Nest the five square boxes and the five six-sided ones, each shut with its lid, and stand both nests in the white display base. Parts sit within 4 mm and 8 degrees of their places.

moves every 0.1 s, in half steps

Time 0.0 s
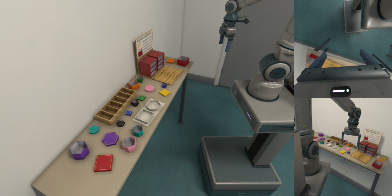C541 R612626503500600500497500400110e661530440

hold
B503500496
B512500485
B525499469
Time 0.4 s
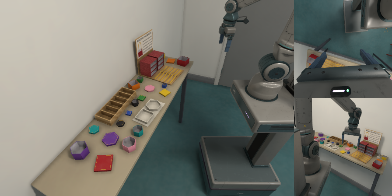C541 R611626504500600501495501400110e660530440

B538498452
B548497441
R500500503 B555497433
B560496428
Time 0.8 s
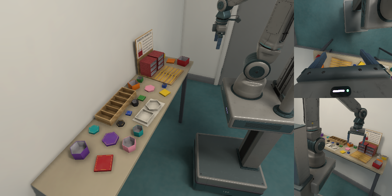C541 R603626515500600501478501403110e642530443

B562496425
B561496426
B556496431
B550497438
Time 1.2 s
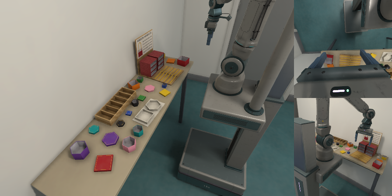C541 R597626530500600500457501410110e619530452

B541498451
R501500498 B530498466
B518499479
R501500498
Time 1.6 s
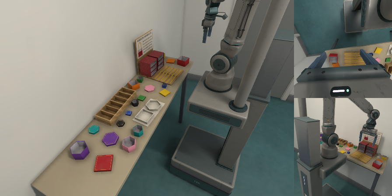C541 R594626537500600500449500414110e608530458

hold
hold
hold
hold
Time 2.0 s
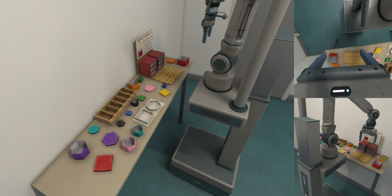C541 R594626537500600500450501414110e608530458

hold
hold
R497518503 B500500500
R495534509500500500476
R487540524500502500500
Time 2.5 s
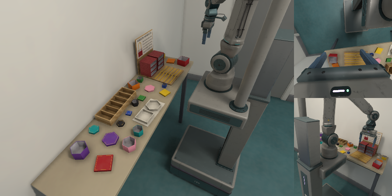C541 R594630538500600500450501414096e605530461

R479540540500504500500
R470552556500504500500
R465568565500506500500
R463580569500506500500
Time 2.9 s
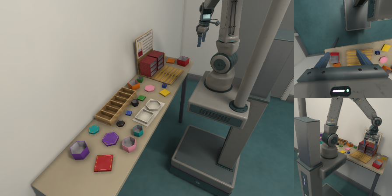C541 R588641548500600500447500415086e589531476

R462584571500506500500
R461586569502506501500
R461586569503506500500
R462582571503506500500
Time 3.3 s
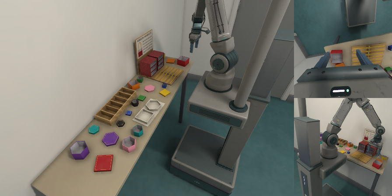C541 R580659563501600500444500417086e572541497

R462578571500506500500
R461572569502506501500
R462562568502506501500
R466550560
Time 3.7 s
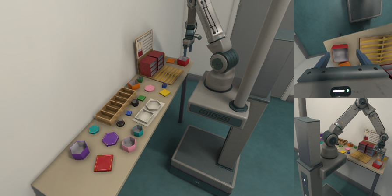C541 R573674577501600500440500420086e564554514

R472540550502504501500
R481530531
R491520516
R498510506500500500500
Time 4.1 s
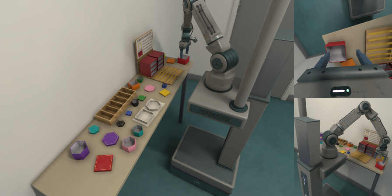C541 R569681584500600500439500421086e561561521

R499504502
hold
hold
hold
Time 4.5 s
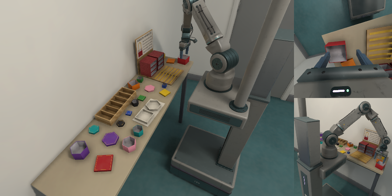C541 R568681585500600500439500421086e561562521

R500494506
R502488513
R504488525500498500500
R507492535500496500500
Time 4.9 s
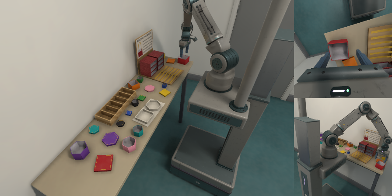C541 R569679588500600500439500420086e562562522

R506502529
R504512520
R501524508
R500534503
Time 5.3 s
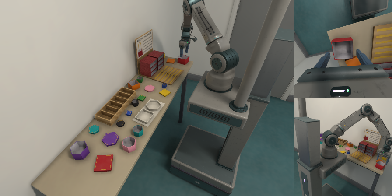C541 R570683592500600500440500420086e562566525

R500536500
R500534500
R498526499
R500514500
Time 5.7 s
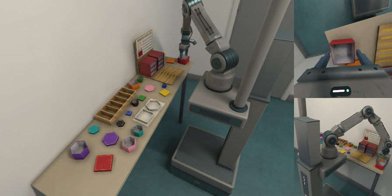C541 R569689592500600500440500420086e562569528

R500506500
hold
hold
R498498499500500500487
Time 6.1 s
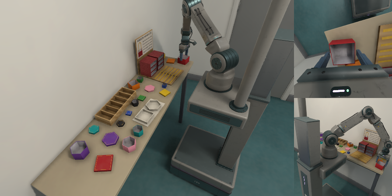C541 R570690592500600500440500420086e562570529

hold
R501500498
hold
R500500500
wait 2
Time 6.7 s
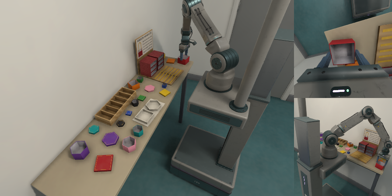C541 R569689592500600500440500420075e562570528

hold
R498492496
R493482486e493486483
R484460467500498500500e488464463
R472442444e488446441
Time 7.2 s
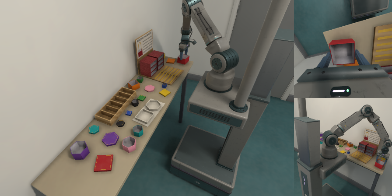C541 R568686589500600500440500420075e561566525

R462440425e488436428
R456452411e488440423
R451472404500498500500e485450426
R449488400e487460430
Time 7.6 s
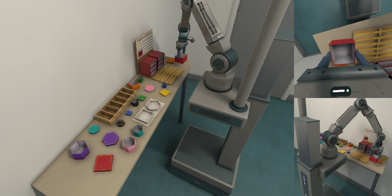C541 R559676572500600501441501419075e558554509

R449498397e486468434
R451500398498498499500
R449500397
R448500399499498502500
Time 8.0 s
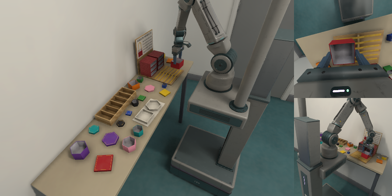C541 R548675550500600501442501418075e555548496

R448500399499498502500
R449500400
R448500399
R451500398500498500500
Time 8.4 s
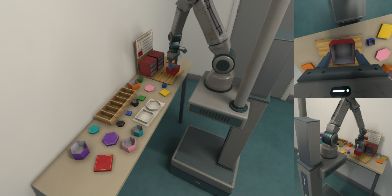C541 R537676529500600500443500418075e554543483

R451498398e491490434
R449498400
R448500399498498499500
R449500400
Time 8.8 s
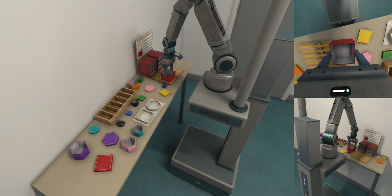C541 R526675508500600500444500417075e552542470

R449500400499498502500
R449500400499498502500
R449500400500498500500
R448500399500498500500
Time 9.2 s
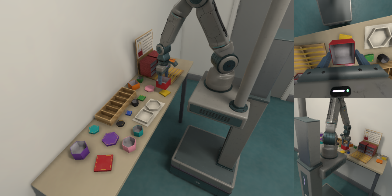C541 R516676487500600500445500417075e551542458

R448500399e493510435
R449498400
R448498399500498500500
R448500399
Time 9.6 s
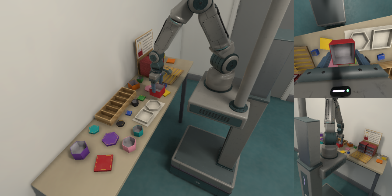C541 R504675466500600501446501416075e549544444

R449500400499498502500
R448500401499498502500
R448500401
R450502403500498500500e489528443
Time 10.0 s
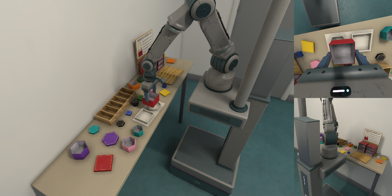C541 R494675445500600500447500415075e548548433

R458506415e490528448
R467510431e487526460
R479514457497498500500e486520477
R489516479e488514489
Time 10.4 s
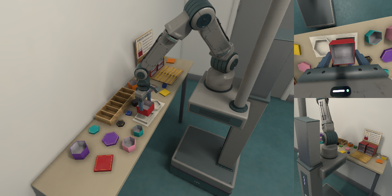C541 R486678431500600500447500415075e545553424

R495512493
R498508499
hold
hold
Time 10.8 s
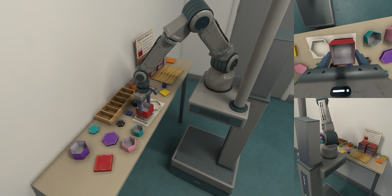C541 R486680430500600500448500415075e544555424

hold
R499498502
R496500499
R494506498
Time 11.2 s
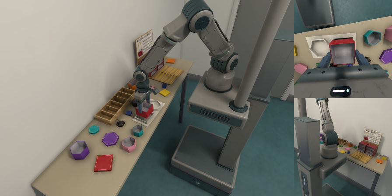C541 R485680429500600500448500415075e544555424

R493516496502502501500
R494524498
R498528499
R500526500
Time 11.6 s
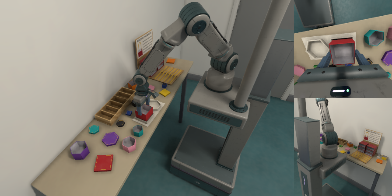C541 R484685429499600500447500415075e541558422

R502524501
R500520500
R500512500
R500504500
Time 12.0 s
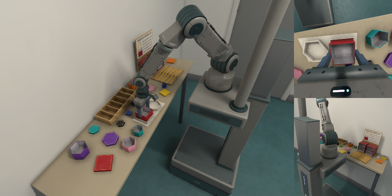C541 R484688429499600500447500415075e539560422

R502502501500500500509
hold
R500500500
hold
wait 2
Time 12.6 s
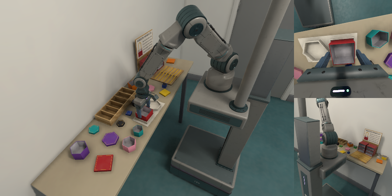C541 R484688429499600500447500415084e538560422

R500492500
R500482500
R502470501
R502464504499500502460
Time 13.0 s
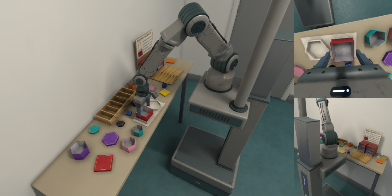C541 R484684429499600500447500415084e540558422

R507472517500498500460
R515484532500498500461
R528496556500498500500
R538498578500498500500
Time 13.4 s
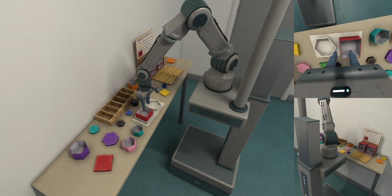C541 R488681437499600500448499414038e543554427

R546500596500496500500
R548500603500496500500
R549500604500496500500
R548500603501496498500e502484558
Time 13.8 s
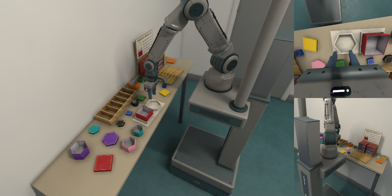C541 R498681459499600500451499413038e544548440

R548500603501496498500e502486558
R549500602501496498500e503488564
R549500604500496500500e504488568
R549502604500496500500
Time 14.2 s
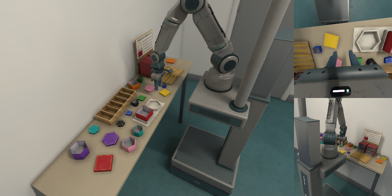C541 R509681480499600500453500411038e545546454

R548504603500496500500
R546508599
R541516587501498498500
R533524569501496498500
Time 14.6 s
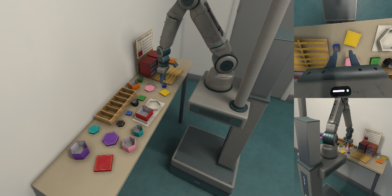C541 R518684499500600500456500410038e545546469

R520526544
R510526525
R503518508
R502510501
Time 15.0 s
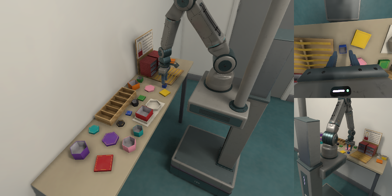C541 R520688504500600500456500410038e543549476

R500504500
hold
hold
hold
R501510498
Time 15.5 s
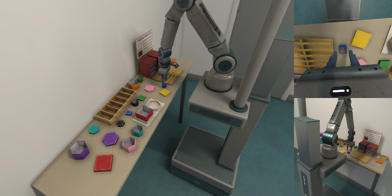C541 R520689504500600500456500410038e542549476

R501520498
R501524498
R502522501
R500516500
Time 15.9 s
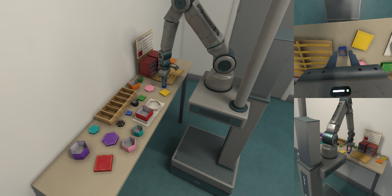C541 R520693504500600500456500410038e540552479

R499510502
hold
hold
hold
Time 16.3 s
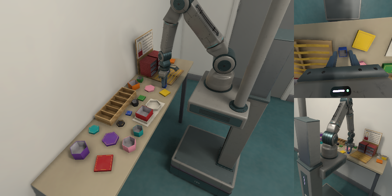C541 R520694504500600500456500410038e539553481

R500500500500500500487
hold
hold
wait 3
R496494502
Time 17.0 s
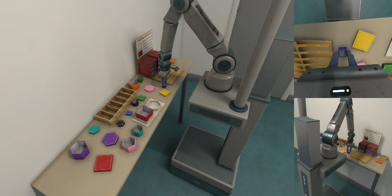C541 R520694504500600500456500410028e539553481

R489482506
R467460516500498500500
R447442528500496500500
R426438536500496500500
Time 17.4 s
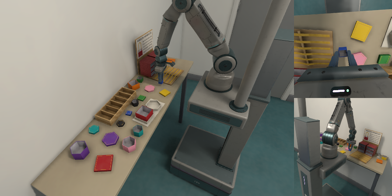C541 R512685508500600500458500409028e541550475

R416446541500496500500e489506477
R404464546500496500500e471524491
R400482548500496500500e458538506
R398494549500496500500e451546516
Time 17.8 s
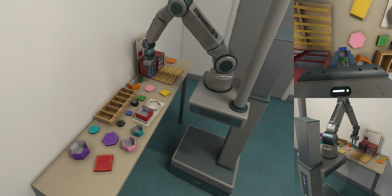C541 R493678518500600500461500408028e535554473

R401500549502496501500e450550520
R415506542502496501500e455550521
R431510533e464546519
R456514520499498502500e476534516
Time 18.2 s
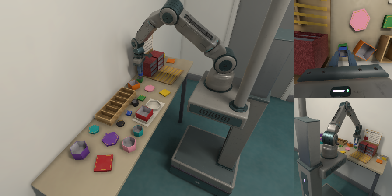C541 R476680526500600501463501407028e526564477

R478514510
R493510505
R499506502
R500504500
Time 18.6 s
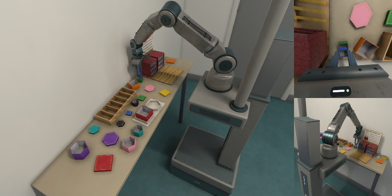C541 R474682527500600500463500407028e524567479

hold
hold
hold
R501506498500494500500
R501516496500490500500
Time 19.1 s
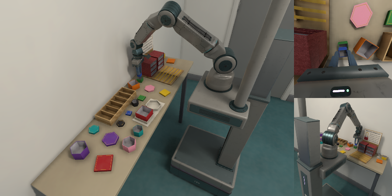C541 R474682526499600500465500407028e524568479

R501526496
R501530498
R502530501
R503528500
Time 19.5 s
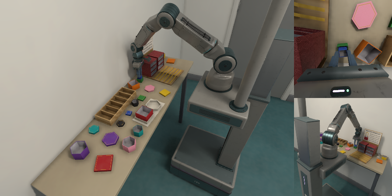C541 R475688526500600500467500405028e522570481

R500520500
R500512500
hold
R500502500501498498505
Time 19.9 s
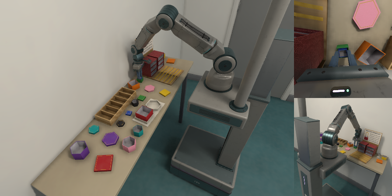C541 R475691526500600500467500405028e521572481

hold
R500500500500500500500
hold
R500500500500500500511
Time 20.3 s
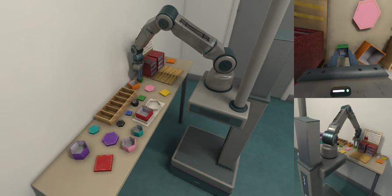C541 R475691526500600500468500405033e521572481

hold
hold
R502500501
hold
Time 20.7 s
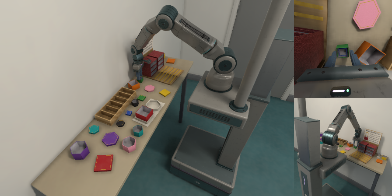C541 R475691526500600500468500405044e521572481

hold
hold
R500492500
R500484497
R498470485
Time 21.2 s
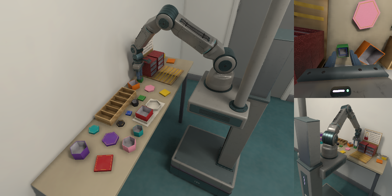C541 R475690526500600500468500405044e522571481

R495460469
R491466444
R488482420
R484494403500498500500
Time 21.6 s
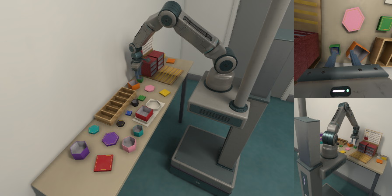C541 R473684515500600501468500405044e524566473

R483498395
R483498392e503492433
R481500391500498500500e501496432
R481500391e504496435
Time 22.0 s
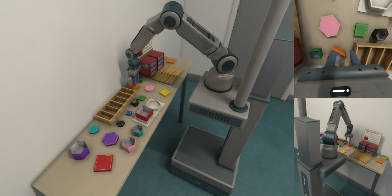C541 R469684493500600501469501405044e524564460

R483500392e506498439
R483500392499498502500e506500441
R482498393e506502441
R482498393
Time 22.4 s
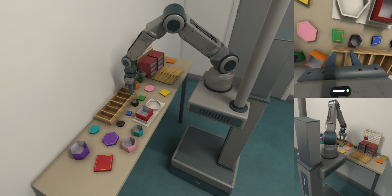C541 R465683470499600500470500405044e525564447

R482502393498498499500
R483508392
R483514398500498500500
R486520413
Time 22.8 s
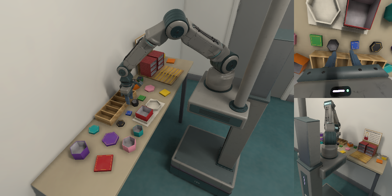C541 R461685448500600500471500404044e526567436

R490526433
R493528459
R496524480
R500516494
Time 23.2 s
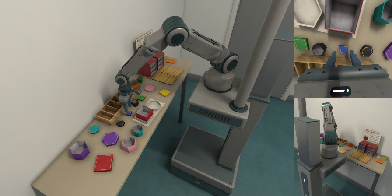C541 R459690438499600500471500404044e524571430

R501510498
R500504500
hold
hold
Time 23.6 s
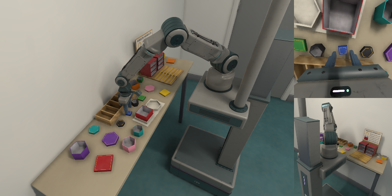C541 R459691438499600500472500404044e524572430

hold
R500510500500498500500
R500520500
R500526500
R500524500
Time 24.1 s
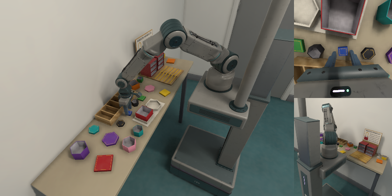C541 R459695438499600500472500404044e522574430

R500518500
R500512500
hold
hold
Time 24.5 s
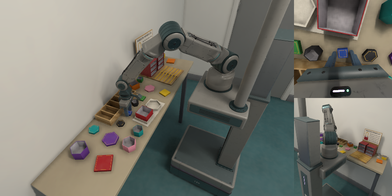C541 R459698438499600500472500404044e521576430

R500498500500500500487
hold
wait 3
R502500501500500500497
hold
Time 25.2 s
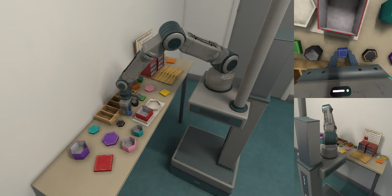C541 R459698438499600500472500404033e521576430

hold
hold
R500492500
R499482502
R500460506e517476499
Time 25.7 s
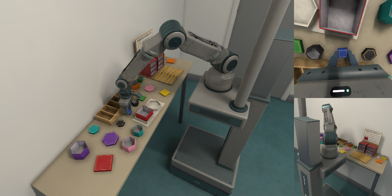C541 R459695438499600500472500404033e522575430

R504440514e523466504
R508432536e524458518
R511442563e519458533
R514464590e509468545
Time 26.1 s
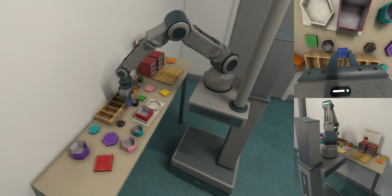C541 R461683447499600500472500404033e526567434

R518484604500502500500
R520496611
R519500612500502500500
R517500614
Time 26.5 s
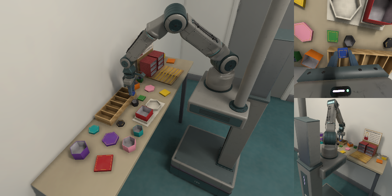C541 R465682470499600500471500404033e526563446

R520500613501502498500
R520500613
R519500612500502500500e494504559
R519500615500502500500e495506560
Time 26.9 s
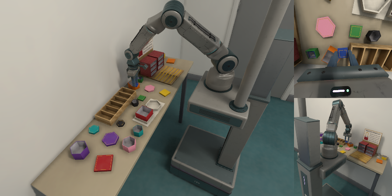C541 R469682494499600500470500405033e525563459

R520500613500502500500e496508563
R519500612e497510564
R517502608502502501500e497514561
R515506595e497516555
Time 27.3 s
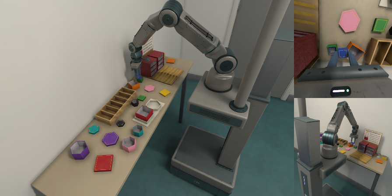C541 R473682517499600501469500405033e525565472

R515508577500502500500e494516546
R510512549
R504512525
R501512508
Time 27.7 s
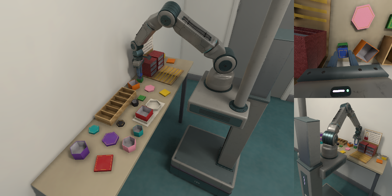C541 R475684526499600500468500405033e524568479

R499506502
hold
hold
hold
hold
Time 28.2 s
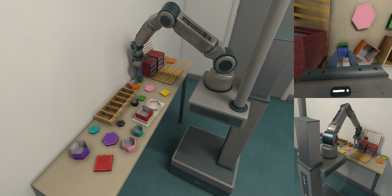C541 R475685526499600500468500405033e523568480

R500508500
R498516499
R498520499
R500518500
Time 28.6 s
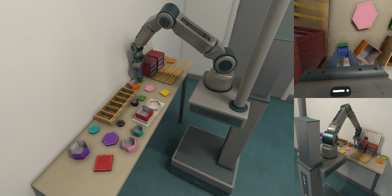C541 R475688526500600500468500405033e522570480

R500516500
R500512500
R500508500
R500506500
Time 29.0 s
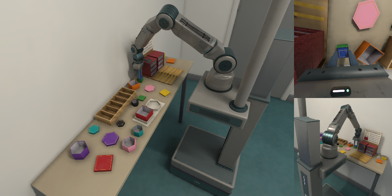C541 R475690526499600500468500405033e522571481

R500506500
R500508500
hold
hold
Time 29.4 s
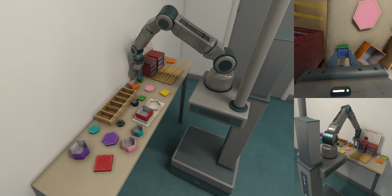C541 R475692526499600500468500405033e521572481

hold
R500498500500500500518
hold
R500500500
hold
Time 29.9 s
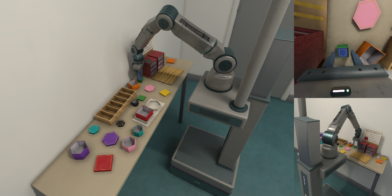C541 R475691526499600500468500405051e521572481

hold
R500504500
R500508500
hold
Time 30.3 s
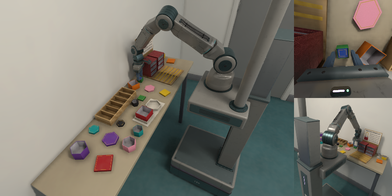C541 R475693526500600500468500405051e521573481

hold
hold
R500500500500500500487
hold
hold
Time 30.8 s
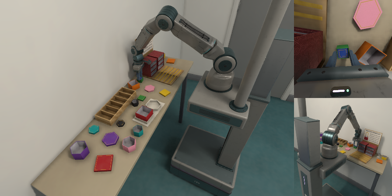C541 R475693526499600500468500405039e521573481

hold
hold
R500500500500500500497
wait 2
R502492501
R504480498
R517458493
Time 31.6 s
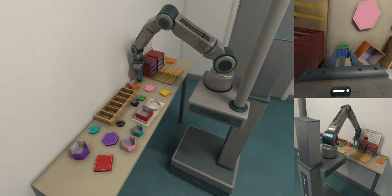C541 R475690526499600500468500405039e521572481

R533440484
R559434472
R581442459
R596464454
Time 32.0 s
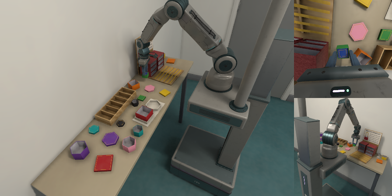C541 R488678519499600500468500405039e531558476

R603484455
R609496457e555452479
R610498463
R612500476498502499500
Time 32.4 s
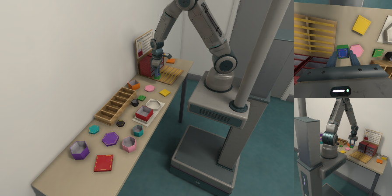C541 R511677511499600500468500405039e544547472

R610500496
R599500533
R582500567501502498500
R570502590
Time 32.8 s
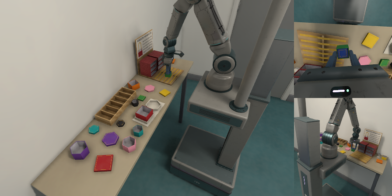C541 R530677519499600501467500406039e553542478

R564500596500502500500
R552500601500502500500
R541500608
R528500610e492528557
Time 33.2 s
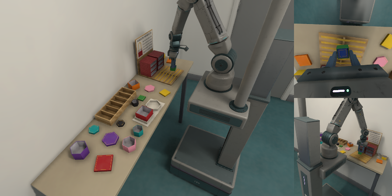C541 R541677540499600500466500406039e557545491

R522500615500502500500
R519500615
R519500615
R510500613501502498500
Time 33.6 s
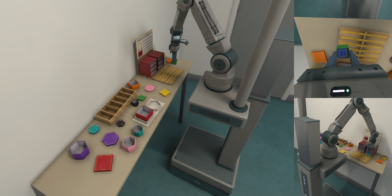C541 R545677564499600500465500406039e556552504

R496500614
R481500613502502501500
R469500611502502501500
R457500606
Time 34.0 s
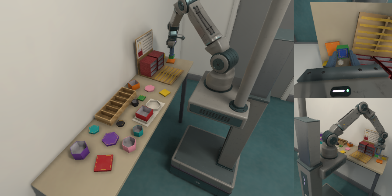C541 R541677587500600500463500407039e553563517

R447500603
R440500599502502501500e476582551
R438500595
R443502583
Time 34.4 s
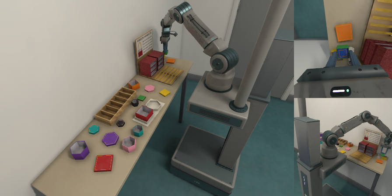C541 R529677607500600500463500407039e549580528

R453504568
R469506545
R482508521
R492506506
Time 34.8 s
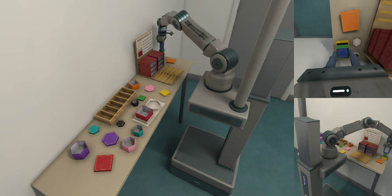C541 R523678615500600500463500407039e549593535

hold
hold
R500500500
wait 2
R499510502
R499520502
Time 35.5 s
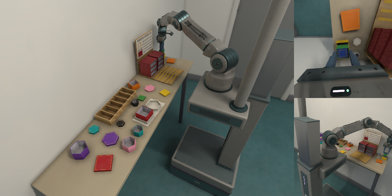C541 R523679615499600501463500407039e549594535

R499530502
R499534502
R500534500
R500532500
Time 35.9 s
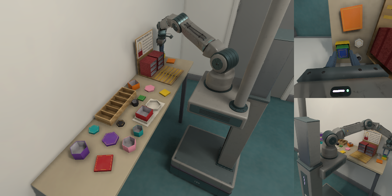C541 R523686616499600500463500407039e549598536

R500522500
R500514500
R500508500
R500504500500500500505
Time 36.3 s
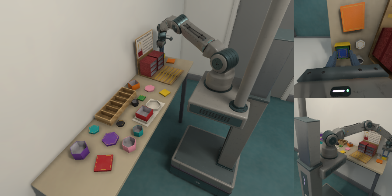C541 R523690616499600501463500407039e548599537

hold
hold
R501500498
R501500498500500500511
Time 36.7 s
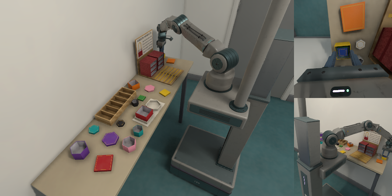C541 R523690616499600501463500407044e549600537

hold
hold
hold
R503492497
R509484489
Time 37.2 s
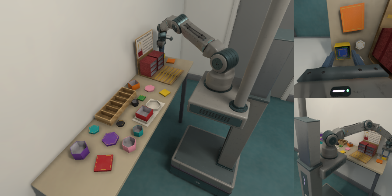C541 R523689615499600501463500407055e549599537

R524472473
R539468452
R554474433
R564488418e505410451
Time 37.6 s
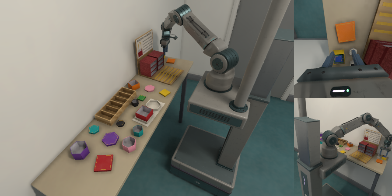C541 R532684604499600501463500407055e549584531

R563496409498502499500e507418450
R560498404
R547500398
R530500393
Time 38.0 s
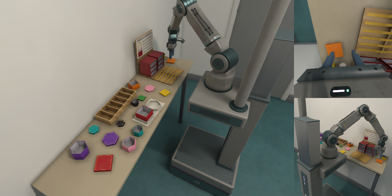C541 R543683584499600501462500408055e552567520

R499500392498502499500
R471500397
R444500406498502499500
R429500414498502499500
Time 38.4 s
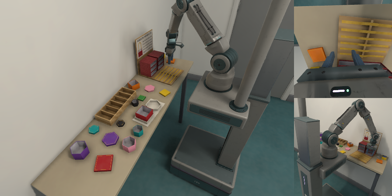C541 R536683564500600500460500408055e550558509

R422500419498504499500
R422502419e461494439
R426500414500502500500e463494436
R432500411500502500500
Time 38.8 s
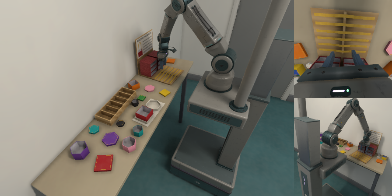C541 R520684546500600500459500409055e542557496

R437500408
R439500406500502500500
R439500406500502500500
R440500405
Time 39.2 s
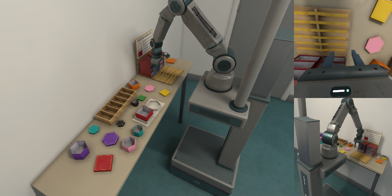C541 R507684527500600501457501410055e537555483

R443500405499502502500
R443500405499504502500e481502433
R444500403
R445500402498502499500
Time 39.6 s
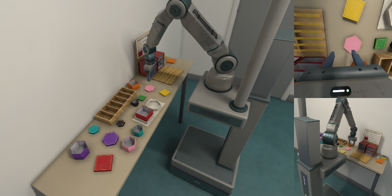C541 R494684507500600500456500410055e533555470

R449500400
R452500400500502500500
R455506399
R458512402500502500500
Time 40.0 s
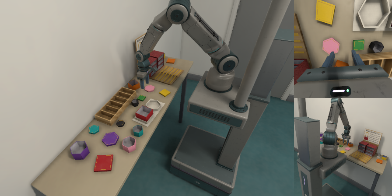C541 R484684486500600500454500411055e531557457

R465520416
R471526432500502500500
R482528457
R490526478e486518485
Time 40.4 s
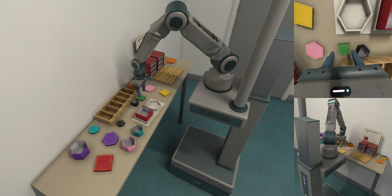C541 R479690474500600501453501412055e528561448

R497518495499500502500e490512494
R498510499e494506500
hold
hold
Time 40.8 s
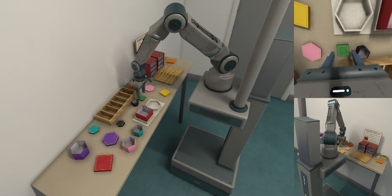C541 R479692473500600500453500412055e526563448

hold
R500510500
R499520502
R499526502
R499524502
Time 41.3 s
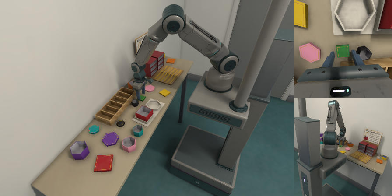C541 R478695473500600500453500412055e524565448

R502518501
R500510500
hold
hold
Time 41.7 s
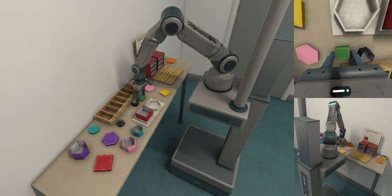C541 R478698473500600500453500412055e523567449

R500500500500502500487
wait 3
R500500500500500500497
hold
hold
R505494504
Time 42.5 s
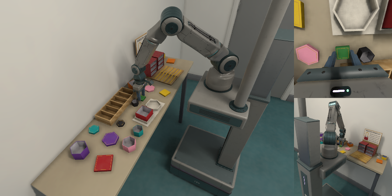C541 R478698473500600500453500412045e523567449

R511482512500498500500
R523460531
R534442549
R548434563
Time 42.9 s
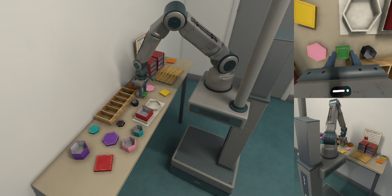C541 R483690479500600500453500412045e528560452

R557440574500498500500
R565460584
R568480589500498500500e529474552
R567492591500498500500e522484554
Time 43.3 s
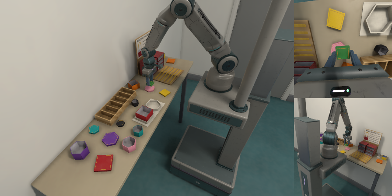C541 R496681496499600500454500411045e536552462

R567498591500496500500
R567500591
R567500593
R567500593501498498500
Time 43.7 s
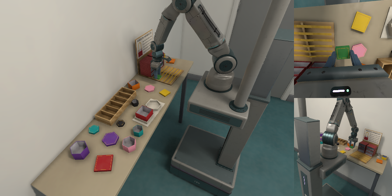C541 R510681515499600500456499410045e541550475

R567500591
R567500591500498500500
R564500594500498500500e518506558
R563500595
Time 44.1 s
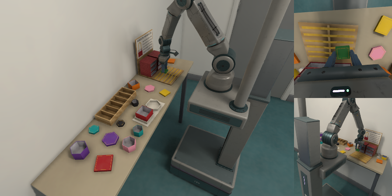C541 R524681534499600500458499409045e546550488

R560500595501498498500
R559500597
R557500598500496500500
R555500598
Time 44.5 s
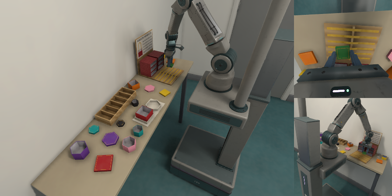C541 R537681554500600500459500409045e550553501

R549500602
R535500605503498500500
R519500609e501544557
R494500609500498500500e491554556
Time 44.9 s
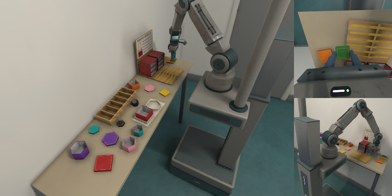C541 R545681575500600500461500408045e553560513

R473500609500498500500e485562556
R456500605e484568552
R446500599e482574548
R437500593502498501500e482582548
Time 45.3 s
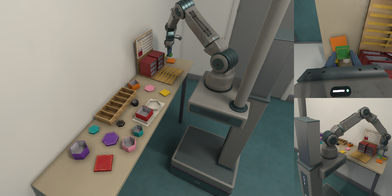C541 R537681597500600500462500408045e550574525

R434500591e486586549
R440502578
R450504560
R469508539
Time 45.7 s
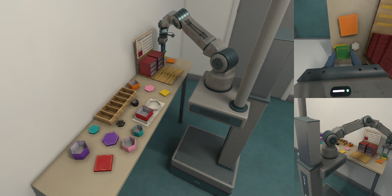C541 R525682613500600500462500407045e548592534

R483508520
R493506508
hold
R500502500
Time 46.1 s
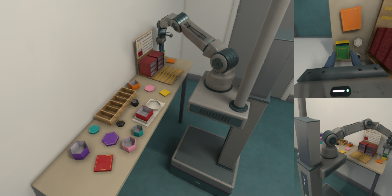C541 R523683616500600500462500407045e548596536

R500502500500498500500
hold
hold
R500508500
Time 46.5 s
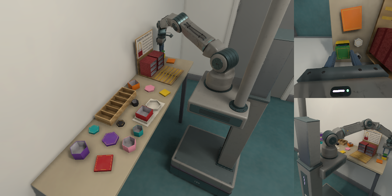C541 R523683616500600500463500407045e548597536

R501516498
R501520498
R500516500
R500514500
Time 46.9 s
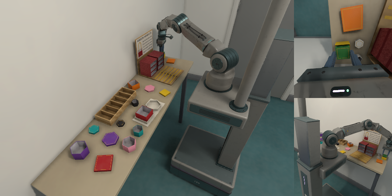C541 R523687616500600500463500407045e548598536

R500512500
R500510500
R499508502
R499506502
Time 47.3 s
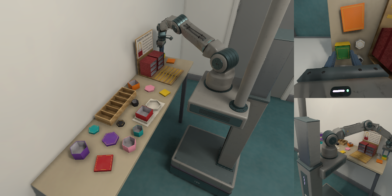C541 R523689616500600500463500407045e548600537

R500506500
hold
hold
hold
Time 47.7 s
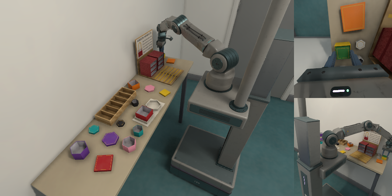C541 R523690616500600500463500407045e548600537

R500500500500500500518
hold
hold
hold
R500502500
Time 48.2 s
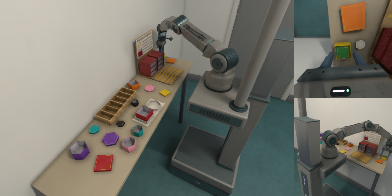C541 R523690616500600500463500407063e548600537

R501506498
R503506497
hold
R500500500
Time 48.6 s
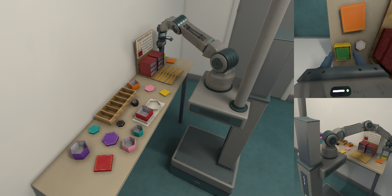C541 R523691615500600500463500407063e548600537

hold
hold
R500500500500500500487
hold
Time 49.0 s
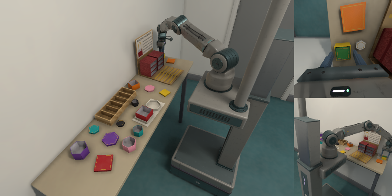C541 R523691616500600500463500407061e548600537

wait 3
R500500500500500500497
hold
hold
R504492495
R511482488
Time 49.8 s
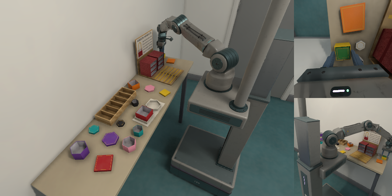C541 R524690615500600500463500407051e548600537

R524460473500502500500
R538442454500504500500
R550430437500506500500
R556434427500506500500
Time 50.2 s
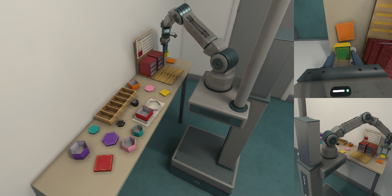C541 R532678605499600501460500408051e549582530

R561454418498508499500
R562472411498508499500e514416438
R556486403498510499500
R544494398500510500500
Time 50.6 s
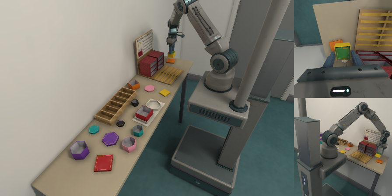C541 R544673586499600500454500411051e553564517

R527500393498512499500
R507500392498512499500
R482500396498512499500
R464500399498512499500
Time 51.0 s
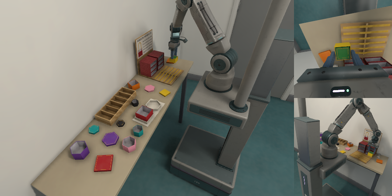C541 R543673564500600501447500415051e554553504

R454500401498514499500
R450500403500514500500
R447500406500514500500e480484435
R443500407500512500500e479488436
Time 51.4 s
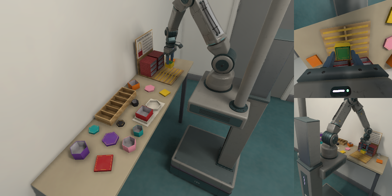C541 R532673544500600501439500421051e551548491

R437500411498512499500e479492439
R435500414497512500500e479494442
R432500417499514502500
R429500417500514500500
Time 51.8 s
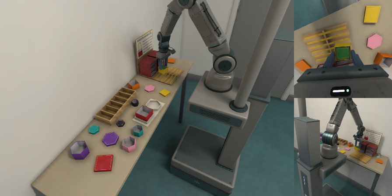C541 R518673527500600500431500427051e546547478

R425500421500512500500
R419500429500512500500
R410500442499512502500
R401500453499512502500
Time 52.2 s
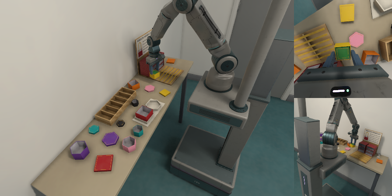C541 R500673513500600500425500433051e540549468

R394500466500510500500
R392500474500510500500
R391500482500510500500
R394500487499510502500e448552484
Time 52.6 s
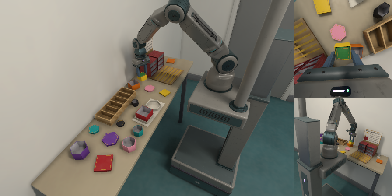C541 R478673508500600500421500439051e530557462

R407502490499508502500
R424506492499506502500
R453508496
R477508499502502501500
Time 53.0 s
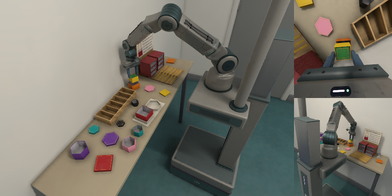C541 R464674506500600500418500442051e522566461

R493506499
hold
hold
hold
R500500500
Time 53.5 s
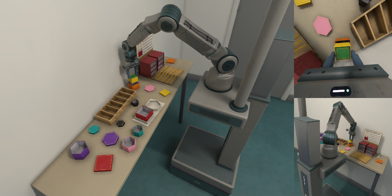C541 R464675506499600500418500442051e522567461

hold
R500502500
R500510500
R500522500
R500534500
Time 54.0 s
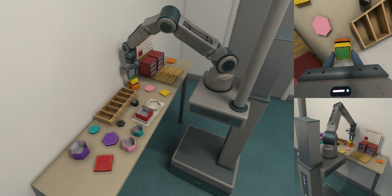C541 R464678506499600500418500442051e521568461

R502540501
R502540501
R500536500
R500526500
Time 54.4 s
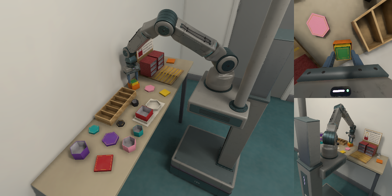C541 R464686506500600500418500442051e518572462

R500516500
R500506500
R500504500500500500505
hold
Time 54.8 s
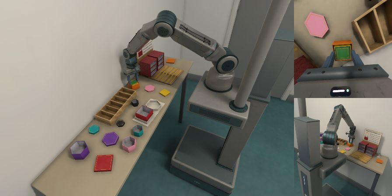C541 R464688506500600500418500442056e517574463

hold
hold
R500500500500500500511
hold
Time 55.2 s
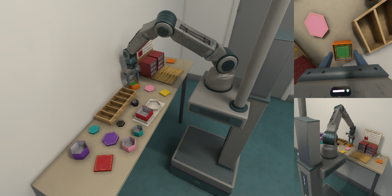C541 R464688506500600500418500442067e517574463

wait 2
R504494498
R512486495
R532478488499498502500
R554476481500496500500
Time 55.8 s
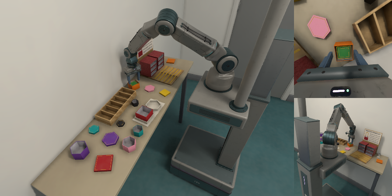C541 R467686505499600500419499442067e519570462

R576482474498496499500
R591492466498494499500
R600498462500494500500e547448483
R602500462500494500500
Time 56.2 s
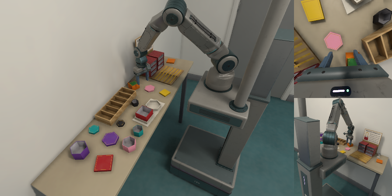C541 R484683499499600500421499439067e529559459

R602500462501494498500
R602500462500494497500
R601506464498494499500
R597512465500494500500
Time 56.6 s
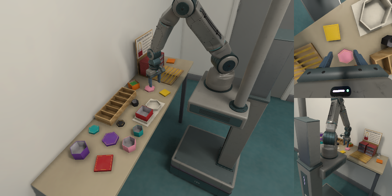C541 R505684490499600500424499436067e539550459

R582520471500494500500
R564526476
R539528486
R519524493
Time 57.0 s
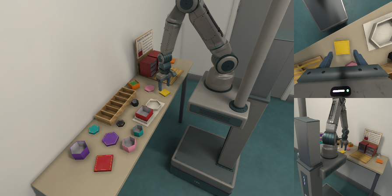C541 R519689485499600500425499433067e542548463

R505518497
R501510498
R500504500
R499500502500498500500
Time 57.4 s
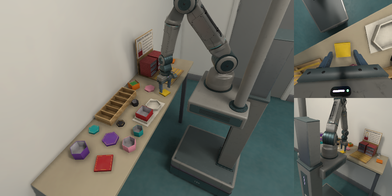C541 R520691485499600500425499434067e540549465

hold
hold
R500512500
R502522501501500498500
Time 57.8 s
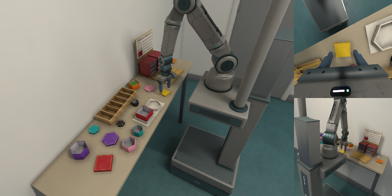C541 R520692485499600500426499433067e539550466

R500526503
R500524500
R500518500
R500510500
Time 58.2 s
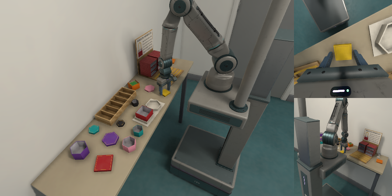C541 R520697485500600500426500433067e536553470

hold
R500500500
R500500500500500500487
hold
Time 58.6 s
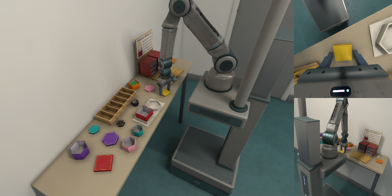C541 R520698485500600500426500433066e535553470

R500500500
hold
hold
R500500500500500500497
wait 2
R496494502
R488484505
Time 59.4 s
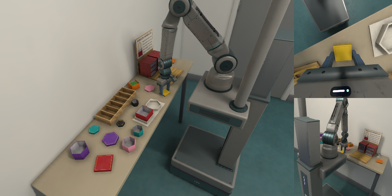C541 R519697485500600500426500433057e535553469

R468462512500502500500
R449444519500504500500
R429434526500506500500
R417436531500506500500e503498457
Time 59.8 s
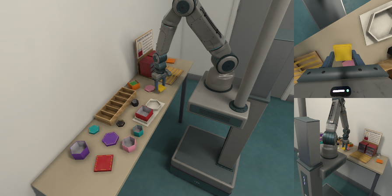C541 R510687489500600500424500435057e538550460

R409452534500506500500e485512471
R402468536500506500500
R398484538500506500500
R396494539500506500500
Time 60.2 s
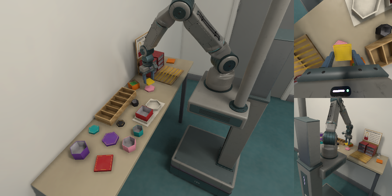C541 R490679496500600500422500438057e533555457

R398500538500506500500
R400502538502506501500
R414504531502506501500
R432506526
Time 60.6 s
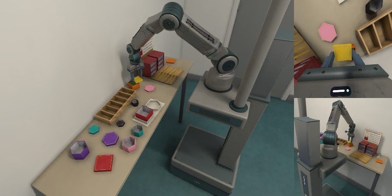C541 R470679504501600501419501441057e523566460

R459508517499502502500
R479508508499502502500
R493506502
hold
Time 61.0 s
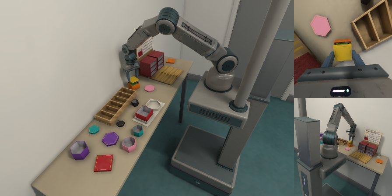C541 R464681506501600500418500443057e519571462

R500502500
hold
hold
R501508498e495506493
R501516498
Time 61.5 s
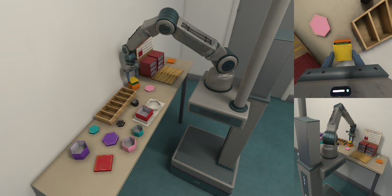C541 R464682506500600500418500443057e519571461

R500522500
R502520501502500501500
R502516501
R500510500
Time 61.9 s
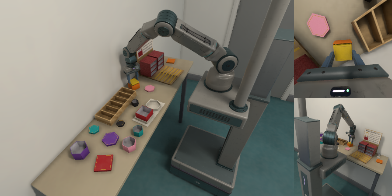C541 R464686506500600501418500443057e518573461

R500508500
R500508500
R500508500
R500506500
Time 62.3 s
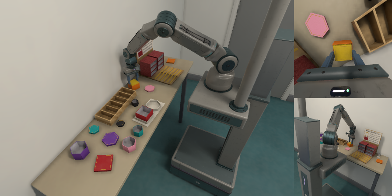C541 R464688506500600501418500443057e517574462

hold
hold
R500500500
hold
R500500500500500500518
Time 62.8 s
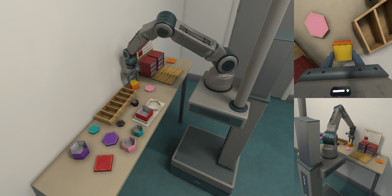C541 R464688506500600501418500443057e517574462

hold
hold
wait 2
R500504500
R500508500
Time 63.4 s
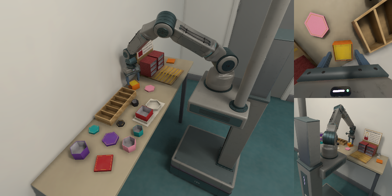C541 R464688506500600501418500443075e517574462

hold
R500502500
hold
hold
R500500500500502500487
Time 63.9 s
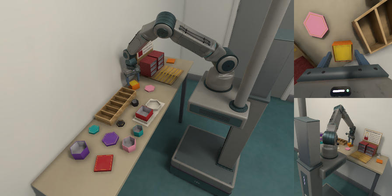C541 R464689506500600501418500442075e516575462

hold
hold
hold
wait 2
R500494500
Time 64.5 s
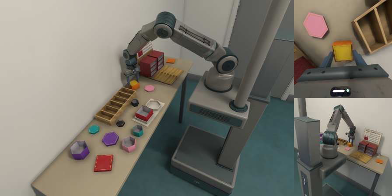C541 R464689506500600501418500443064e516575462

R500482500
R502458494499498502500
R506436484
R512420462500494500500
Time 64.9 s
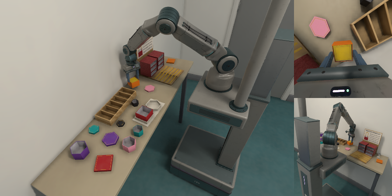C541 R465679504499600500418499442064e520570461

R519422436501490498500
R524440412500486500500
R529466395500484500500
R531486389498482499500e543468439
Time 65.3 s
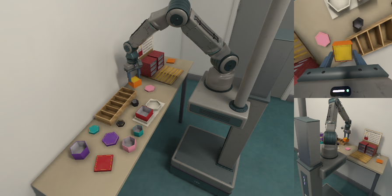C541 R469669485499600500425499434064e530558451

R532496387500482497500e539474441
R532498387501484498500e539476446
R531498389500484500500e539478452
R531500389500482500500
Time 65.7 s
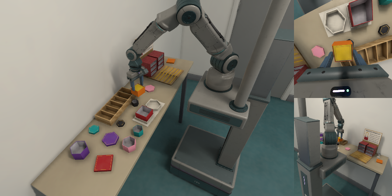C541 R476668462499600501433500425064e538553439

R532500387500482500500
R531498386500482500500
R531498392498484499500
R525502405498486499500
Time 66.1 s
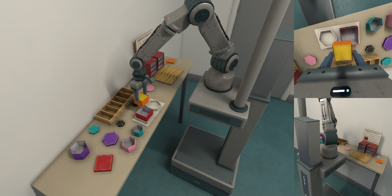C541 R482668438500600500443500418064e546550430

R522504423500488500500
R515508449500492500500
R508508473
R502508491
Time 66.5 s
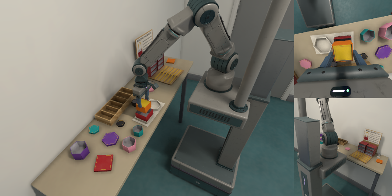C541 R484670429500600501447500415064e548550425

hold
hold
hold
R500512500
R500526500502500501500
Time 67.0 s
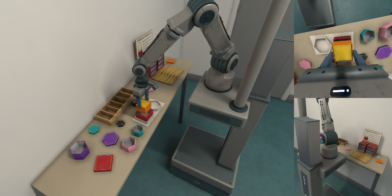C541 R484671429499600500447500415064e548551425

R500540500
R500546500
R500546500
R500542500
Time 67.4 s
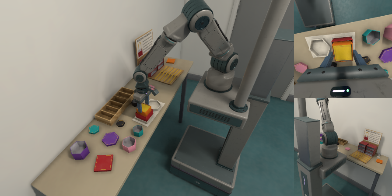C541 R484680429499600501447500415064e543555424

R500530500
R500518500
R500508500
R500504500500500500505
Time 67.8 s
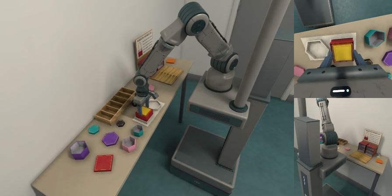C541 R484685429499600501447500415064e540558423

Re502504491
R500500500500500500510
hold
hold
hold
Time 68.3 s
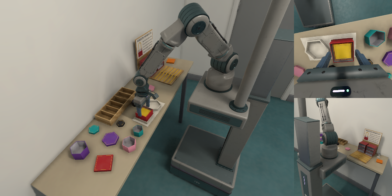C541 R484685429499600501447500415079e540558422

R503494505
R507486514500498500500
R517478536
R528476556500498500500
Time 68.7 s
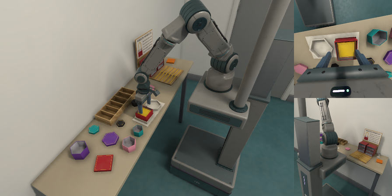C541 R487682433499600501448500415079e542556424

R536484580500496500500
R542494595500496500500
R545498603500496500500
R547500605500496500500
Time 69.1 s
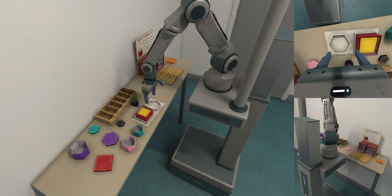C541 R495681453499600501450500413079e544550436

R548500603500496500500
R548500603500496500500
R548500603501496498500
R548500603501496498500
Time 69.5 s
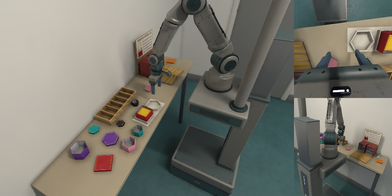C541 R506681474499600501453500412079e545546451

R548500603500496500500e506492563
R548498603500496500500
R547500605500496500500
R544500605501496498500
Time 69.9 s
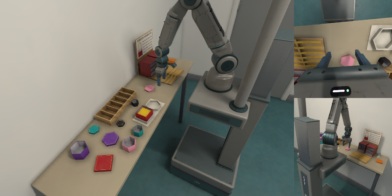C541 R516681496499600500455500410079e547544465

R544500605501496498500
R545500603500494500500
R548500603
R548500603500496500500
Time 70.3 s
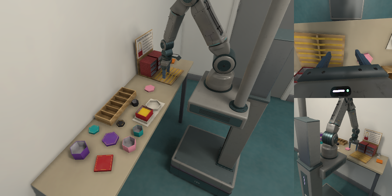C541 R525681518499600500458500409079e550545479

R546500602501496498500
R545500603501496498500
R541500608500496500500e510516559
R540500607500496500500
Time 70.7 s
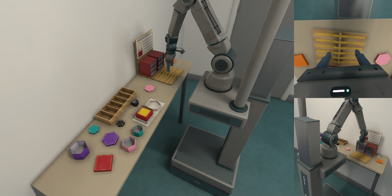C541 R535681540499600500461500408079e552548493

R538500605500496500500
R541500605500496500500
R542500606502496501500
R542500606503496500500
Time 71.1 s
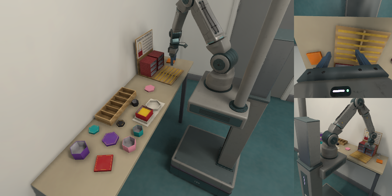C541 R544681561499600500464500407079e556553506

R534500607501496498500
R524504609500496500500
R504512610500496500500e494556561
R487520606500496500500
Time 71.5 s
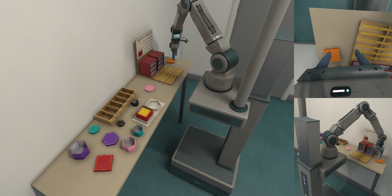C541 R548682584500600500467500406079e558562519

R473530591503496500500
R472536571503496500500
R480536544
R487530524
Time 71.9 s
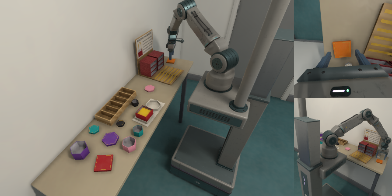C541 R543689597500600500469500405079e555575528

R495520509
R499510502
R498504499
hold
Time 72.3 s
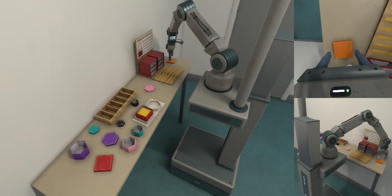C541 R542691598500600501469501405079e554577530

hold
hold
R501510498
R501522498
R501528498
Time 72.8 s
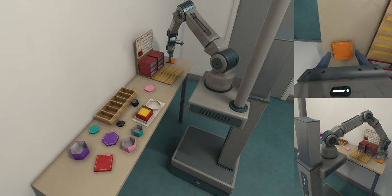C541 R543694597500600501469501405079e554578530

R500524500500502500500
R500516500
R500510500
hold
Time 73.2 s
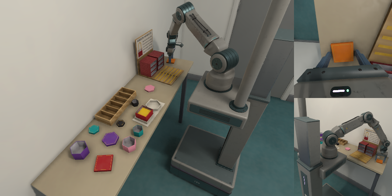C541 R542698597500600501468501405079e554581531

hold
R500500500500500500487
hold
hold
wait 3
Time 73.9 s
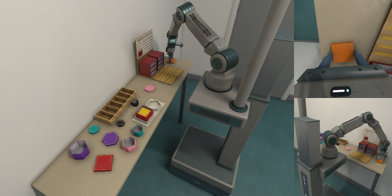C541 R542698597500600501468501405069e554581532

R504494495
R509484487
R519460466
R529438446500502500500
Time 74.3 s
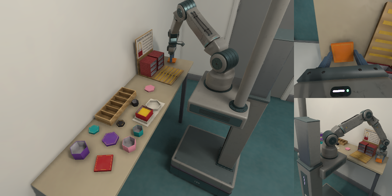C541 R545692593500600501468501405069e555576529

R534426428
R531428416499502502500
R518442404497504500500
R503456394498504499500e503434420
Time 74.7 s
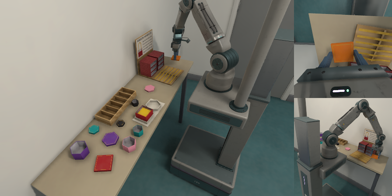C541 R550679575499600500466500406069e560558516

R481476388498504499500e491448423
R466490387498504499500
R459498392498504499500
R455500394500504500500
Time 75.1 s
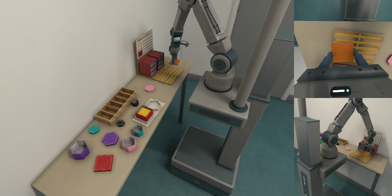C541 R543677552500600501463500407069e557549501

R456500392500504500500
R457500391498504499500
R458500394498504499500
R455500394499504502500
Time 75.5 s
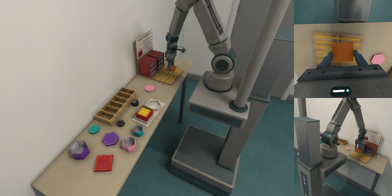C541 R534677530500600501460501408069e555544488

R452500394499504502500
R451498396500506500500
R451500396e483494432
R451500396500504500500e484496433
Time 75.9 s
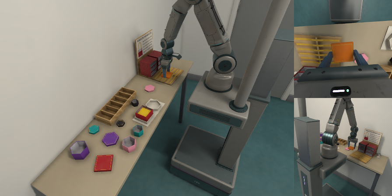C541 R523677508500600501457501409069e553542475

R451500396497504500500e489498437
R451498396497504500500
R452500394500504500500
R452500394500504500500
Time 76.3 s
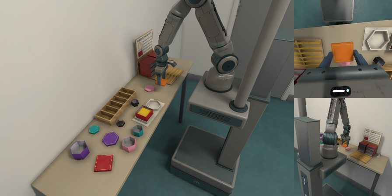C541 R513677486500600501454501411069e550542461

R451500396500504500500
R448500399499504502500
R448500399499504502500
R449500397500504500500
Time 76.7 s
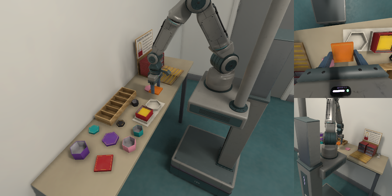C541 R502677464500600500452500412069e548544448

R451498396500504500500
R451500396499504502500
R451500396499504502500e492524437
R452500400500504500500e492526437
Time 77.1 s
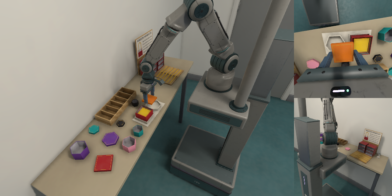C541 R491677443499600501449500414069e546548435

R456502411500504500500e491526447
R464504429e489524461
R476508455e490518475
R487508475e492512488
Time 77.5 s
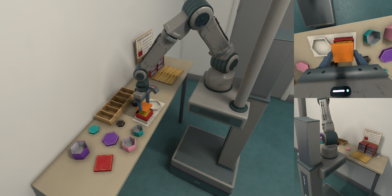C541 R485678429500600501448501415069e544553426

R495506493499502502500e495506496
R498504499
hold
hold
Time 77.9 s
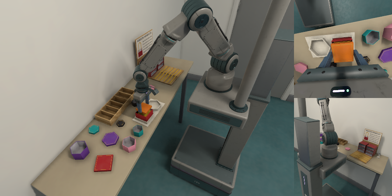C541 R484679429499600500447500415069e544554426

hold
R500508503
R500516503
R499522502
R500520500
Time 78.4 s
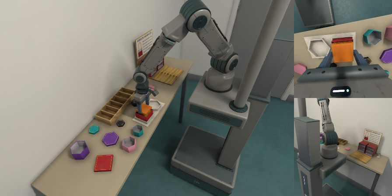C541 R484681429499600500447500415069e542555425

R500516500
R500512500
R500508500
R501506498
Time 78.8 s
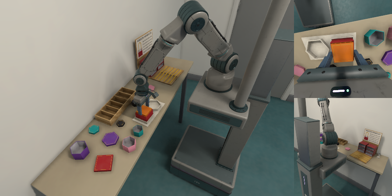C541 R484684429499600500447500415069e540557425

R500506500
R500506500
hold
hold
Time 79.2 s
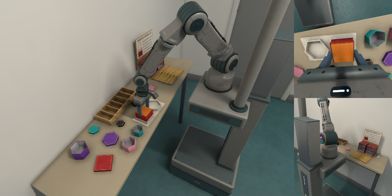C541 R484685429499600500447500415069e540557425

hold
R500500500500500500505
hold
hold
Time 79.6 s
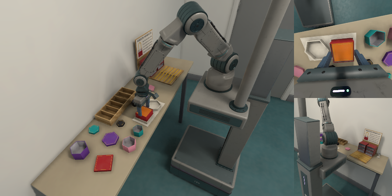C541 R484685429499600500447500415074e539557425

hold
R500498500500500500518
hold
hold
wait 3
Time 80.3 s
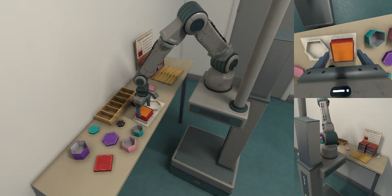C541 R484685429499600500447500415092e540557425

R502494507
R505484515500498503460
R514462533500496503460
R520442553500492503464
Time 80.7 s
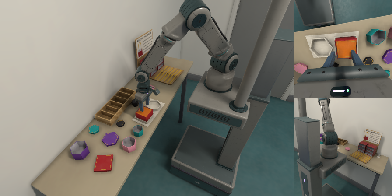C541 R486680433498600500449499414052e542554427

R524428569500490506500
R528428578500488506500
R528434586500488506500
R527446590502486507500
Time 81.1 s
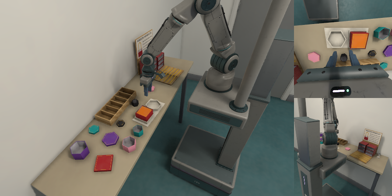C541 R492666450493600500456497410039e553543439

R528466599501486508500
R531484601501484508500
R532494603501484508500
R536498601502484507500
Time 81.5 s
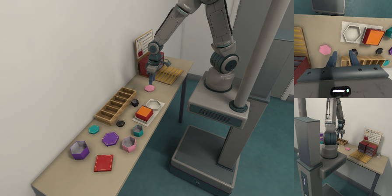C541 R498662471487599499467495406039e560537452

R539500601502486507500
R536500601501486508500
R535500603501484508500e513496549
R532498603501484508500
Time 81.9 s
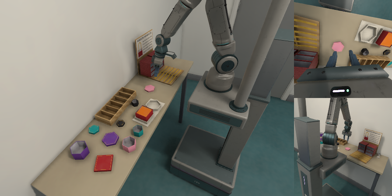C541 R506662492481598498478494403039e564536463

R529500603502484507500
R527500603501484508500
R529500603501484508500
R532500603502484510500
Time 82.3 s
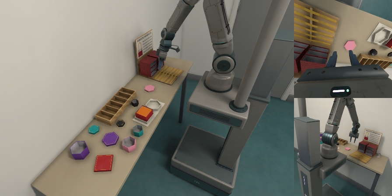C541 R513662514476597496489493401039e565536474

R535500603502484510500
R536500601502484507500
R535498603502484507500
R531498601501484508500
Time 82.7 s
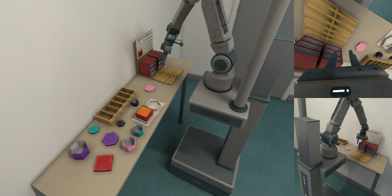C541 R520662535471595494501494400039e567539487

R527500603502484510500
R522500605502484510500e493528563
R520500605501484508500
R520498605501484508500
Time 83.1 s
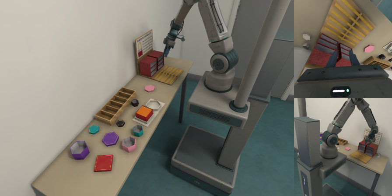C541 R525662556466593490513495401039e566545500

R525500605501484508500
R527500603502484510500
R524504603502486510500
R518510604501486508500
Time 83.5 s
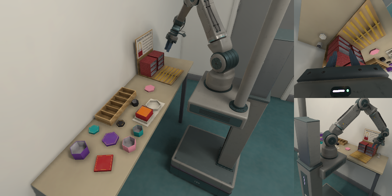C541 R531662578461591487525496403039e568554515

R497520601501486508500
R468532594501486508500
R442542582503486508500
R425552567502488507500e467596556
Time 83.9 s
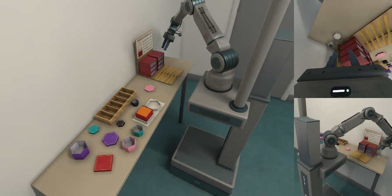C541 R524669597458589483535499406039e567570531

R416558554502490507500e461602548
R415562545500492506500
R430560534502494504500
R450556523
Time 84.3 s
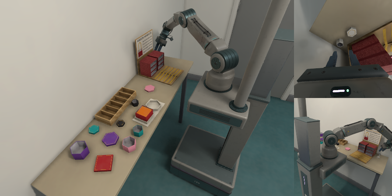C541 R509682606456588480541500409039e560592540

R472544510
R489534504502500501500
R496520502
R499510502
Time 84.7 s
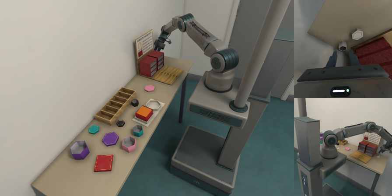C541 R506688607456587481541500409039e558599542

hold
hold
R501500498
hold
R500502500
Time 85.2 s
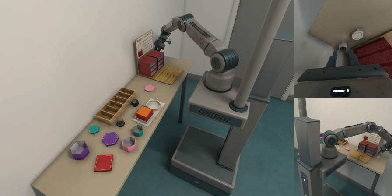C541 R506688606456587481541501409039e558599542

R498510499
R498520499
R500528497
R500530500
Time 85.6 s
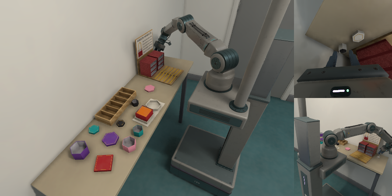C541 R506692606456588481541501409039e558601543

R500524500
R500516500
R500508500
R500504500
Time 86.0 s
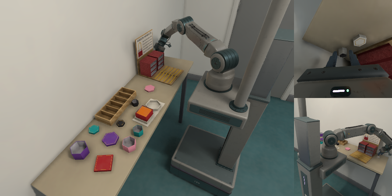C541 R506696606456587481541500409039e558604544

hold
R500500500500500500486
hold
hold
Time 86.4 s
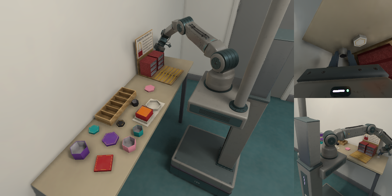C541 R506696606456587481541500409027e558604544

hold
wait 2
R506494502
R513486506
R528476517
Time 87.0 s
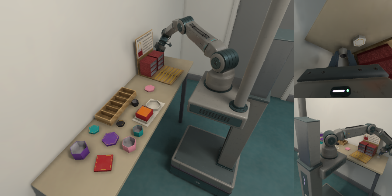C541 R508694607456587481541501409028e559603544

R540472524
R549482529
R546498527
R531512519
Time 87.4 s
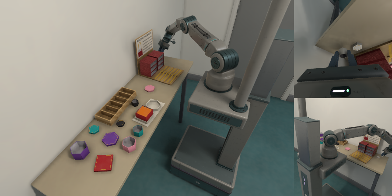C541 R517691613456587481541500409028e564604546

R515516510
R505516504
R502516501
R500514500
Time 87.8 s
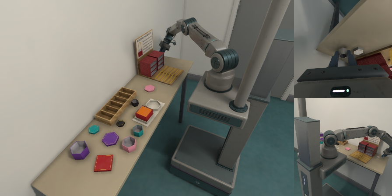C541 R518695614456588481541500409028e565607547

R500510500
hold
R500502500500500500511
hold
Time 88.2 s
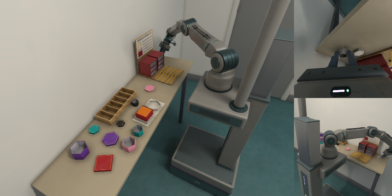C541 R518696614456588481541500409039e565608547

hold
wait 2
R500500500501500498500
R498500499502500494500
R498498499506500487500
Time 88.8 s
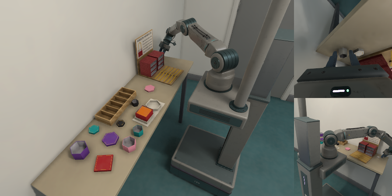C541 R518696614458589482541500409039e565608547

R498498499510500477500
R498496499512500471500
R498498499514500469500
R498498499515500468500e444488467
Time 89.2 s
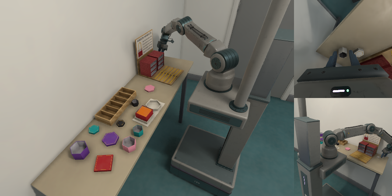C541 R518696613477597490541500409039e557604543

R498496499515500468500
R497494500514500469500
R500494500512500474500
R500496500509500481500
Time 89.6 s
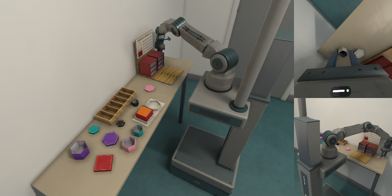C541 R517694613497600499541500409039e546603537

R500498500506500490500
hold
hold
hold
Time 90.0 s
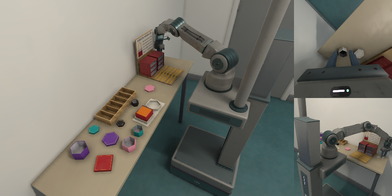C541 R518694613500600501541501409039e544603535

R500500500498500499486
hold
R500500500
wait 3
R501492498
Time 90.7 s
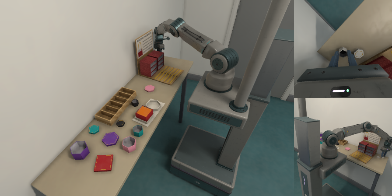C541 R517694613500600500541500409028e544604536

R503482497
R512458486
R525440474
R545432455
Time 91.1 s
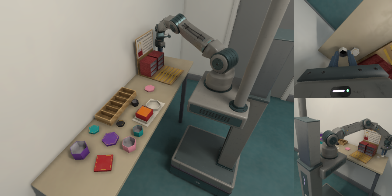C541 R520687611500600500541500409028e545595533

R564442436500502500500
R576464423e513396445
R577484416e515412447
R573496410498502499500e519424451
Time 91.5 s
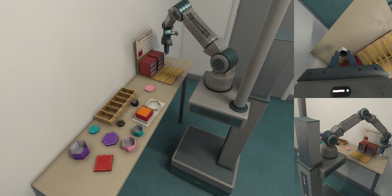C541 R534679596499600501540501408028e548573522

R569498406498504499500e522430453
R559500400
R543500394498504499500
R518502388
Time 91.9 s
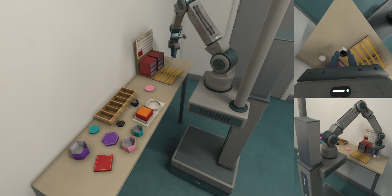C541 R546678576500600501538501407028e552559511

R495500387498504499500
R472500390498504499500
R456500395498504499500e483474435
R447500400500504500500e479480433
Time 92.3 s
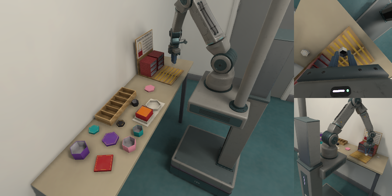C541 R541678553500600500535500406028e552551498

R443500402500506500500e480482435
R441500403499506502500e480486438
R438500403497504500500e480490438
R436500406498504499500
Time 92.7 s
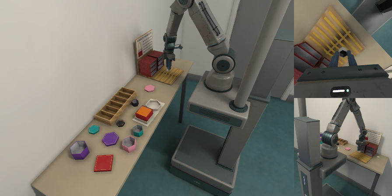C541 R529678533500600500532500405028e547548485

R432500408500504500500
R430500410500506500500
R430500410499506502500
R430500410499504502500
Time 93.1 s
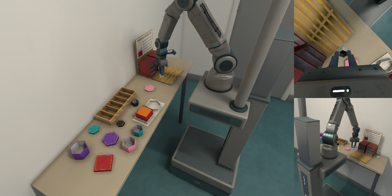C541 R514678514500600500528500404028e543548472

R430500410500504500500e479510433
R429500411500504500500e477514432
R429500411500504500500e479516436
R429500414499504502500e482516442
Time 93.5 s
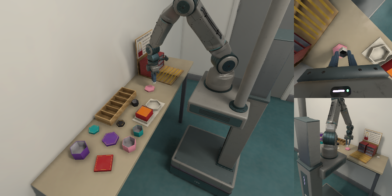C541 R499679495500600500525500403028e539550458

R428500413499506502500
R426500411
R428500413500504500500
R429500414500504500500
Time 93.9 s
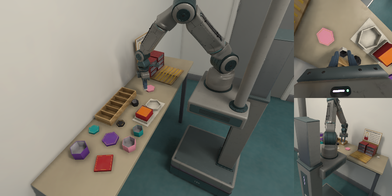C541 R484679477500600500522500402028e535554446

R431502415500506500500
R437506426e480532453
R448510441499502502500e480532462
R466514463499502502500
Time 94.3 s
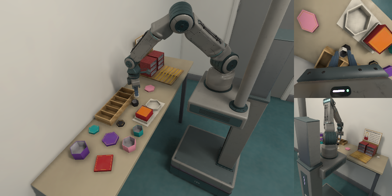C541 R471680461500600500519500402028e531561437

R485516481
R495512493
R498506499
R500502500
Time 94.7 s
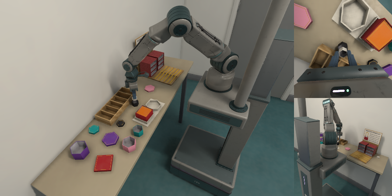C541 R469682459499600500518500402028e529563435

hold
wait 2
R500508503
R500516503
R499524502
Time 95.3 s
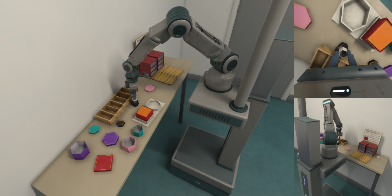C541 R469684459499600500518500402028e528564435

R500528500
R500530500
R500526500
R500518500
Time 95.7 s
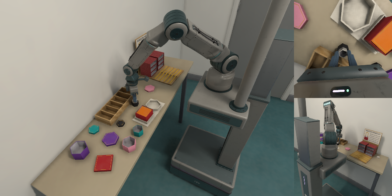C541 R469690459500600500518500402028e525567436

R502512501
R502506501
R500502500498500499510
R500500500498500499505
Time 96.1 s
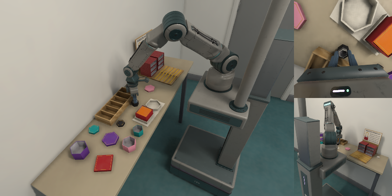C541 R469691459500600500518500402038e524568436

R500500500500500500505
hold
hold
hold
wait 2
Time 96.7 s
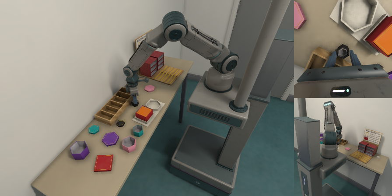C541 R469692459500600500518500402043e524568436

R505492504
R511482509500498500500
R526464525
R541452541500496500500
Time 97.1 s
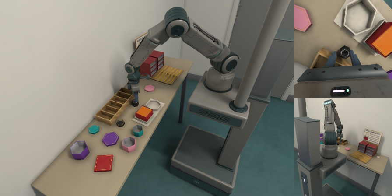C541 R472686462500600500519500402043e527565438

R556456560500494500500
R566470574500492500500e531458540
R569486582501492498500
R571494583501492498500
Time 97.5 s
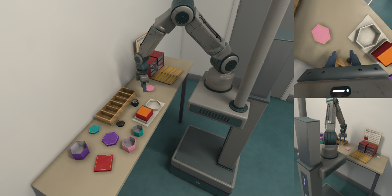C541 R486681477500600500525500403043e534555446

R573498580498492499500
R576500580500492500500
R576500580500492500500
R576500577500492500500e520484553
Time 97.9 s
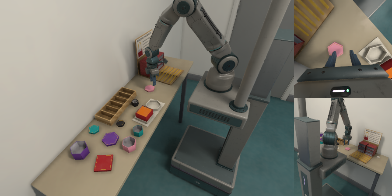C541 R501681494500600499530500405043e538550459

R573500580500494500500e518486553
R572500582501494498500e519490557
R568500583501492498500e521492561
R568500586500492500500e521494561
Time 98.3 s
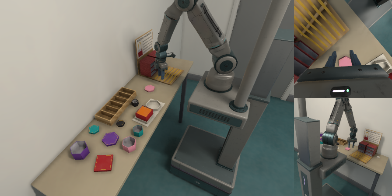C541 R516681511500600500536500407043e543548471

R571498583500492500500e524494561
R572498582500492500500
R572500582501492498500
R571500583501492498500
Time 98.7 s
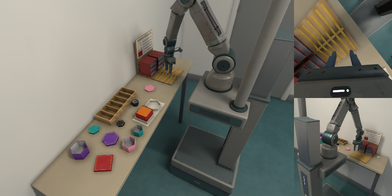C541 R532681528500600500541500409043e548547484

R565500586500492500500
R560500590500492500500
R556500591500492500500
R554500593501492498500e516518554
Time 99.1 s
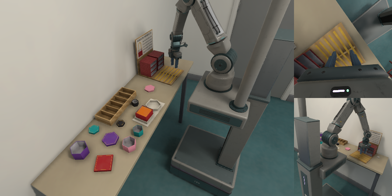C541 R544681547500600499546499411043e554549497

R553500594503492500500e516520554
R549500596502492501500e515524556
R531500599500492500500e509530556
R504500602500492500500e498540554
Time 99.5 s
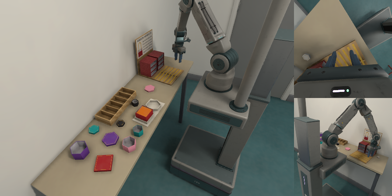C541 R553681567500600500551500414043e557554509

R467500596
R439500588500496500500
R423502579503496500500
R415506572503496500500
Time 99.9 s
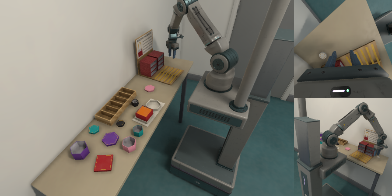C541 R540681585500600500554500416043e553564517

R412512567502496501500
R412520561500496500500e460574531
R424530550e462574528
R437536538502498501500e473566524
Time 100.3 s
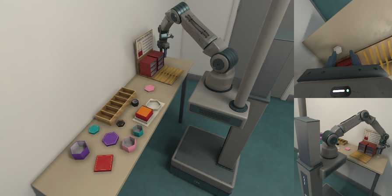C541 R524686596501600500556499417043e545579524

R462534525
R482528514
R493518505
R497510500
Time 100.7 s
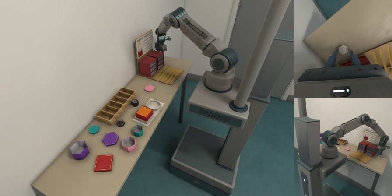C541 R520691599500600500557500418043e543587527

R500504500
hold
hold
hold
R501510498
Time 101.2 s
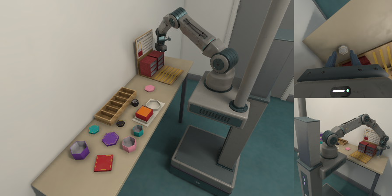C541 R520692599500600500557500417043e543587527

R503520500
R503526500
R500524500
R500518500
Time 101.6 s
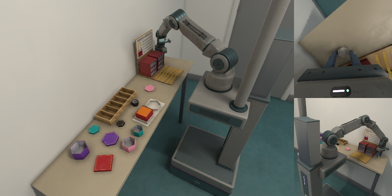C541 R520697599500600500557500418043e542589528

R500510500
R502504501
hold
R500500500500500500487
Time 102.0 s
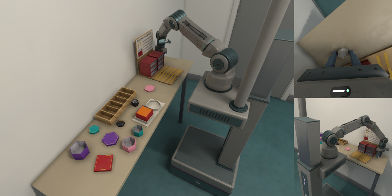C541 R520698599500600500557500418038e542590529

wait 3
R500500500500500500497
hold
hold
R500494500
R504482498
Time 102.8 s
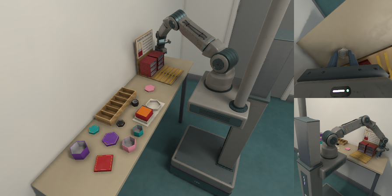C541 R520697599500600500557500418033e542590529

R514460491
R527440481
R547428464500502500500
R566430452e525412456
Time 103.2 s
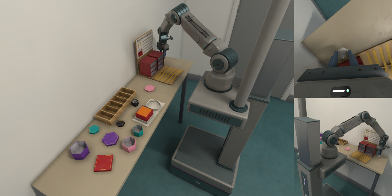C541 R525687595500600501556501417033e546578524

R578448441498502499500
R583470432498504499500
R584488425
R578496420498504499500
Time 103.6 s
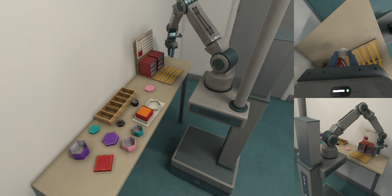C541 R542679582500600501554501416033e553562516

R558500410498506499500
R536500401498508499500
R500500397500508500500e499462443
R472500398500508500500e485470439
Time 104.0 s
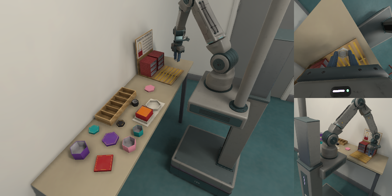C541 R550679562500600501550501413033e557552506

R451500401498508499500
R446500404498508499500
R446500404500508500500
R446500404500508500500
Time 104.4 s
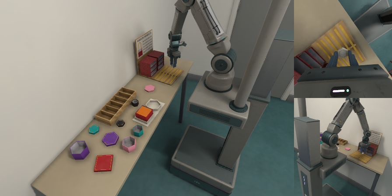C541 R539679542500600501545501411033e553548493

R440500408499508502500
R433500412499508502500e472496438
R429500417498508499500e469502435
R427500417498508499500e470504437
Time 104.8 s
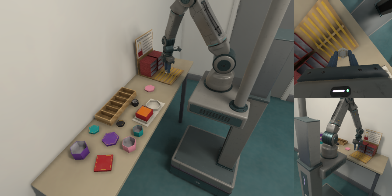C541 R525679523500600500539500408033e547546480

R429500417500508500500
R432500414499508502500
R430502412500508500500
R429500414500508500500
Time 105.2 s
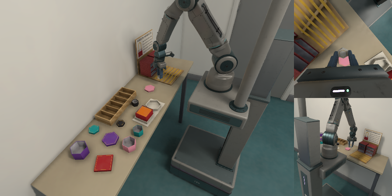C541 R511679506500600500534500406033e543547468

R428500415500508500500
R428500418499508502500e478516441
R427500420499508502500e476520439
R424500420499508502500
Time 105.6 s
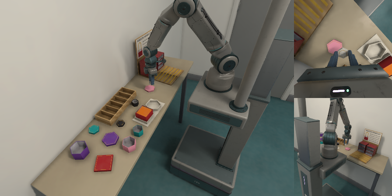C541 R495679488500600500528500404033e538551455

R427500417500506500500
R429502417500508500500
R429502417500508500500
R431506421499508502500
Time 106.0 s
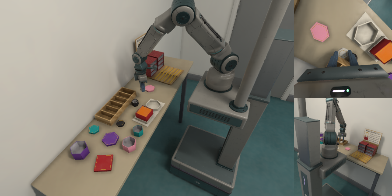C541 R480679471500600500523500403033e533556444

R440512432499506502500e479536455
R451518447499504502500
R467522465
R482520484500502500500
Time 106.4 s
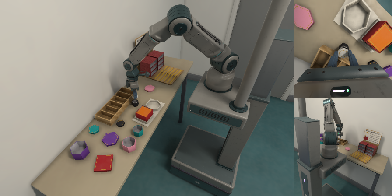C541 R469683459500600500520500402033e529563436

R495516496
hold
R502504501
hold
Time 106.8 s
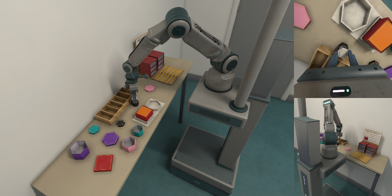C541 R469685459500600500519500402033e528565436

hold
hold
R500508500
R500516500500498503500
R500520500
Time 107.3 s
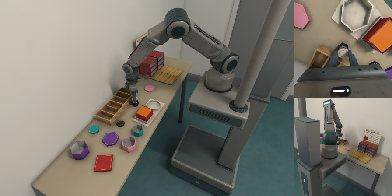C541 R469687459499600500519500402033e527565436

R502518501
R499514502
R499510502
R500508500
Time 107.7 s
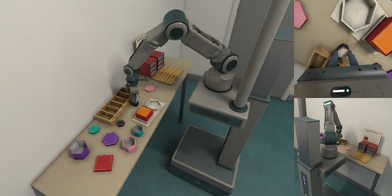C541 R468690459499600500520500402033e525567437

R502508501
R502508501
R500506500
hold
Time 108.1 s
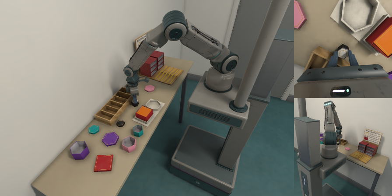C541 R469692459499600500520500402033e525568437

hold
hold
R502500501500500500517
hold
hold
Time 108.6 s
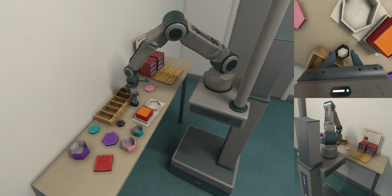C541 R469692459499600500520500402050e525568437

hold
hold
R498504499
R498506499500500497500
R500506500
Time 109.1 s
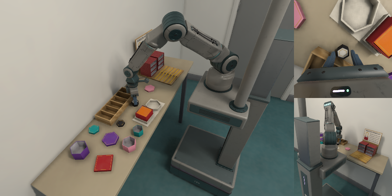C541 R468693459500600500520500402050e524569437

hold
hold
hold
R500500500500500500487
hold
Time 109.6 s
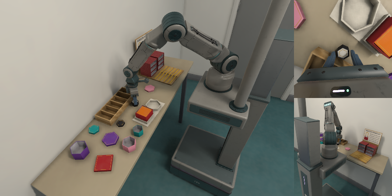C541 R469693459500600500520500402039e524569437

hold
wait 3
R500492500
R501482496500502500500
R503458481500506500500
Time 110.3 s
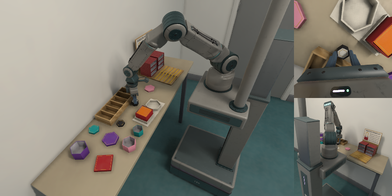C541 R469691459500600500519500402039e525568436

R505438464500510500500
R509428438500514500500
R512432417500520500500e554468444
R513452397500524500500
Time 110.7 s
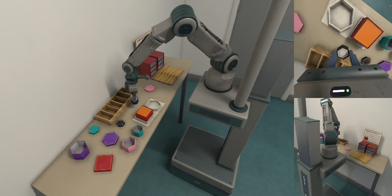C541 R470678447500600500509500400039e534561429

R514474387500528500500
R514490387500528500500
R515498386500528500500
R515500386500528500500
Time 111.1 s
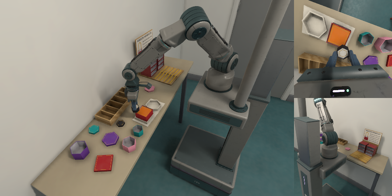C541 R473674423500600500489500401039e542561416

R515502388500528500500e530522439
R513508403498524499500e525524445
R509514420498520499500
R505518451500514500500
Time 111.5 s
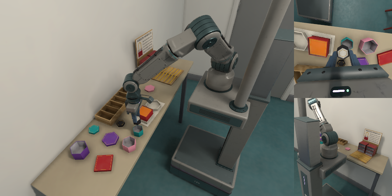C541 R475676403500600500472500404039e547565404

R504518474
R502514491
R500508497
hold
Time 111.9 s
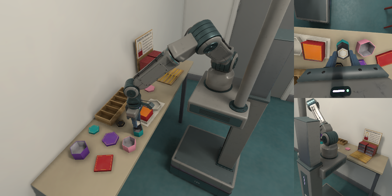C541 R476679399500600500469500405039e547568402

hold
hold
R502508501
R502518501
R500530500
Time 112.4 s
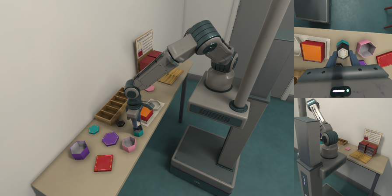C541 R476680399500600500469500405039e546568402

R499534502
R500536500
R500530500
R500522500
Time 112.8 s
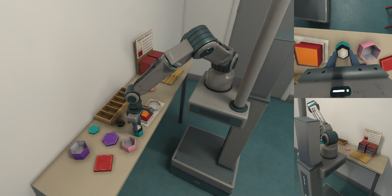C541 R476688399500600500469500405039e543572401

R500514500
R502508501
R502504501500500500505
hold
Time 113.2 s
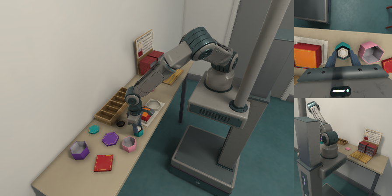C541 R476690399500600500469500405044e542573401

R500500500500500500511
hold
hold
R500498500
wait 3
R497494503
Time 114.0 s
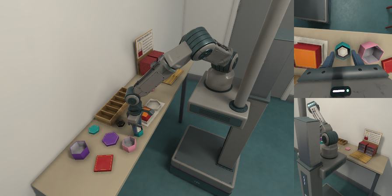C541 R476690399500600500469500405055e543573401

R492486506500496500500
R476470516500490500500
R458458527500482500500
R440464541499476502500e469500532
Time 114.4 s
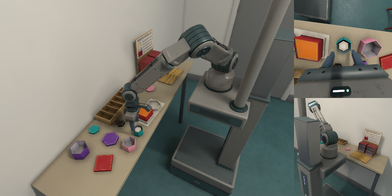C541 R471684402500600500476500403055e541571404

R428482549499470502500e453518536
R423506552500466500500e440534538
R422520549500466500500e437542538
R436530542500472500500
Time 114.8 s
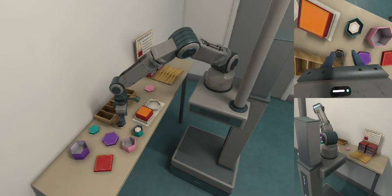C541 R456684413500600500499500400055e530577412

R453534533500480500500
R472532520500488500500
R485526508499494502500
R496516502
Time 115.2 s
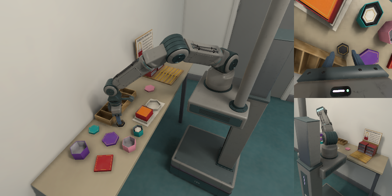C541 R449690417500600500510499400055e523584416

R499508502
hold
hold
hold
R501510498
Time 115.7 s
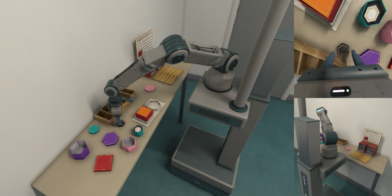C541 R449691417500600499509499400055e523585416

R503522500
R502528501
R500524500
R500516500
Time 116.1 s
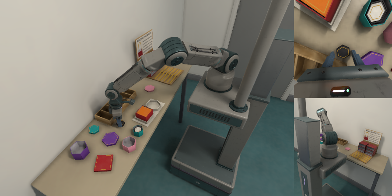C541 R449696417500600499509499400055e521587416

R500510500
hold
hold
R500500500502500501486
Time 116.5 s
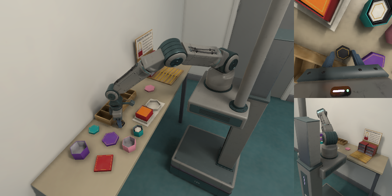C541 R449698417500600499509499400055e521588416

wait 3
R500500500500500500496
hold
hold
R504494498500502500500
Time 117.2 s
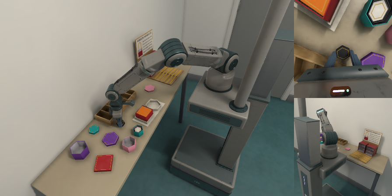C541 R449698417499600500509500400044e521588416

R511486494500504500500
R526464483500510500500
R542446473500518500500
R557432462500524500500e559442466
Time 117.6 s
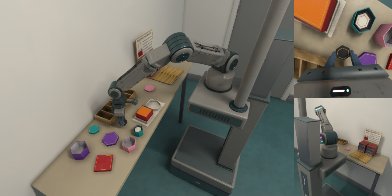C541 R455689413499600500500500400044e526581413

R568434459501530498500
R575448451501532498500
R576466452500532500500
R567488457498528499500
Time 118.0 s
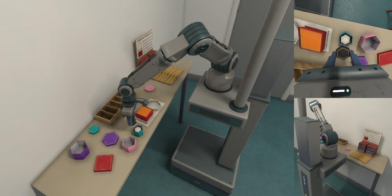C541 R470680403499600500478500403044e541570406

R552504468498524499500
R530516481501514498500
R514516491501506498500
R505512497
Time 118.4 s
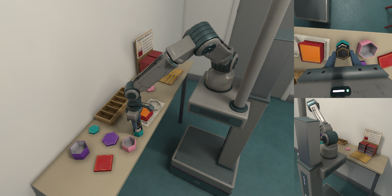C541 R476682399500600500469500405044e545569402

R501506498
R500502500
hold
hold
R502508501499500502500
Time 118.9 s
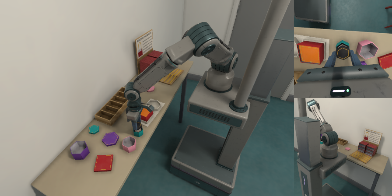C541 R476683399500600500469500405044e545570402

R502516501e499510492
R500522503e498514490
R500520500e495512493
R500516500500502500500e494508498
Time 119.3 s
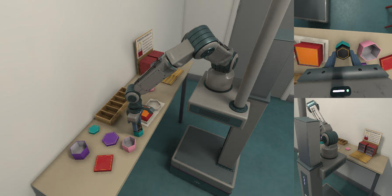C541 R476687399499600500469500405044e544572401

R500512500
R500508500500500500500
R502506501
R502506501
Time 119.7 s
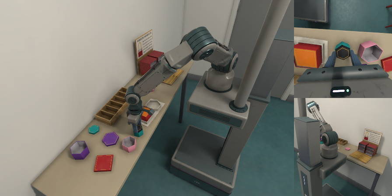C541 R476689399499600500469500405044e543573401

R500506500
R500504500
hold
hold
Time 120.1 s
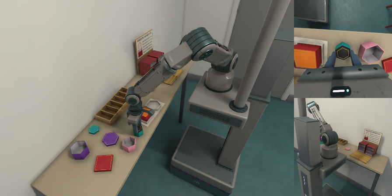C541 R476690399499600500469500405044e543573400

hold
R500500500500500500518
hold
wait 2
R500502500
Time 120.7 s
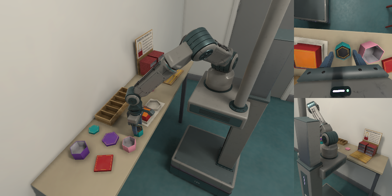C541 R476690399499600500469500405062e543573400

R500506500
R500506500
hold
hold
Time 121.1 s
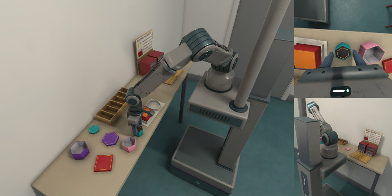C541 R476691399499600500469500405062e543574400

R500500500500500500486
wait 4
R500500500500500500497
hold
hold
R502494501
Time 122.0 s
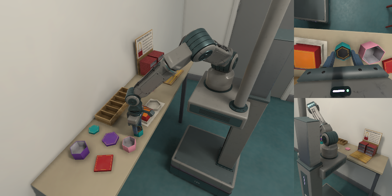C541 R476691399499600500469500405051e543574400

R500486500
R498464496
R495444490500502500500
R488430474500510500500
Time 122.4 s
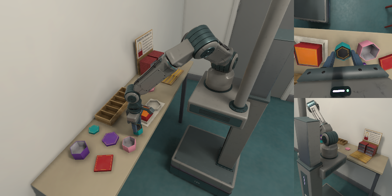C541 R475684398499600500468500405051e545571401

R479432455500516500500
R469450433500520500500
R464472423500522500500
R467492428500522500500e489548470
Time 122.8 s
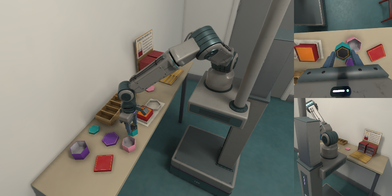C541 R470674386499600500456500410051e547573398

R474502442500518500500e488546474
R483508464500512500500
R489506482
R497506495
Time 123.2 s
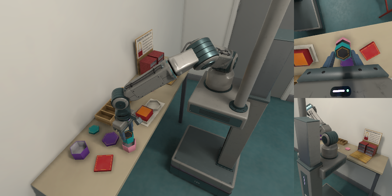C541 R465675378499600501448500415051e545580394

hold
R502502501
hold
hold
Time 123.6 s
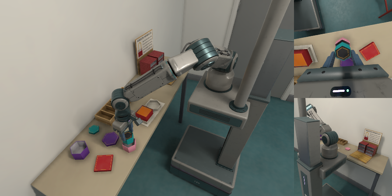C541 R465675377499600500448500415051e544580394

hold
R500510500498502499500
R499522502
R499534502
R502540501
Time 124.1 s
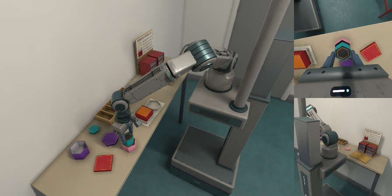C541 R465679377500600500447500415051e543582394

R503542500
R500538500
R500528500
R500516500
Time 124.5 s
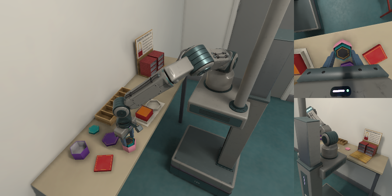C541 R465687377500600500447500415051e541586393

R500506500
R499504502500500500505
hold
R502500501500500500511
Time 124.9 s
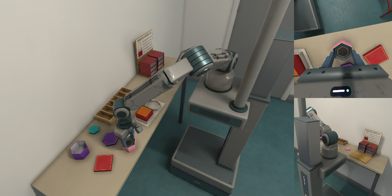C541 R465688377500600500447500415056e541587393

hold
hold
hold
R498496506
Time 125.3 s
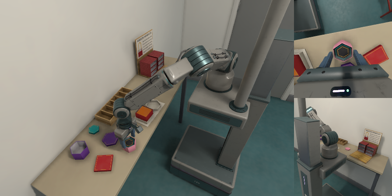C541 R465688377500600500447500415067e541586393

R495488512
R488470532
R481450552
R476434570e495460530
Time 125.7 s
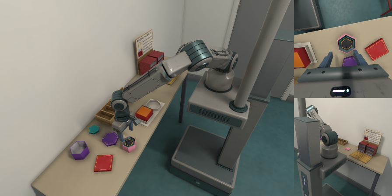C541 R462681385500600500447500415067e540582396

R475428577e495460533
R472426577
R470426580
R470432586
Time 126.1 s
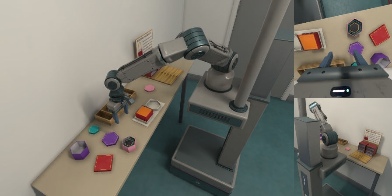C541 R457665402500600500447499415067e539574404

R469442590
R467460596
R463476600
R463492603e466506542
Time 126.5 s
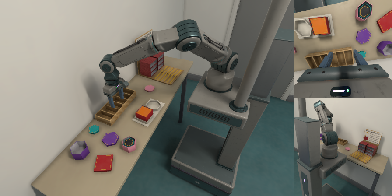C541 R450658422500600500447500415067e534570414

R464498599
R469504584
R476506567
R486508541
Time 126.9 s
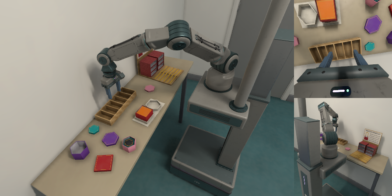C541 R444659438500600500447500415067e527573423

R494508519
R498506506502500501500
R500504503
hold
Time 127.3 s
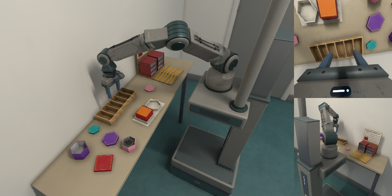C541 R444660440500600500447500415067e526573424

hold
hold
B496500499
B485500497
B469500494
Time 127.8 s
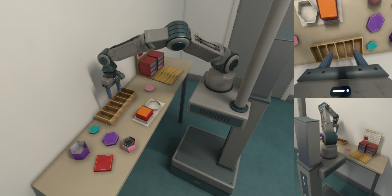C541 R445660439500600500447500415067e528573423

B455500492
B445500490
B442501489
B445501488
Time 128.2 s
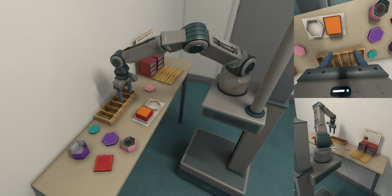C541 R463660432500600500445500417067e545573414

B453501491
B466500495
B483500498
B496500503
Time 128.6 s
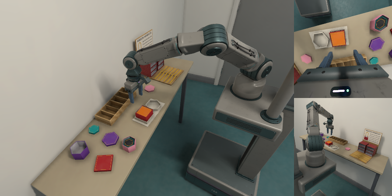C541 R476660427499600500443500418067e557573408

B502500510
B503500520
R501498496 B503500532
B503500542
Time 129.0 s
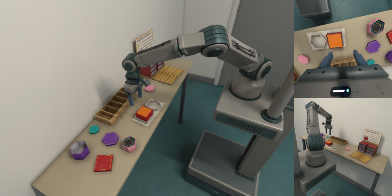C541 R475660420500600500447500415067e557573404

R500500497 B503500550
B503500557
R501500498500498500500 B504500564
R501500498 B504501570
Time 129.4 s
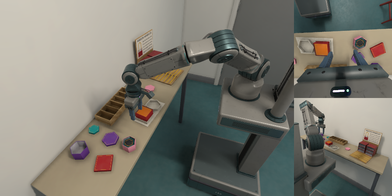C541 R478660394500600500461500408067e562573392

B505501576
B505501580
B506501583
R500500500 B506501585
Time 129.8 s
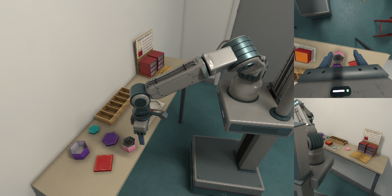C541 R489660359500600500483500401067e571573375

B506501586
B505501586
B505501585
B505501582
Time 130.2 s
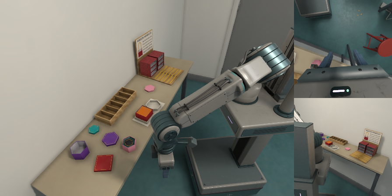C541 R509660325500600500508500400067e585573361

B505501578
B505501572
B505501566
B504501559
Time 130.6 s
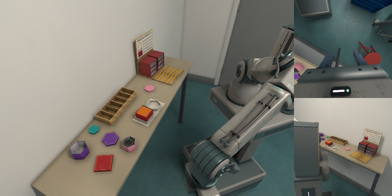C541 R533660299500600500529500404067e599573351

R499500502 B503501552
B502501544
B502501535
R499500502 B501501525
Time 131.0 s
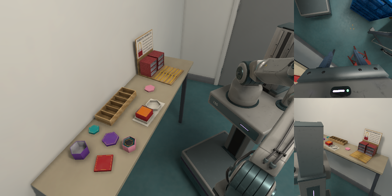C541 R551660287500600500542500409067e610573346

B501500515
R496498502 B501500505
B506500492
B514500477
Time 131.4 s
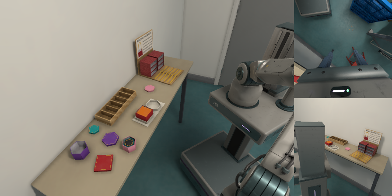C541 R553660285499600500544500410067e611573345

R496502502500502500500 B524500459
B533499442
B541497429
R496500502 B546497421
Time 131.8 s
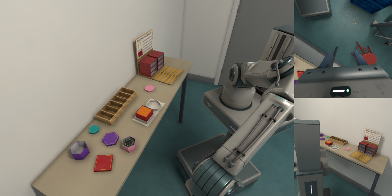C541 R523660291499600500531500405067e588573344

B549496419
B549496419
B548496420
B544496427
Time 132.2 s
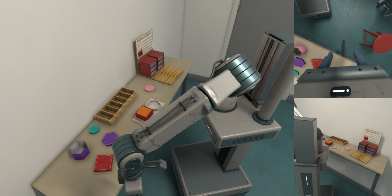C541 R475660312500600500509500400067e551573349

B539496437
B531497450
B522498467
R504498498 B512498484
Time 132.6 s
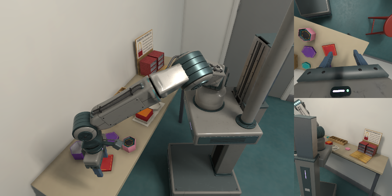C541 R446660332500600500493500400067e526573357

R505498497
R505498497
hold
R500500500
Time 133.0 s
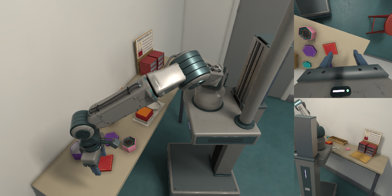C541 R445660332499600500493500400067e525573357

hold
hold
hold
R499504504 B500500500
R496510507500500500524
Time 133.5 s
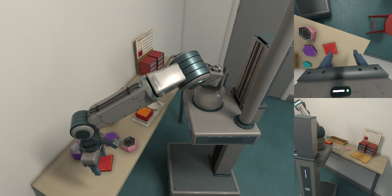C541 R445660333499600500493500400067e525573357

R493516517500498500500
R488522526500496500500
R483536538500496500500
R480554547500494500500
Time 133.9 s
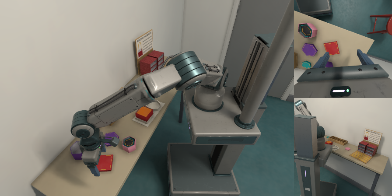C541 R443665338500600500495500400091e523574358

R479566548500494500500
R479568548500494500500
R480568547500494500500
R479564545500494500500e468530506
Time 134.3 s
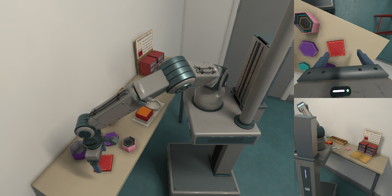C541 R439679348500600500500500400091e516579360

R482558542500496500500e471530506
R484548534500496500500e475526507
R492536522
R495524512
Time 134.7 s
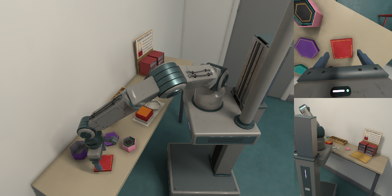C541 R435690355500600500502500400091e510585362

R500514503
R500508500
hold
R500500500
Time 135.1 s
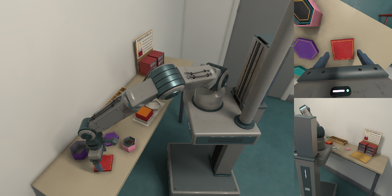C541 R435692355500600500502500400091e509586362

hold
hold
R500512500499500502500
R500522500
R500530500
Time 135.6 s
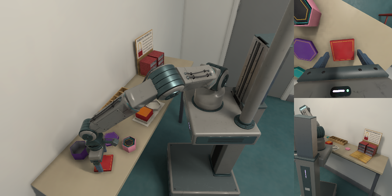C541 R435694355499600500502500400091e509587362

R500526500
R500520500
R500510500
hold
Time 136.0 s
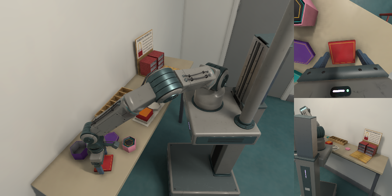C541 R435698355499600500502500400091e508589361

R502502501
R502502501500500500486
hold
hold
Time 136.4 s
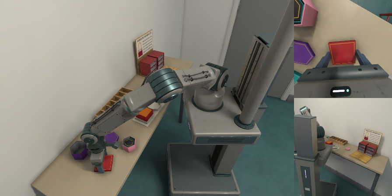C541 R435699355499600500502500400080e508589361

hold
R500500500500500500497
R500500500500500500497
R500500500500500500497
R500500500500500500497
R500500500500500500497
R500500500500500500497
R500500500500500500497
R500500500500500500497
R500500500500500500497
R500500500500500500497
R502498501500500500497
R503494505500500500497
R506486511500502500497
R516468527500506500497
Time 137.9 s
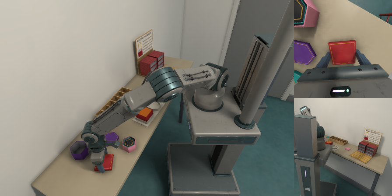C541 R436697356499600500502500400080e508588362

R528448543500510500497
R538434560500514500500
R543428567500516500500e538426520
R546432572501516498500e541428523
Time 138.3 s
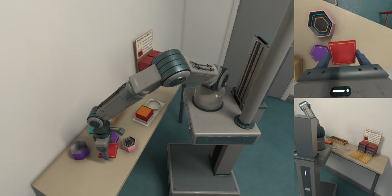C541 R443685367499600499493499400080e515574366

R550438573501516498500e540432527
R554452582501518498500e535440533
R557468587500520500500e531446535
R558484591500520500500e522456535
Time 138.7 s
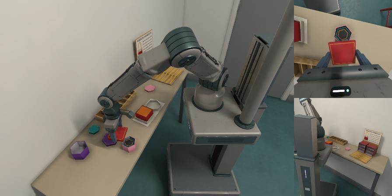C541 R454675383499600500480500402080e522561372

R558494591501520498500
R558500591501520498500
R558500591501520498500
R560500592500520500500
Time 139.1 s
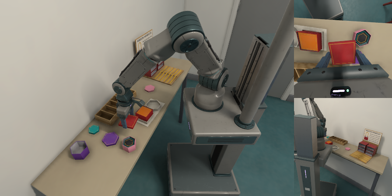C541 R466674402499600500466500406080e525553380

R558500591500520500500
R558500588500520500500e504478541
R555500586501520498500
R549502572501516498500
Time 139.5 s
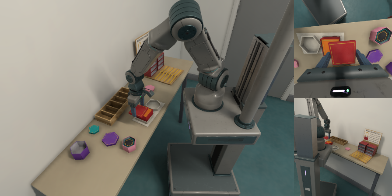C541 R479674421499600500453499412080e526548390

R536504556500512500500
R521508534500508500500
R510508516
R503506505
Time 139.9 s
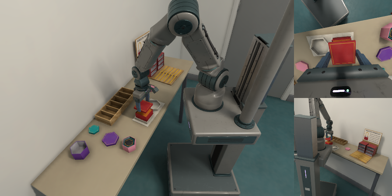C541 R484676429499600500447500415080e525546395

R502504501
R500502500500500500497
R500500500500500500497
R500500500500500500497
R500500500500500500497
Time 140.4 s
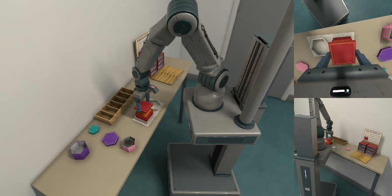C541 R484676429499600500447500415080e525547395

R500500500500500500497
R500500500500500500497
R500500500500500500497
R500500500500500500497
hold
R500502500500500500497
R502512501500500500497
R502524501
R500532503
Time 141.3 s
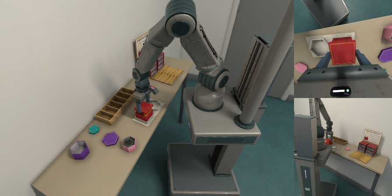C541 R484679429499600500447500415080e522548395

R499532502
R500526500
R500518500
R500514500
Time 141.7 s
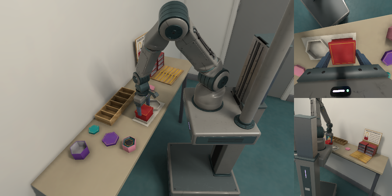C541 R484684429499600500447500415080e518551397

R500514500
R500512500
R500508500
hold
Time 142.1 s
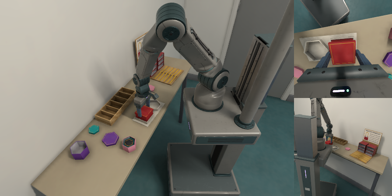C541 R484687429499600500447500415080e516552397

hold
hold
R502500501500500500510
R502500501500500500508
R500500500
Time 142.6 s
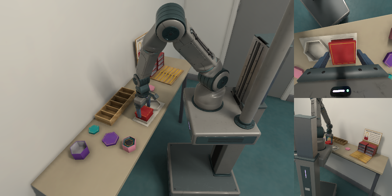C541 R484687429499600500447500415089e516552398

hold
hold
hold
R500492500
R498484499
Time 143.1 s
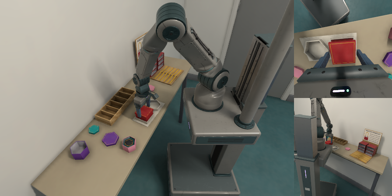C541 R484686429499600500447500415089e516552397

R489470491500498500500e523492480
R476462482500494500497e526492470
R452470466500490500500
R435484453500488500500
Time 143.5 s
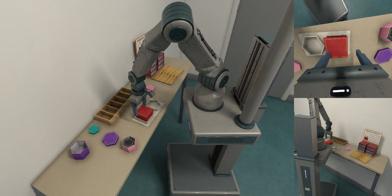C541 R477680424499600500452500412086e520550392

R420496443500486500500
R414498438500484500500
R412500436500482500500
R411500435500482500500e475542462
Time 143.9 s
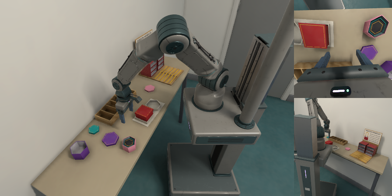C541 R459679411500600500462500407086e516557385

R411500435499482502500e474546466
R411500435499482502500
R411500438499482502500
R411500438500482500500
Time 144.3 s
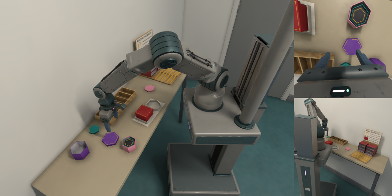C541 R441679398500600500475500403086e510567379

R411500435500484500500
R411500435500484500500
R412500436499482502500
R411500438499482502500
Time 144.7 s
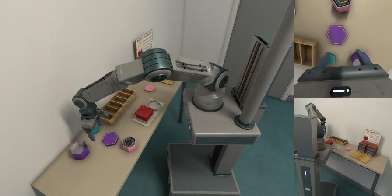C541 R422679385500600500487500401086e502579377

R411500438499482502500e455578503
R414500440499484502500
R427504447499486502500
R442504460499490502500
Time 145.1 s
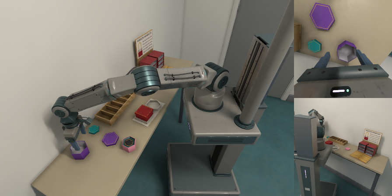C541 R406680373500600500498500400086e492596379

R463506476499492502500
R482508487
R494506495
hold
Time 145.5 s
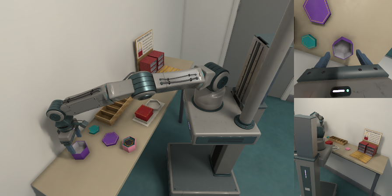C541 R403681371500600500500500400086e488604382

R499502502
hold
hold
hold
R500514500
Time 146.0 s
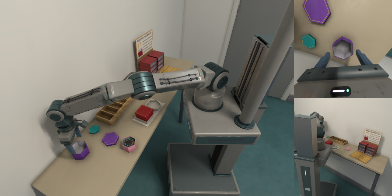C541 R403681371499600500500500400086e488604382

R503528500
R503536500
R500532500
R499524502502500501500
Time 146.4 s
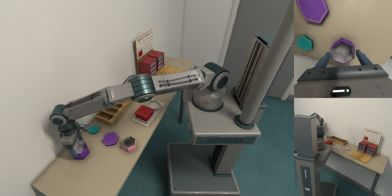C541 R403688371499600500500500400086e488607382

R500514500
R501506498
hold
R499500502500500500487
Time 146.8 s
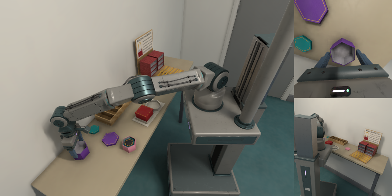C541 R403690371499600500500500400086e488608381

hold
hold
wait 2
R502500501500500500497
hold
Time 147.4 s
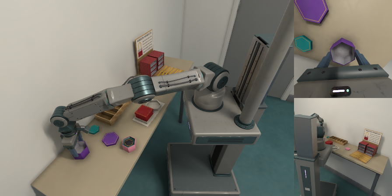C541 R403690371499600500500500400075e488608381

hold
hold
R505492504
R511482509
R528458522
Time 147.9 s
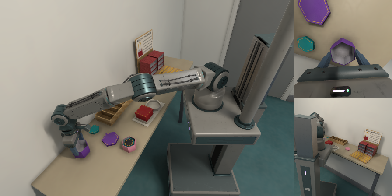C541 R404687372499600500500500400075e488605381

R546438538
R563426553e549392484
R572432563
R578450569501502498500
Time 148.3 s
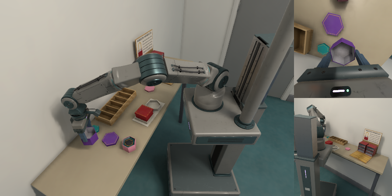C541 R417674383499600500500500400075e498584378

R584466574
R589484575
R590494576
R590500576e540442521
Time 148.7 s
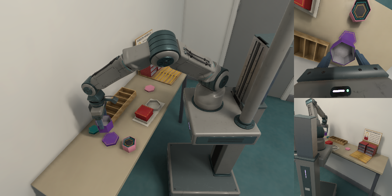C541 R436670399499600500500500400075e508567381

R589500578e537446524
R589500578500502500500e535450530
R589498578
R589498578
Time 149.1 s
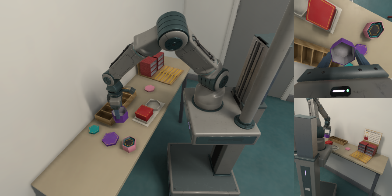C541 R454670415498600500499500400075e516556388

R589498575
R587500576501502498500
R587500576
R587500576e526468544
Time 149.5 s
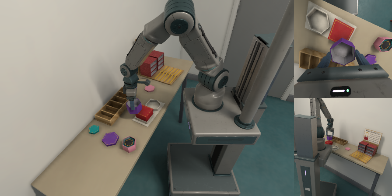C541 R473670430499600501498501400075e523547398

R589500575e527472545
R589500575e526474549
R587500574
R575504566
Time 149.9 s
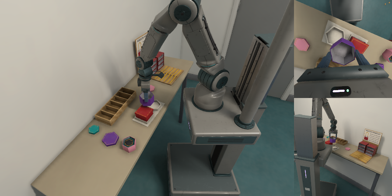C541 R491671446499600501498501400075e528541408

R560512553500502500500
R539522534
R521530518
R508532507
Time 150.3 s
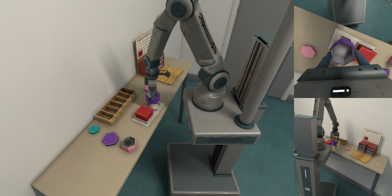C541 R498675452499600500497500400075e528541416

R502530501501500498500
R500520500
R499510502
R500504500
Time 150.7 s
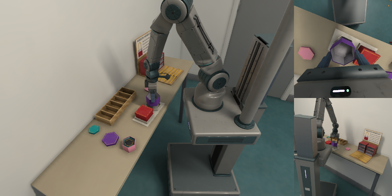C541 R498679452499600501497501400075e523543418

hold
hold
hold
R500508500
R499516502
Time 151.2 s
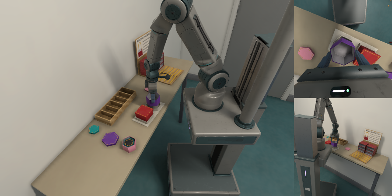C541 R498680452499600501497501400075e523543418

R499524502
R499528502
R501528498
R500526500
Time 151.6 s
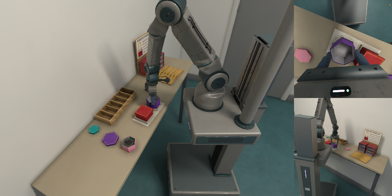C541 R498685452499600501497501400075e518546422

R500520500
R500512500
R500504500
R500502500499500502509
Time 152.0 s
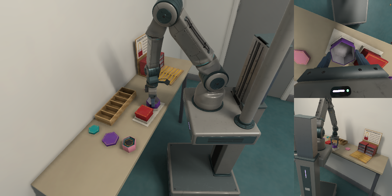C541 R498688452499600501497501400075e516548424

hold
R500500500500500500500
hold
hold
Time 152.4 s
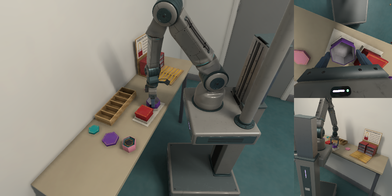C541 R498689452499600501497501400084e516548425

hold
R500492500e503498487
R500482500e511492478
R495468496
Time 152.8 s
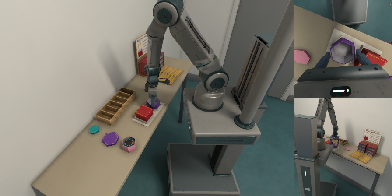C541 R498687452499600501497501400084e517547422

R487460494500502500483
R465468482500504500500
R441484470500506500500
R419496459500506500500
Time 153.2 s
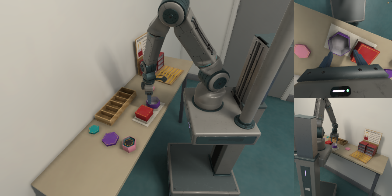C541 R491681449499600501495500400067e519546414

R405498451498508499500
R397500447500510500500e465538437
R396500446500510500500e465542437
R396500446500508500500e467544444
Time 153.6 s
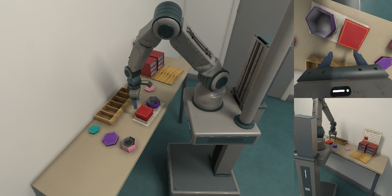C541 R471681438499600501488500401067e513553401

R397500447500508500500e469546454
R397502447500510500500e466548460
R396500446499510502500e465552464
R395500447499510502500
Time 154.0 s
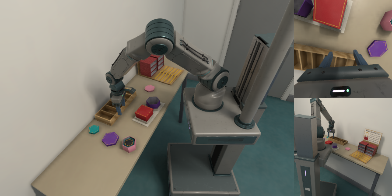C541 R449681427500600501482501402067e505563392

R396500449499510502500
R397500447499510502500
R397504447499508502500
R400512450500508500500
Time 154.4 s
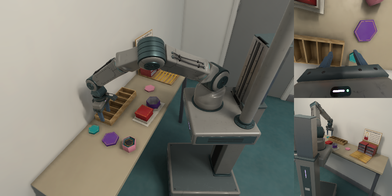C541 R427681416500600500475500403067e497576388

R408520454500508500500e457580494
R428530464499506502500
R452536476500504503500
R475536489
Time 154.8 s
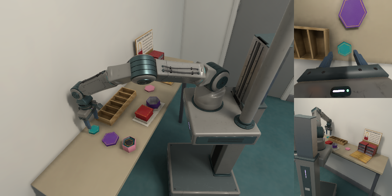C541 R412686408500600500471500404067e490591388

R490532496
R497522500
R499512502
R500504500
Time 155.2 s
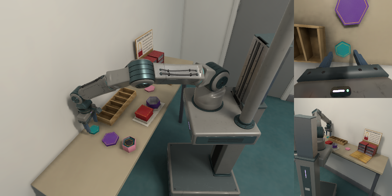C541 R411691408500600500471500404067e488594389

hold
hold
R502510501
R500520500
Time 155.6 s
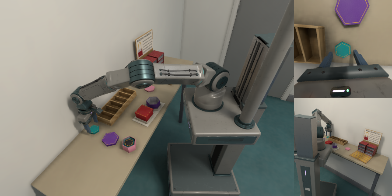C541 R411693408499600500471500404067e488595388

R500526500
R500524500
R500518500
R500510500
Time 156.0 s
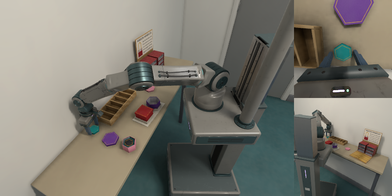C541 R411697407499600500471500404067e487597389

hold
hold
R500500500500500500486
hold
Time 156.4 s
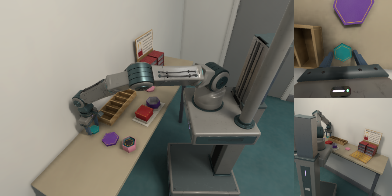C541 R411698407499600500471500404056e487598389

hold
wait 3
R504494498500502500500
R514484493
R533460484500504500500
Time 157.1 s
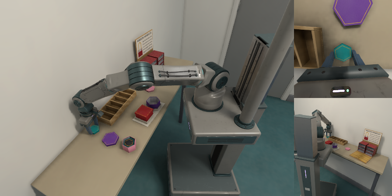C541 R412696407499600500470500405056e488596388

R551440473500506500500e543434463
R568430461500510500500e559422454
R581436456498512499500e568422453
R590450452500512497500
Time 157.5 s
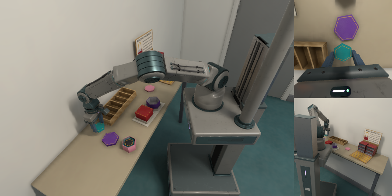C541 R425684400499600500464499407056e499581379

R596468448501512498500
R600486447501512498500
R600496447500514500500
R599500448500514500500
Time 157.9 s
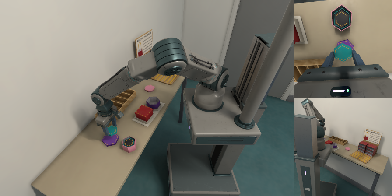C541 R445679389499600500455500411056e514568371

R596500448501512498500e572468467
R583502453500510497500e563476470
R566504465500510500500
R543508479500506500500
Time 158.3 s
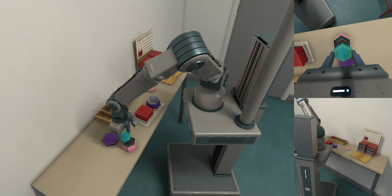C541 R462680379499600500448500414056e527563365

R522508490
R507506495
R501504498
hold
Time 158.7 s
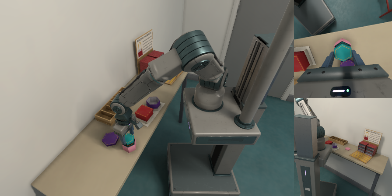C541 R465681377499600500447500415056e529562365

hold
hold
R500510500
R500518500
R499522502
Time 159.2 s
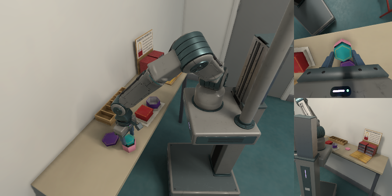C541 R465683377499600500447500415056e528563364

R499518502
R500516500
R500512500
R500508500
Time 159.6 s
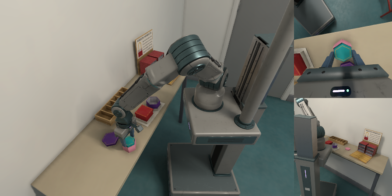C541 R465687377499600500447500415056e526565364

R500506500
R500506500
R499506502
hold
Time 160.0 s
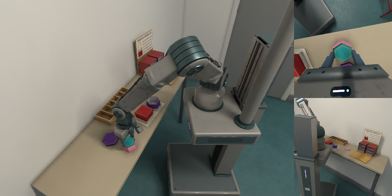C541 R465688377499600500447500415056e525566364

R500502500
hold
hold
R500500500500500500518
hold
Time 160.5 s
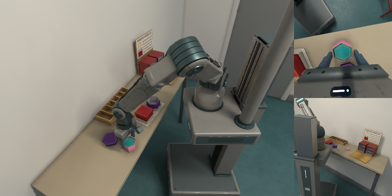C541 R465688377499600500447500415075e525566364

hold
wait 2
R502504501
R502506501
R502506501498500499500
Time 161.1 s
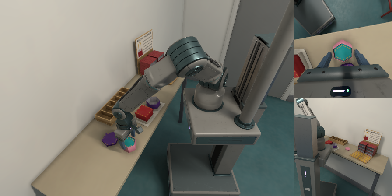C541 R465689377499600500447500415074e525566364

hold
hold
hold
R501500498500500500486
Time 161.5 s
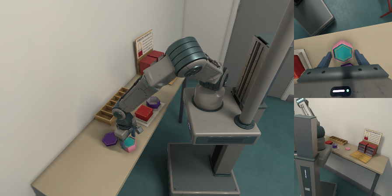C541 R465689377500600500447500415074e524566364

hold
R500500500
hold
R500500500500500500497
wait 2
R503494505
R505484512500498500500
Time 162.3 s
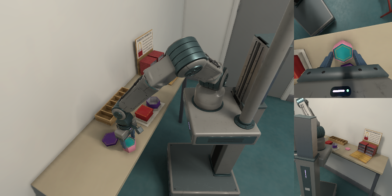C541 R465689378500600500447500415063e524566364

R512464532500494500500
R522444551500490500500e526452531
R530432569500486500500
R536432577500484500500
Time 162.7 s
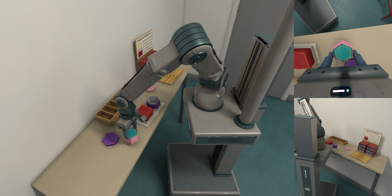C541 R469679387500600500453499412063e529557371

R538442587500482500500
R540454594501482498500
R542472598501480498500
R543488599500480500500e505470561
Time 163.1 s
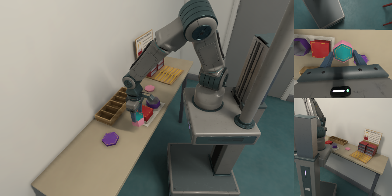C541 R478669406500600500465500406063e534546385

R544496602500480500500
R545498601501480498500
R545500601501478498500
R544500602500478500500
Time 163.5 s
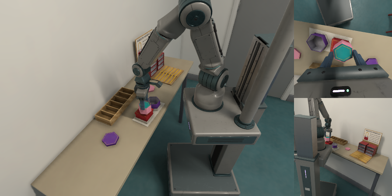C541 R487669427500600500480500402063e534541398

R542500601500480500500
R542500595502480501500
R536502580503482500500e491498540
R527504563501486498500
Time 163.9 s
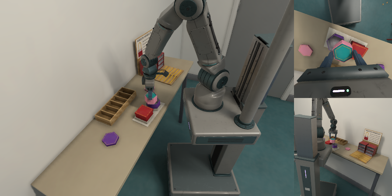C541 R496669446499600500494500400063e533538410

R515508540
R508510521500498500500
hold
R502504501
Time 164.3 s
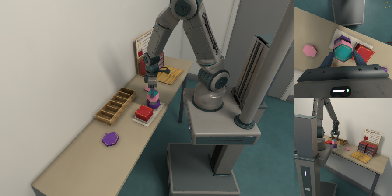C541 R498670452500600500497500400063e531539414

hold
hold
hold
R499512502
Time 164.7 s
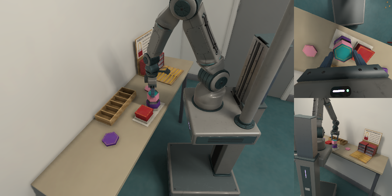C541 R498671452500600500497500400063e530539414

R499526502501498498500
R499538502
R500544500
R500544500
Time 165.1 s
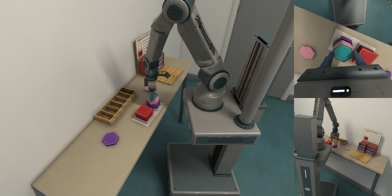C541 R498678452501600500498500400063e523543416

R500542500
R500530500
R500518500
R500508500
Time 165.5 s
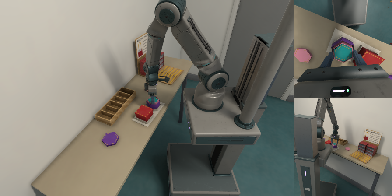C541 R498685452501600500498500400063e518546420

R501504498499500502505
hold
hold
hold
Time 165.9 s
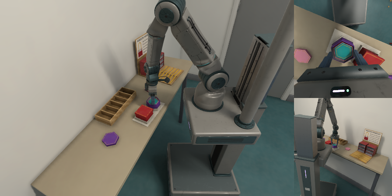C541 R498685452500600500498500400068e518546421

R500500500501500498511
hold
R500500500500500500500
hold
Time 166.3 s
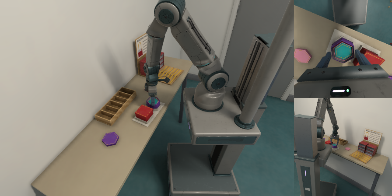C541 R498685452501600500498500400079e517547420

hold
hold
R499494504500502500500
R498488511500506500500
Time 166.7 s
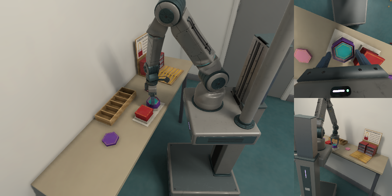C541 R498684453500600500497500400079e518546420

R498480527500512500500
R494476543500520500500
R491482564500528500500e489508509
R491492577500534500500e474518520
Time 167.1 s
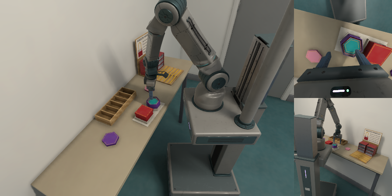C541 R497681463500600500481500402079e518546421

R490500584500536500500e466524529
R489500586502538501500e465526533
R489502586502538501500e465530533
R490506584500538500500
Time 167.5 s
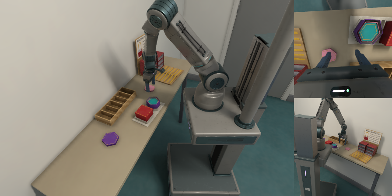C541 R495681481500600500455500410079e511552427

R490514584500538500500
R490522581502536501500
R492530570502530501500
R495536554500524500500
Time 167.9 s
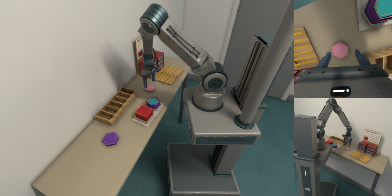C541 R493686496500600500436500424079e503560437

R495534533500516500500
R497530516
R499520504502502501500
R502510501
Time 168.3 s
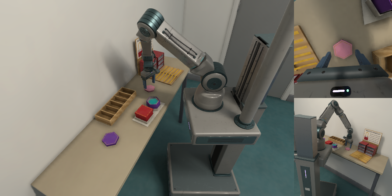C541 R493691500500600500431500427079e500566442

hold
R500500500
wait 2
R500510500e492510501
R500522500
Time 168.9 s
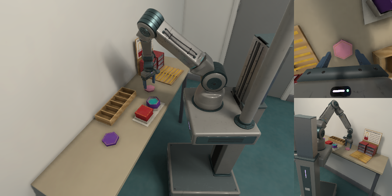C541 R493692500499600500431500427079e499566443

R500528500
R500524500
R501516498
R500510500
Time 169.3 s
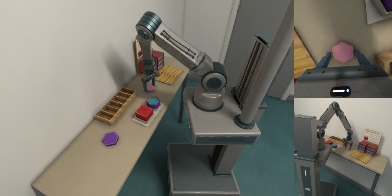C541 R493697499500600500432500427079e498569445

hold
hold
R500500500500500500486
hold
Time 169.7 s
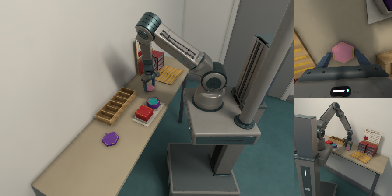C541 R493698500500600500431500427079e498570445

hold
hold
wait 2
R501494493
R502484486500502500500
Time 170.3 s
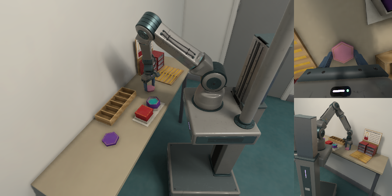C541 R493697499500600500431500427068e498569445

R503462466500508500500
R506444444500512500500
R509432426500514500500
R513430416498516499500e544442411
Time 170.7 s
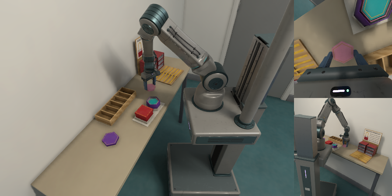C541 R495685487499600501425500433068e503560434

R512440407498518499500e548448406
R512454399498518499500e551454409
R513474394500520500500e548464417
R514488396500520500500
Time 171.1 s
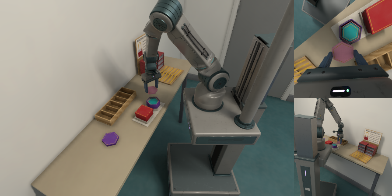C541 R497677466499600501417500445068e513550415

R513500410498518499500
R509504429498514499500
R504508456500508500500
R501508477
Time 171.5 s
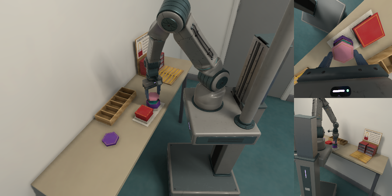C541 R498678453499600501412500452068e519547406

R501508493
hold
R500502500
hold
hold
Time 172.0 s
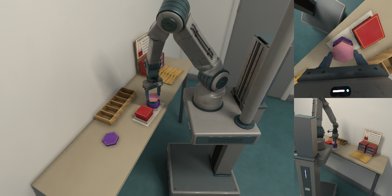C541 R498679452499600501412500452068e519548406

hold
R500508500500502500500
R498516499
R498522499
R500520500
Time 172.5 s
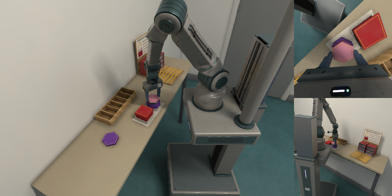C541 R498682452500600501412500453068e516549407

R502516501
R500510500
R500508500
R498508499
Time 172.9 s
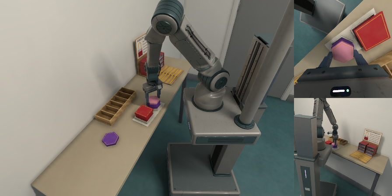C541 R498684452499600501412500452068e514550408

R500506500
R500504500
hold
hold
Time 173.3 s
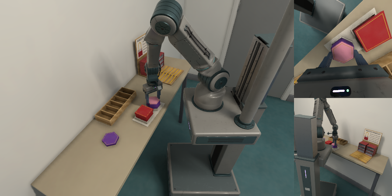C541 R498685452499600501412500453068e513551409

hold
R500500500500498500510
R500500500500500500505
R500500500500500500500
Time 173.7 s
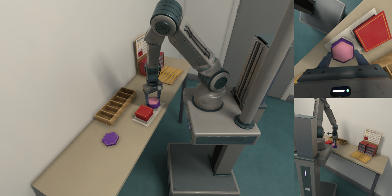C541 R498685452499600501412500452073e513551409

hold
R500500500500500500518
hold
hold
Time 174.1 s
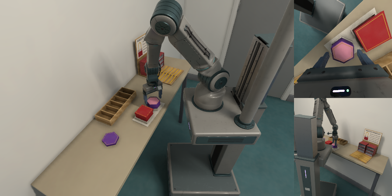C541 R498685452499600501412500452091e513551409

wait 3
R500494500
R497486497
R488478487500498500500
R474476472500496500500e519496461
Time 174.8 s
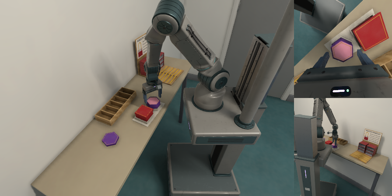C541 R497683451499600501412500452091e515550407

R453482451500494500500e513506445
R436494433500492500500e504516437
R424500423500490500500
R420500419500490500500
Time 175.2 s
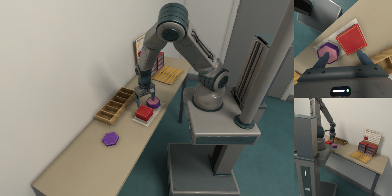C541 R485681438500600501415500447091e517552394

R419500416500490500500
R419500416500490500500
R419500416499490502500
R417500416499490502500e493538451
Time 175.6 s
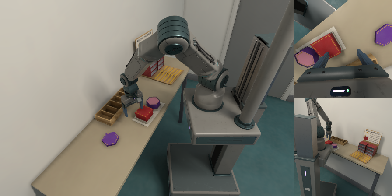C541 R468680421500600501419500441091e516558383

R419500416497490500500e488542453
R419502416500490500500
R418510418499490502500
R420520419499490502500
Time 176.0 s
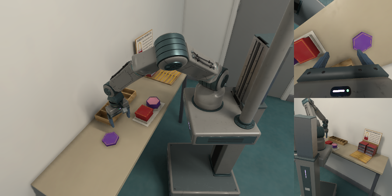C541 R451681403500600500424500435091e513568373

R430530428499492502500
R442536441500494500500
R464536463500496500500
R479532482
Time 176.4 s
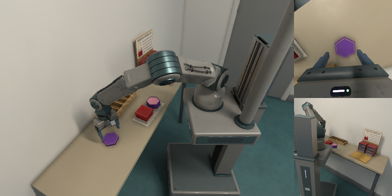C541 R439688391500600501427501432091e507579369

R492522493
R497512500
hold
hold
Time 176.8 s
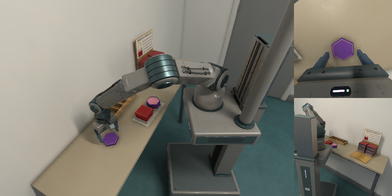C541 R438691390500600500427500432091e506581369

hold
R500512500
R500524500
R502530501e491520495
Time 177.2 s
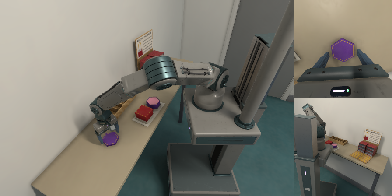C541 R438695390500600500427500432091e505582369

R500528500499500502500e493518496
R500520500
R500512500
hold
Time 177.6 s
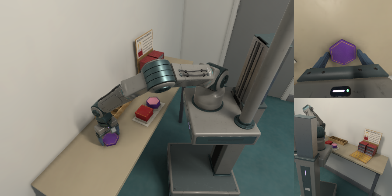C541 R438698390499600500427499432091e504585369

hold
R500500500500500500486
hold
hold
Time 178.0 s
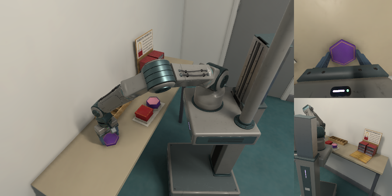C541 R438698390499600500427499432080e504585369

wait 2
R500500500500500500497
R500500500500500500497
R500500500500500500497
hold
R500498503
R503494505
R511484512
R527464527500502500500
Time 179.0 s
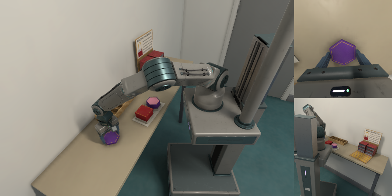C541 R439696392499600500427499432080e504583369

R542442543500506500500
R555428556500508500500
R559424563500508500500e542428521
R565430568501508498500
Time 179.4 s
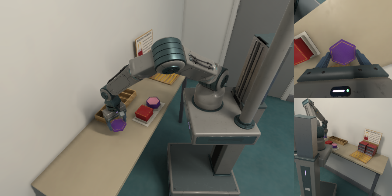C541 R451682403499600500423499436080e512569373

R570440572501508498500
R576460577500508500500
R578478584500510500500
R581492584500510497500
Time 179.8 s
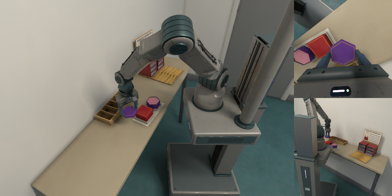C541 R466674420499600500419499441080e519556381

R581498584500510497500e510470540
R581500584501510498500
R581500584501510498500
R579500583500510500500
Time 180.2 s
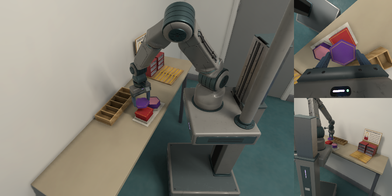C541 R483674437499600500415499447080e521550391

R578500581500510500500
R568502571501510498500
R556504557501508498500
R535508536
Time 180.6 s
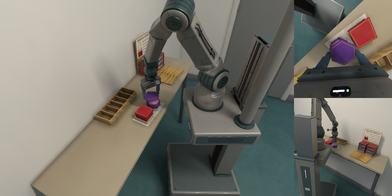C541 R497675451500600500412499452080e522546403

R517508520500502500500
R506506508
R502504501
hold
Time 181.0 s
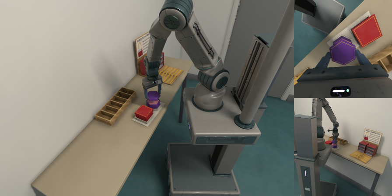C541 R498676452499600500412499453080e521546406

hold
R500500500
hold
R500502500
R500512500
R500524500e478514504
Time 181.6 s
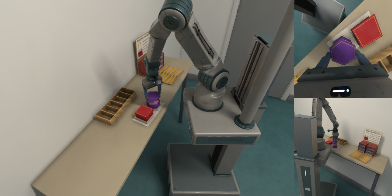C541 R498677452499600500412499453080e520546406

R500532500e472518507
R500532500e472518510
R500526500
R500520500
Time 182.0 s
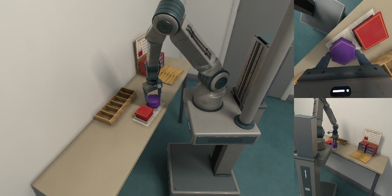C541 R498683452500600500412500453080e515550408

R500516500
R500514500
R500510500
R500506500
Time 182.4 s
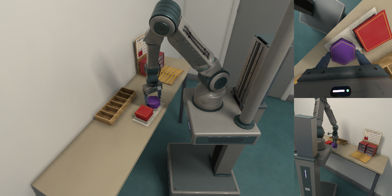C541 R498686452500600500412500453080e512552410

R500504500
hold
hold
R500500500502498501510
R500500500502498501509
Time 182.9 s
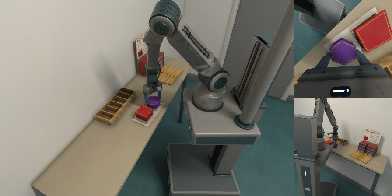C541 R498687452499600500412499452088e512552410

R500500500500500500500
hold
hold
R500500500
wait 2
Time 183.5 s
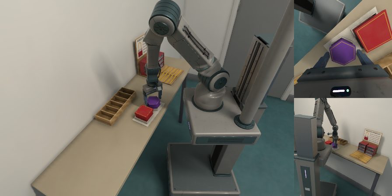C541 R498687452499600500412499452090e512552410

R500496500
R500488500
R500468500
R500450500
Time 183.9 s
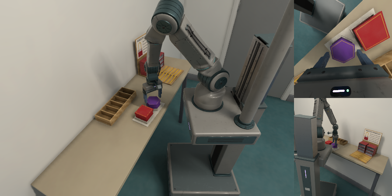C541 R498682452499600500412499452090e515550409

R504432498
R508420497e573460468
R514414493e585458470
R519416490e592460477
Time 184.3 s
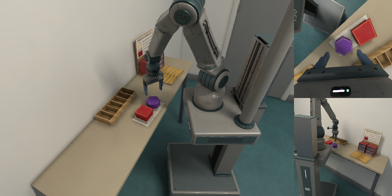C541 R500666451499600500412499452090e529542403

R522428490
R521440492
R512460495
R507478495
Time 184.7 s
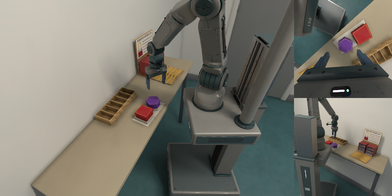C541 R504655449499600500412499452090e545536401

hold
hold
hold
hold
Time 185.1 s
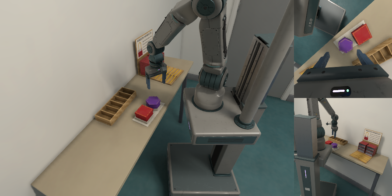C541 R504654449499600500412500452090e546535400

hold
hold
hold
hold
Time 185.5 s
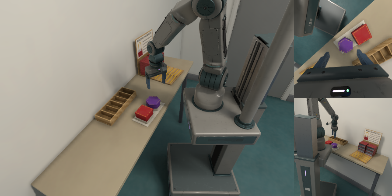C541 R504654449499600500412500452090e546536400

done
